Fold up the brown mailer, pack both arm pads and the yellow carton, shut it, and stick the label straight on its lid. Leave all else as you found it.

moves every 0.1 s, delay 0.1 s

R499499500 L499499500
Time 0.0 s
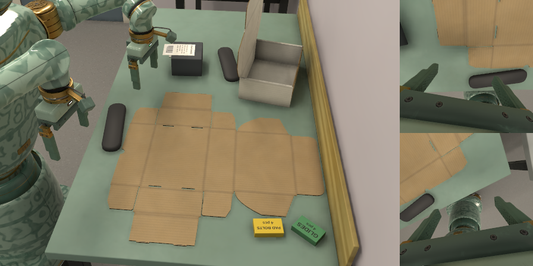C542 R426671434501600501466501406110e381620377 L459689524500600500466500406110e445650593

R499497500 L499497500
R499492501e498495501 L499492500e497488501
R498486501500500499500e497489502 L499486501500500499500e494479502
R498480501e495483503 L498479501e492473501
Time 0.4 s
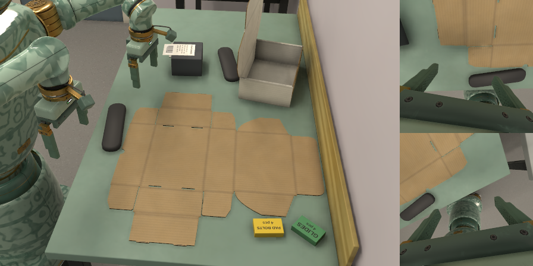C542 R426668434501600500466501406110e380617377 L459686524501600500466501406110e444645593

R498475500e494478505 L498475501e492470500
R499472500e493475506 L499472500e492468500
R499472500e493475506 L500472500e492469499
R499475500e494476506 L499475500e493471500
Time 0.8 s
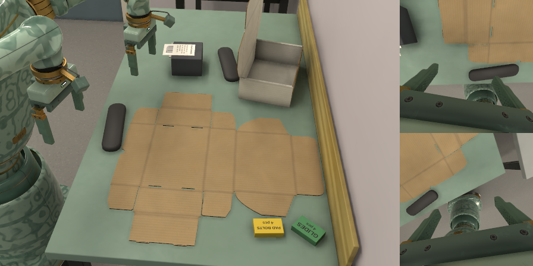C542 R425656434501600501466501406110e377607379 L459674524501600500466501406110e441631593

R499479500e495478506 L499478500e493475500
R500478500e495478506 L500478500e494475499
R500479500e495479505 L500479500e494476499
R500478501e495478505 L499478500e494476499
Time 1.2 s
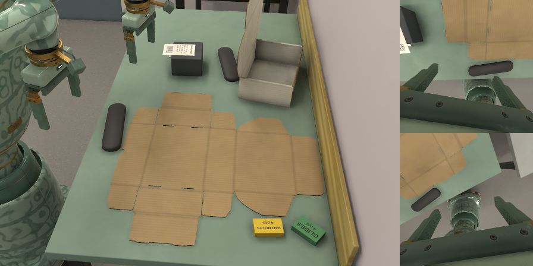C542 R425647434501600501466501406110e375597382 L459664524501600500466501406110e438620592

R499479500e495478505 L499479500e494476499
R499478500e495478505 L500478500e494474499
R500479500e496479505 L500479499e494475499
R500479500e496478506 L500479499e495475499
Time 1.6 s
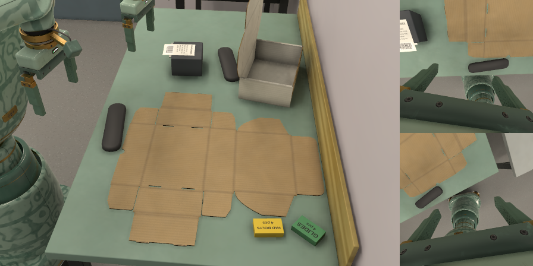C542 R425637434501600501466501406110e373588384 L459655524501600500466501406110e435609591

R500482500e497481505 L500482500e495478499
R501484500e498482504 L500483500e495480499
R501488500500500500500e498483503 L500487500e496481499
R500493500 L500493500500500500500e497487500
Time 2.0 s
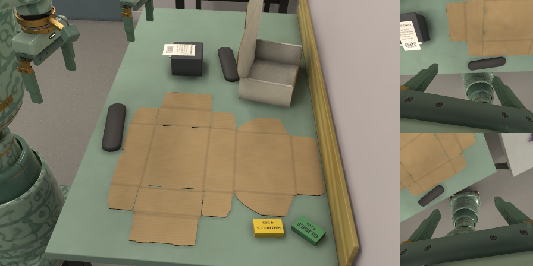C542 R426630434501600501466501406110e371579386 L459648524501600500466501406110e433600591

Le499495500
L501500500
R501498499500500500500
hold
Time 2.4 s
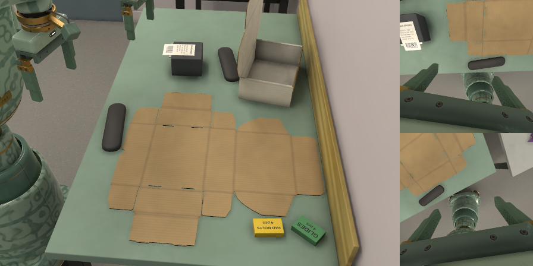C542 R426630434501600501466501406110e371579386 L459648524500600501466501406110e433599591

hold
R499499501 B500498504
B501489516
B503478534
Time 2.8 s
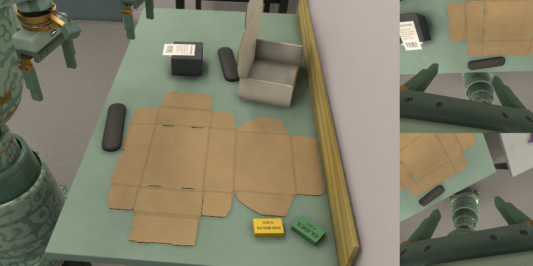C542 R427630435501600500468501405110e373579385 L459648525500600500468500405110e431599591

B504468549
B505462558
B505461560
B505465553
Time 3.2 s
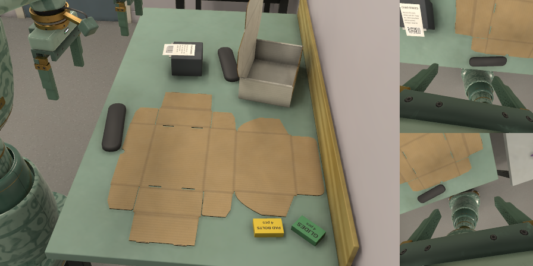C542 R433630436501600501484501401110e389579379 L450648530500600501484501401110e412599591

B503474540
B502485523
hold
hold
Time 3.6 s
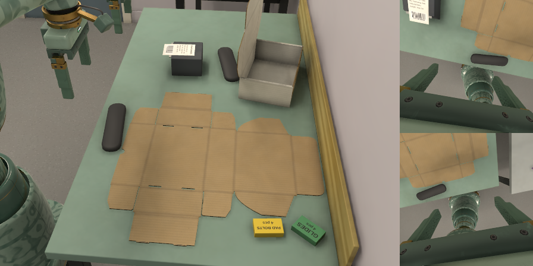C542 R437630437501600501491501400110e397579377 L446648532500600501492501400110e403599590

hold
hold
hold
hold
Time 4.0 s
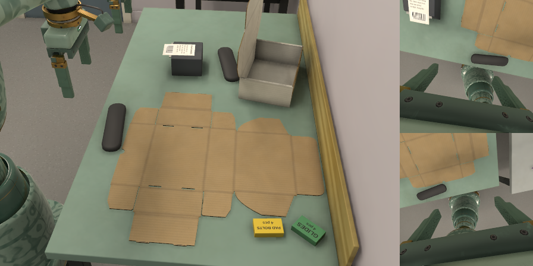C542 R437630437501600501491501400110e397579377 L446648533500600501492501400110e404599590

R500501503501500500500
R500502506503501501500
R500504510505502501500e501503499
R501506514508503501500e503504501
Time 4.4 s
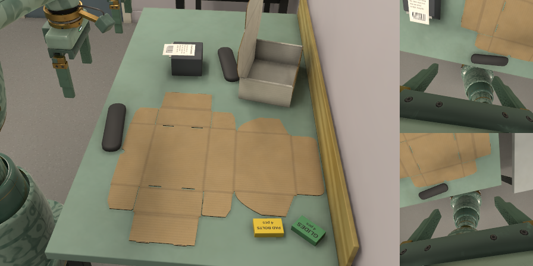C542 R437631439500600505490505401110e398580377 L446648533500600501492501400110e404599590

R501507519510505502500e504506501
R502507524513506503500e505508501
R502507528515507504500e505510500
R502507532517509505500e506511501
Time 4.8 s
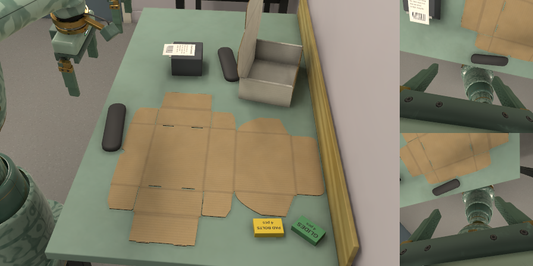C542 R438634450496597523481522404110e400583377 L446648533500600501492501400110e404599590

R503505536520512507500e507514501
R504502539522515508500e507516500
R506499542524517510500e506516500
R509495543526520513500e507517501
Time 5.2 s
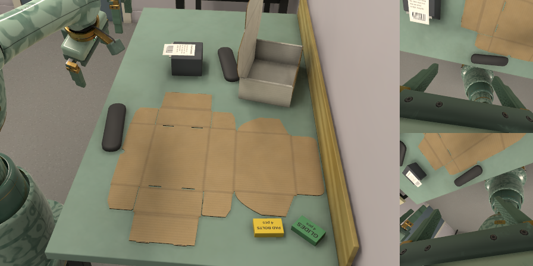C542 R440636466493585553458546422110e403589378 L446648533500600501492501400110e404599590

R514491542527523516500e507521500
R519487539528526518500e507524500
R524485536529529521500e506524500
R531483530531531525500e505524500
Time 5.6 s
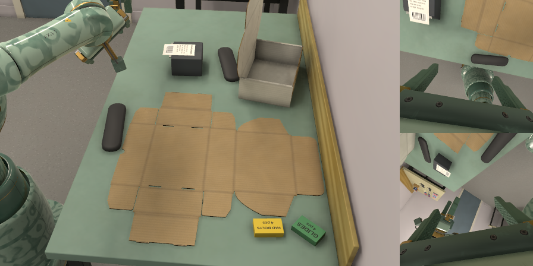C542 R448631483500555584421552466110e406598379 L446648533500600501492501400110e404599590

R538483524531533529500e505526501
R544486517532534533500e506529504
R546489511534535538500e505530505
R547497505534535543500
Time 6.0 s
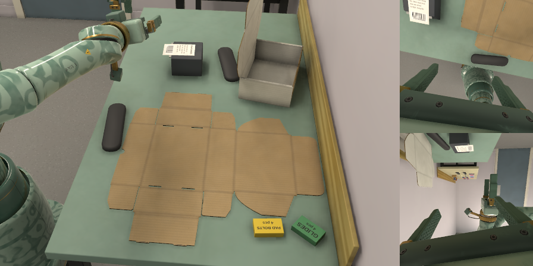C542 R466625491528518594404507527110e409609381 L446648533500600501492501400110e404599590

R543507501534533547500
R537517500533531550500
R528527501531528551500e503535516
R518537504530525551500e502538519
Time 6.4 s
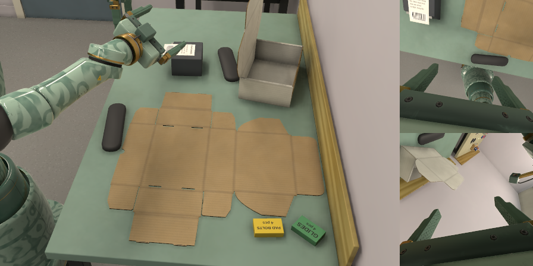C542 R483632492560509579449428547110e411623387 L446648533500600501492501400110e404599590

R507546506527522552500e500536519
R497551507524521552500e498533519
R488557507520520552500e497531519
R480559506514519551500e496527519
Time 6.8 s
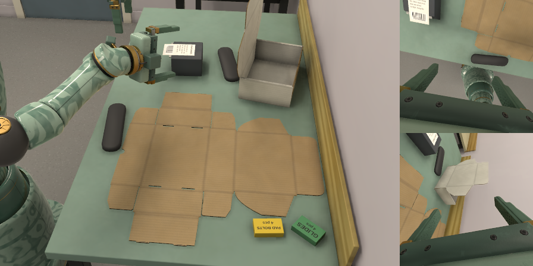C542 R483654495567534566530406518110e410637396 L446648533500600501492501400110e404599590

R475560502508519548500e496522518
R473555495501518542500e497516516
R477547487494515533500e499509512
R482539479488514526500e501504510
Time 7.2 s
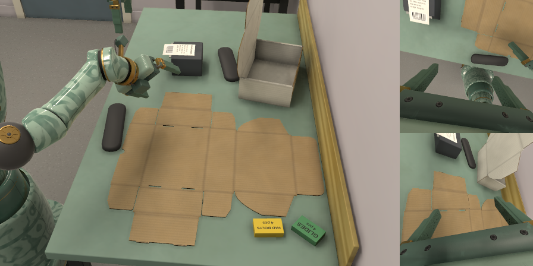C542 R472679493550570551582443498110e409645402 L446648533500600501492501400110e404599590

R488531473485512519500e502500508
R493523469484511513500e502497506
R497517467483510509500e502495504
R499512467483508507500e503494504
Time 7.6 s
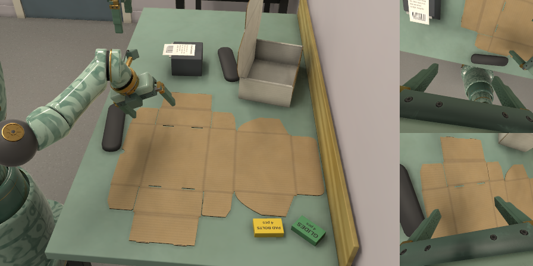C542 R468690480539589526592462493110e409645405 L446648533500600501492501400110e404599590

R501508470485507505500e503494503
R502504473487506503500e503495502
R502502477489505502500e502496502
R501501481491504501500
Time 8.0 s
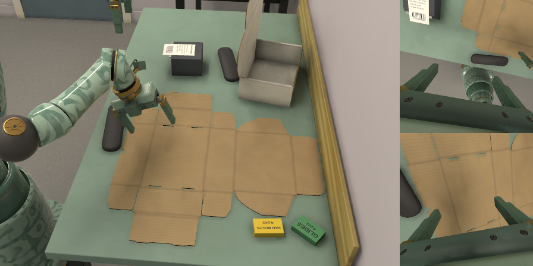C542 R469693468535594505594466492110e410643405 L446648533500600501492501400110e404599590

R500500487493502501500
R500499492496501500500
R501499496498501500500
hold
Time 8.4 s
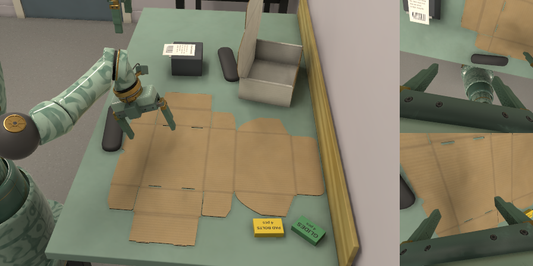C542 R469693464534594497594466492110e411642406 L446648533500600501492501400110e404599590

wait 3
R499499500
hold
R499499500
hold
hold
R500502500 L496502492500506499500
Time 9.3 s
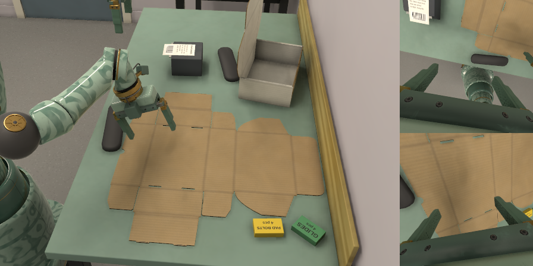C542 R469693464534594497594466492110e411642406 L446648533500600501492501400110e404599590

R500504500500500500475 L491507483499513498500
R499508500 L487517473499522497500
R499511500500500500460 L485526468498529496487
R499512500500500500473 L486536469497533496500
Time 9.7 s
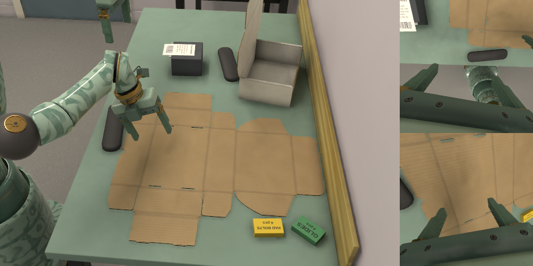C542 R469696464534594497594466492068e410643406 L442655522504600499462500407105e407603587

R499512500500500500462 L488543474497534496479
R500512501 L490547480496534496500
R499512501500500499470 L492549485495534496489
R499510500 L494552488495534496500
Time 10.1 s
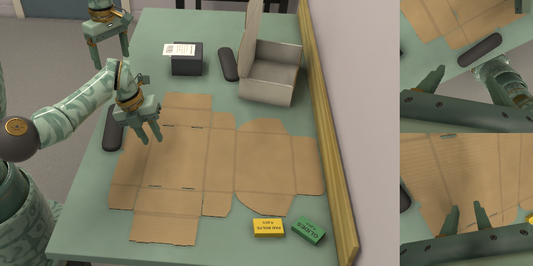C542 R469702464534594497594466492001e409646407 L438675513507599491421500438073e409619586

R500507500 L495552491495534497495
R500504500 L496550493495533498500
L498547495495530498500
L499536497496522498500
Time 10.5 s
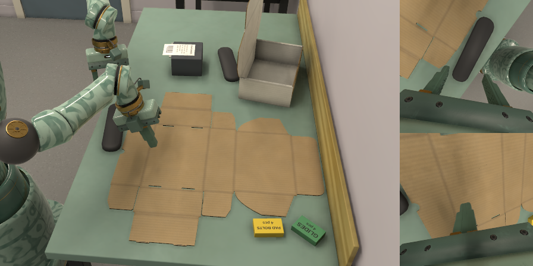C542 R469704464535594497593465492000e409647407 L436697509503598481401499483068e406635585

L499522499498514499500
L499510500
L500503500500502500500
hold
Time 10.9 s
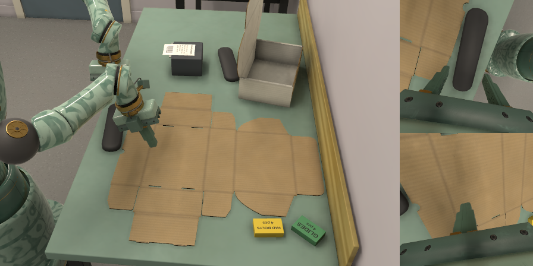C542 R469704464535594497593465492000e409647407 L436703509500598479400500496068e405639585

hold
L499499501
hold
L500501498
L500505494
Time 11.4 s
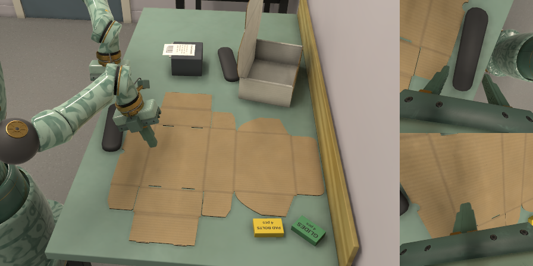C542 R469704464535594497593465492000e409647407 L436703509501598479400500496068e405639585

L500511489500499500504
L500517486
L500521487
L500522492
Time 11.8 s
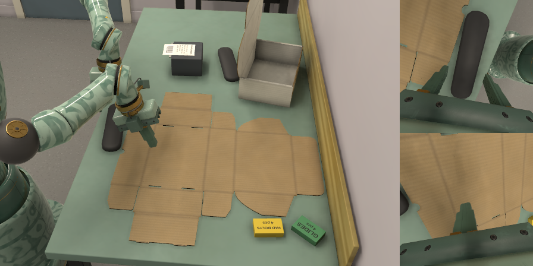C542 R469704464535594497593465492000e409647407 L436709504500598479400499495072e407643580

L500517497
L499509500
L499504500500500499460
L499502500500500499460
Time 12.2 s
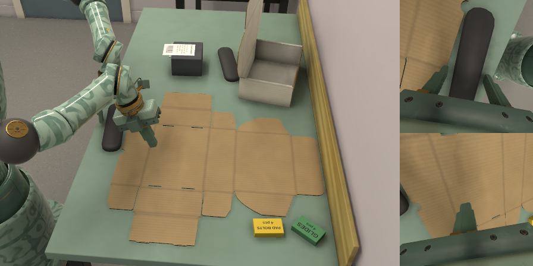C542 R469704464535594497593465492000e409647407 L436716503501598479400500495072e406646578

L499501500500500500460
L500500500500500500490
L500501500500500500490
L500501500500500500490
hold
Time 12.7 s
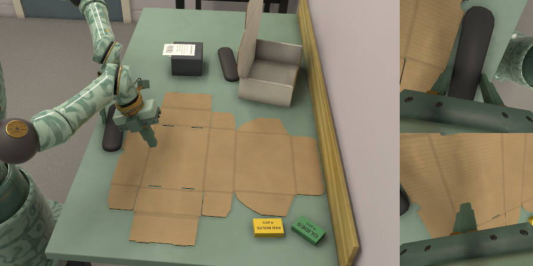C542 R469704464535594497593465492000e409647407 L436716503501598479400500495054e406646578

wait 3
L499495502
L500489507
L503483519
L505480532500501500500
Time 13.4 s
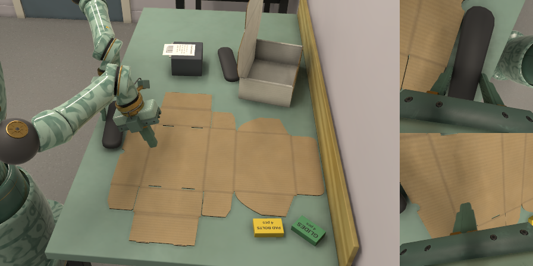C542 R469704464535594497593465492000e409647407 L437712507501598480400500495054e405644582

L506484545500502500500
L507492555500502500500
L508497559500503500500
L509499562500504500500
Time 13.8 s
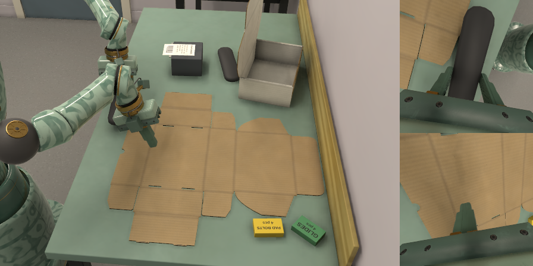C542 R469704464535594497593465492000e409647407 L439708529500598479400500499054e395636595

L510500562500504500500
L509500562500504500500
L509500562501504499500
L509500563501504499500
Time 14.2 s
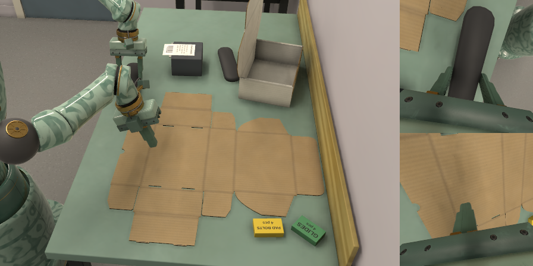C542 R469704464535594497593465492000e409647407 L443708557499598479400500505054e385631604

L508503559501503500500
L507507553501502500500
L506512543
L504516532
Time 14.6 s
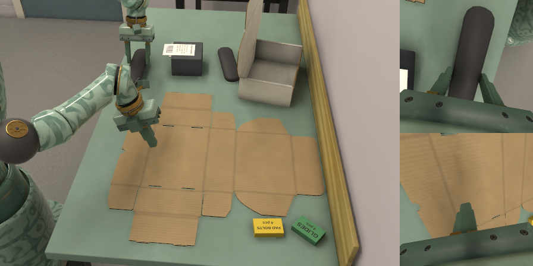C542 R469704464535594497593465492000e409647407 L446711580498598479400500509054e381631606

L502515518
L501511507
L501505501
L500502500500501500516
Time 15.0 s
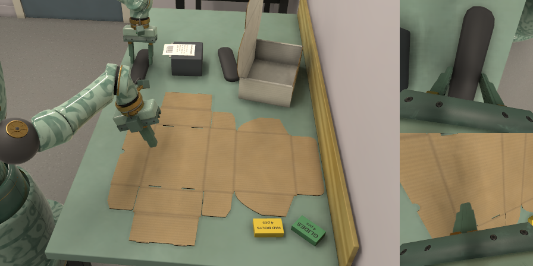C542 R469704464535594497593465492000e409647407 L446715585498598479400500508054e382633605

hold
L499501499500500499500
L499501499
hold
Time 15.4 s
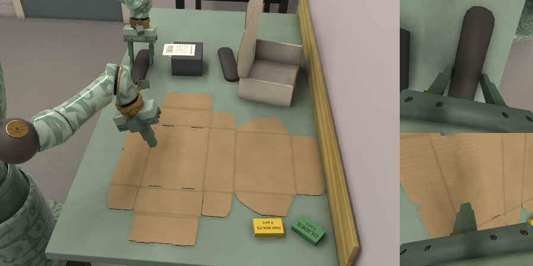C542 R469704464535594497593465492000e409647407 L446716585498598479400500509070e382633605

hold
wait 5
L499498500
hold
hold
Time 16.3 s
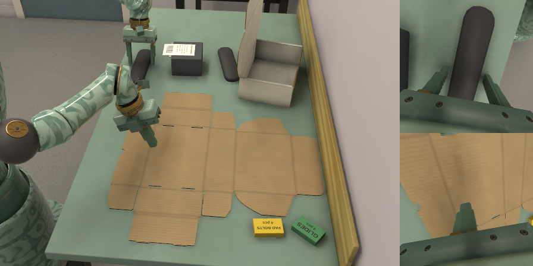C542 R469704464535594497593465492000e409647407 L446716585498598479400500509070e382632605

hold
R499508499 L500492499
R499517498 L500484497500499501500
R500524497 L501480487501495502500
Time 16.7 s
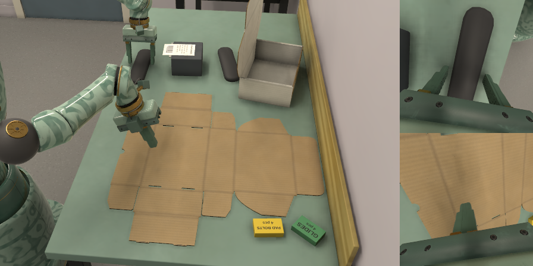C542 R469706464534594497593466492000e408649408 L446713584498598479400500509070e381631605

R500526497 L501480474502490504500e506491499
R499523498 L502485461502485506500
R499516499 L504491452502481507492
R494508500 L504496448501479508500
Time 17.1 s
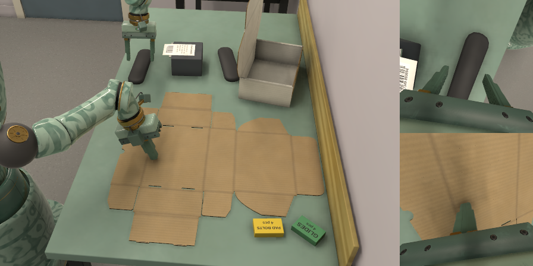C542 R469716463535594497593465492000e406652409 L447706571495598481401494491070e387630603

R487507500 L504497448501479508485
R478507501 L504497446500479508500
R471507502 L504496447500478508487
R468507502 L504497447499478508500
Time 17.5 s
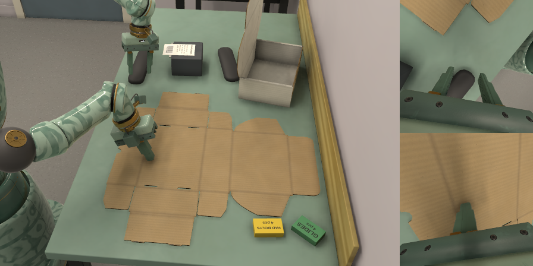C542 R463716464536593497593464492000e404654405 L450705549490598480410483460038e397633595

R468507502500500502500 L504497446498478508487
R468507502 L504498446497479508500
R468507502 L504498447497479508487
R468507502 L504498446496478508500e520502474
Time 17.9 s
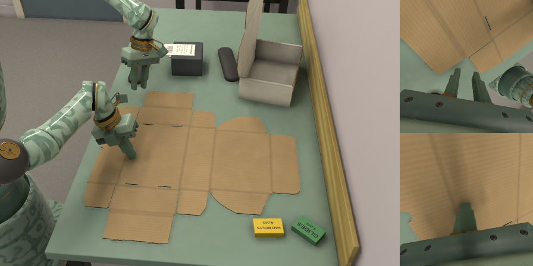C542 R450716465536593497593464491000e401657401 L452704525486596474430472435012e407636584

R468507502 L504498446495478507494
R468507502 L505499445495478506500
R472506501 L505499446495478506495
R482501500 L504499446494479506500
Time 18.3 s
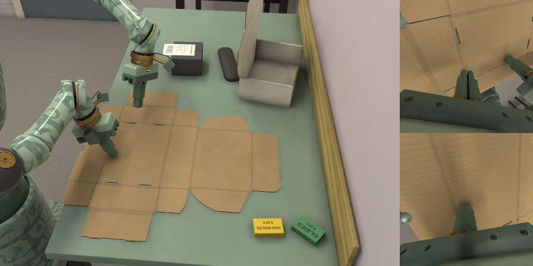C542 R439716466536593497593464491000e399660399 L454704504487593465454463419002e413637575

R489495499500499502500 L504499447493479505500
R487486495502499501500 L504499453494481504500
R479479491503499500529 L503498462495484503500
R467479485505498500500e493493472 L501499477496490501500
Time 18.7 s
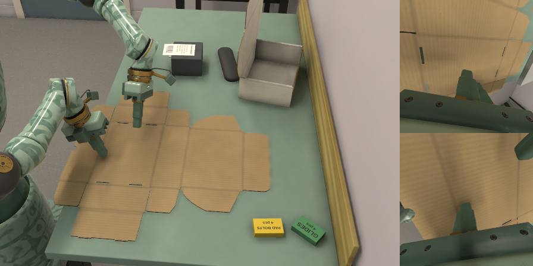C542 R432712465535594499593465492000e398659394 L456704480493588453486452413000e418640561

R460481482506498500540 L500500491
R459483483506498500528 L500500498
R463486485505498500514
R475491489503499500500
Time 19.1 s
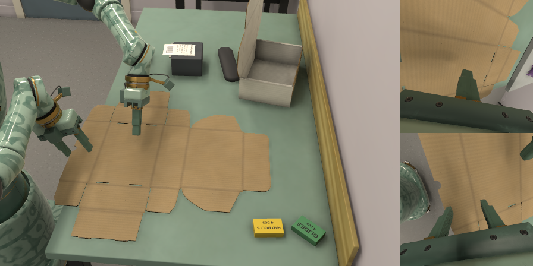C542 R415704458535593508593465492069e392658380 L456704476495587450492450414000e418641560

R487496494502500500500 L500500501500499500500
R495498498
L500500500500500500500
hold
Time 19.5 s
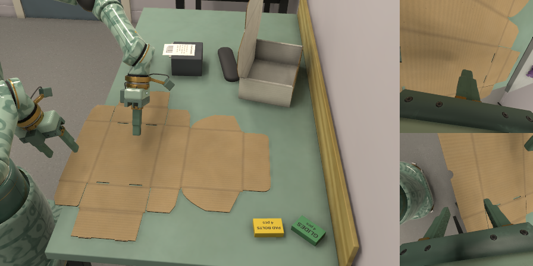C542 R411703456535593511593465491069e390658378 L457704476496587450493450414000e418641560

hold
R500504500499500496500 L499509500
R501510500499500490500 L498519500
R504518499499500483500 L498526499
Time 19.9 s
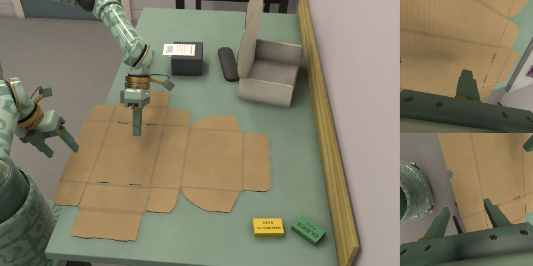C542 R411704456539591510592461491069e389660378 L456707476495587450492450414000e417643559

R507524498498500480500 L498528498
R511527498498499483500 L499524499
R515524499499499490500 L499516500
R516511498500500496500 L499510501
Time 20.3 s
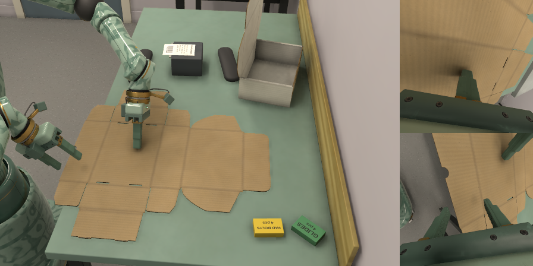C542 R415714455560579508580440493069e384665379 L456716475496586450492450414000e416648557

R515497498 L499510501
R514481498500500501500e511489497
R514470499500500503500e514485498
R521468499499501507500e518481500
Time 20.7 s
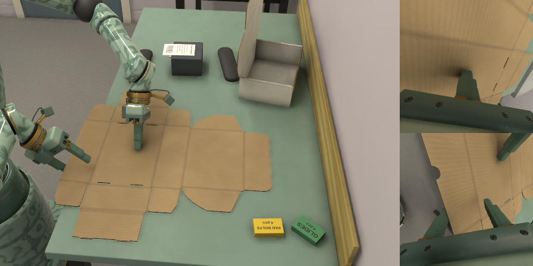C542 R420711454560579509580440494070e387661378 L457717475497586449492449414000e416648557

R527472498499502511500e522477503
R531480498498503516500
R533487497497502520500
R534495497497502522500
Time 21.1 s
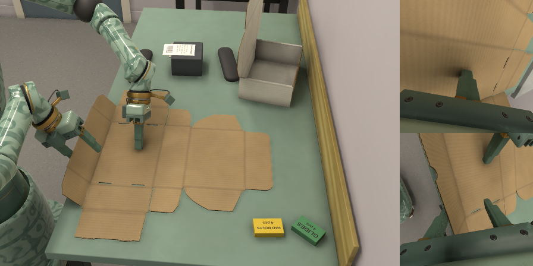C542 R430701454542590505590458493070e397651380 L457717475497586449492449414000e416649557

R534503497498502523500
R533511497498502521500
R531517497498501518500
R524521497499500513500
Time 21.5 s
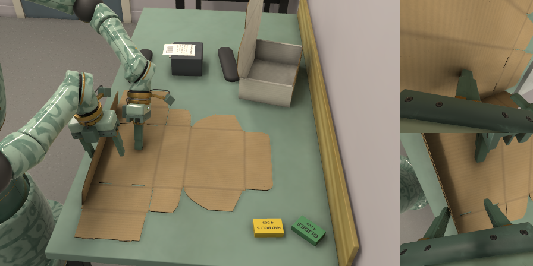C542 R443703453511599501599490492070e405646390 L457717475497586449492449414000e416649557

R518524498499500507500
R513525498499500502500
R510527498
R508525498
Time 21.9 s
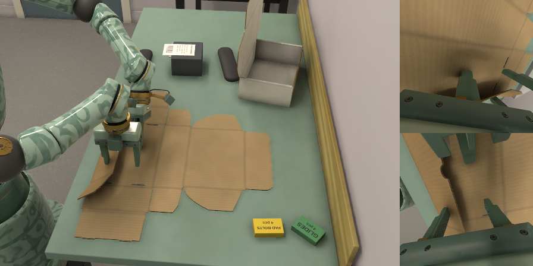C542 R450710452498600501600502492071e406648397 L457717475497586449492449414000e416649556

R506522498499501497500
R503515498
hold
hold
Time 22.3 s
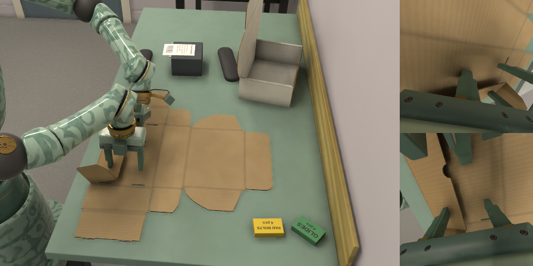C542 R451713452496600501600504492070e406649398 L457717475497586449492449414000e416649557

L496510501
hold
hold
hold
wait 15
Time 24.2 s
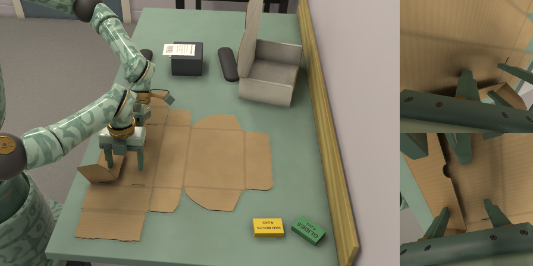C542 R451713452497600501600503492070e406649398 L457717475497586449492449414000e416649557

hold
R502511498
R500505499
R496497499
R487485500
R477475501
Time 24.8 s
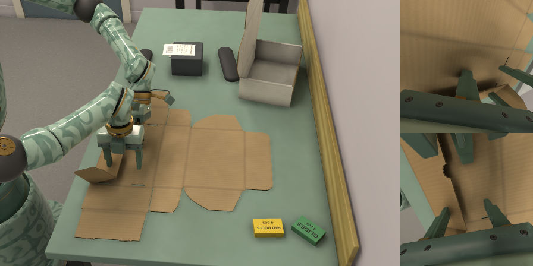C542 R448709452499600500600501492069e406647395 L457717475497586449492449414000e416649557

R469476502
R466482503500500499493
R469489503
R474494502
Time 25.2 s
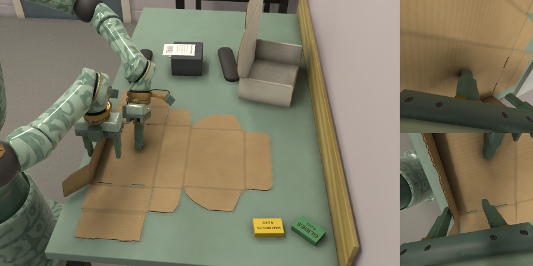C542 R435701453501600500600499492062e405644388 L457717475497586449492449414000e416649557

R484497501
R493499501
hold
R500500500500500501497
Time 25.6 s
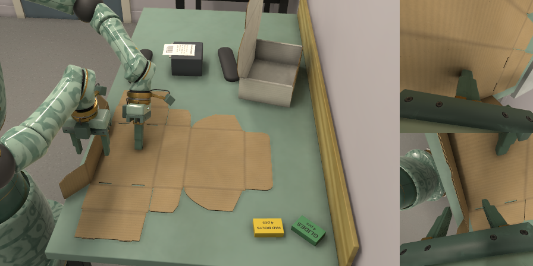C542 R431700454501600500600499492062e405643386 L457717475497586449492449414000e416649557

hold
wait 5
R501501500
R501502500
hold
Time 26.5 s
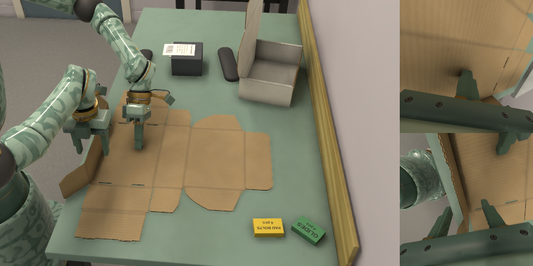C542 R431700453500600500600500492059e405643386 L457717475497586449492449414000e416649557

hold
R500500500
R501500500500500499500
R507499499501500494500
R515500498501499490509
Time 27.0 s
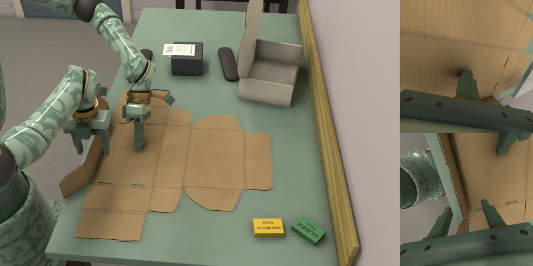C542 R432701453502600500600498492059e404644386 L457717475497586449492449414000e416649557

R525502498501499490500
R531506498501499493500
R532512497500499502500
R529518497499500510500
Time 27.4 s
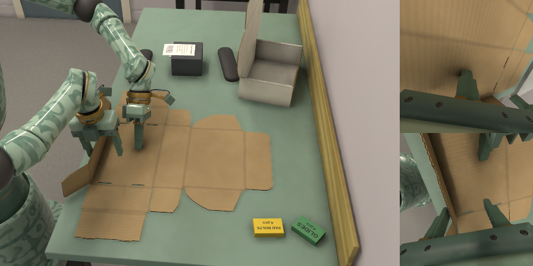C542 R442702453513599502599487493069e404645388 L457717475497586449492449414000e416649557

R522522498499500510500
R516523499499500506500
R512524499
R509524499
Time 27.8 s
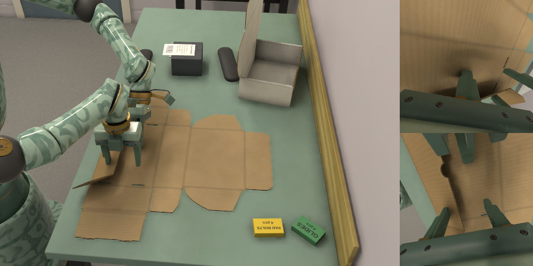C542 R451711452499600500600501493069e406648397 L457717475497586449492449414000e416649557

R506518499
R505516499
hold
hold
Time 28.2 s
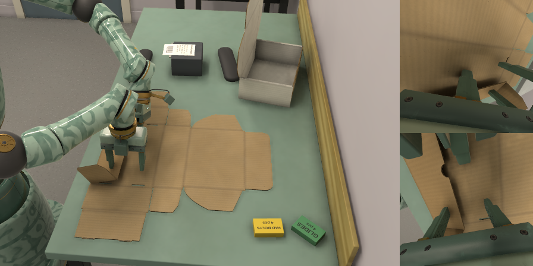C542 R452713452496600501600504493071e406648399 L457717475498586449492449414000e416649557

hold
hold
hold
hold
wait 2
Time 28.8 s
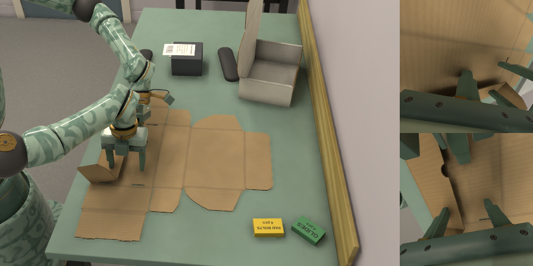C542 R452713452495600501600505493071e407648399 L457717475498586449492449414000e416649557

hold
R504512499
R499500500
R492486500
R480477501
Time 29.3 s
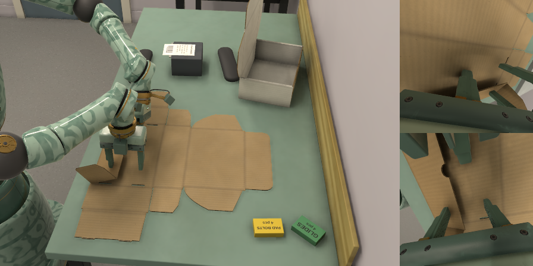C542 R450710452498600500600502493068e407647396 L457717475497586449492449414000e416649557

R470475502
R466481503
R467488503500500500491
R474494502
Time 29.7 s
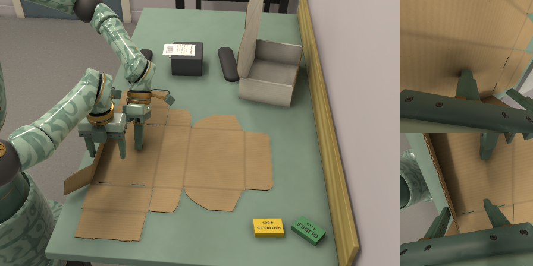C542 R437702453500600500600500493059e405644388 L457717475497586449492449414000e416649557

R484497501
R492499500
hold
R499500500
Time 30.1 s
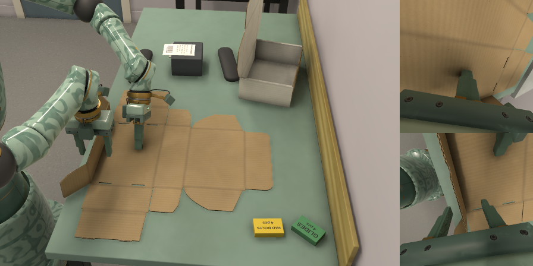C542 R432701453500600500600500493059e405643387 L457717475497586449492449414000e416649557

hold
hold
hold
R497508500e496509500 L496500502
R494516500500500500473 L498489504501500500510
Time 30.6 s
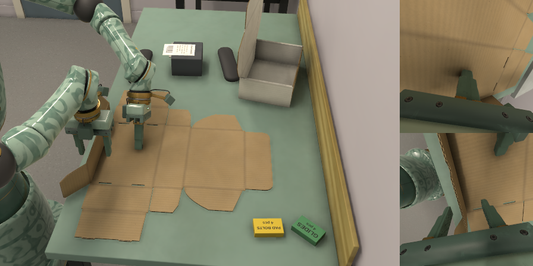C542 R432702453500600500600500493059e404644387 L456716475496586450492450414000e416648557

R493518501 L506474510499498497507e501483518
R493515501 L512462519497495494512
R495509501 L517460529495493491500
R498504500500500500467 L521462534494492490522
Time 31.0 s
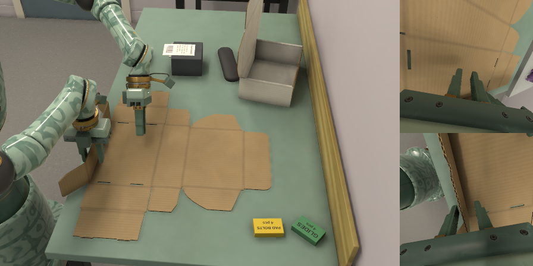C542 R429708453500600500600500493032e402649387 L461702483507584446493447416022e415641569

L519469531495493491500
L515476524496494492504
L509486514498497495500
L504494506499499498500
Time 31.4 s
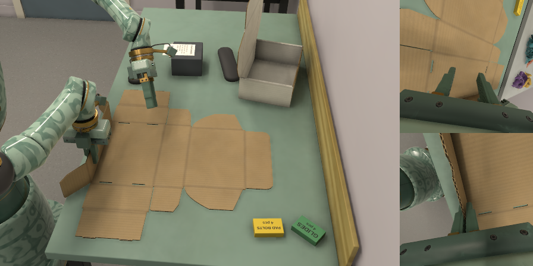C542 R430708453500600500600500493002e402649387 L467692494521579443494443418044e410637579

hold
hold
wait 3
L499501500
hold
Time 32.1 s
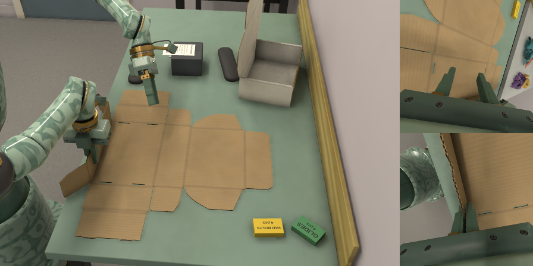C542 R430708453500600500600500493002e402649387 L468692494522579443494443418044e410637580

hold
hold
R498492499 L505500508498501501500
R496483497 L511500517497503503514
R494472495500501500500 L519500529495505506500
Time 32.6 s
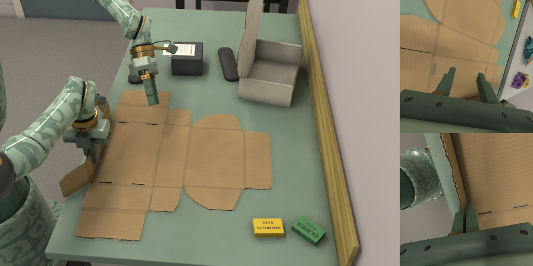C542 R429706453500600500600500493002e403647386 L469692496520578441494441419044e409637580

R492463494 L524500538492506508522
R491458493500501500500 L526502539491507508500
R491459493 L523506532492506507509
R492465493 L514518515495504505500
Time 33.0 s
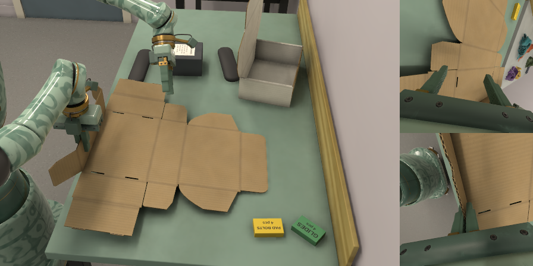C542 R426690450501600500600499492002e405635381 L479692512505572431493431428084e411640575

R494472495500501500500 L506529497497502503500
R496483497 L501530482499501501500
R498493499 L498525474
R500499500 L498515475
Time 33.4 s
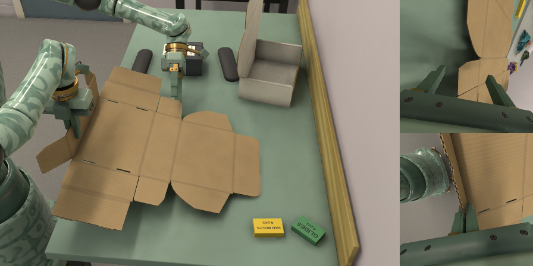C542 R424681448500600500600500491002e406629379 L482703509500569428494428431083e414646564

R500503500 L498508480
R499513501e497514501 L498502488
R499524501 L499499494502500500497
R499535500 L499497498503500499500
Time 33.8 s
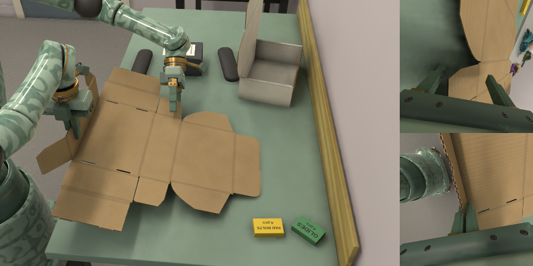C542 R424684449500600500600500491002e404634379 L481707502500570428494428430083e415647562

R500542500 L499496497504500499497
R500542500 L499496494506500499500
R499538500 L498495491508499498490e505488503
R499527500 L497493486514498496500
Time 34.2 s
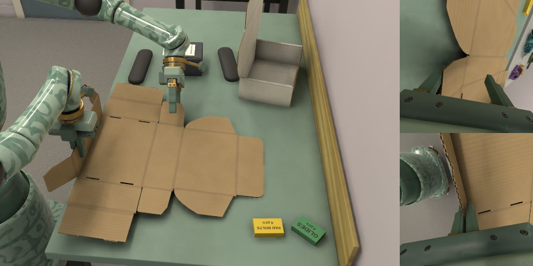C542 R424702448500600500600500491002e400646380 L481705500502575434493434425069e416644563

R499515500 L495493482521497493486
R499507500 L494497477525496490500
L493502475527496489494
L494507473527497489500
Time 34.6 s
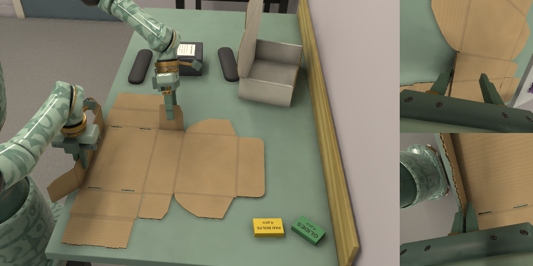C542 R424708449500600500600500491002e399648381 L479704492514591461491462408050e421634558

L495512474526498491500
L496518476520499494500
L497522478514500497500
L497521485507500499500
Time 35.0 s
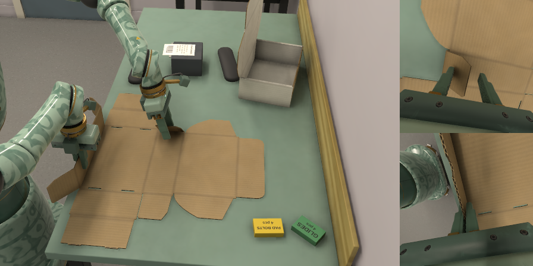C542 R424708448500600500600500490002e399648381 L478710481526596494491496400050e425633537

L497517490
L498511495
hold
R500500500
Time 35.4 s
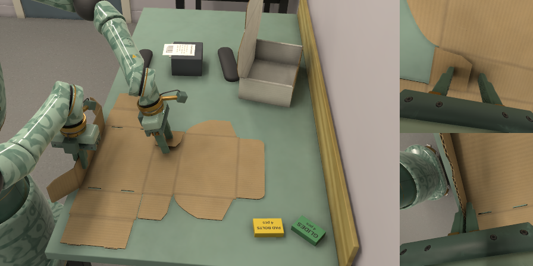C542 R423708449501600500599499490002e399648381 L478715478527596498491501400050e424635533

L499504499
L499497503
L500487510
L500475520
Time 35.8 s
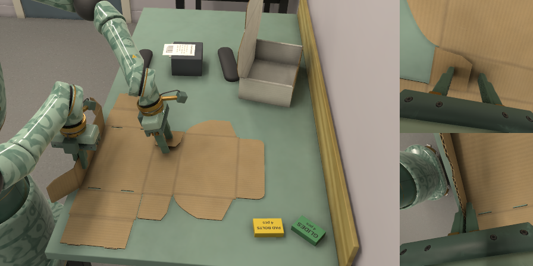C542 R424708448500600500600500491002e399648381 L478714479526597498491501400050e425633536

L498468527e504476534
L494465531
L491466529
L493474522
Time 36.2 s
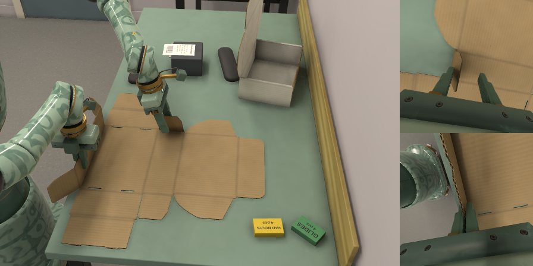C542 R424708448500600500600500491002e399648381 L476700490527596497491500400050e425623552

L495485512
L498493505
hold
hold
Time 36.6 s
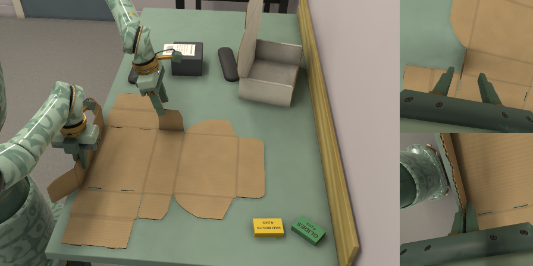C542 R424708448500600500600500491002e399648381 L474694495526596497491500400050e424621556

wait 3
R499499500
hold
hold
R500499500 L492499502501505501500
L484499504501512503497
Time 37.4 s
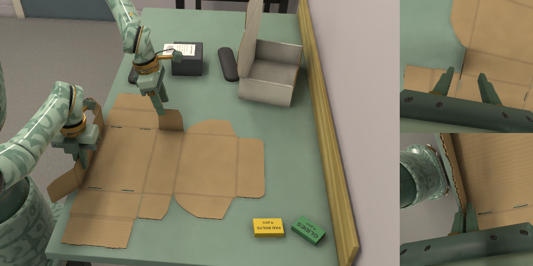C542 R423708448500600500600500491002e399648381 L474694495526597497490500400050e424621556

L475498507501519504500
L467497508501525506496
L462496509501529507500
L461496510501530507497
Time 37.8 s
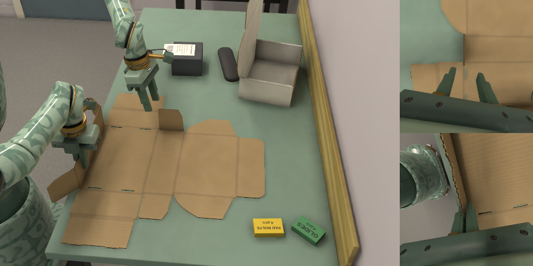C542 R424708449500600500600500491002e399648381 L462693498517598492460500408042e421620565

L461497510502530507500
L460497510502530507496
L460497510502530507500
L461497511502529507496
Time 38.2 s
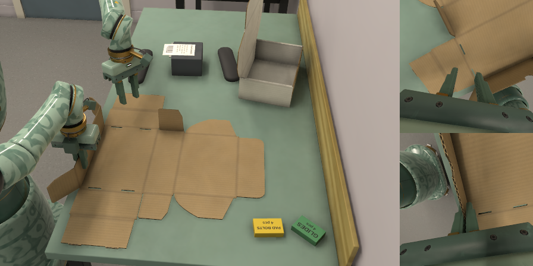C542 R424708448500600500600500491002e399648381 L445692502503599490424496435035e418620573

L461497511502530507500
L461496512502530507497
L460496512502530507500
L461497511502529507496
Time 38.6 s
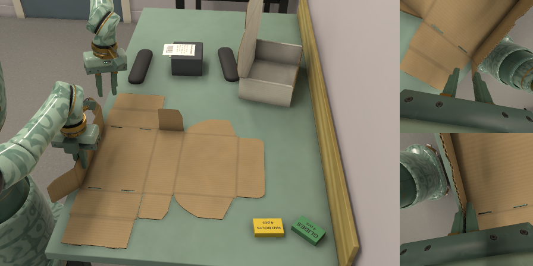C542 R424708448500600500600500491002e399648381 L429691507489599494404488474028e415620578

L464502504501525507500
L467508497501520506500
L476520493501512503500
L487530493501505501500
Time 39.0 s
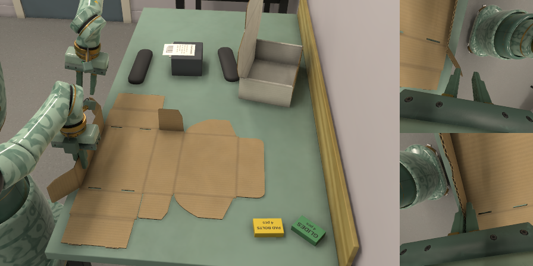C542 R424708448500600500600500491002e399648381 L414693507480598501402480507024e416623575

L499534501500501501500
L509533511500500500505
L521523516499500497500
R499500501501499501500 L530518515499499494539
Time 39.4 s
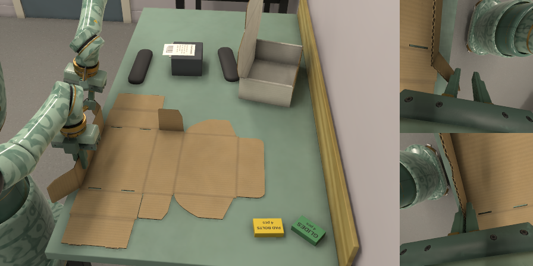C542 R424708448502600499600498490002e399648381 L415705509481598502402481510028e414630576

L532519501499499492500
R501501500502499501500 L530512482499499489515
L519499467499500489500
L509497461499500492483
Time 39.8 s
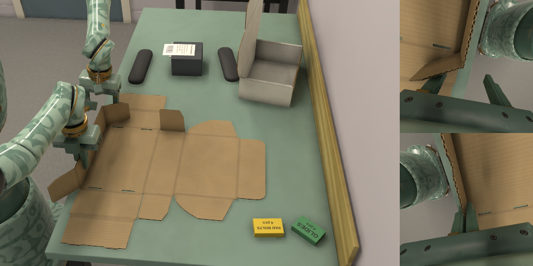C542 R424708448500600500599500490002e399648381 L428711506495600501401495509073e416633571

L503498463499500495500
L499499468499500496464
L496499479
L494499490500500498490
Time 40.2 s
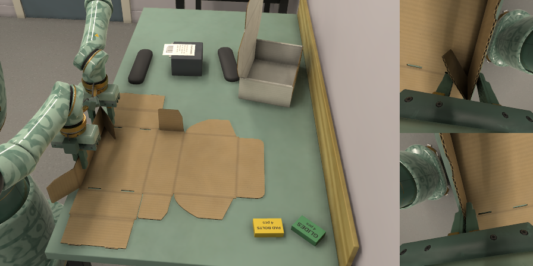C542 R424708448500600500600500491002e399648381 L429710491502600500400502509033e421635560

L496499497
L497499500499500499477
hold
hold
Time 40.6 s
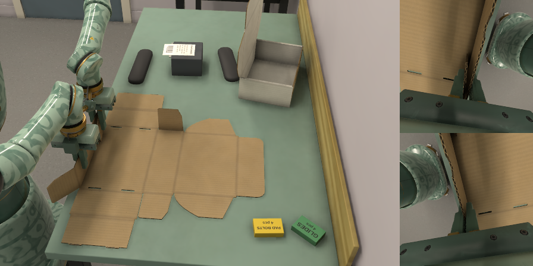C542 R423708449501600500600499491002e399648381 L428710490503600500400503509009e421635559

L500500500500501500500
hold
hold
hold
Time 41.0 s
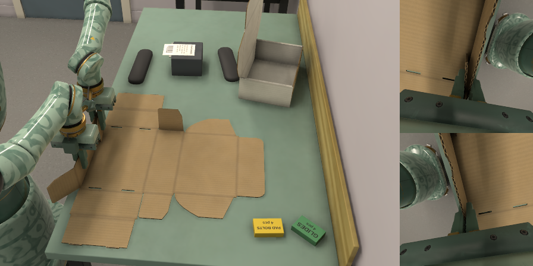C542 R423708448501600500600499491002e399648381 L428710490502600500400502508009e421635559

L499499500
R500497499500500501522
R499487497
R497476494500500502500
R490470486501500504500
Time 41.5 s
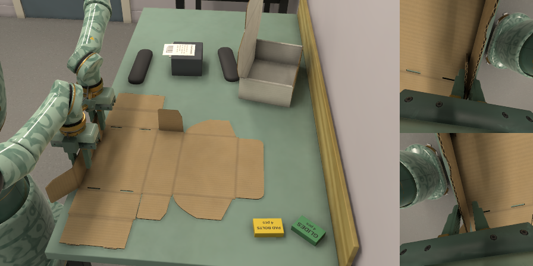C542 R423704448500600500600500491024e400645379 L428710490503600499400503509009e421635559

R482468477501500507500
R473472469501500510500e487481470
R468480467501500512500
R469493478501500511500
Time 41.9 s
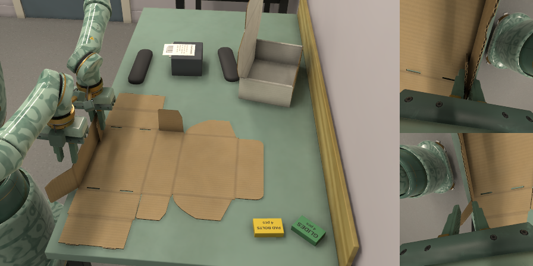C542 R415692437489599502599511491024e395636367 L428710490503600499400503509009e421635559

R475507494500500509500
R483523502
R493533502
R503534492
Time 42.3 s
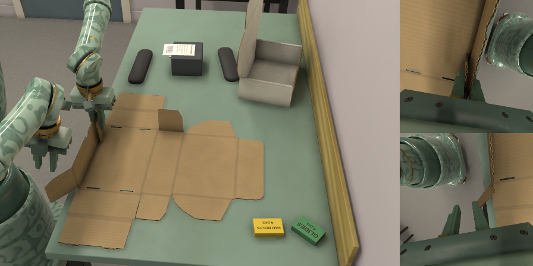C542 R406698434479598502597521491024e392641366 L428710490503600499400503509009e421635559

R512528482500500499512
R523518482500500495500
R530518487499500492540
R532517503499501491537
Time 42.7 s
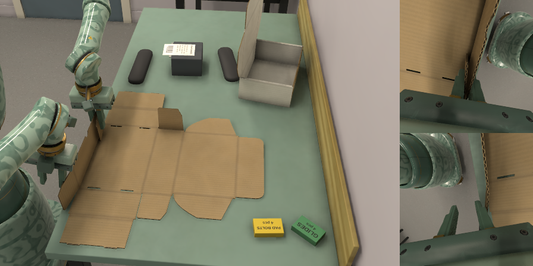C542 R413707428485599501599515492050e388645364 L427710490504600500400504508009e421635559

R529502522499501488506
R520497534499500490500
R513498537499500494476e518509529
R508499533500500496500 L500500500
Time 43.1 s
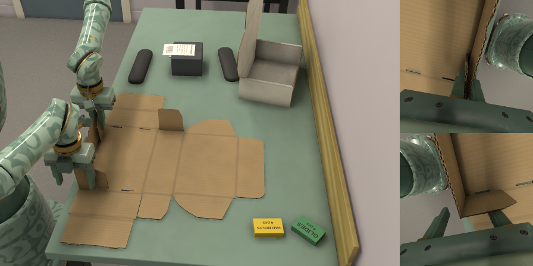C542 R424709438499600500600501491057e395649374 L428710490503600499400503509009e421635559

R503499526500500496480
R498498515
R496499506
R497500502
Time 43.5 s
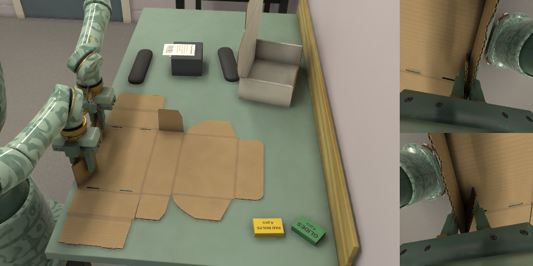C542 R425709447503600499600497491027e398650380 L428710490503600499400503509009e421635559

R498500500
hold
R499499500500500499473
hold
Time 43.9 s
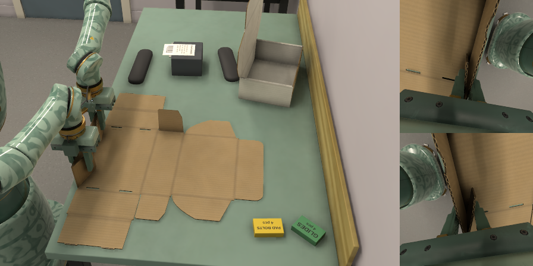C542 R424709447503600500599497491027e398650380 L428710490503600499401503510009e421635559

R499500500
hold
L499500500500501500540
R500499500500499500500 L501499500500501500540
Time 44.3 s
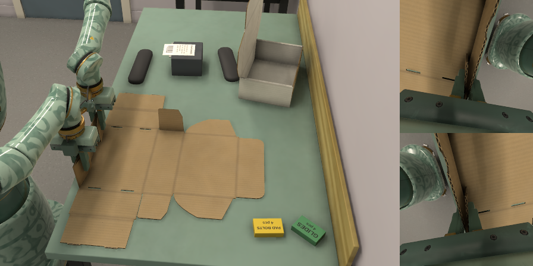C542 R424709447504600500599496490009e397650380 L428710490504600499400504508011e421635559

L505498500500501501540
L511498499500501501528
L515497498500500501538
L516497498501500502500
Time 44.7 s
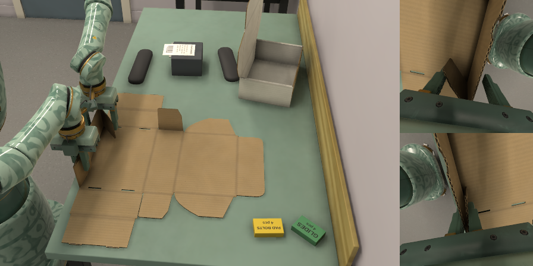C542 R424709447504600499600496491009e398650380 L431710490502600499400502509090e421634558

R499500500 L514497498
L505498499500500501500
L494499501500500500469
L485500502500500500500
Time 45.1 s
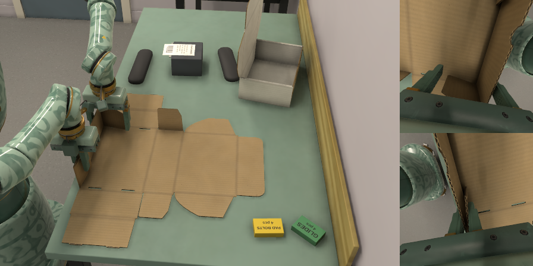C542 R424709447504600499600496491009e398650380 L435709489500600500400500509092e422634557

L481501502500500500460
L483501502500500500472
L488500502
L494500501
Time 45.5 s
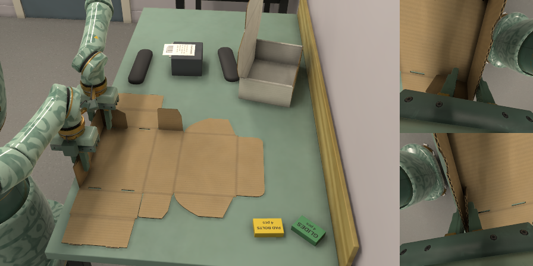C542 R424709447504600499600496491009e397650380 L428709490500600500400500510033e421634559

L498500500
hold
L499500500500500500467
hold
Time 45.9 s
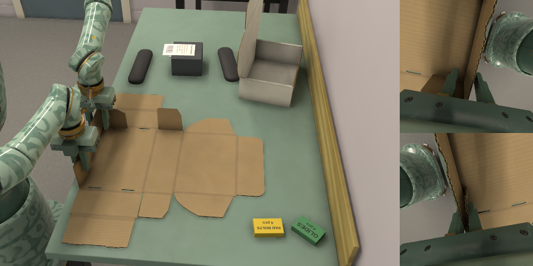C542 R424709447504600499600496491009e398650380 L427709490500600500400500509018e421634559

hold
hold
hold
hold
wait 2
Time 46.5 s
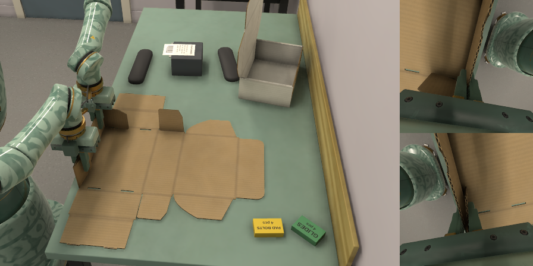C542 R424709447503600499599497490009e398650380 L427709490501600500400501509002e421634559

hold
R500499500500499499540
R503498500500499499540
R507498500500499500540
R512498499500499501535
R516496498501500501540
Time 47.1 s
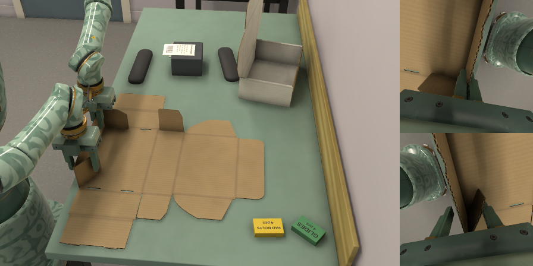C542 R425709447503600499599497490054e398649380 L427709490500600500400500509002e421634559

R516489498501500501500
R513480498500500501503
R506466498500501501500
R501458497501503501500
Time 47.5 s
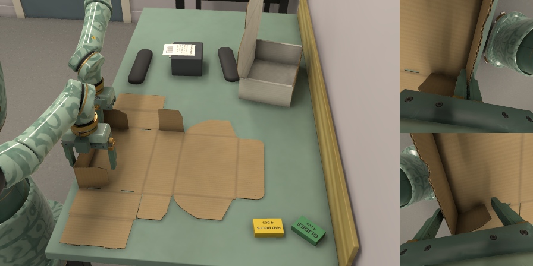C542 R432704446501600500600499490097e401646381 L427709490500600500400500509002e421634559

R502463492504509502500
R507474485507516503491
R511484479511521504500
R514489476513525504493
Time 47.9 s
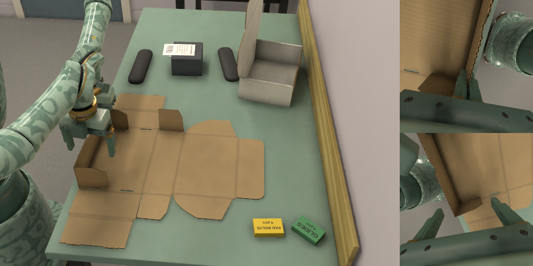C542 R434688442498600508596504473088e399636373 L427709490500600500400500509002e421634559

R515491474513527505500
R516492474513527505492
R517492474513527505500
R517493475513526505493 L500499500
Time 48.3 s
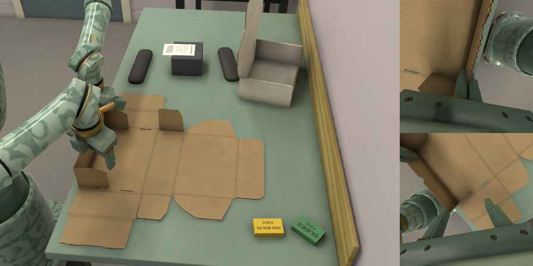C542 R442684430499596529578520440073e391636362 L427709490500600500400500509002e421634559

R520496476513526506500 L500497500
R524501479514525508506 L500494500
R529506481515524509500 L499484500
R532509481515524511504 L499473500
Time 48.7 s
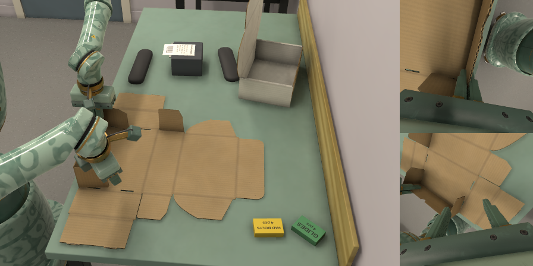C542 R451683421503587548547541422072e386638359 L427707490500600500400500509002e422632559

R532511482515523511500 L500463501
R533512483515523511506 L500458501
R531515487513521510500 L499458500
R527519492511519509500 L499462500
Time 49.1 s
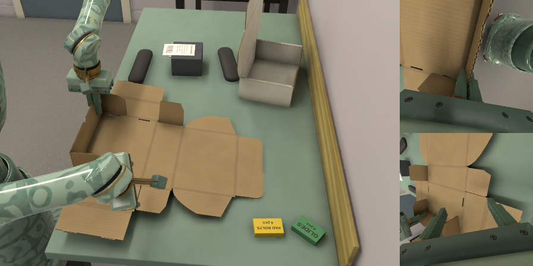C542 R464688413508577564515562423082e389641363 L427694490500600500400500509002e423623560

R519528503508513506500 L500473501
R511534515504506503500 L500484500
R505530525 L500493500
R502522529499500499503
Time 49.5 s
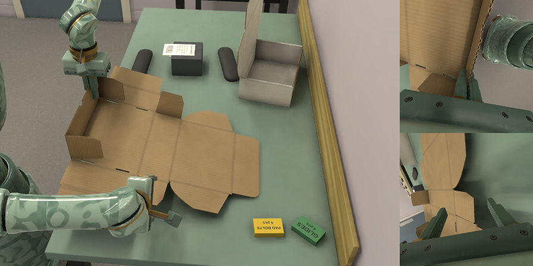C542 R473701415513569571493572431082e395648375 L427681490500600500400500509002e423615561

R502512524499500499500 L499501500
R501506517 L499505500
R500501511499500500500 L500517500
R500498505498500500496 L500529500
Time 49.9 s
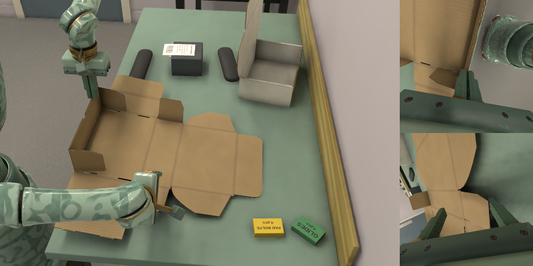C542 R474706424514570570493572431085e396650378 L427683490500600500400500509000e423617561

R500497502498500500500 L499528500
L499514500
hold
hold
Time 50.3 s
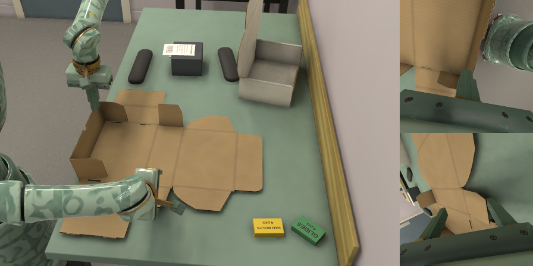C542 R474705425514571569493570429081e396650378 L427692490500600500400500509000e423622560

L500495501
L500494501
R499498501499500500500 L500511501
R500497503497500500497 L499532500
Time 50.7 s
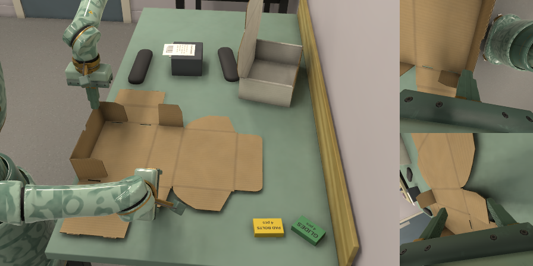C542 R474705425514571569493570429081e396650378 L428691490500600500400500509000e423623561

R500495506494501500500 L499540500
R500494509490501499489 L499535500
R500493515482502498500 L499523500
R500494521476503497487 L499512500
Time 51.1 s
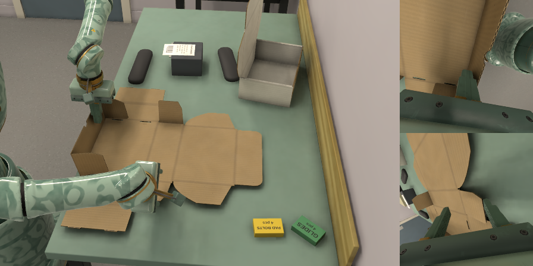C542 R474703428515579559492561421067e398646376 L427707491500600501400500509000e421633559

R500498524473504495500 L500505500
R499504525471504494496
R500509526472502495500
R502513526474501497500
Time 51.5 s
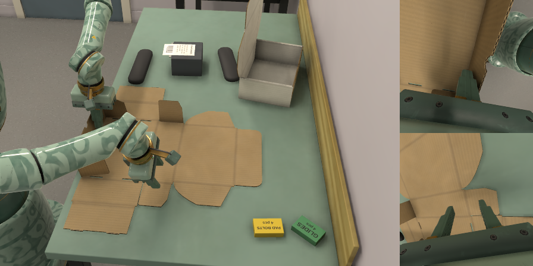C542 R474704439524595522491525403050e406639386 L427709490500600500400500509000e421634559

R502518523481501498500
R502521519489501499500
R500520513495500500500
R500516508
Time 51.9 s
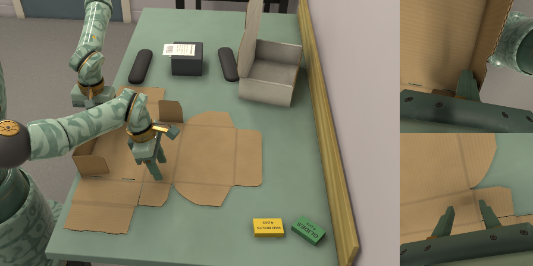C542 R475712448526597498490501400050e410642402 L428709490500600500400500509000e421634559

R500509503
R499502501500500500500
hold
hold
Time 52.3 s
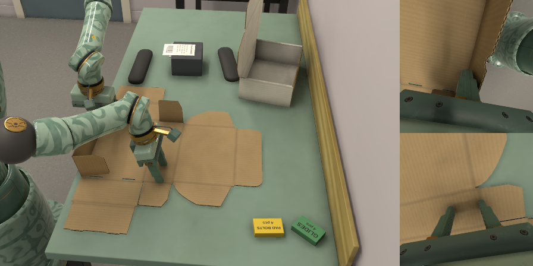C542 R475716450526597497490500400050e410643404 L427709490500600500400500509000e421634559

R500491498 L502494501
R499483495502500500500 L505485503
R498477487508500501500 L506473508
R497474479515499502510 L504465512500500500510
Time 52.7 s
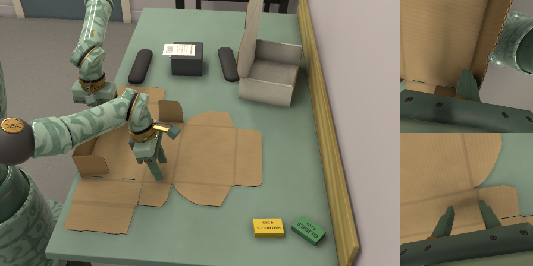C542 R475710447525597502490505401050e410640397 L429703492500600500400500509000e422629561

R496474471522498503500 L499468515
R495476466527497504514 L495477515500500500528
R495478464530497504500 L493492512
R496477463531497504510 L492507509
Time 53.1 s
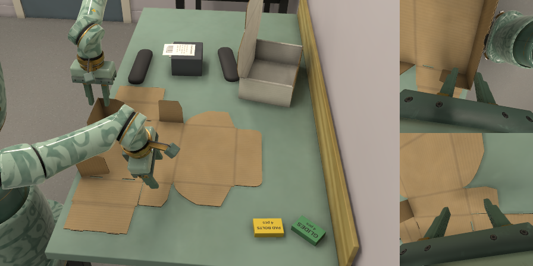C542 R473699433520590539493541409069e400641376 L428693498501600499400501509034e420622568

R496478465529497504500 L494523505
R497480469525497503505 L497533502
R498486479517498502500 L498534501
R499493489509499501500 L499526500500500500503
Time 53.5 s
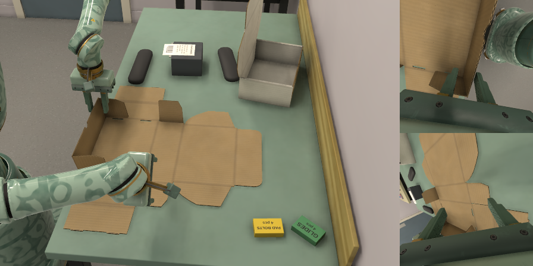C542 R472691420514572568494570428084e393643369 L426705500500600500400500509034e418631568

R499497496504500500500 L500514500
L500504501500500500463
hold
hold
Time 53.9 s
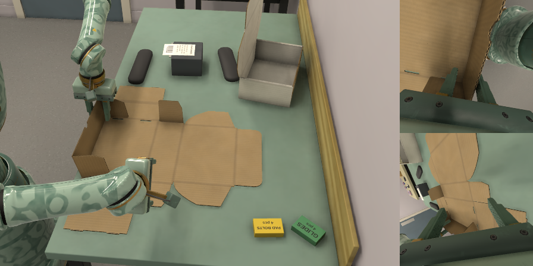C542 R472690419514569571494572431084e393644369 L426709500500600500400500510005e418633568

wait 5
L500499500
hold
hold
R500499491 L500491497
R501499482 L500483494
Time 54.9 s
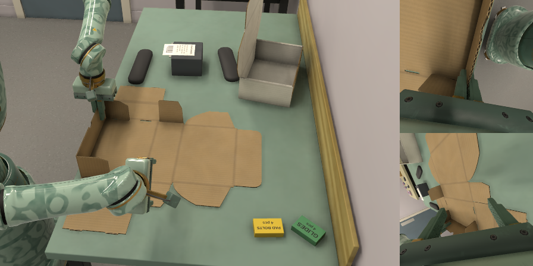C542 R472690419514569571494572431084e393644369 L427709500500600500400500509002e418632568

R502499477 L500472490
R501501479 L500464487
R501507490 L500459486500500500500
R501515503 L500459486
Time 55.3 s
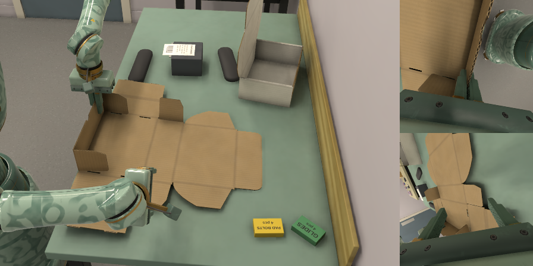C542 R472690410514569571494572431084e393643369 L427696495500600500400500509002e422623564

R501525515 L501464488
R501532521 L501472491
R502527526e507510517 L500483494
R502517527e507506514 L500493497
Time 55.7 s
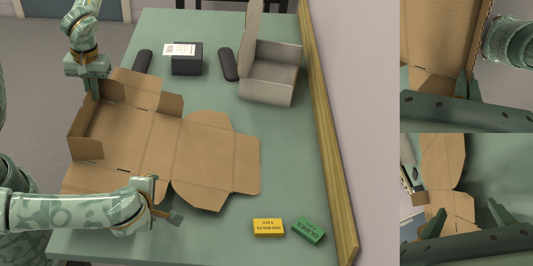C542 R473702417514569571494572431084e395648375 L427682490500600500400500509002e423614561

R501507521e504505508 L499501499
R500503514e503503505 L499509500
R500500507498500500500e502500501 L499521500
R500497504497500500496e502498499 L500532500
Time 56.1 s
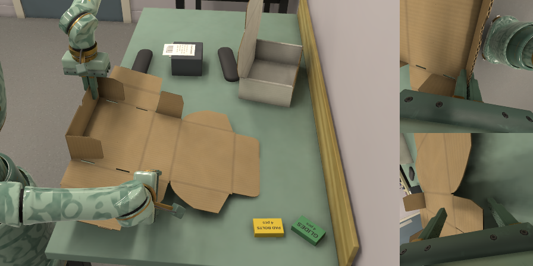C542 R474705425514569571494572431084e397649378 L428684490500600500400500509002e423617560

R500497503497500501500e502496499 L499541500500499500500
R500496504496500500495 L500542500
R500495508492500500500 L500537500
R500493511487501499486 L499530500
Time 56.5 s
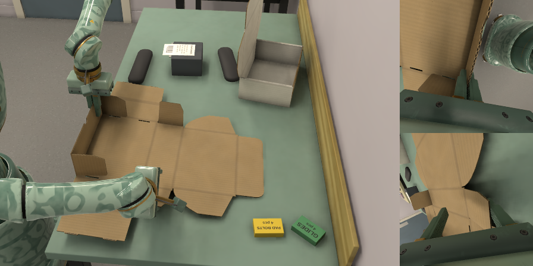C542 R474704427513574566493567426078e398647377 L428701490500600500400500508002e422630559

R500493517480503497500 L499519500
R499495522474504495488 L499509500500500500500
R499500525471504494500
R499505526471503494500
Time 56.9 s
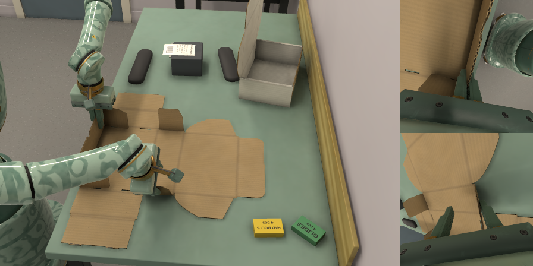C542 R474702435520590538492540409052e403639379 L427709490500600500400500508002e421633558

R500511526473502496500 L500499500
R501516526476501498500
R501521522484501499500
R501523518492500500497
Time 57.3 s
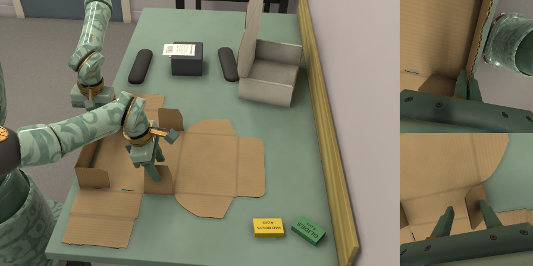C542 R475708446526596502491505400052e411638397 L427709490500600500400500508002e422633558

R500520511497500501500
R499513506
R499507502500500500500
hold
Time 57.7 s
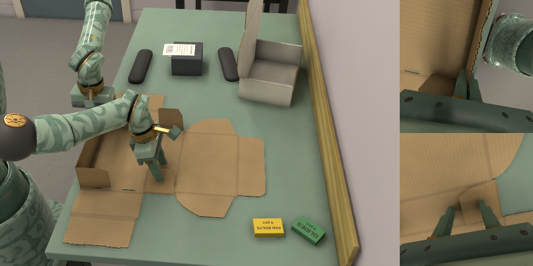C542 R475714450526597497491499400050e411641404 L427709490500600500400500508002e421633558

R499504501
hold
hold
hold
L500498500
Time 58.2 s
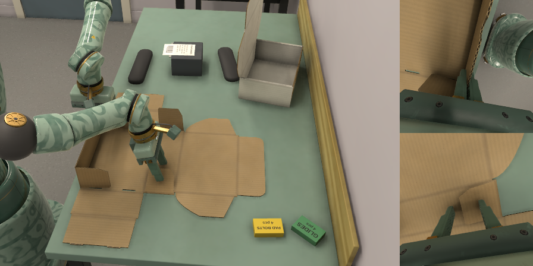C542 R475714450526596496491499400050e411641404 L427709490500600500400500508002e421633558

L500495500500501500534
L500482499
L502468498
L505457495499498500500
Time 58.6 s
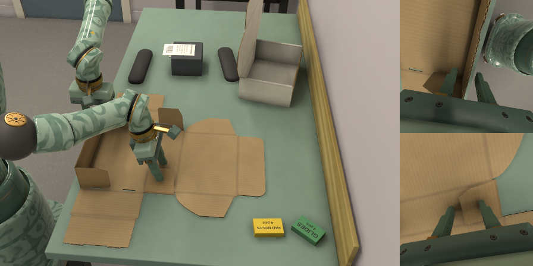C542 R475714450526596496491499400050e411641404 L428701489500600500400500508036e423628559

L509456490499496501493
R499502500 L517469480497491502500
R499498498 L525488472495484503487
R499488492 L528509470493478504500
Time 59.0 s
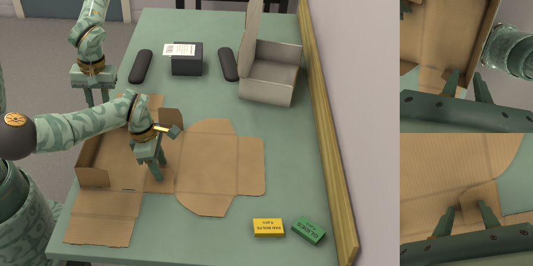C542 R475714450526597497491499400049e411640403 L435688481498600495400498494016e425620554

R500479484501499501500 L526525472491475504491
R503484474501499503500 L520535472490474504500
R508495466501500505490 L514540472490474503495
R510506467500500505500 L508543477492480502500
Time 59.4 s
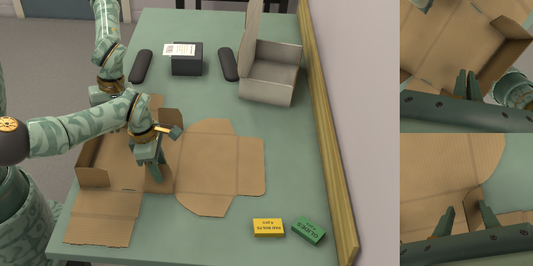C542 R477708439522597499492500400049e410637396 L444702469497598481410489458000e424632546

R510511473500500505489 L503543483495486501500
R506507486 L500534491497493501500
R501502496500500501500 L499525498
R499500500500500500460 L498515500
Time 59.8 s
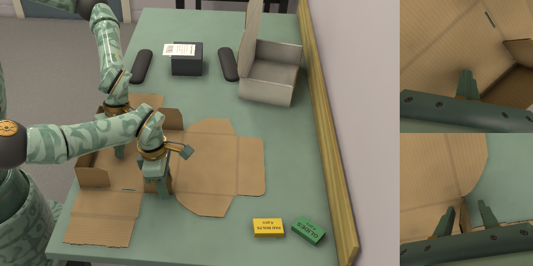C542 R479711432517598499492500400038e410639397 L445716465497597476416485448000e422642542

R499500501500500500462 L499507501500500499500
R500500500 L499507501
hold
hold
R496497500 L499508501
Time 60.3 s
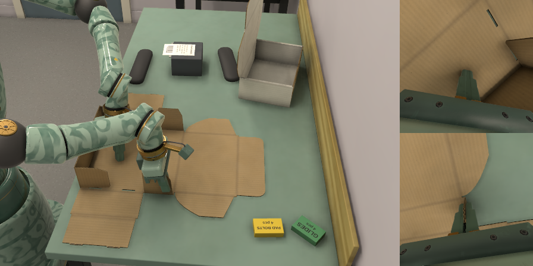C542 R479711432517598499492500400002e410639397 L445717464498597475416485448000e421642542

R491493500500500499506 L499509501
R483487502e497490479 L499511501
R475483504500499501500e495486476 L500512502
R470486505500498501506
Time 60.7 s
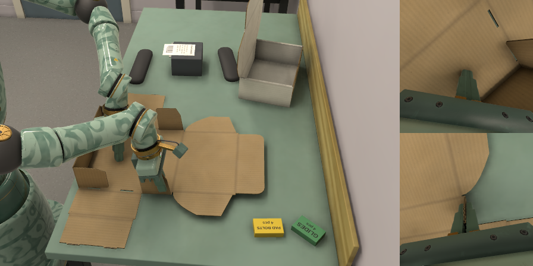C542 R475708431521598497490500400003e408636388 L444717464497597475416485448000e422642542

R467492506501498501500 L502513502
R466500507502498502500
R465508508502498502500
R466516509502498503506
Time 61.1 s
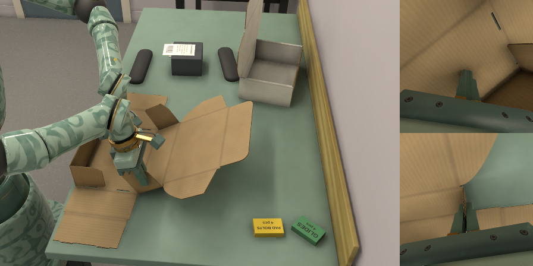C542 R464704432526597496490499400004e405634380 L444717464497597476416484448000e421642542

R468524508502498503500
R475526506
R481524505
R489518504
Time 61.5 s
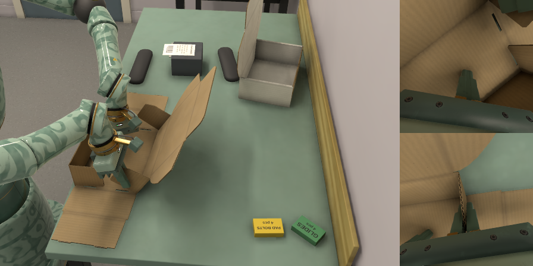C542 R453710433527596497491500400004e401638376 L444717464497597476416484448000e421643542

hold
hold
hold
L504508501
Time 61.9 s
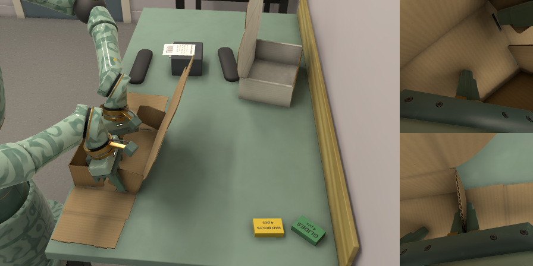C542 R451712434526597497491500400003e401638376 L444717464497597476416484448000e421643542

L504502502501499499500
L505488505501496500500
L504471508502494501510
R498505501499499501506 L505459513504491502507
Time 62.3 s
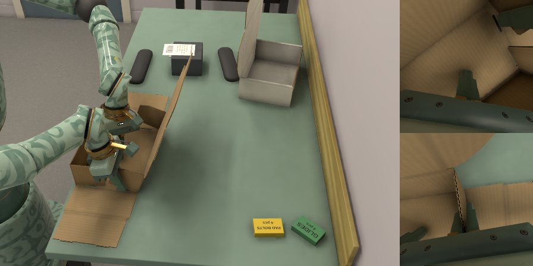C542 R452712434525597499491501400003e401639376 L445713466498597477418485444000e423638544

L509456519506486503513
L516461525508481505500
L522468530510476507511
L525475534511474507500
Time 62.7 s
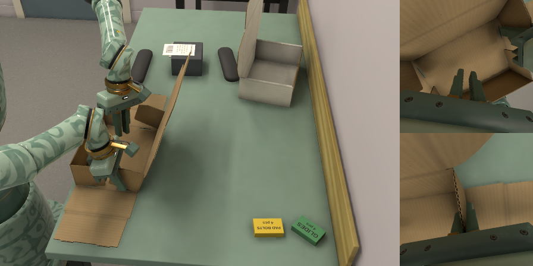C542 R452712434525597499491501400003e401639376 L451695475497599485435487425024e426625548

L526480536511473507509
L526488537511474507500
L525495536510476507506
L518499526507482505500
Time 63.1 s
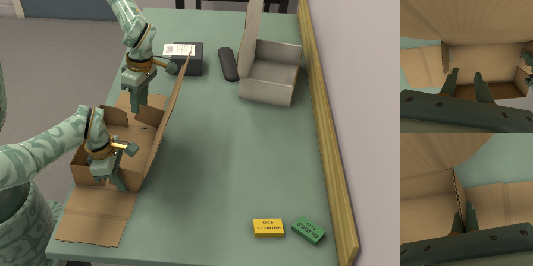C542 R452712434525597499491501400003e401639376 L461688490489599498470495405039e426618548

L511500516505489502500
L505500508
L501500502501499500500
hold
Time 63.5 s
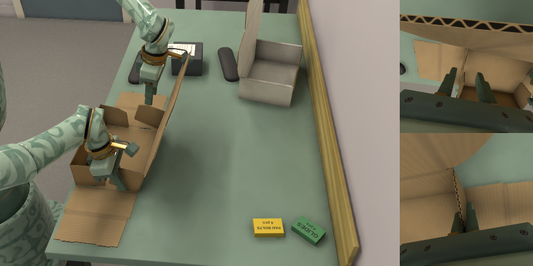C542 R452712434525597499491501400003e401639376 L465687497486599502484500401039e426617548

hold
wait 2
L500501500
hold
hold
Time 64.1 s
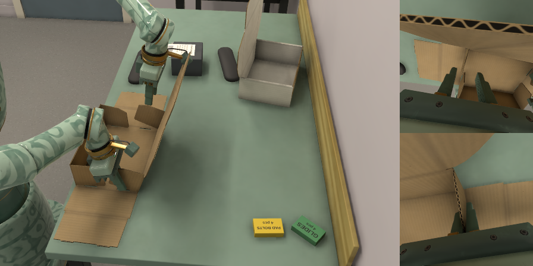C542 R452712434525597499491501400003e401639376 L465688497486599502485500401039e426617548

hold
R498505500499499501490 L498507501
L496515502499499498500
L494524503499499497500
L493532504500499497500
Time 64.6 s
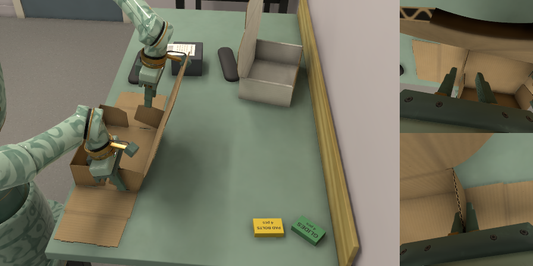C542 R452713434526597499492501400002e401639376 L464692497488599502485500401039e426620550

L493538503500499498500
L494538502
L497525501
L499508500500500499461
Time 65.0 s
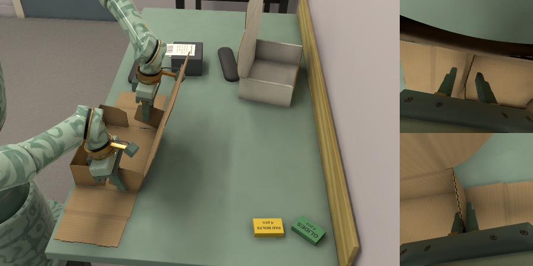C542 R452713434526597499491501400002e401639376 L461708498489599502486500401039e425629550

hold
hold
hold
hold
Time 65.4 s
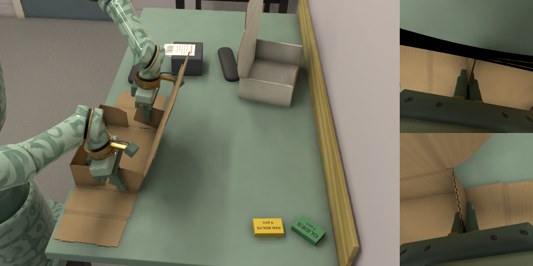C542 R452713434526597499492501400002e401639376 L461708498490600502486501401002e425629550

hold
R498503500499499502524
R496498500500500502500
R495488501501500500500 L500501500499500498500
R490471502503500499500 L498502500498500494500
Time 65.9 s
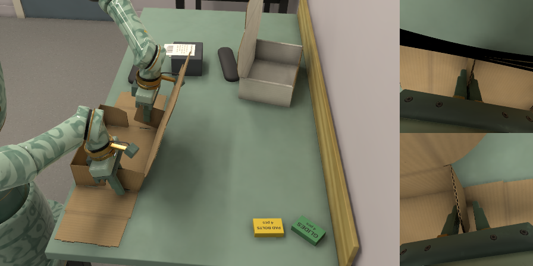C542 R451712434524597499491502400026e401638375 L462708498490599502486500401002e424628550

R485459502505501499500 L496503500498500491500
R484453500507501498500 L496504501498500489500e498495515
R486455495510502497491 L496504501498500488500e497496515
R492462482515503495500 L496505501498500487500
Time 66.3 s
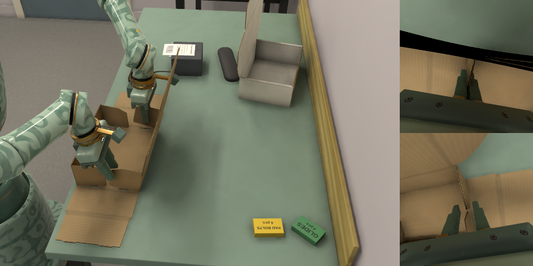C542 R445695435528596508491511401026e396629365 L461710499504600500486501401002e423627556

R497471470519503494475 L496505500498500488500
R500481469519503495500 L496504499498500490500
R502488475515502495500 L497503499498500493500
R502493487508501497500
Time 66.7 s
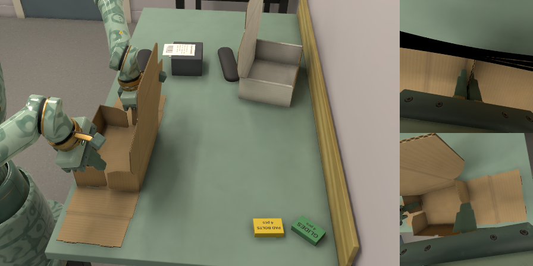C542 R444683423536588530488536408000e378628350 L459711499521598498486501401002e422628560

R500497496 L500501501499500499500
hold
hold
R500502491503501499500 L500501501498500500500
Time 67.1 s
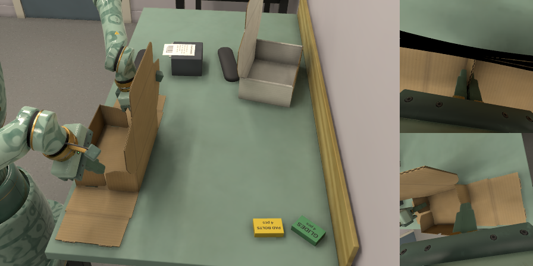C542 R444682421538586534489540409000e376627349 L459711499522597497486500401002e422628561

R500503480506501498500 L500501501496500500500
R499505466510501497500 L500501501494500501500
R500506456513501496500 L500500501493500501500
R500507450514502496500 L500500502492499501500
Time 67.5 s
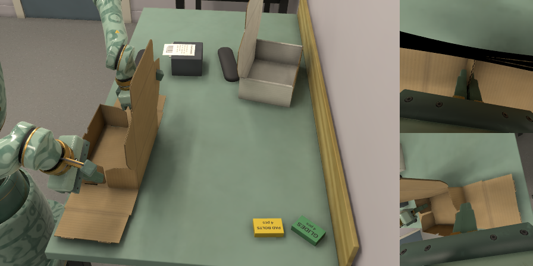C542 R444684410541581543489551414000e363627343 L459711499522597491485494401002e420629565

R500508450514502495500 L500500502492499501500
R500513454513502495500 L500500502493500501500
R501519463511502496500 L500500501495500500500
R501532480506501497500 L501500500497500500500
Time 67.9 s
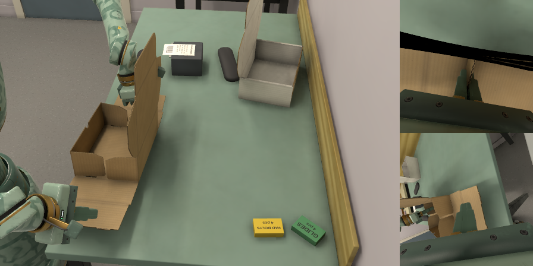C542 R444689389547568556490568427000e353627340 L459711500520596482486485402002e418630569

R500542497502500498500
R501541511e513519507 L500500500
R502532520
R503519526500500500500 L500500500501500499500
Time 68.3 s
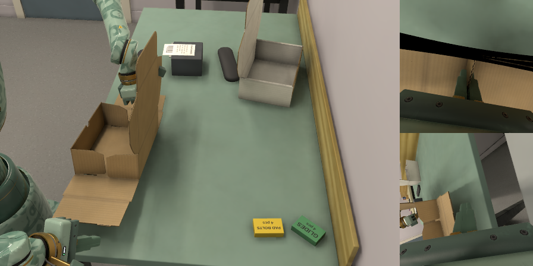C542 R445705389549565559491571430000e358636343 L459711500520596481486483402002e418630569

R502509526 L500500499503500499500
R501502519 L499501498505500499500
R500498511 L499501498507500499500
R500496507 L498501496507500499500
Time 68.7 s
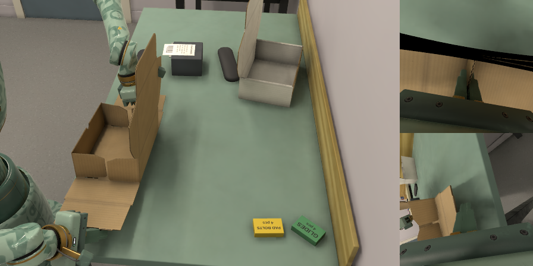C542 R446709398549565559491571430000e360637345 L459711500522597488487491401002e420629565

R501495506 L498501495507501499500
R501496504 L498501496506501499500
R500497502 L499501497504501499500
hold
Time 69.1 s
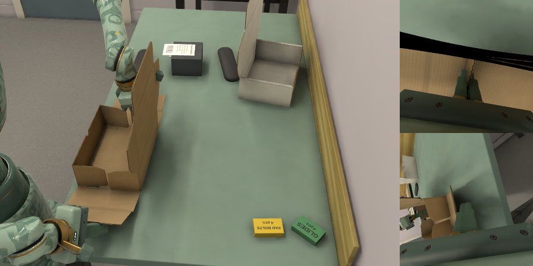C542 R446708400549565559491571430000e361636344 L459711499523597499487502401002e422628560

R500498501 L499501500502501500500
R500499501
hold
R500499501
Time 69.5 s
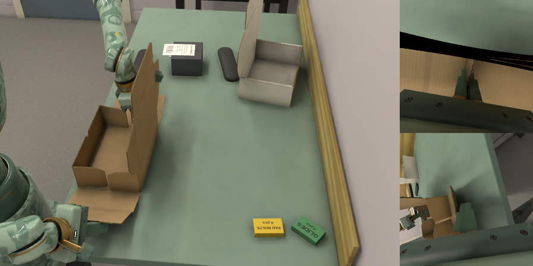C542 R446707400549565559491571430000e361636344 L459711499523597499487502401002e422628560

R502494502499499500500
R504487504497499500526
R505479509495499501500
R505474514495499501540
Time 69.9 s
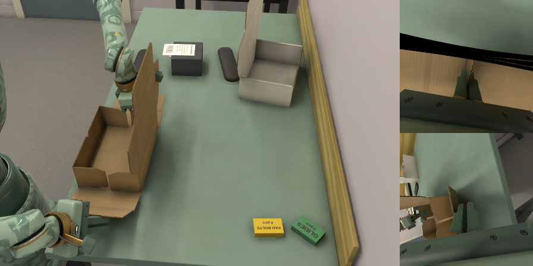C542 R447702402548567557492568427026e363633344 L459711499523597499487502401002e422628560

R505474519495499501523
R504477524495499500524
R504482529495500500500 L500501500
R504487532495500501516
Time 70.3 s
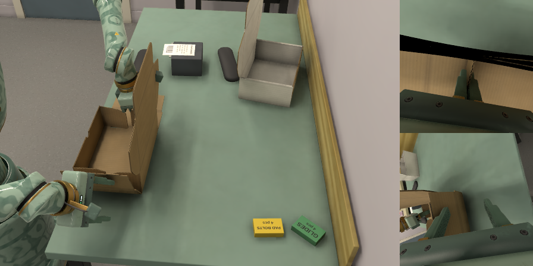C542 R449692412547572552492562422069e368628345 L459711498523597499486502401002e422628560

R504493534495500501500e524498511
R503498535495500501505
R503503534494500501500
R503507533493500501489
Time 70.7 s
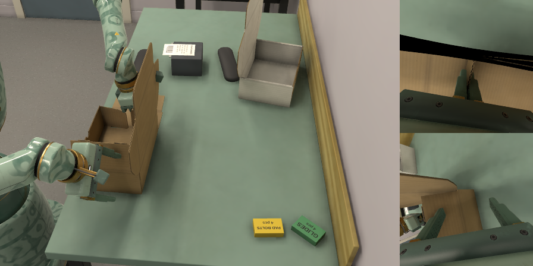C542 R451691426546576545491555417090e379629351 L459711498523597499486502401002e422628560

R503508530493500501500
R502510526492500501482
R501511521489500501500
R501514514486500502495
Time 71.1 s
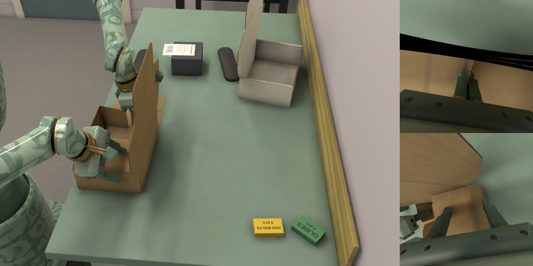C542 R452695438545582535490543410064e390633360 L459711499523597499487502401002e422628560

R500516508481500502500
R500517503476500503495
R499518499473500504500e532494539
R499519497473500504496
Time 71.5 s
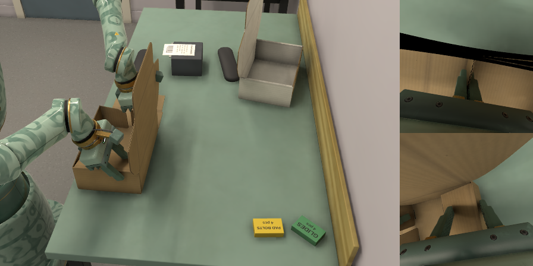C542 R452702440542591506489511401053e402632373 L459711499523597499487502401002e422628560

R499518493476500503500
R499518490481500502489
R498517488489500502500
R497516491496500501490
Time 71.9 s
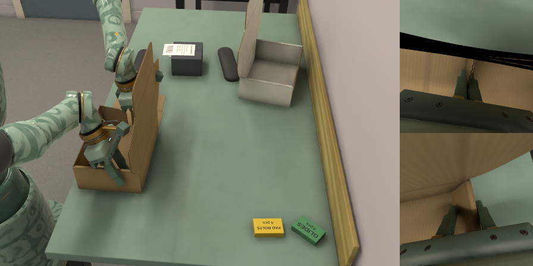C542 R452708436539590480490483402039e408632384 L459711499523597499487502401002e422628560

R498511492501500500490
R498509493503500501490
R498507493505501501490
R498504494506501501490
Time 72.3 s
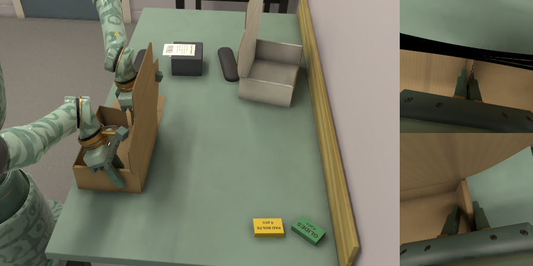C542 R452709435541590487490490401024e405633380 L459711499523597499486502401002e422628560

R499501496505501501490
R499497498504500500491
R499495499504500500492
R500494500503500500494
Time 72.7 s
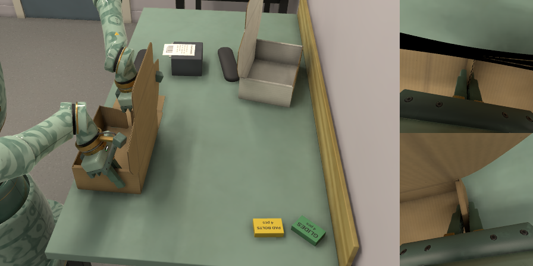C542 R452708434541591495490499401009e402633375 L459711498523597498486501401002e422628560

R500495501
hold
hold
hold
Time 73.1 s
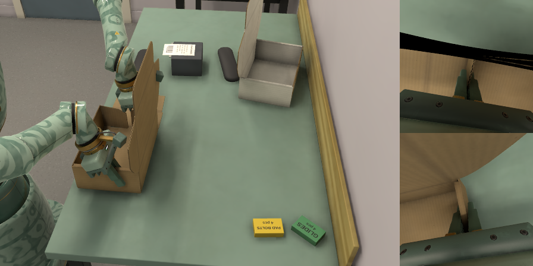C542 R452707434541591494490499401008e402633375 L459711498523597497486500401002e422628560

R499501501502500500508
R499504501
R499509501501500500500
R499513501
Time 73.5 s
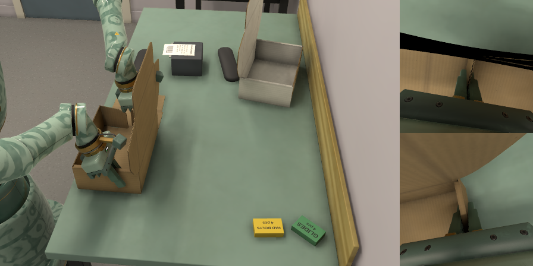C542 R452709434541591496490500401009e402634375 L459711499523597499486502401002e422628560

R499518501500500501508
R499521500
R499518500
R498514500
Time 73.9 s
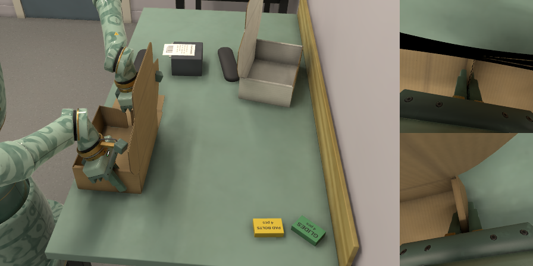C542 R452713434541591495490500401009e402637376 L459711499523597499487502401002e422628560

hold
hold
R499509500
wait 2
R499508500500500500490 L500500499
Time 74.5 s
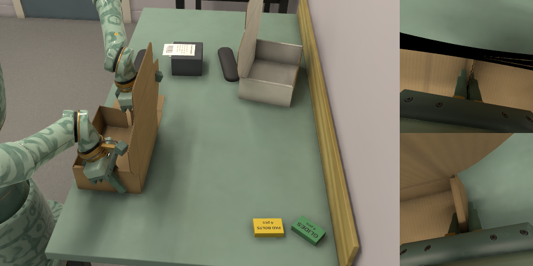C542 R452714434540591495490500401009e402637376 L459711499523597499487502401002e422628560

L499498499501501500524
R499507500 L495488500500500500500
R499506500 L491476500498500499500
L488463503495500499500e496476520
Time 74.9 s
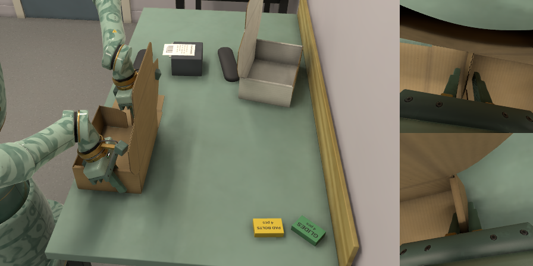C542 R452714434540591496490500401008e402637376 L457706498524597497487501401026e422625563

L486455505492499499500
R499506500501500500500 L491457514488498499500
R499506499502500500500 L500465524484498499482
R498506499504500500500 L508475534480497498500
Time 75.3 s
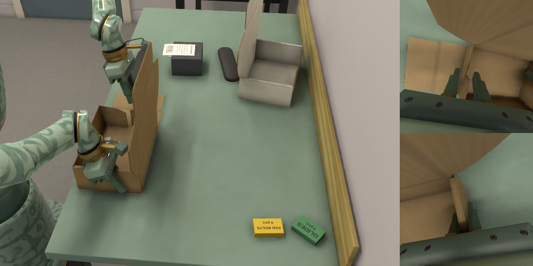C542 R452714435541591497490501401008e401637376 L453689504526595481489483402026e414617579

R499506499506501499500 L513484542478497498474
R498506499507501499500 L514493547480497498500
R498506499508501499500e493502491 L514501550483497498500
R498506499508501500500 L513506550485498498500
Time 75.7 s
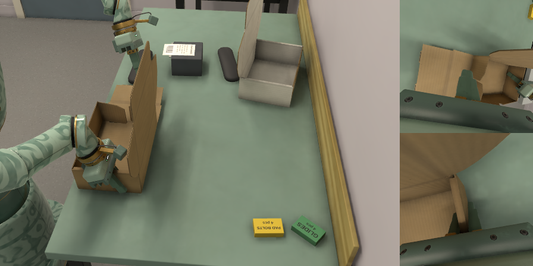C542 R452714434542591506490511401008e399637372 L458685524530584455492456411000e395620600

R499505499506501500500 L513507549485498498500
R499505499503501500500 L512510547487498498500
L510516541489498498500
R499506499501500500500 L507528526492499499500
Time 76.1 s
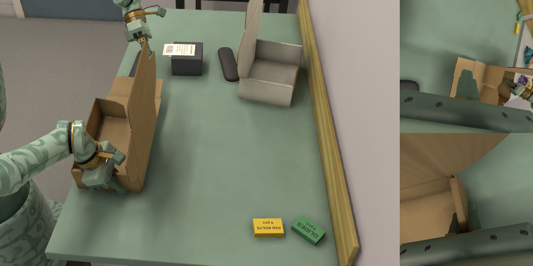C542 R452714434542590511490517402008e397637370 L463690544534573441493439421000e383624606

L503540510496500499500
L500542495498500499500e510518491
L498537485
R499506499499501500500 L497525476
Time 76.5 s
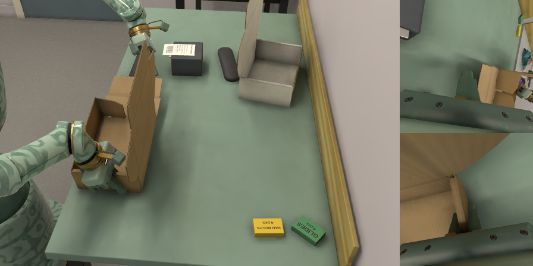C542 R452714434542590512490517402008e397637369 L463706544535569437492435424000e387632603

R499506499498501501500 L496514472
R499506499495500501500 L497505478
R499506500493500501500 L499500486
R499506500492500501500 L500497492
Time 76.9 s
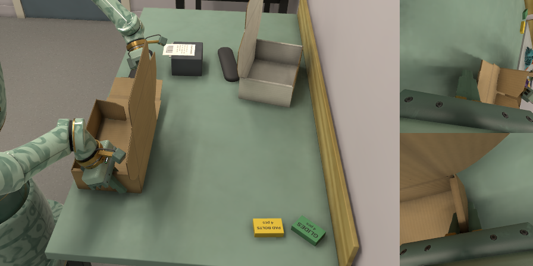C542 R452714434542591505490510401008e399637372 L462710535535570437492436424000e390634600

R499506500491500502500 L499496495
R499506500492500502500 L499495497
R499506499493500501500 L500496498
R498506499495500501500
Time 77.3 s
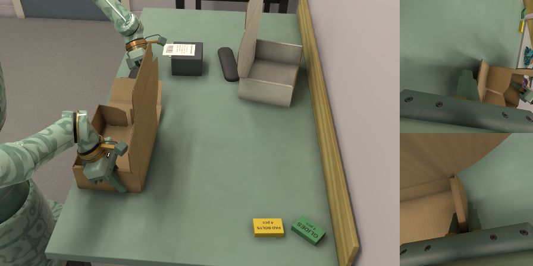C542 R452714435541591495490499401008e402637377 L462708533535570438492436424000e391633600

L500499499
hold
hold
hold
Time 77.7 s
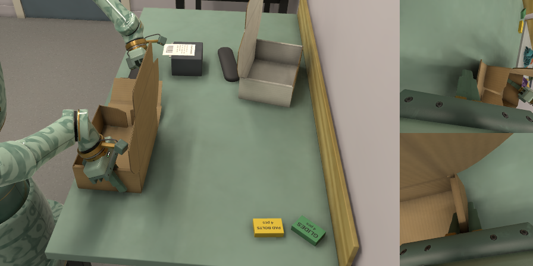C542 R452714435541591495490499401008e402637377 L462708533535570438492436424000e391632600

L499493498
L499486496499500500530
L498478491
L497473485499500500540
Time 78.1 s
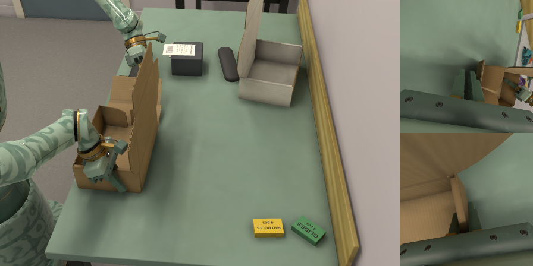C542 R452714435541591495490499400008e402637377 L461703531535569437493435424030e390630601

L497473478501500500521
L497477474504500500523
L497483470505500500500
L496489467504500500514e520488486
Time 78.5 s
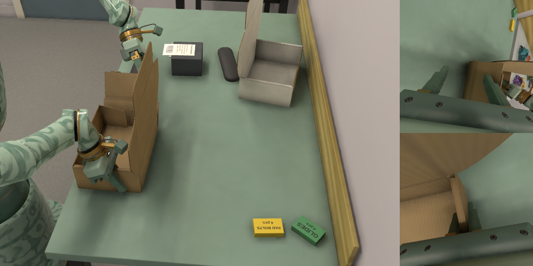C542 R452714435541591495490499401008e402637377 L460693521536572440493439421072e395622599

L495495465505500500500e522492483
L496500465506500500504
L496505466507500500500
R499506498 L496507468507500499488
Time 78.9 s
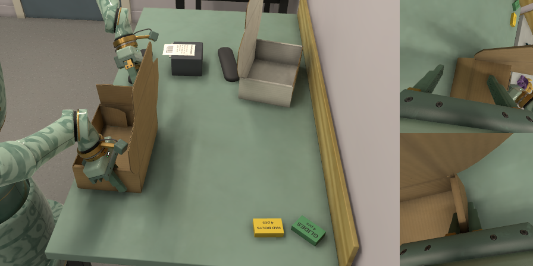C542 R452714435541591495490499400008e402637377 L459693506536577447493446416089e405622591

L496509470507500499500
L496511474508501500478
L497512480511501499500
L498516487516500499496
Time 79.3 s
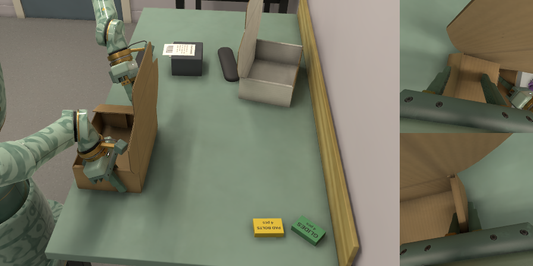C542 R452714435541591495490499400008e402637377 L458697495537582458491458410062e413624580

L499518493521500499500e522496463
L499518498525500498495e522493458
L500519502528500497500e521493452
L500521504527500498495
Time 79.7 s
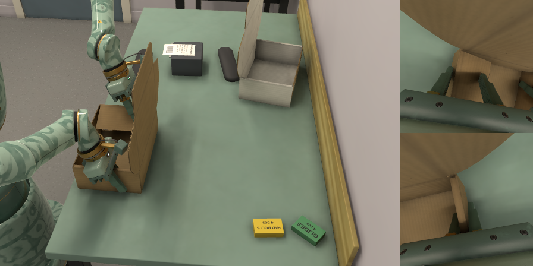C542 R452714435541591495490499400008e402636377 L458703493541591489490492401053e422622563

L501520508523500499500
L501520510517500499489
L501517511510500499500
L499516509503500501490
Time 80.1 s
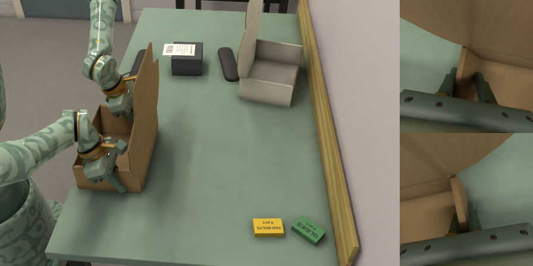C542 R452714435541591495490499401008e402636377 L458710497543590512491517402038e425623551

L500510507498500501483
L500508506496500502490
L500506504495499502490
L500502505495499502476
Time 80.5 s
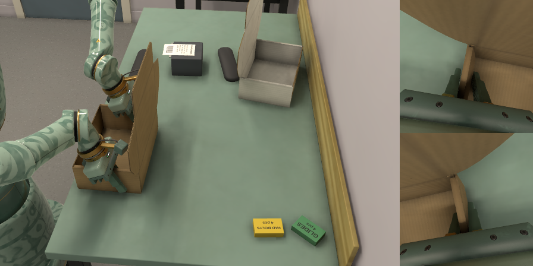C542 R452714435541591495490499401008e402636377 L458710498542591505490510401018e424624557

L500498503495500501500
L500495500497500501500
L500493499498500501500
L499493499498500501500
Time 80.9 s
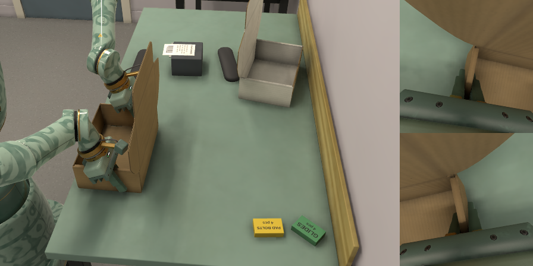C542 R452714435541591496490500401008e402636377 L459709499542591498491502400008e422624561

L499494499
L499496499497500501500
hold
L499497499
L499497499497501501508
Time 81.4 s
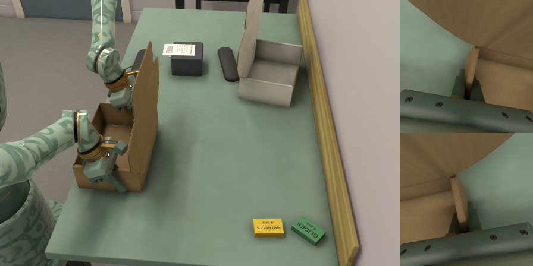C542 R452714435541591497490501401008e402637376 L459709499542591499491503400008e423624561

L498500499
L498504499
L499509499498500501508
L499513499
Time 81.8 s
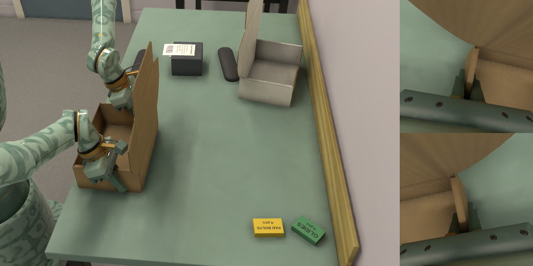C542 R452714435541591495490499401008e402636377 L459710499541591497491501400009e422625562

L498516499
L498520499
L499517499
L499513499
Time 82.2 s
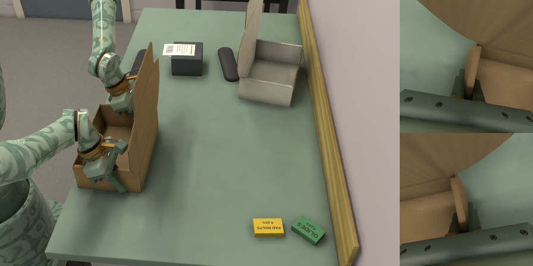C542 R452714435541591495490499401008e402636377 L458714499541591497491501400009e422628561

L499512499
hold
hold
R499504499 L499510499
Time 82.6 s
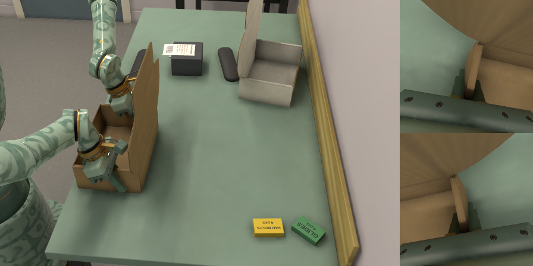C542 R452714435541591495490499401008e402636377 L458714499541591497491501400009e422628561

R499501499498500501519 L499506499499500500518
R499487499 L499492500e501492502
R500470498 L500474500
R500452499 L500454501
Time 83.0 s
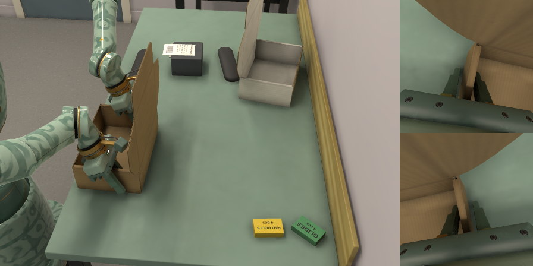C542 R452708434540591494490498401027e403633376 L459709498540591496491500400027e422624562

R498444498 L498445503500501500500
R495443494499499502500e499462489 L498450510501505501500
R490446488499496504500 L498460521501511501500
R479455476500493507500 L496476538501520502500
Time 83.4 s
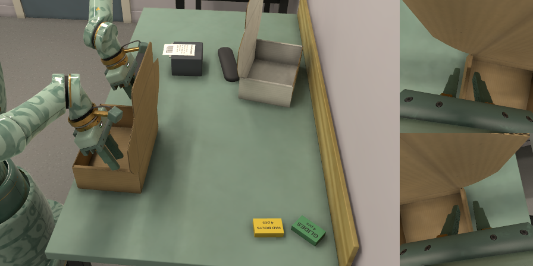C542 R450683432538592494493497400027e402618370 L458688503539592493483500401027e419611571

R469466465501491510500 L493491551501527503512
R463476458501489511500 L491500558502530504500
R459484454500488512500 L492504560503531503515e456501548
R457491452499489512500 L492505561503532503500
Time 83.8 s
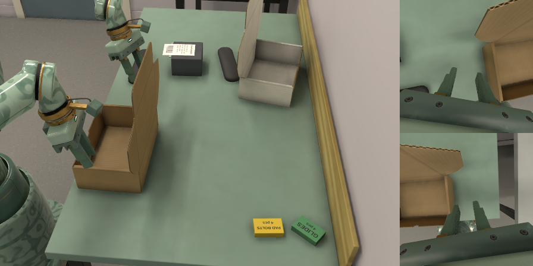C542 R435672415525597500509498400027e385611353 L454687527529594480443500418054e401611594

R456496451499489512500 L492506562504533503514
R456500452499488512500 L492508561504533502500
R457504452498488512500 L492511561504533502513
R462508458498490511500 L492515562505534502500
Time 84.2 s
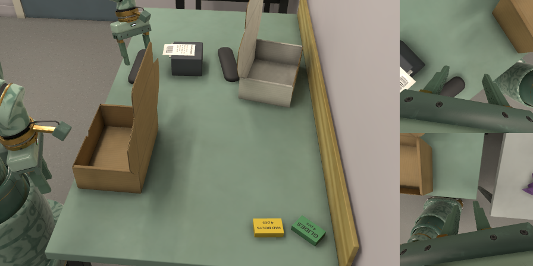C542 R417671394509600502527499404027e362612341 L450690553513596474411500454081e386614605

R470510468498492509500 L492519560505533501500
R483508481498496506500 L493523553505531500500
R493505491499498503500 L494526545505529500500
R498502498 L497521530504520500500
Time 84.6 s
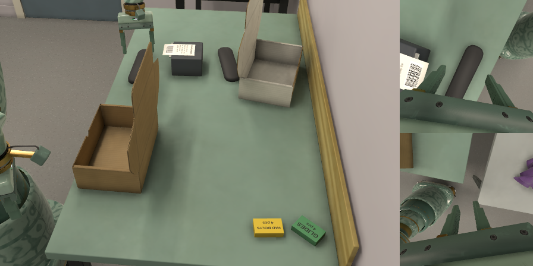C542 R409674385501600500534500406027e353613339 L446700577500597477400500499081e383617607

L498513515502511500503e506501497
L499506505
R499500499 L500501501501502499500
hold
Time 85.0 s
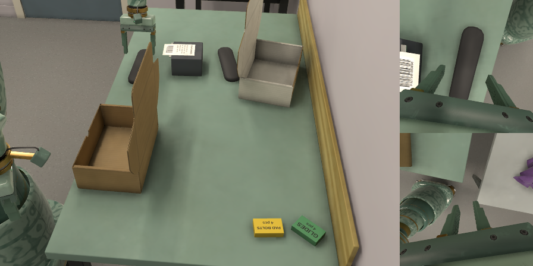C542 R408674385500600500534500406027e353613339 L446703581498598479400500509084e384618606

hold
hold
hold
L500507499
L500515499
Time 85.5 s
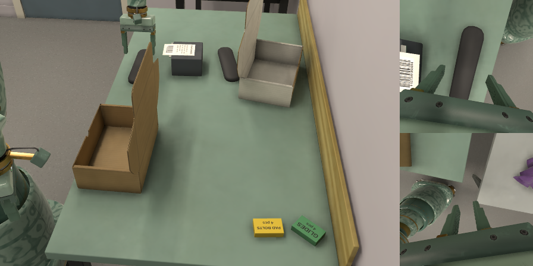C542 R408674385500600500534500406027e353613339 L446704580498598479400500509084e384618606

L501523499
L501527498
L500521499
L500513500
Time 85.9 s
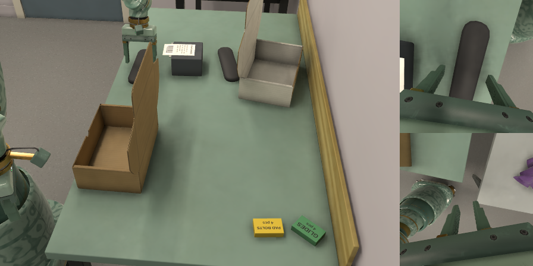C542 R408674385500600500534500406027e353613339 L446714580498598479400500510084e388622604

L500506500
hold
hold
L500500500500500500460
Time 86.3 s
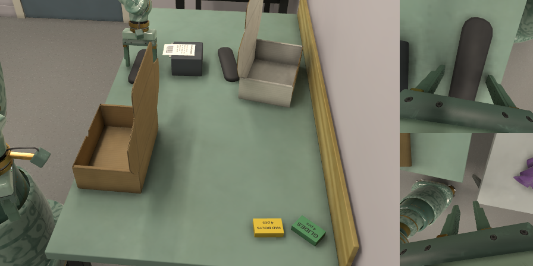C542 R408674385500600500534500406027e353613339 L446716580498598479400500510084e388623603

L499500500500500500460
L499500500500500500460
L500500500500500500460
L500500500500500500490
L500500500500500500490
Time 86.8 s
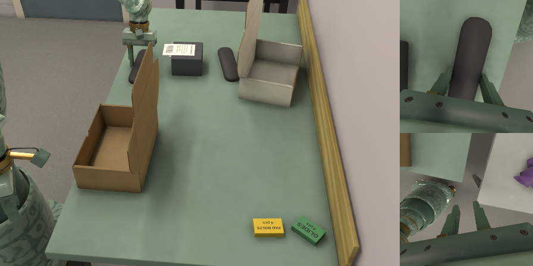C542 R408674385500600500534500406027e353613339 L446716580498598479400500509054e389623603

L500500500500500500490
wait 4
L499493499
L499485497
L500472489500500499500
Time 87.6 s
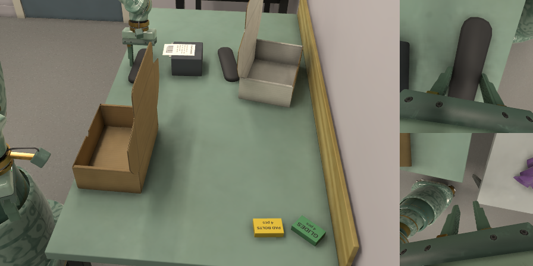C542 R408674385500600500534500406027e353613339 L446713580498598479400500509054e388622604

L500463479500501498500
L501461465499501497500
L501465453499500497500e504488499
L501471445499500497500e512488494
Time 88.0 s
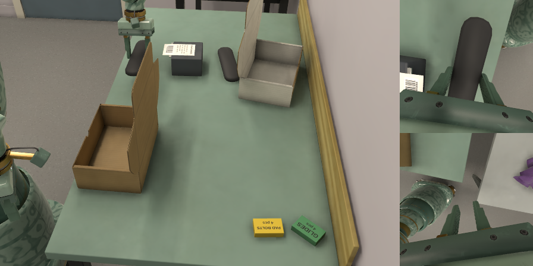C542 R408674385500600500534500406027e353613339 L447698565502598479401504510054e386616605

L501476441499500497500e519490489
L501482440499500497500e525492484
L501486439499500496500
L501488437499500496500
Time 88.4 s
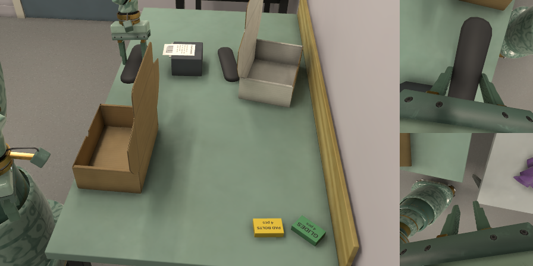C542 R408674385500600500534500406027e353613339 L448690539508597479401510510054e396613599

L500490437499500497500
L500492437499500497500
L500494438499500496500
L501496438499501496500e531495458
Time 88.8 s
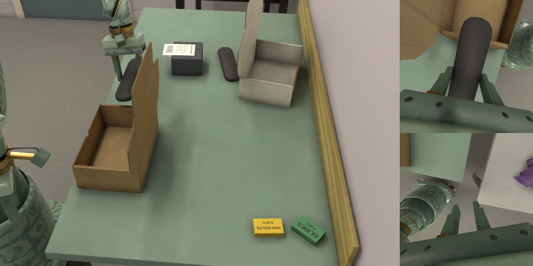C542 R408674385500600500534500406027e353613339 L449687512513597478402515509054e411611584

L501498437499501496500e530496451
L501500437499500496500e526499450
L501502439499500496500e522502448
L501504442499500497500
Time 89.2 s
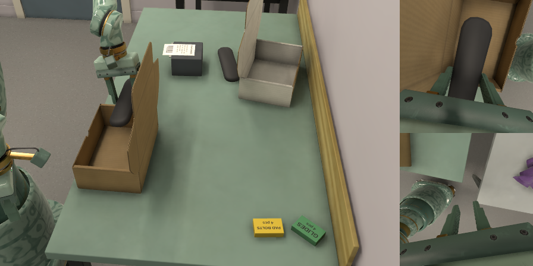C542 R408674385500600500534500406027e353613339 L450687484518596478403521510054e423610562

L501506449499500497500
L501506465
L501503483499500498500
L501501495
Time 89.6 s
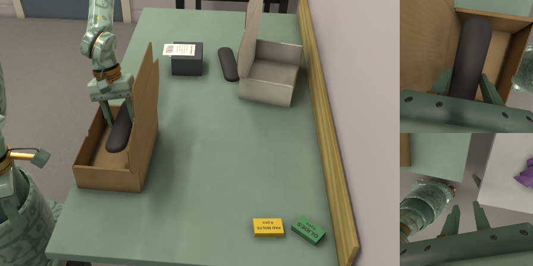C542 R408674385500600500534500406027e353613339 L451689468521595477403524510054e426613548

L500500499
hold
hold
hold
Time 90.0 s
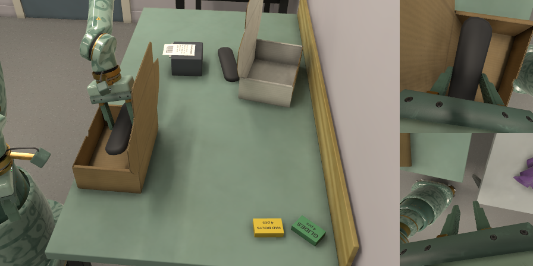C542 R408674385500600500534500406027e353613339 L451689468522595477404524510054e426613547

hold
L500499501
L500499502
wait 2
L499499500
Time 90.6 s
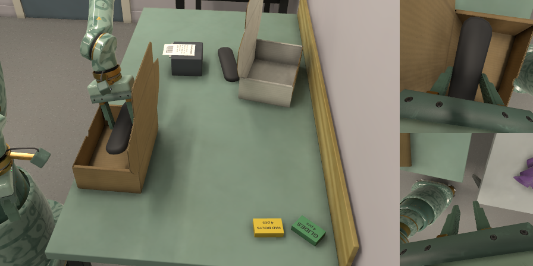C542 R408674385500600500534500406027e353613339 L451689468522595477404524510054e426613548

hold
L501503499
L503510499
L506522498
L508533498
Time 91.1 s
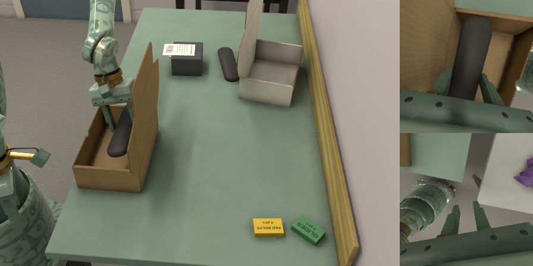C542 R408674385500600500534500406027e353613339 L453695468521595477403524510054e427617546

L507539499500499500500
L504539499
L502531500
L501521500
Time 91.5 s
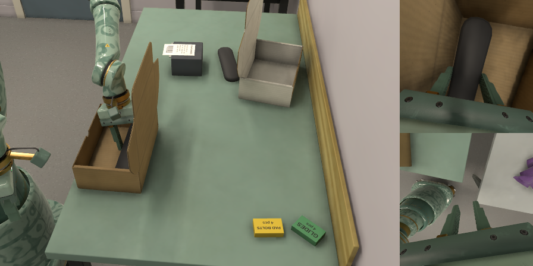C542 R408674385500600500534500406027e353613339 L455711467521595477403524509054e426628543

L500511500
hold
L500500501500500500510
L500498501
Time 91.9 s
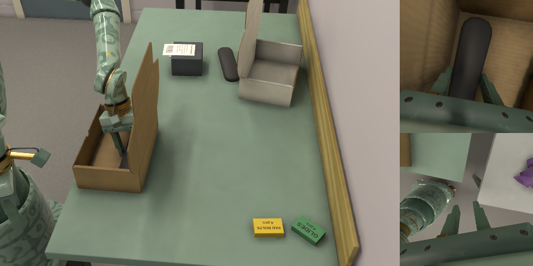C542 R408674385500600500534500406027e353613339 L455714467521595477403524509056e425630542

hold
hold
hold
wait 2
L497489502e502489504
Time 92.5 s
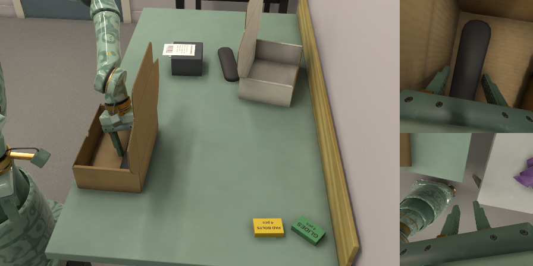C542 R408674385500600500534500406027e353613339 L455713468521595477403524509064e425630542

L494477506
L492464513
L491457522500498501500
L493461536500496502500
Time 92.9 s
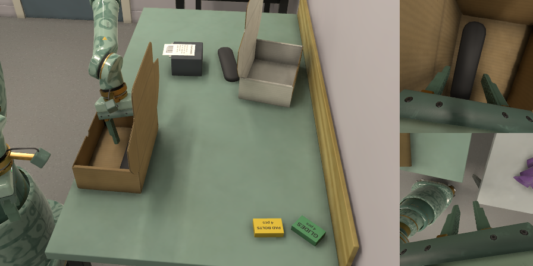C542 R408674385500600500534500406027e353613339 L452700473522595477403524508064e426619550

L496471548501495503500
L497481557501494503500
L497486562500493503503e478486552
L497490563500492504500
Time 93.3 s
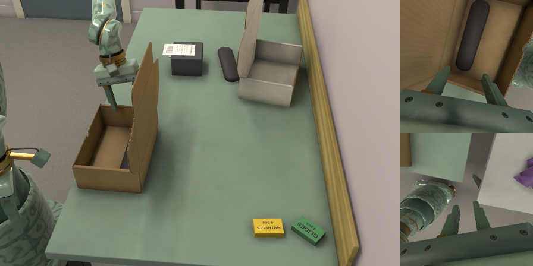C542 R408674385500600500534500406027e353613339 L450690496520596479402520499067e419611572

L498493564501492504500
L498494564501492504500
L498495564500492504504
L498496565500493503500
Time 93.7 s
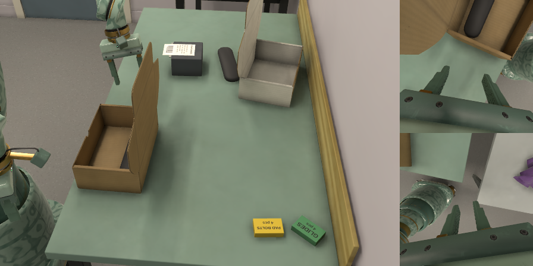C542 R408674385500600500534500406027e353613339 L449687520518597481402516489071e408610587

L497497565500493503500
L498497564500492504500
L498497564500492504504
L498497565500492503500
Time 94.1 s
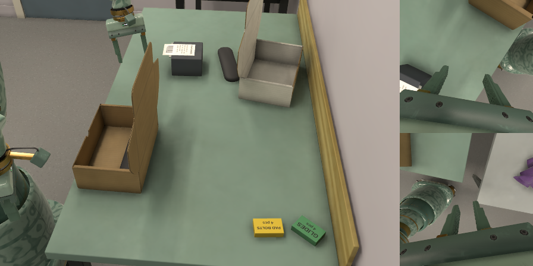C542 R408674385500600500534500406027e353613339 L447686551514597481403510477075e386612605

L498498564500493503500
L498498564500493503500
L498499564500492503500
L498499564500492503500
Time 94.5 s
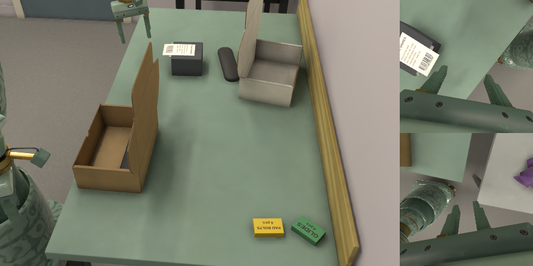C542 R408674385500600500534500406027e353613339 L446685579512598482406505466075e373614611

L498499563499492503500
L498499555499493503500
L499499546500495502500
L499500529501497501500
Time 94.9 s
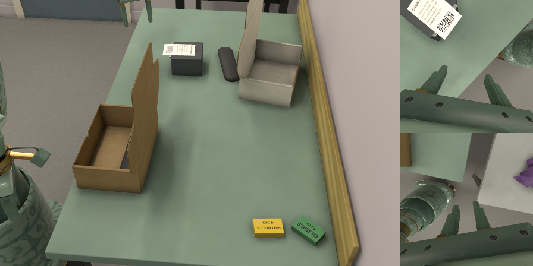C542 R408674385500600500534500406027e353613339 L445684603510598481410501457075e369614612

L499500513501498501500
L500499504
hold
hold
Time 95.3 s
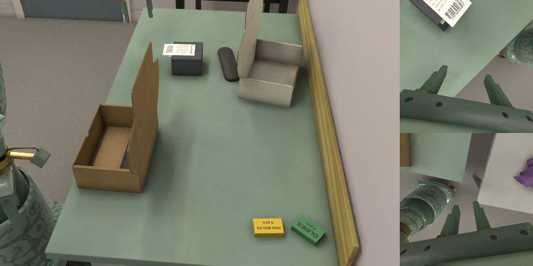C542 R408674385500600500534500406027e353613339 L445684606509598482411500455075e369614612

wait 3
L500500499
hold
L499500499
hold
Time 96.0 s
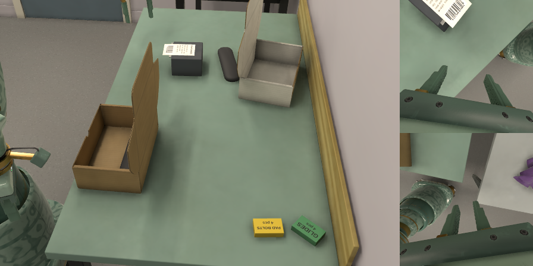C542 R408674385500600500534500406027e353613339 L445684606509598482410500455075e370614612

hold
hold
B503505494
B509515483
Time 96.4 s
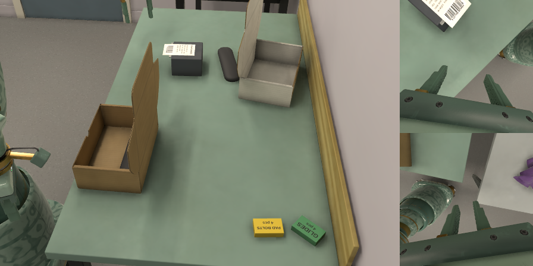C542 R408674385500600500534500406027e353613340 L445684606509598482410500456075e371614612

B515525471
B520534462
B524540455
B527544449
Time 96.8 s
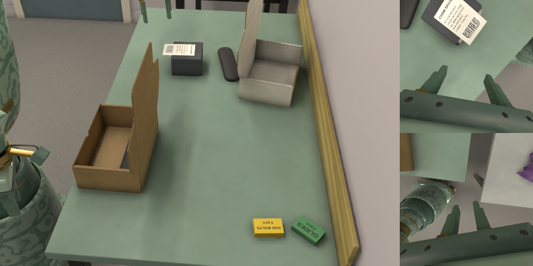C542 R407674390500600500523500403027e347613350 L468684605507598481406500466075e395614619

B528545447
B528545448
B526542452
B522536458
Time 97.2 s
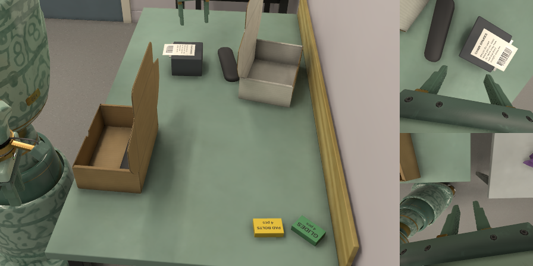C542 R407674396500600500508500400027e341613366 L501685599504598480402500481075e430614625

B517528467
B512519478
B506509490
hold
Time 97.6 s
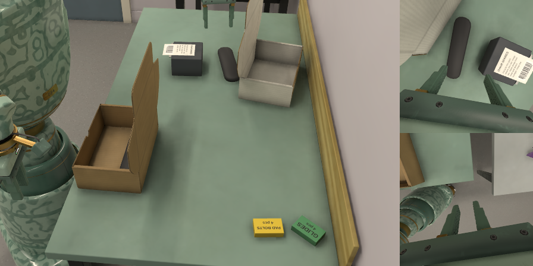C542 R407674398500600500501500400027e339613373 L516685594502598480401500488075e447614625

hold
hold
hold
L508507497
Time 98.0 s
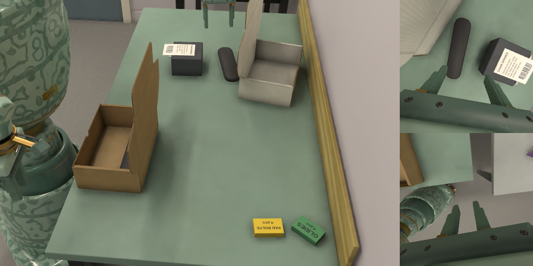C542 R407674398500600500501500400027e339613373 L515685594503598480401500488075e446614625

L514515493
L518529490
L519541490
L514539493
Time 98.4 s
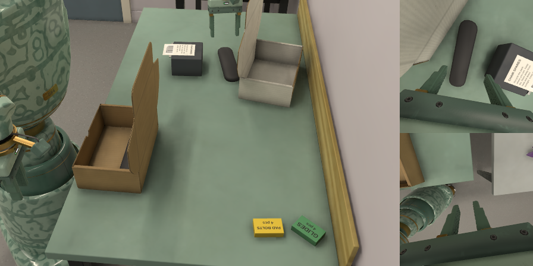C542 R407674398500600500501500400027e339613373 L522696590502598480401500488075e456617617

L507528497
L502514499
L500504500
hold
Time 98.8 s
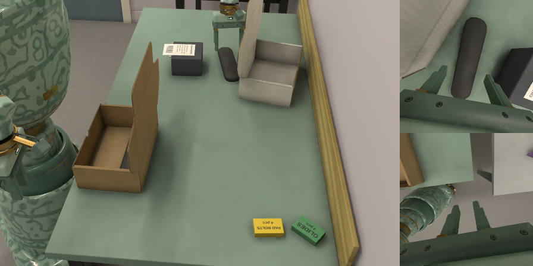C542 R407674398500600500501500400027e340613373 L524704590503598480401500488075e459620614

hold
L500507501
L500515501
L499523500
L500526500499500500500
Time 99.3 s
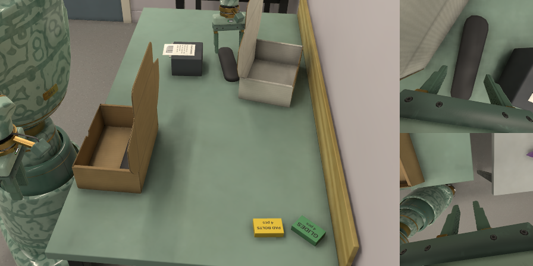C542 R407674398500600500501500400027e339613373 L525709590503598480401500488075e460623612

L500521500
L500513500
L500506500
L500502500500500500460
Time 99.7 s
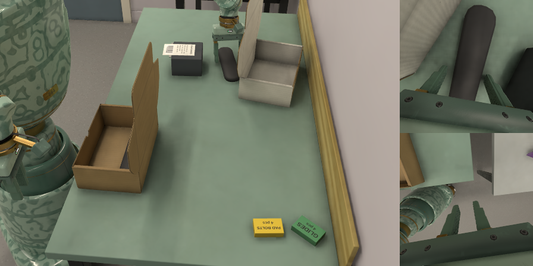C542 R407674398500600500501500400027e339613373 L525717590502598479401500488075e462626609

L499501500500500500460
L500501500500500500460e502497498
L500501500500500500490
L500501500500500500490
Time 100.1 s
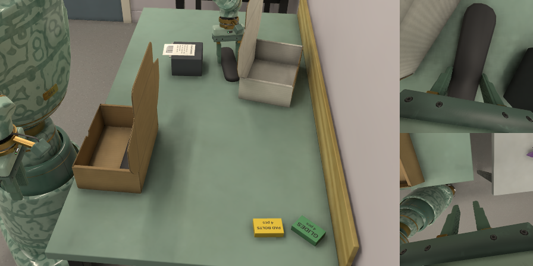C542 R407674398500600500501500400027e339613373 L525717590502598479401500488054e462625609

L499501500500500500490
hold
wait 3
L498496502
L496489503
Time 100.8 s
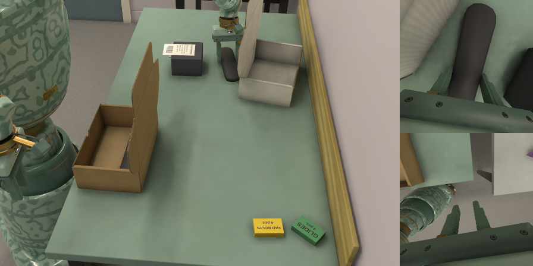C542 R407674398500600500501500400027e339613373 L525717590502598479401500488054e462625609

L493474505
L490461506500501500500
L485452501500503500500
L481451493500507500500
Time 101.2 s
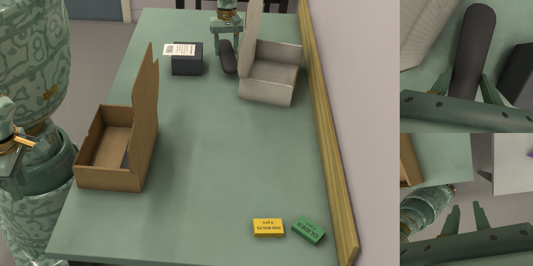C542 R407674398500600500501500400027e339613373 L521705592503598479401500489054e455618618

L473454482500513501500
L465461472500517502500
L459469465500519502500
L455477461500519502500
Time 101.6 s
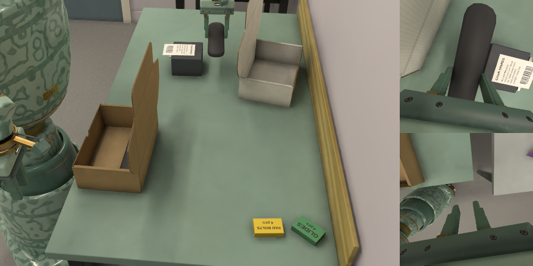C542 R407674398500600500501500400027e340613373 L509687582498598480400500509054e446615625

L453486459500518502500
L452492457500517502500
L452495456500515502500
L453495455500513502500
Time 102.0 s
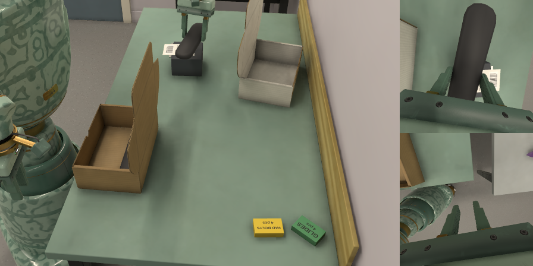C542 R407674398500600500501500400027e340613373 L489681564491598482406498534054e446614625

L454494454500510503500e518496487
L455493453500508503500e523493482
L457493452500505502500e527494477
L458493451500502502500e532493468
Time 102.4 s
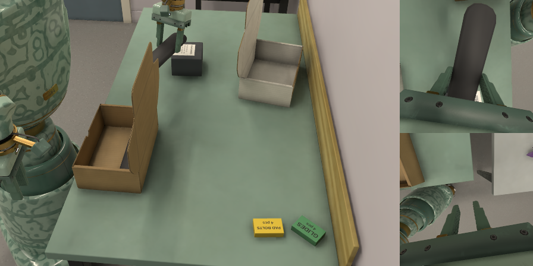C542 R407674398500600500501500400027e340613373 L470679544487598485412495547054e455612618

L460493450500500503500
L462495448500498503500
L464498446500495503500
L467501445500493503500
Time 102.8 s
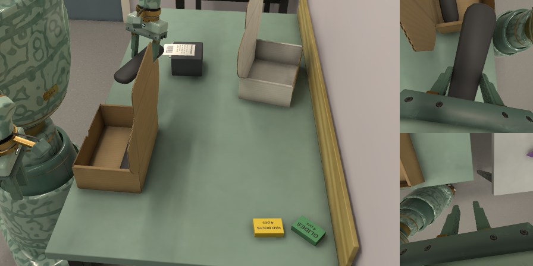C542 R407674398500600500501500400027e340613373 L455677522484598486411492545054e471609597

L470505444500491503500
L473510442500488502500
L476515442500487502500
L479518443500486503500
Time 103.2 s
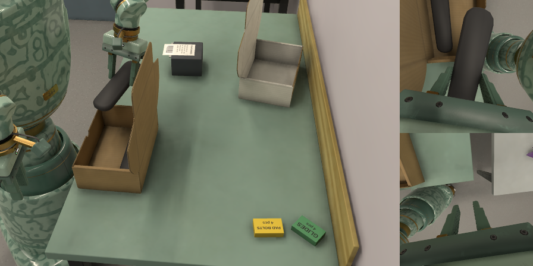C542 R407674398500600500501500400027e340613373 L443681497484597484405489531054e480610567

L483519447499486503500
L487519453499487502500
L491514468499491501500
L495507483499495501500
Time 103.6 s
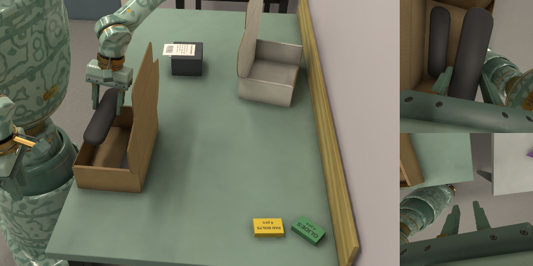C542 R407674398500600500501500400027e340613373 L437689476484597482402487512054e479616546

L498502494
hold
hold
hold
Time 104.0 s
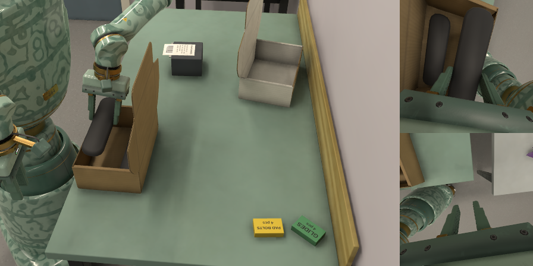C542 R407674398500600500501500400027e340613373 L437690474484597481401486509054e478617545

L501507500
L502517500
L502529500
L501538500
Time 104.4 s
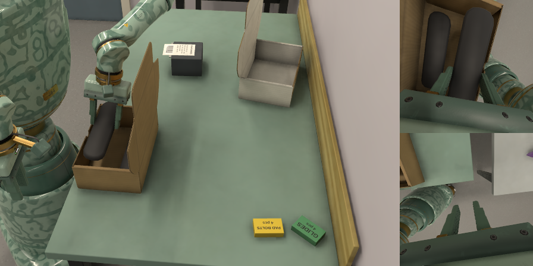C542 R407674398500600500501500400027e339613373 L437698474484597481401486510054e478622545

L499540501
L497537501
L497527501
L498516500
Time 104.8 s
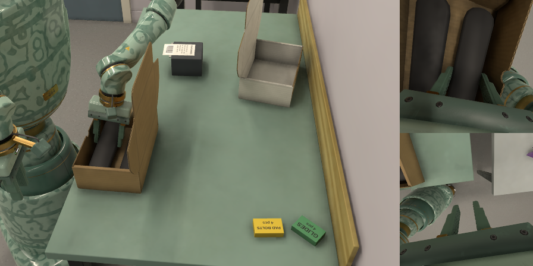C542 R407674398500600500501500400027e339613373 L437713474484597481401486510054e475634544

L500508501
L500505502502500500510
L500501501
L500499501
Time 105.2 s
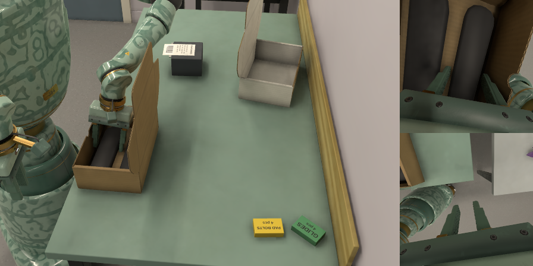C542 R407674398500600500501500400027e339613373 L437715474485597480401487510063e475635544

hold
hold
hold
hold
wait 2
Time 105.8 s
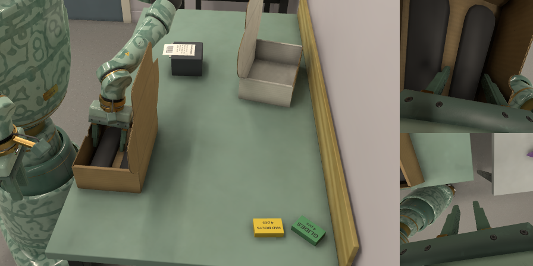C542 R407674398500600500501500400027e340613373 L437715474485597481401486510064e475635544

L500499501
hold
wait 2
R505500493500502498500 L501489503
R513502485500504496500 L503476505500499500500
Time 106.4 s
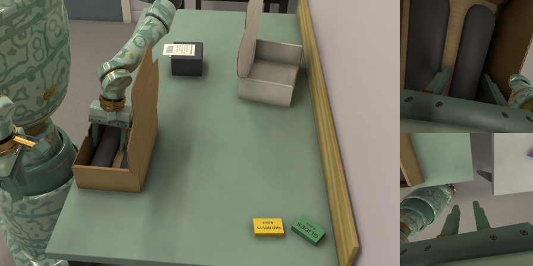C542 R408674397501600500500500400027e339613373 L437713474485597481401486510065e476633545

R527504476500507494500 L506462508500497500500
R540506468499509492508 L509451512502495499500
R549508463498511491500 L511444516504487498500e507448511
R552511463498511491509 L511444520507479497500
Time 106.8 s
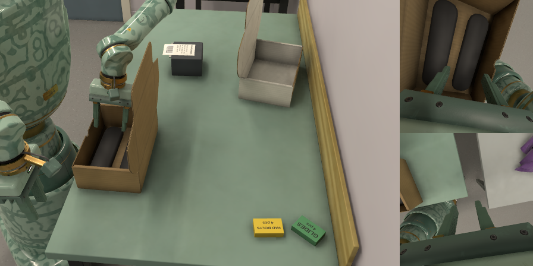C542 R421677386510600499489500401035e344614373 L440696478487597481401487503065e478623548

R553513464498511490500 L514446528509473497500
R552515465497511490509 L518451534510471497500
R552518465496511490500e536509504 L523457542511470498500
R551522467496511490506e538511506 L526465547510471499500
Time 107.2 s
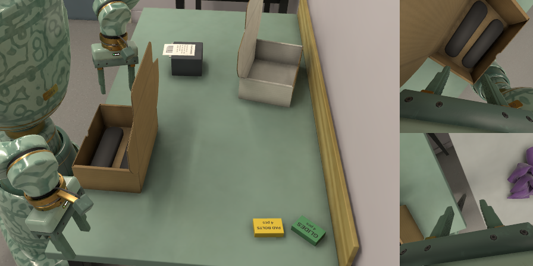C542 R446684369523597493471500404053e363618373 L448672493498600491410495457065e477594560

R550526469496511490500e539516509 L527472551508477499500
R548529472495511490500e540520513 L529479553506484499500
R542530476495510491500e537520515 L530486554504491500500
R533527482496508493500 L530493555
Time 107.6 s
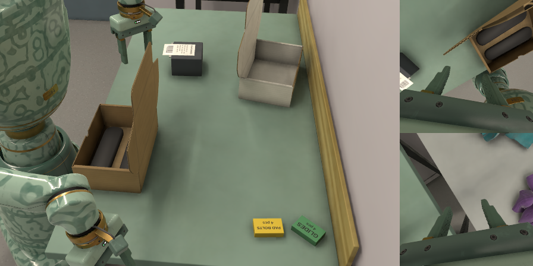C542 R467697356534593484456500410059e380625379 L460662516500600499424499436065e471587585

R520518489497505495500 L530501556
R510508495 L530507556
R503502498 L528516553501500499500
L526523549
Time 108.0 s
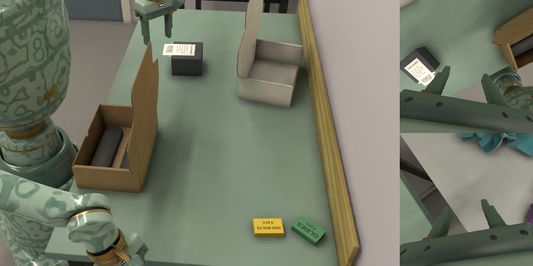C542 R472702353537591480452500412059e386630382 L472665539500600499424499435065e461598610

L521528539
L515527528
L508518516
L503507506
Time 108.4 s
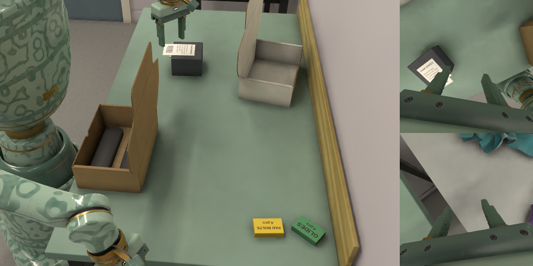C542 R473702353537591480452500412059e386630382 L478676552500600499424499435065e454607618

L501501501
hold
hold
B500500501
B501497507
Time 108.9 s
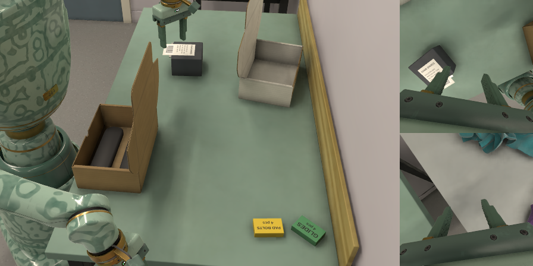C542 R473702353537591480452500412059e386630382 L479676552500600500424500435065e454607618

B502493520
B504489535
B506485548
B508481559
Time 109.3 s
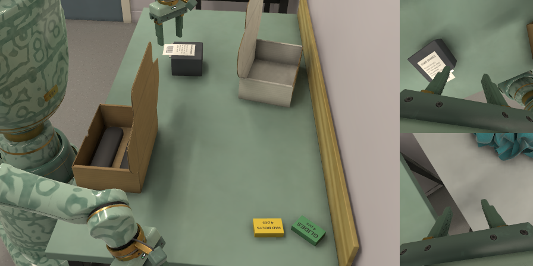C542 R487702360539591483461500408059e398630381 L474676559500600500430500428065e443607622

B509479566
B510477571
B510477572
B510477572
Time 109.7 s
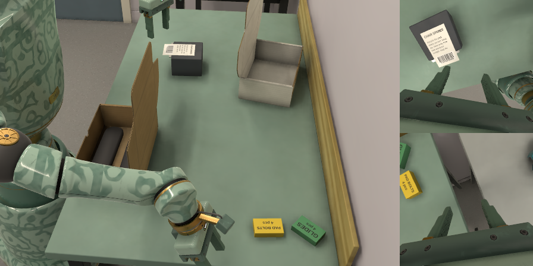C542 R517702380541591492481500402059e426630381 L462676571500600500447500415065e419607627

B509479566
B507481558
B506485548
B505489536
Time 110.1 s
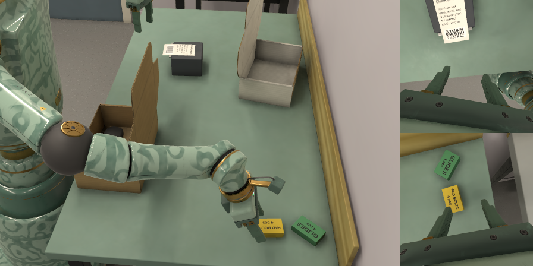C542 R538702401542591499499500400059e448630386 L450676579500600500463500407065e398607627

B503493522
hold
hold
hold
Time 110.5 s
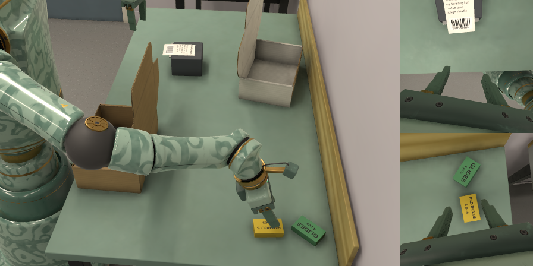C542 R542702406542591501503500400059e453630388 L448676581500600500467500406065e393607626

hold
hold
hold
R498505499
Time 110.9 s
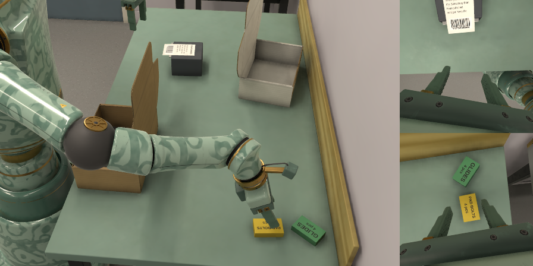C542 R542702406542591501503500400059e453630388 L448676581500600500467500406065e393607626

R497511499500501500500
R497519499
R498524499500501499497
R498522499
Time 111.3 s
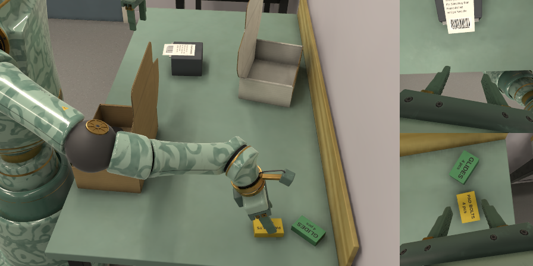C542 R541710406542591500501500400056e453634389 L448676581500600500467500406065e393607626

R499515499500500500497
R499507500
R499503500500500500497
hold
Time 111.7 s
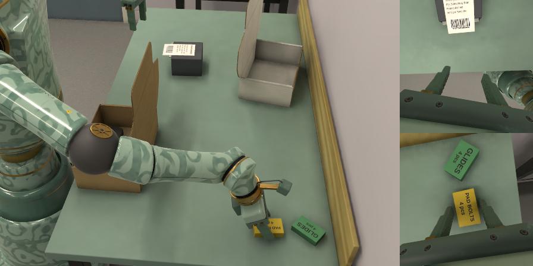C542 R541714405542591500501500400050e453636391 L448676581500600500467500406065e393607626

R500500500500500500497
hold
R500499500500500500497
hold
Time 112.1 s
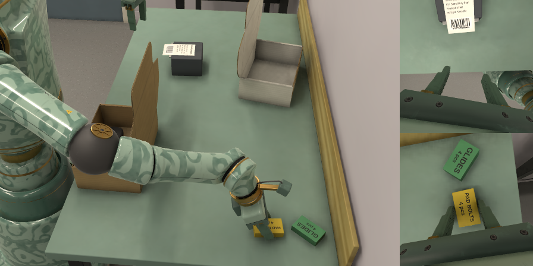C542 R541714405542591500501500400044e453636391 L448676581500600500467500406065e393607626

R500499500500500500497
hold
R500500500500500500497
hold
R499499500
R499493500500499500500
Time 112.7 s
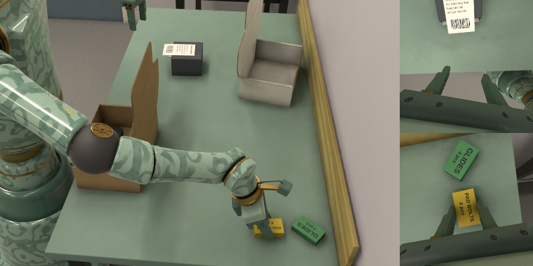C542 R541714405542591500501500400042e453636391 L448676581500600500467500406065e393607626

R500485502500497500500
R501472507500490500500
R501463516501482500500
R502461528501474500500
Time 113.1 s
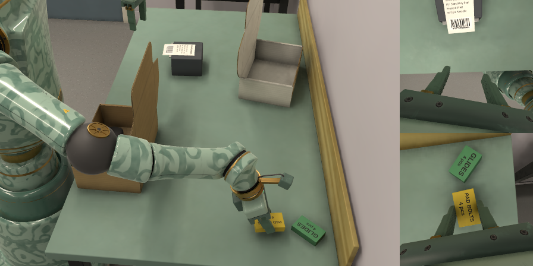C542 R541706408542591505512500401042e452632388 L448676581500600500467500406065e393607626

R503467537500469500500
R503478537500473500500e510493512
R503489531500479500500
R501495518500488500500
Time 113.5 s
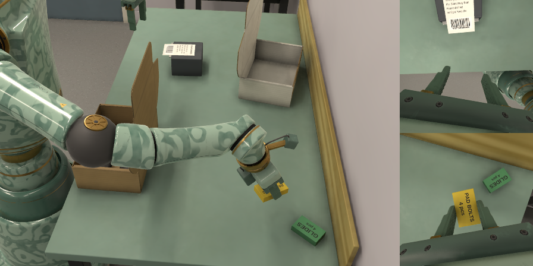C542 R543694422537591521550500413042e455629392 L448676581500600500467500406065e393607626

hold
hold
hold
R500500500 B499500500
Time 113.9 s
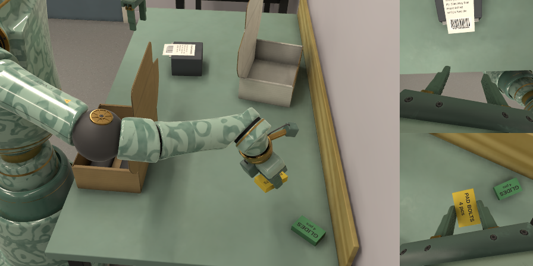C542 R543693425535591524556500417042e456629392 L448676581500600500467500406065e393607626

B493500497
B481501492
B467501486
B455502481
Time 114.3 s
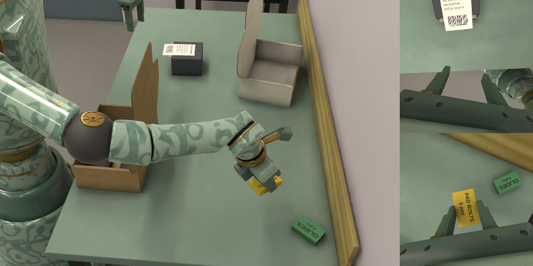C542 R534694421535591523554500416042e446629390 L443676579500600500464500407065e389607625

B446502477
B441503475
B439503474
B440503474
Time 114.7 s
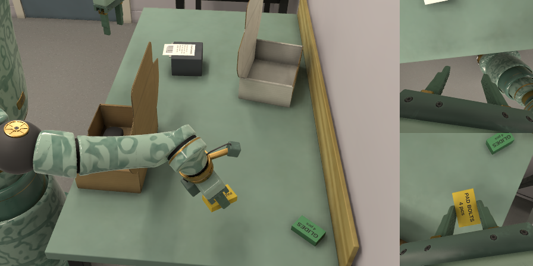C542 R503694407537591520547500412042e413629383 L424676572500600500458500409065e374607622

B445502477
B453502480
B464502485
B477501490
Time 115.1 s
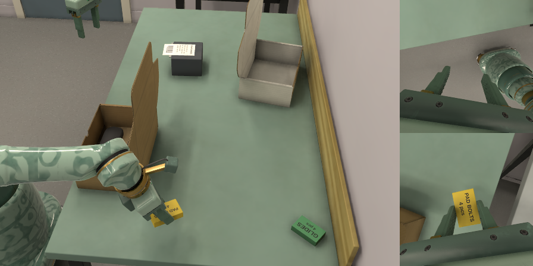C542 R477693398539591518542500409042e386629379 L407676567500600500452500412065e361607620

B491500496
hold
hold
hold
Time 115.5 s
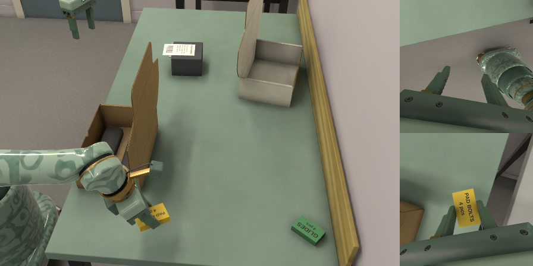C542 R475694397538591517541500409042e383629379 L406676566500600500451500413065e360607620

hold
hold
hold
R490497504
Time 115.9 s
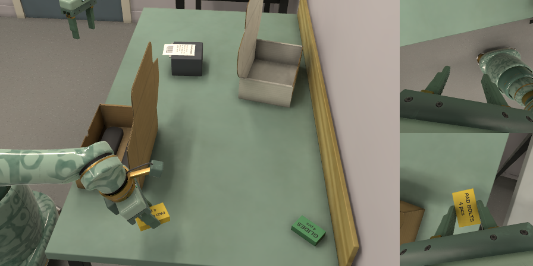C542 R474694397538591517541500409042e383629379 L406676566500600500451500413065e360607620

R477493509
R463489516
R452486525
R449486533
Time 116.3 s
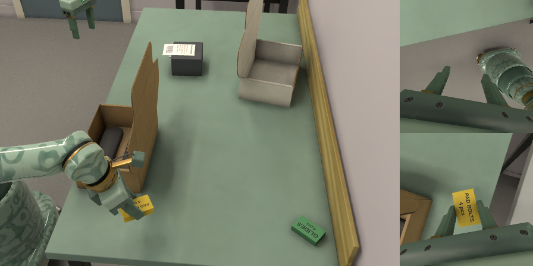C542 R460689404539591517541499409042e373625368 L406676566500600500451500413065e360607620

R451489538
R456491544
R460492549
R465494553e511495507
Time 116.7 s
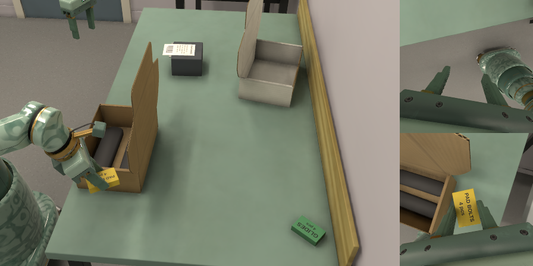C542 R441685423539590517541499409042e368623364 L406676566500600500451500413065e360607620

R471496556
R480497558
R489499560
R503503558
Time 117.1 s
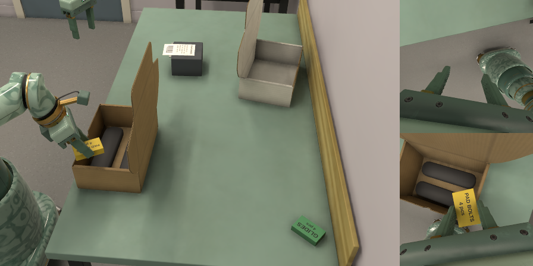C542 R432684447539591517541500409042e380623374 L406676566500600500451500413065e360607620

R516506554
R528508541
R532507527
R524504514
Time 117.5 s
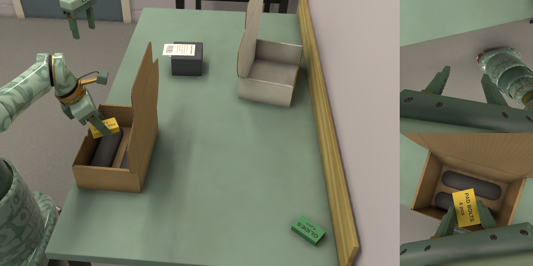C542 R442688466538591517541500409042e392626392 L406676567500600500451500413065e360607620

R513501505
R504500500
hold
hold
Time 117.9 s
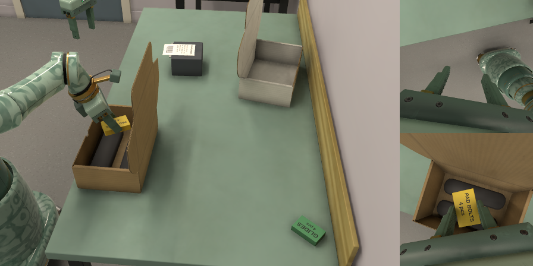C542 R445688467538591517541500409042e393627394 L406676566500600500451500413065e360607620

R500500500500501500500
R500501500
R500507499
R500516499
R500529499
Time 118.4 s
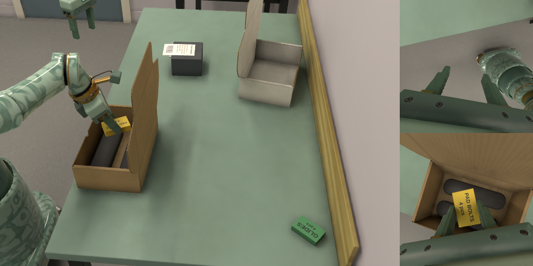C542 R445691467538591517540500409042e392629395 L406676567500600500451500413065e360607620

R500538499
R499537500e497519506
R499529500e497514505
R499518500e498509503
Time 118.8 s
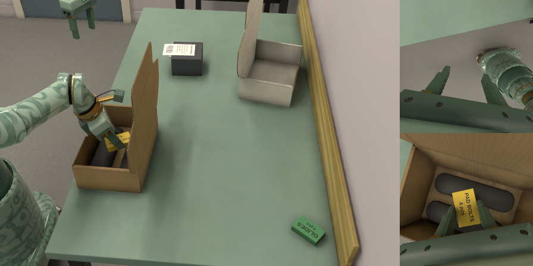C542 R445706467538591517540500409042e391637397 L406676566500600500451500413065e360607620

R499509500
hold
R500499500500500499514
R500498499
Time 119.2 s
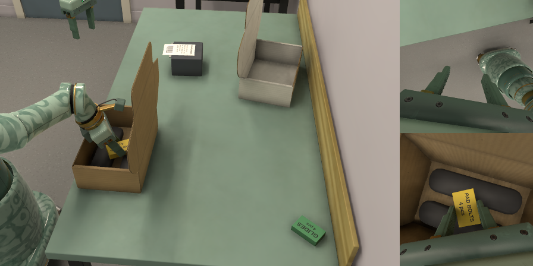C542 R445709467539591517540500409042e391638397 L406676567500600500451500413065e360607620

hold
hold
hold
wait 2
R495489498 L507493494498505498500
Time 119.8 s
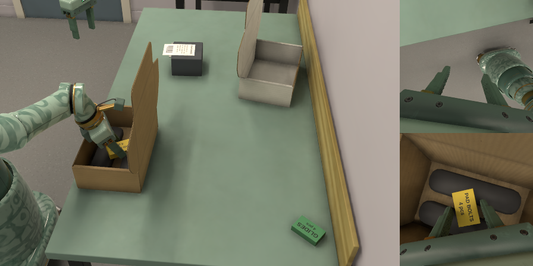C542 R445709467539591517540500409056e391638397 L406676567500600500451500413065e360607620

R491477496 L517487486496510495500
R490463493 L531483475494516492500
R490451491 L542482466492522490495
R495444488500499501500 L548485461489525490500
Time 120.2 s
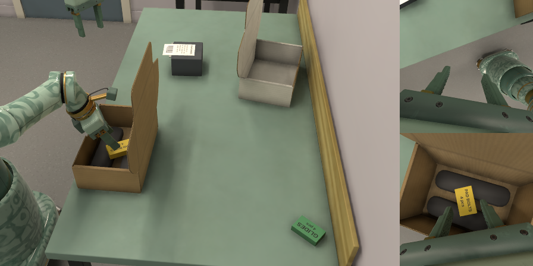C542 R442697465539590517540500409056e390633393 L416670559508599492436499423065e364605618

R501441486500496500497 L550488459488525490495
R506440483501491499500 L551491459487525491500
R509443478502486498500 L550493459486525492495e533506475
R512447472503480497500e481479473 L551495458485525493500e534510470
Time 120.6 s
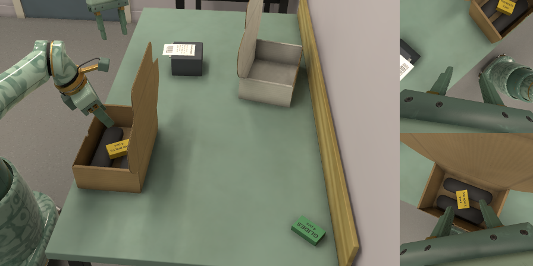C542 R443669456538589523552500414053e386617381 L441665540513594468410498457049e382605606

R514452466504476496496 L551496459485524494497e537517464
R516460461505475496500 L549497461486523496500e538520456
R517470456505475497500 L548499463486522497500
R520483452505475497500 L541498468487519498500
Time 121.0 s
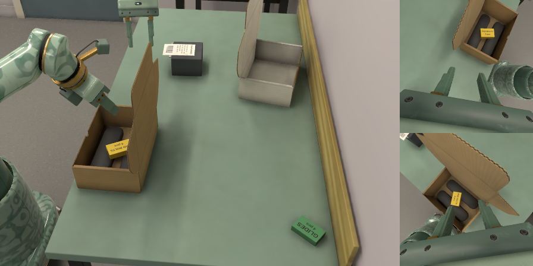C542 R450651440531585542579502439049e378614371 L463664523502584446400497492046e398612587

R520496449505475497500 L532500474490515499500e525523442
R518512452505475497500 L517501485494509499500e514516461
R516525458505475497497 L505502495e504507486
R511529471504479498500
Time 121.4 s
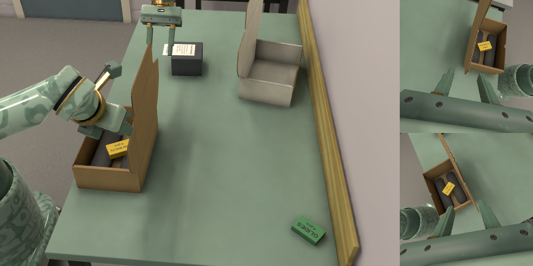C542 R458655419515580558596502472049e379620373 L471664516494578438400498508046e406619570

R507526483503486499500
R503515492501493500500
R500506498500497500500
hold
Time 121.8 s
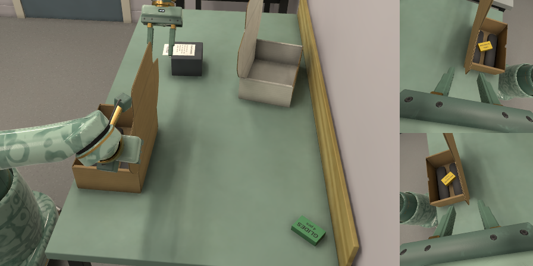C542 R460662414507578562599502486046e384623379 L472664516494578438400498507046e406619571

hold
hold
hold
R500504504 L498504496
R500510508 L497510492e499512498
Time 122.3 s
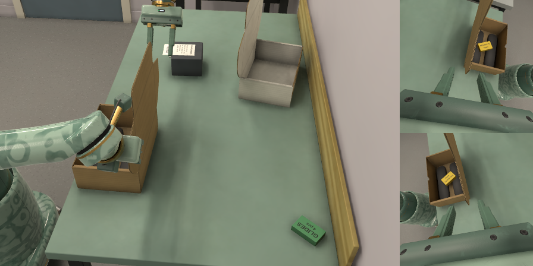C542 R460662414507578562599502486046e384624379 L472664516494578438400498507046e406619571

R501517514 L496518487500499500500e499520497
R502521518 L496522484e498519495
R502521518 L496520486500499500500
R501516514500500499460 L496514489500499500460
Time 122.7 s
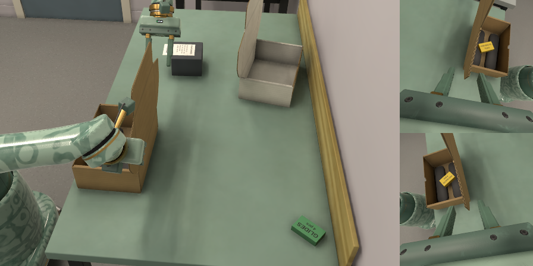C542 R461671421507578562599502486046e385628382 L470673510494578438400498506046e405627569

R500509507499501499460 L497507494500499499460
R499502503500503500469 L497502498500498499465
R495500501500508499500 L496500501500492499500
R492500502500514498500 L492500500500486498500
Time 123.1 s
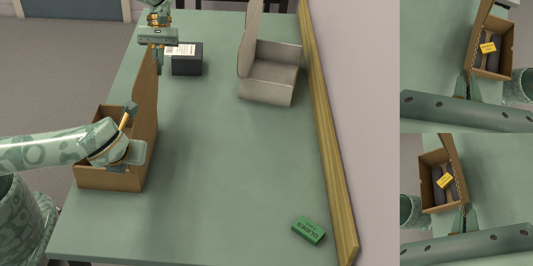C542 R461674424510578561598501483002e383630379 L469675508497578438400499503002e404628572

R488501503500520497500 L488500500499480497500
R487501504500524497500 L486500499499475497500
R487501505500526498500 L486500497499474498500
R488501506501527498500 L487501496499474499500
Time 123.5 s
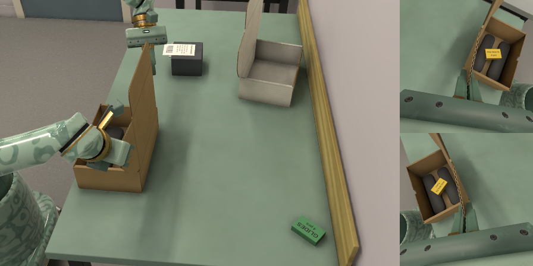C542 R457674425532577555588496453002e371630367 L464676507521578441404504471002e397627587

R488502507501526498500 L487501495498474499500
R489502508501525498500 L487501494498475499500
R490502509501525499500 L488502493498475499500
R491503510502526498500 L489502492497475499500
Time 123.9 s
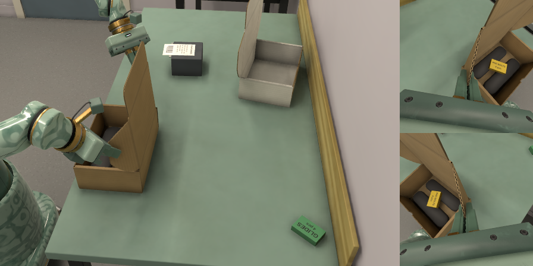C542 R452675428554575538562494422002e365629363 L459676505546575452424506436002e395625591

R492503510502525497500 L489503491497475499500
R493503510502525498500e510510510 L491503490496475499500
R495503511503525497500e514512514 L492503490496475498500
R496504511503525496500 L493504489495476498500
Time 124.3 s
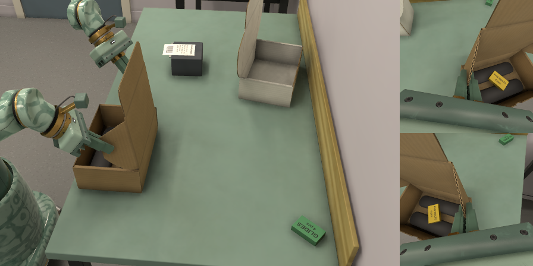C542 R448675432569570516527495404002e368634367 L455677502565570471455505411002e398631584

R496504510503523495500 L494505490495477497500
R496505510503522494500 L494506490494478495500e507519472
R495506509503519492500 L493507492494482493500
R495507507502514490500 L492509494494486491500
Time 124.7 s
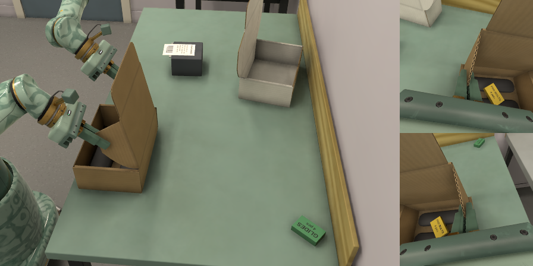C542 R446677437578562493492500400002e374644376 L452678498578562492488501401002e400640573

R493509505501508488500 L492511497495492489500
R492511503500505485500e493519506 L491513498495496486500
R491513502499502484500e490516503 L490515500496498484500
R491514501498500484500e489515502 L491515501497500484500
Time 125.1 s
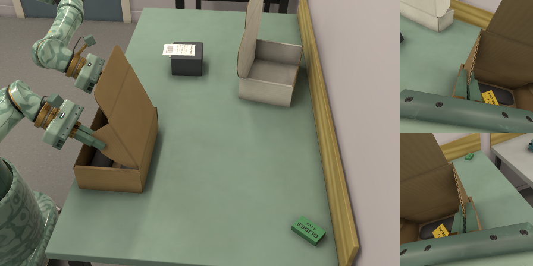C542 R443681439588544485481505402002e371653379 L448682497590543498499497400002e397650569

R492514500497499484500 L492516501497501484500
R493514500497499484500 L492516502497502484500e491515498
R494513500497499486500 L493515502498502486500e493512497
R496510500497499489500 L495513501498501490500e494510496
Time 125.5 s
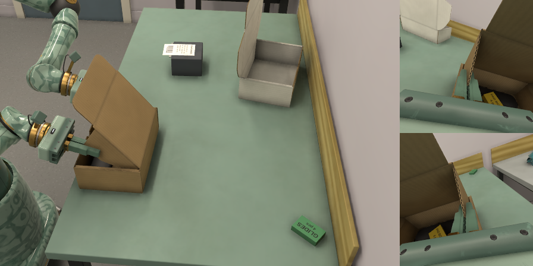C542 R439687439597519485484506401002e366659380 L445688497598518495496496400002e393657568

R498506500498500493500 L497508500499501495500
L498505500499501499500
R500500500
R501500500500500500500
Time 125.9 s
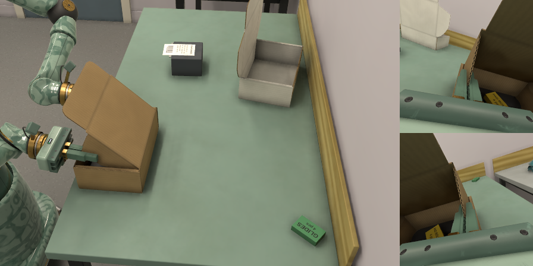C542 R438689439598510485485505401002e366661381 L444690497600508495495496400002e392659567

hold
hold
L497502500
L494502501499501502522
L483501502
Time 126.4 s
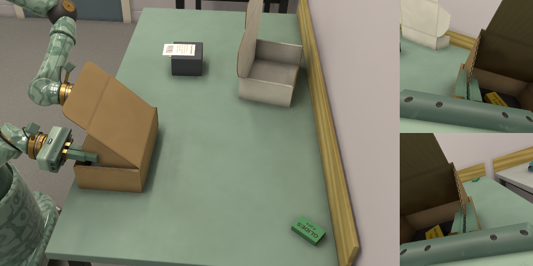C542 R438689439599510486485505401002e366661381 L443691497599509495495496400019e391660567

L473497505500502501500
L467495507502504500500e492504515
L468492510502507500497e496495520
L481488517502516502500e507468536
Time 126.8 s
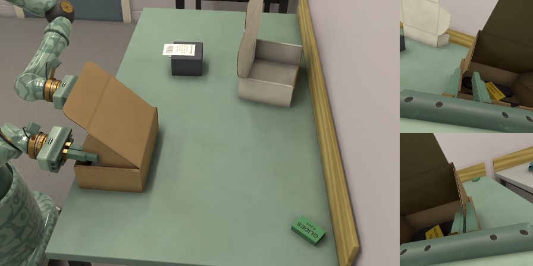C542 R438689439599510486485505401002e366661381 L430689500599510489489497401021e388661574

L495483524504524504493e510440554
L506476525506529506500e502423563
L512471520508530509495e492415558
L514465511512528514500e485416546
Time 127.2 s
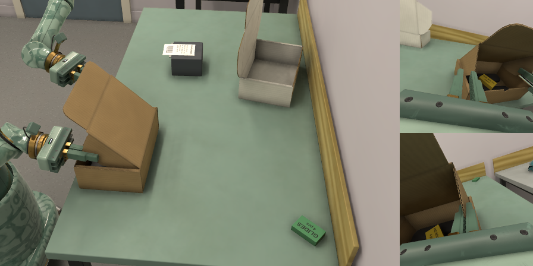C542 R438689439598510486485505401002e366660381 L430679510585522453451501413008e388631598

L515459502515525517500e483423529
L513456494516522517500e490427509
Re500500500 L511458487515518516492e502422486
L508466475512510514500e514428464
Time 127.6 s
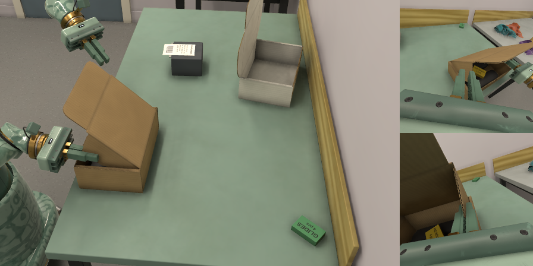C542 R438689439598510486485505401002e366660381 L436662508558553437426501433000e385599602

L505474463511502511500e521442448
L501484454510497508500e524462443
L497491451508495507500
L493497449504494504500
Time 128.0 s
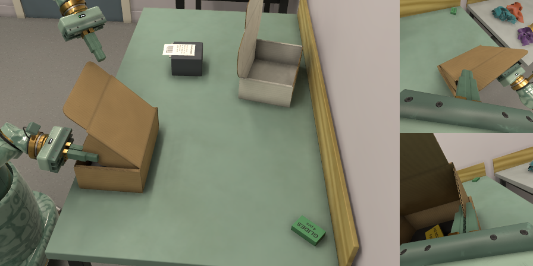C542 R438689439598510486485505401002e366660381 L437654489550568446426500432000e394579579

L491501448502493502500
L490505449500493501500
L490506452500493500500e511504446
L487509463500495499500e506504454
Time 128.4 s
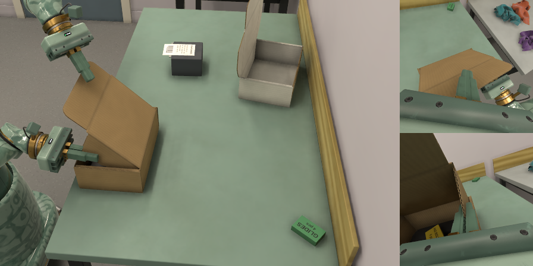C542 R438689439598510486485505401002e366661381 L433656467554570453434500425000e401579554

L484514476499496499500
L483518489498498499500
L483522498498500498500
L486526501497501498500
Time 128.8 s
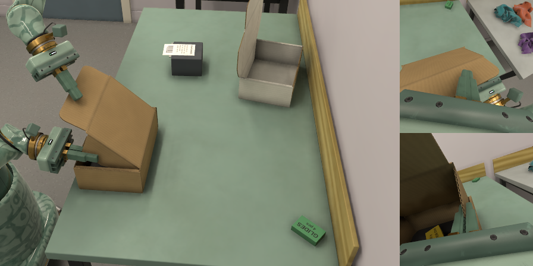C542 R438690439599508486485506401002e365661381 L427662460557568454437501423000e404585545

L491530501497500498500
L500530501496500497500e509533499
L508529500496500496500
L515525500495500494500
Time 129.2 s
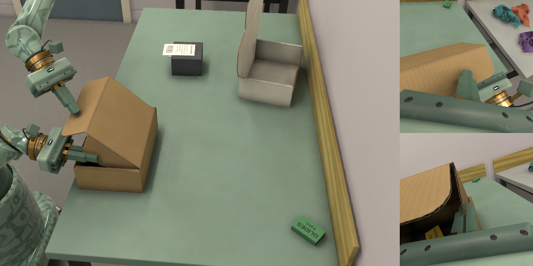C542 R438690439599508486485506401002e365661381 L427674460561561450437500423000e408599544

L519520499493500493500
L519514500493500493500
R499499501 L515509500495500494500
L507507501500500499500e500506499
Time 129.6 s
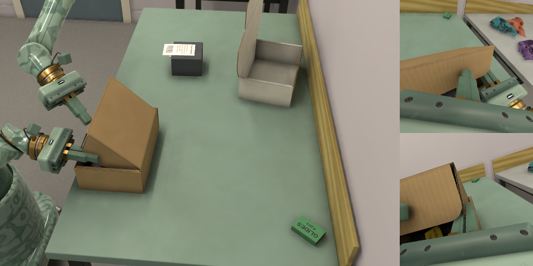C542 R439690438598509484484505401002e366661382 L433679459567549444436500423000e409612548

L500506502503500504500e500493496
L498505501
hold
hold
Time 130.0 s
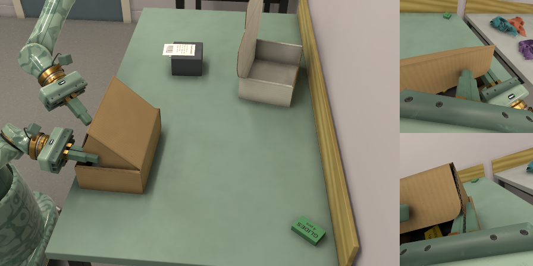C542 R439690438598509484484505401002e366661382 L432679459566551445436500423000e409609547

hold
R496499502 L501503501501500501500
R493498502500498501518
R483497502
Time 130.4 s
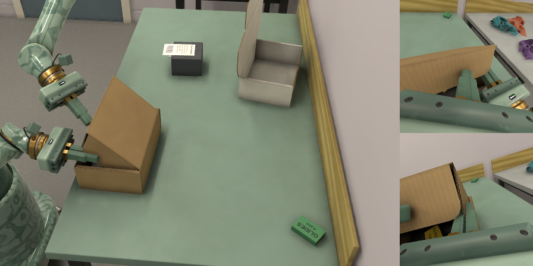C542 R438689438598510484484504401013e365661381 L432679460566552445436500423000e409609547

R472495502499497501500
R465494499498497502500e486498487
R464494495498497503500e485494484 L501502502
R474493483498496506500e484481474
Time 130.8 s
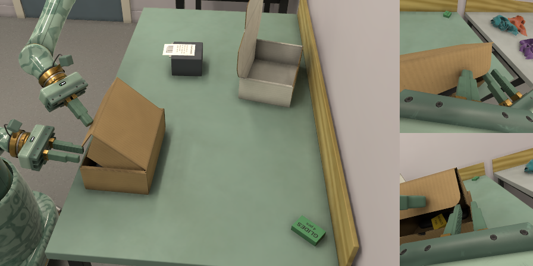C542 R424687438599512488488501401020e359660376 L432680459566552445436500423000e409609547

R487492470499494510492e484464463
R500488465500492515500e485448458
R510483468500490520496e483439461
R518477478501488525500e486436470
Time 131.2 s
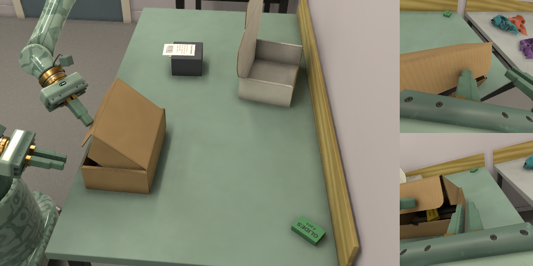C542 R423682424594534500500499400007e352640359 L432680460566552446436500423000e409609547

R521474489501486528493
R523475497501486528500
R524479501502487526500
R530485505502487527500
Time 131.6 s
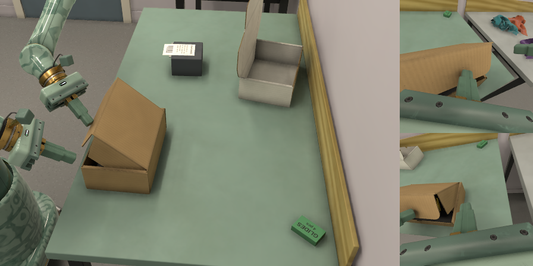C542 R433672422572567517519505402000e353620355 L432680460566552446436500423000e409610547

R538492510501486528500
R543497515501486528500
R543500518501487528500
R534500525501488524500
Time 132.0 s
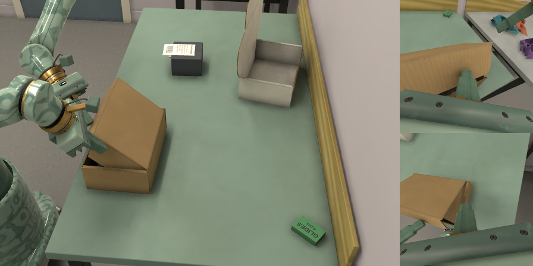C542 R451670427534589529534517408000e375611368 L432680460566552446436500423000e409610547

R523502535502490520500 L500500500
R512505541501493515500
R505505546500495510500
R501504538500497507500
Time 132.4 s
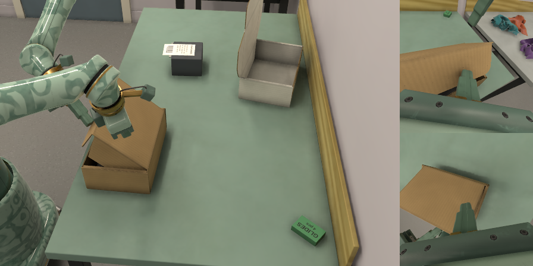C542 R458671445508594534540528413000e392612389 L432680460566552446436500423000e409610547

R499503523500498504500
R500502509
hold
hold
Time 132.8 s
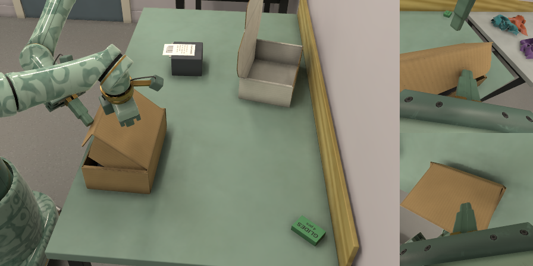C542 R458672451504594534541529413000e394613395 L432680460566552446436500423000e409609547

R499499500
hold
R499501500
R496505500
R492510501
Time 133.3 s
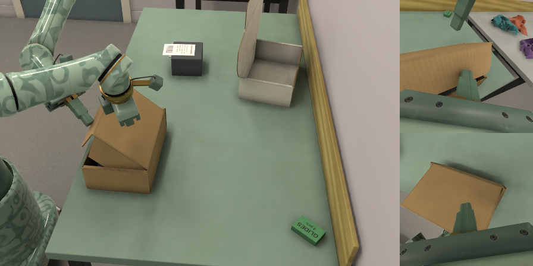C542 R457672451504594534541529413000e394613394 L432680460566552446436500423000e409609547

R488515501e497504493 L501501500
R487517501e497504493 L502502499
R490512501501499500500e498504495 L505505499501500501500
R493507501 L507508499501501501500
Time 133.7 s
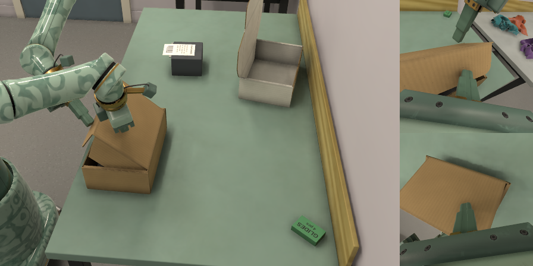C542 R453679452504594534541529413000e393615391 L433681460565553446436500423000e409610547

R495505500500500501500 L508507499
R496505501 L508505499499500498500
R496504501 L508503499498500497500
R496504501 L507502499497499497500
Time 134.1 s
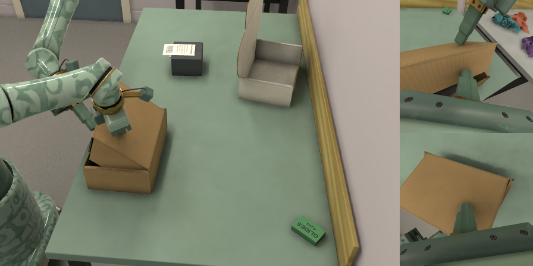C542 R452680452504594534541530414000e392615391 L435684459565552445435500424000e409613547

L506500499
R497503501 L505499499499500498500
L504498499499500498500
hold
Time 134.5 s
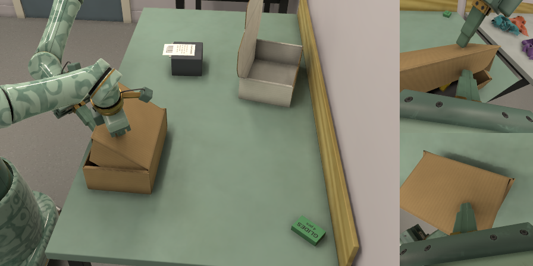C542 R451680452504594534541530414000e392615391 L437685459566550444435500424000e409615548

hold
R497504501499499501500 L502499499
R497505501498499501500 L502501499
R496507501497499501500 L501503499
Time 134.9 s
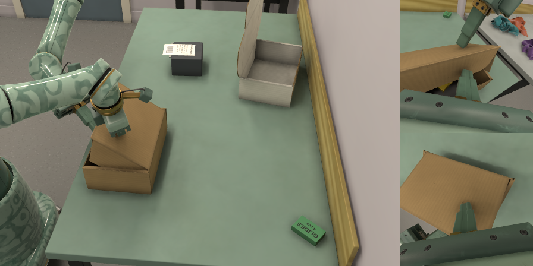C542 R451681452504594533541529414000e392615391 L436685459566550444435500424000e409616548

R496509501497500501500 L500505499499499498500
R495510501497500501500 L500506498
R495511501496499501500 L500506498498500498500
R495511501496499501500 L499505499e498516504
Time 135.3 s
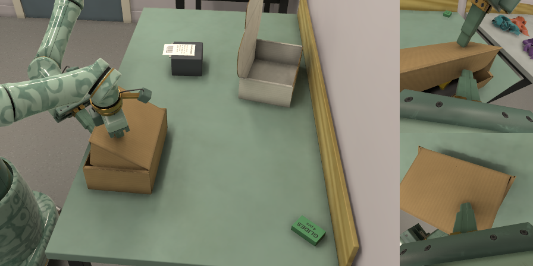C542 R450683452504596529541525412000e393615392 L436689459567548444436500423000e409621547

R495511501496500501500 L499505500498500498500e498517506
R495510501497500501500 L500505500e498513503
R496509501497500501500 L501503499499500498500
R497507500 L501500499
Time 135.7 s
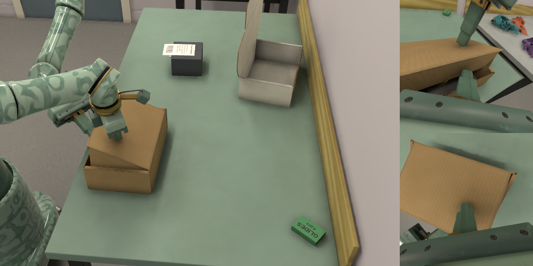C542 R449686452503597525541521411000e394615394 L434692459567547443435499424000e408626549

hold
hold
hold
L498493506500502499500
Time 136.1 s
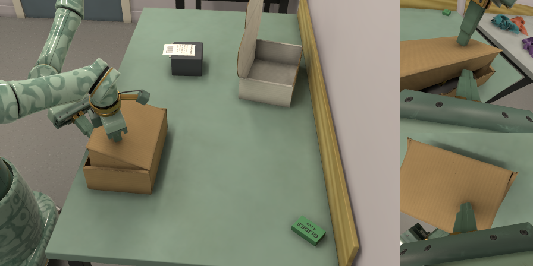C542 R448686452503597524541520411000e394615394 L434693459567546443435499424000e408627549

R498506500 L493490513500505499500
R497509500497500501500 L489489520499508498500
R496513500494500501500 L487489522499509498500
R496517500493500501500 L490492516500506499500e497496525
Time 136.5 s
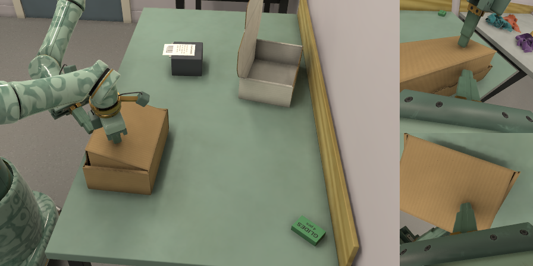C542 R447689452502598520541517410000e394616395 L430689467561546436428500431000e408622559

R497519500492500501500 L495495507500503500500e497502515
R498519500494500501500
R498517500496500500500
R499510500
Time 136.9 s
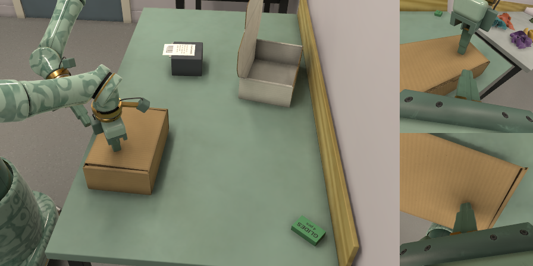C542 R447697452501599511540510409000e396618400 L428688468560546434426500433000e407623563

R499504500
hold
hold
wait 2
R499495499500499500500 L502500512504501500500
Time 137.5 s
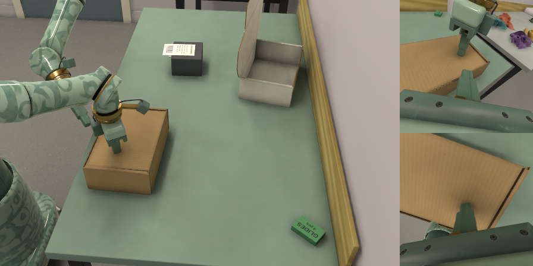C542 R447697452501599511540509409000e396618400 L428688468560546434426500433000e407623563

R500485497499498500500 L506500526510501499500e498484516
R504473486498495500500 L510499543517501498500e494480529
R508467474497491500500 L512499556523502497510e489479538
R512472459495488500500 L514500562525503495508e485482541
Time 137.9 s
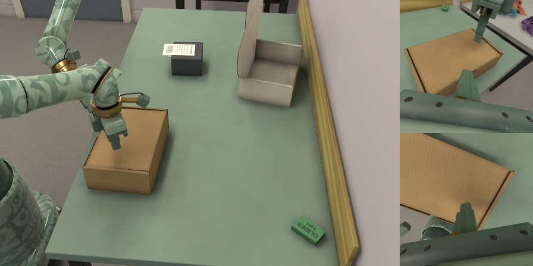C542 R448687446501600508547506412000e395613397 L432688486560559445425517437002e404615575

R514482451494486500500 L515501564525503494512e481489542
R512491458495488500500 L515501565525502492500e478497541
R507496471496492500500 L515501565525502490513e475505541
R503498486498496500500 L515502566524502488500e471514540
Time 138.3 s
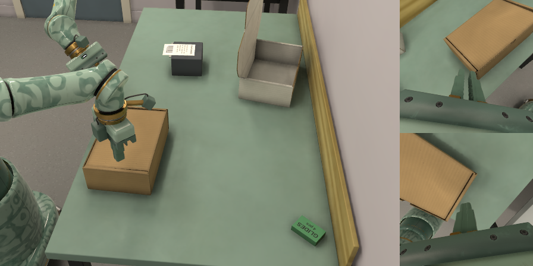C542 R453682429500600501562501421000e393611392 L438688514565568467426547452010e395613593

R501499496 L516503567524502487522e469515537
L516503566523502485500e468515533
L515503565521502484504e468513528
L515504564519501482500e465516527
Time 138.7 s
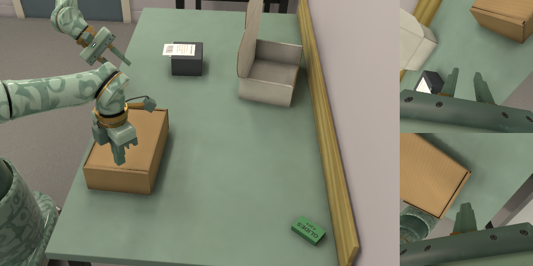C542 R454682428500600500563500422000e393611392 L444690542578562487437574475036e380619608

L514504562518501482500
L512505558516502482500
L511505550513502484500
L507504532508501489500
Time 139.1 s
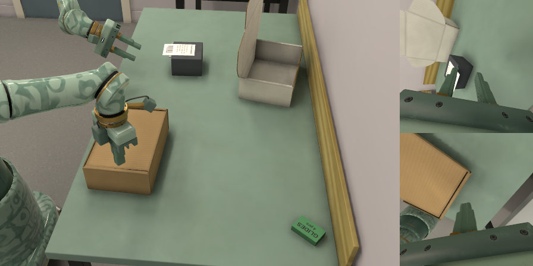C542 R454682428500600500563500422000e393611392 L449692568591542497458591497036e368624616

L503501515504500494500
L501500506502500498500
hold
hold
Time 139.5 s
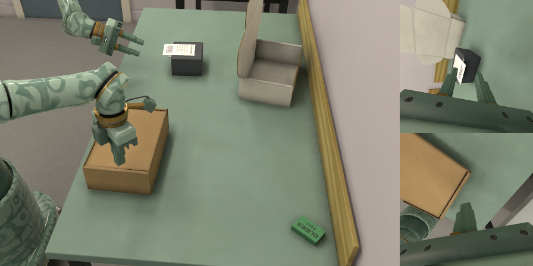C542 R454682428500600500563500422000e393611392 L450692572593538498462593501036e366625616

hold
B502503499
B506510498
B511520496
B515527495
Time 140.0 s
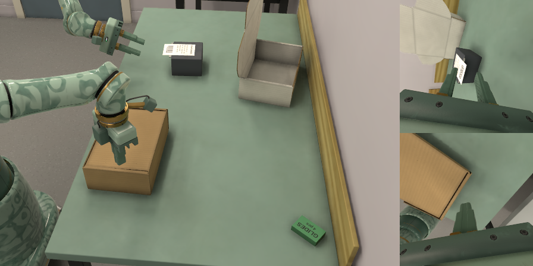C542 R455682429500600501562500422000e395611396 L452692573593538498462593501036e370625620

B516527495
B513522496
R499499497500500500500 B508512497
R498499498
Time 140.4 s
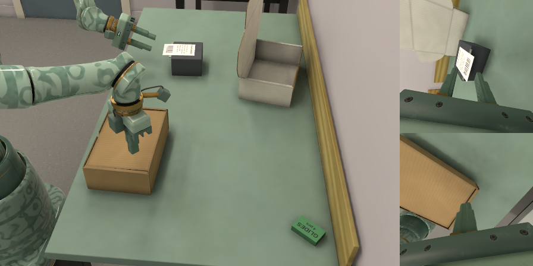C542 R462682438500600500561500421000e400611403 L461693582592538497462593501036e378625628

hold
hold
hold
hold
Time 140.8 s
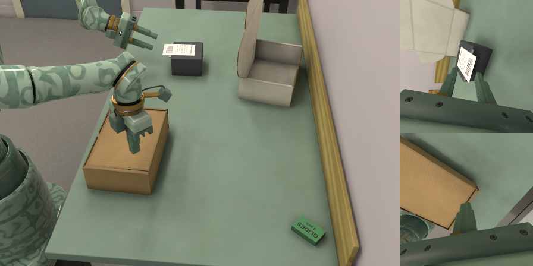C542 R461682437500600500561500421000e400611403 L461692582593538497462593502036e378625628

hold
L499500500500500499500
L501503501500500495500
L503507502499499489500
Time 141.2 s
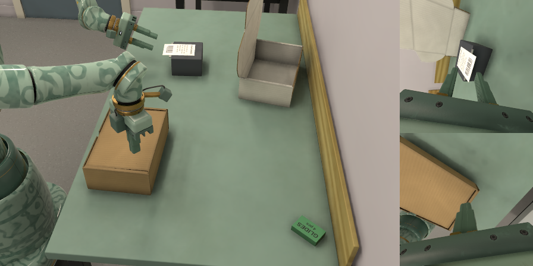C542 R461682437500600500561500421000e400611403 L461693582593536497464593502036e378626628

L505512502499499482500
L507514502499499478500
L511512500499499483500
L516508499499499490500
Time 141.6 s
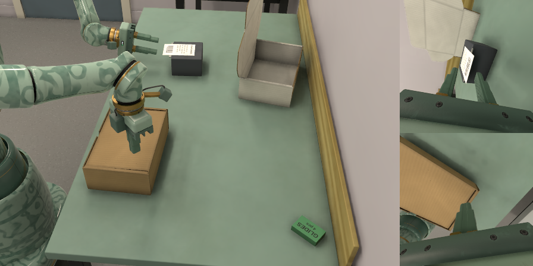C542 R461682438500600500561500421000e400611403 L464698583599511497489599501036e383638621

L518504499e512508488
L515502500500500499500e511502491
L510500500
L504500501500500500464
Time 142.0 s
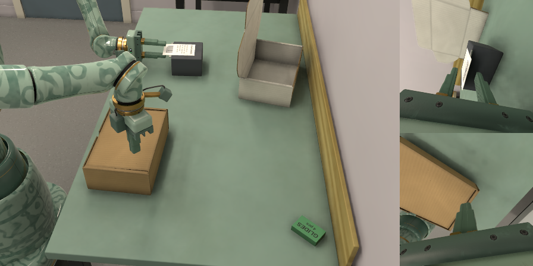C542 R461682438500600500561500421000e400611403 L471700583600505497495600500036e387640617

L501500500
hold
hold
hold
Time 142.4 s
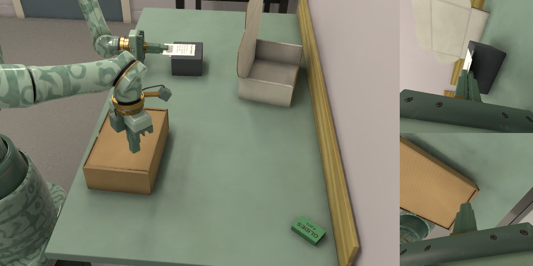C542 R461682437500600500561500421000e400611403 L472699583600504497496600500000e387640617

hold
hold
hold
L497500500
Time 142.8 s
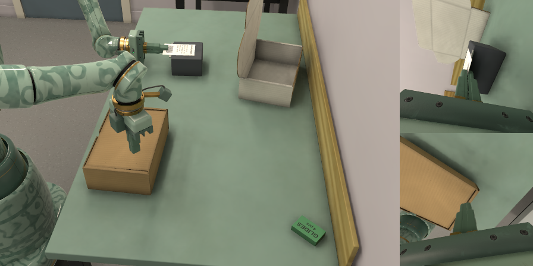C542 R461682438500600500561500421000e400611403 L472699583600503497497600501000e387640617

L494496500
L489486500
L487476500
L487471493
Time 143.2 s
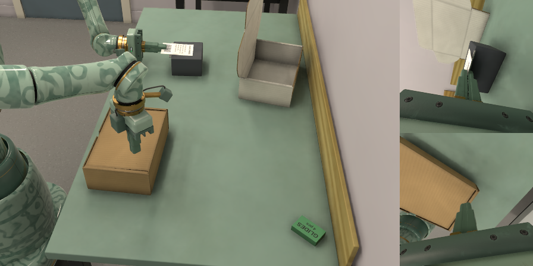C542 R461682438500600500561500421000e400611403 L469695583600505498495600500000e384637621

L488470483
L488477466500501499500e505496498
L489486450500502499500e516507486
L490492441500502499500e521517477
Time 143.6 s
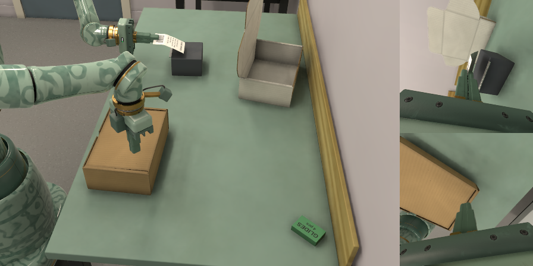C542 R461682438500600500561500421000e400611403 L464685572600504497496600500000e385635621

L489495439e522522472
L488496439500501499500e522524467
L488497437500502499500e521526463
L489497437500502499500e519527459
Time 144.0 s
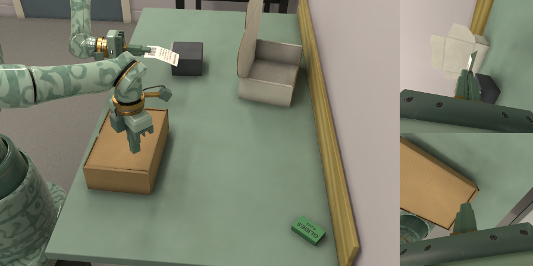C542 R461682438500600500561500421000e400611403 L459683545600504495496600500000e395645607

L489498437500502499500e516527456
L489497438500502499500e513525453
L488497438500502499500e510523450
L488498438499502499500e506521447
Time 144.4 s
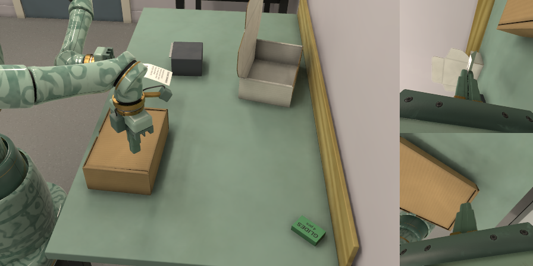C542 R461682438500600500561500421000e400611403 L455682518600502492498600500000e401657586

L489499437e503518445
L489499438500502499500e501514444
L488499439e498511444
L489499441500502499500e495507446
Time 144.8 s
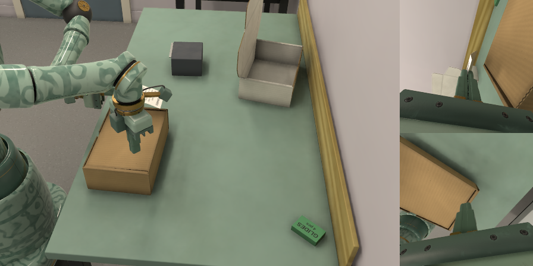C542 R461682437500600500561500421000e400611403 L451682490600501490499600500000e401663562

L490499445e493503449
L492499461
L495500477500501500500
L499500491
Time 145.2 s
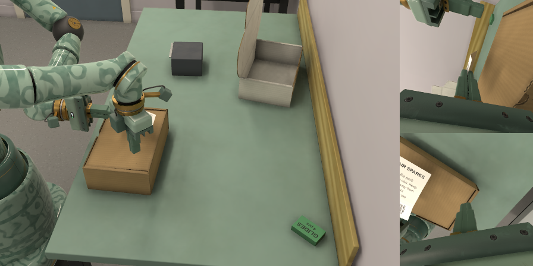C542 R461682437500600500561500421000e400611403 L447681470599500489500600500000e398665545

hold
hold
hold
L499500500
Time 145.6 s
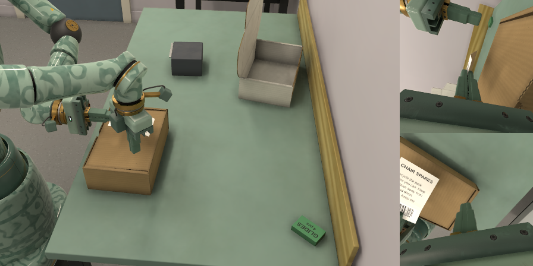C542 R461682437500600500561500421000e400611403 L447682469599500489500600500000e398664544

L499501500
L498506500500501502500
R499500502 L497512500500501504500
R499501510 L495518500501500508500
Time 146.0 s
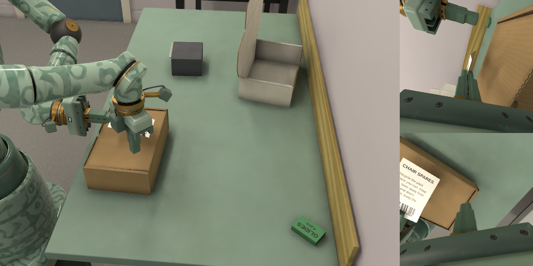C542 R461682438500600500561500421000e400611403 L447684468599503488497600500000e398665545

R500503521 L494521499502500512500
R500506536 L493518500502500513500
R500509546 L494513501502500512500e501500502
R500509547 L496508501501500508500
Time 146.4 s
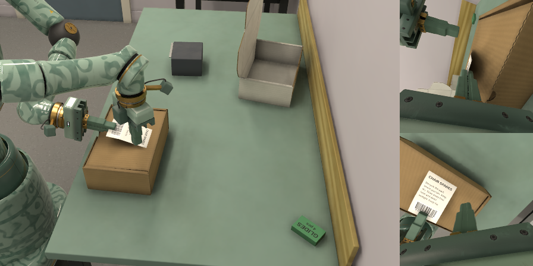C542 R461685452500600500561500421000e404613412 L444692468597521488479598503000e397667545

R500508541 L498503500500500504500
R500504526
R499501513
R499500504
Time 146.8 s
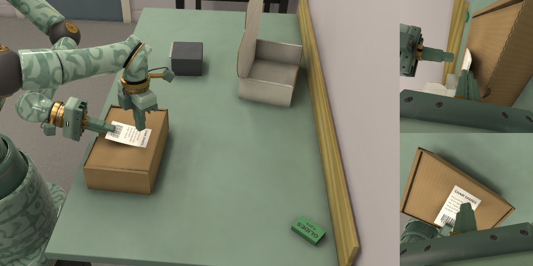C542 R461687464500600500561500421000e407615421 L444693468596524488476597503000e397667545

R499500501 L500500500
hold
hold
R500506500
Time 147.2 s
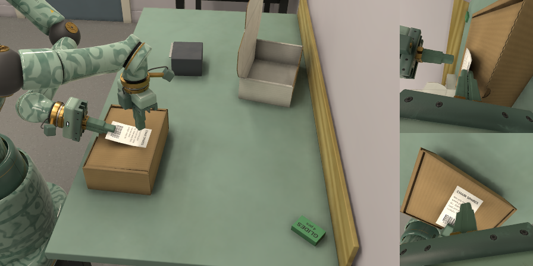C542 R461688464500600500561500421000e407615421 L444693468596524488476597503000e397667545

R500513499
R499519499500499500500
R500520498
R499517499
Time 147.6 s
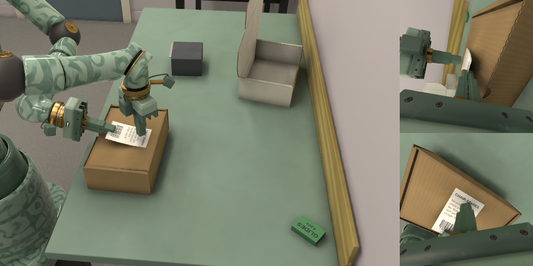C542 R461695464500600500562500421000e407620422 L444693468596524488476597503000e397667545

R499511500 L499498500500500500510
L496496501500500500509
R500506500 L492495501500501500507
R500506500 L485494503500502501500
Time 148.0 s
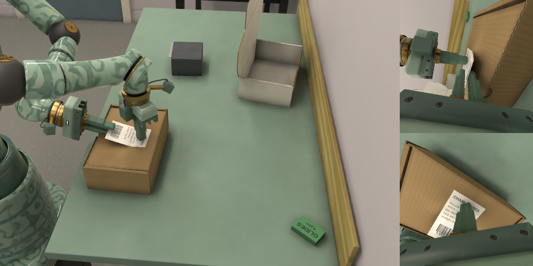C542 R461697464500600500562500421000e406621422 L442692469596524488476597503009e397667546

L481493507500503502500
L481491513501506504500
L483489516502509507500
L489492513501508506500e510492524
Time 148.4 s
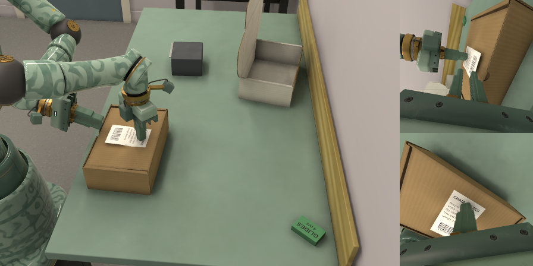C542 R461697464500600500562500421000e406621422 L434688473593531480470595507015e397668555

L496495508501505503500
hold
L500500501500501501500
hold
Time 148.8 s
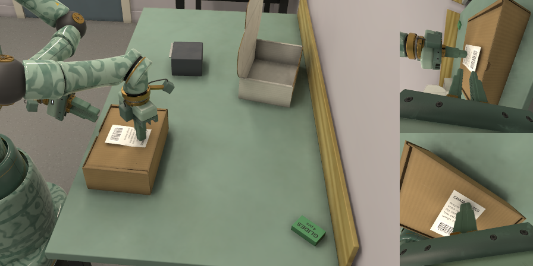C542 R461697464500600500562500421000e406621422 L432687475591534475467594509015e399666559

L501500500
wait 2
L502500500
L502501500
L502501500
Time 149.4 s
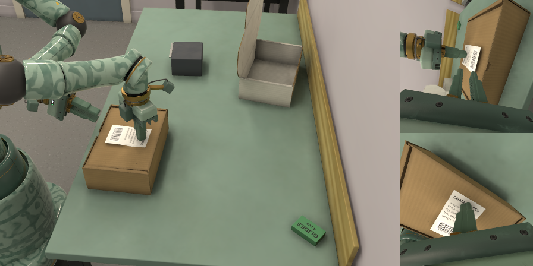C542 R461697464500600500562500421000e406621422 L433687475591534475467594509015e399666559

hold
hold
hold
R499501500 L501499508500502500500
R496496501e500492498 L502497518500506500509
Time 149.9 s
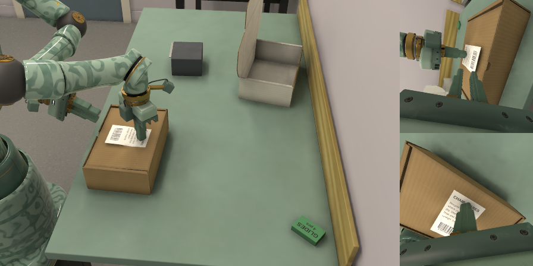C542 R461697464500600500562500421000e406621422 L433687477590534475467594509015e400665561

R487491502 L502494531500510500500
R479490503 L502492540500513499509
R479500503 L502490544500513500500e510459562
R484510502 L503487545500513500510e504454561
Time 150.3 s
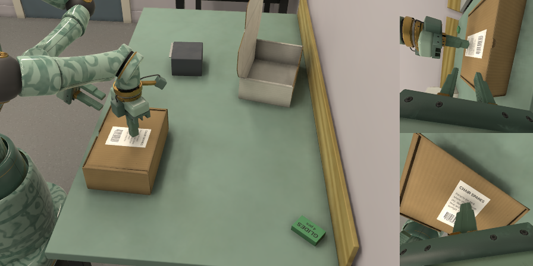C542 R454694465500600500562500421000e406616417 L434684493585534459469594515033e404653584

R492512501 L503484545500512500500e495454560
R498508501 L502482544500510500510e486455558
R501500500 L502481544500510500500e476456557
R504494499 L502482543500510500511e468459554
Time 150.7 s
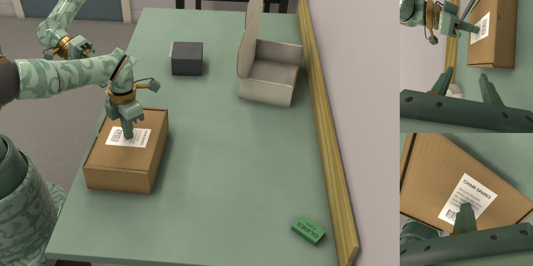C542 R453697465500600500562500421000e405617417 L435676512577534446472594520053e399633609

R513490498 L501484537500509500500
R520491498 L500486530500507500500
R519502498 L500492518500504500500
R513512498 L501497507
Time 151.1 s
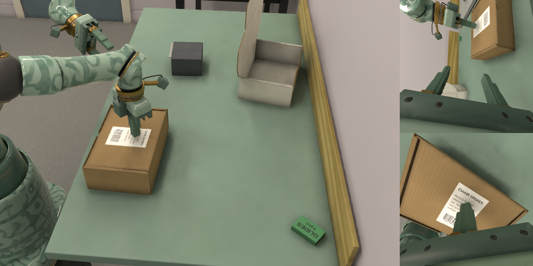C542 R460695464500600500562500421000e406618421 L435671525571534439474594522064e385623624

R507512499
R502506499
R496499500
R490492501 L501500500
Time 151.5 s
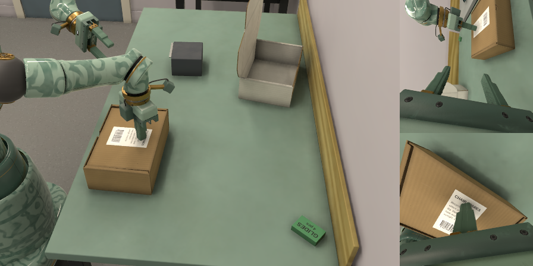C542 R461696464500600500562500421000e407620422 L435671526571534438474594522064e385623624

R478488502
R466489503
R463498504
R468507504
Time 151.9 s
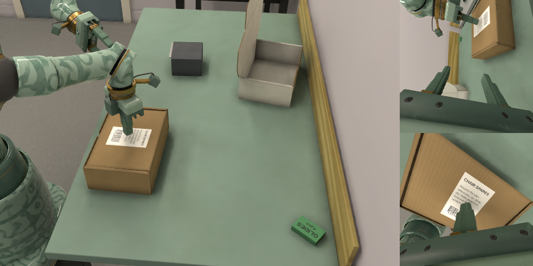C542 R449693466501600500562500421000e404615414 L435671525571534438474594522064e385622624

R479514503
R490516501e500505500
R497511500
R498507500
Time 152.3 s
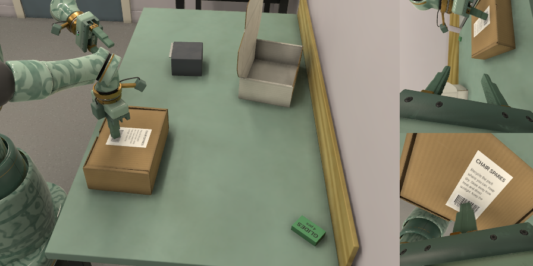C542 R444697466501600500562499421000e404615412 L435671526571534438474594522064e385622624

hold
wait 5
L500499500
hold
L500500500
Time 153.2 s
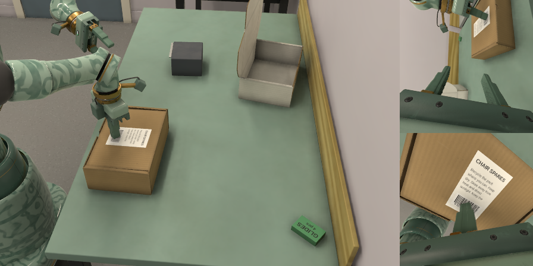C542 R444697466501600500562499421000e404615412 L435670526571534438474594522064e385622624

hold
R498506500
R498499499
R497489497500501501500
R492473490500502500500
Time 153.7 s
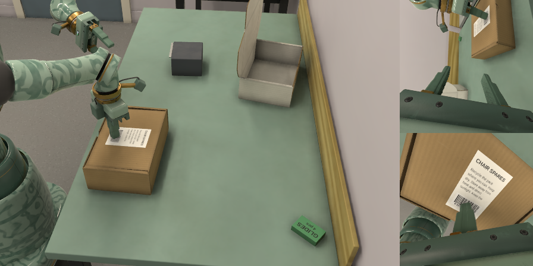C542 R443696466500600500561500421000e404614411 L435671526571534439474594522064e385623624

R485462480500504500510
R476465468500506501508
R469472458500507501520
R464478453500508501500
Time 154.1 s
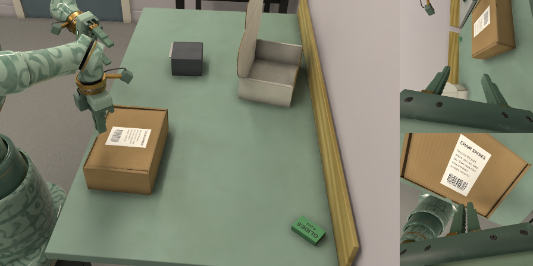C542 R434681453501600500555500416006e395604396 L435671526571534438474594522064e385622624

R462484451499508501540
R462488449499508501500
R462491449500507501518
R461493449500507501500
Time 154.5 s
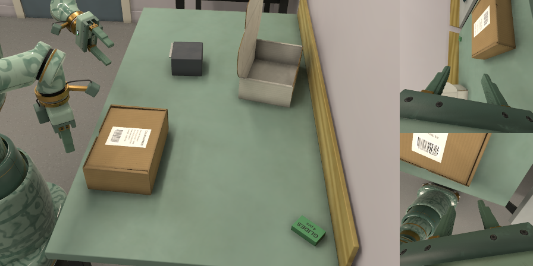C542 R418676432501600500545500411064e375601376 L435671526571534438474594522064e385622624

R462495449499508501500
R465497454499507501500
R470499461500506501500
R481500474
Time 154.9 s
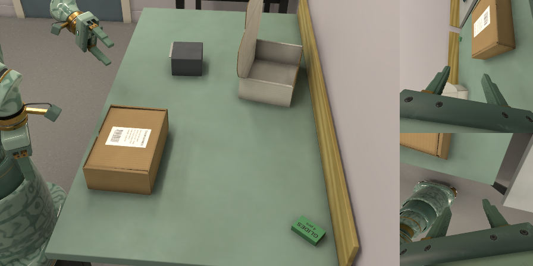C542 R403674412501600501535501406064e351606364 L435671525571534438474594522064e385622624

R491500487499502501503
R497500496
hold
hold
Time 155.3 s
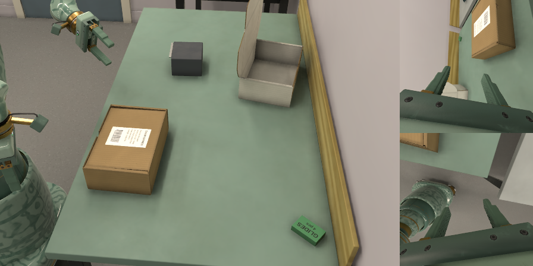C542 R401674409500600500534500406067e347608363 L435671526571534438474594522064e385622624

hold
R499499500
hold
hold
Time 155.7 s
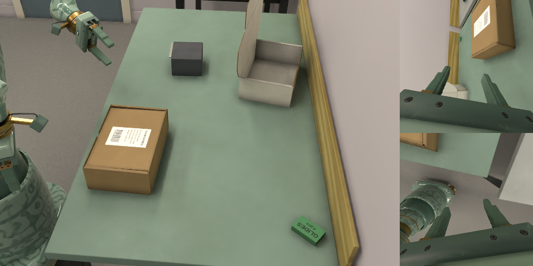C542 R401674409500600500534500406067e347608363 L435671525571534438474594522064e385622624

hold
R500500500
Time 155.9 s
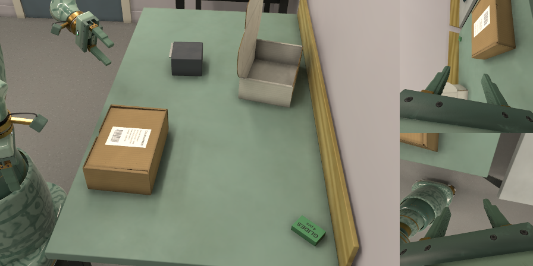C542 R401674409500600500534500406067e347608363 L435671525571534438474594522064e385622624

done
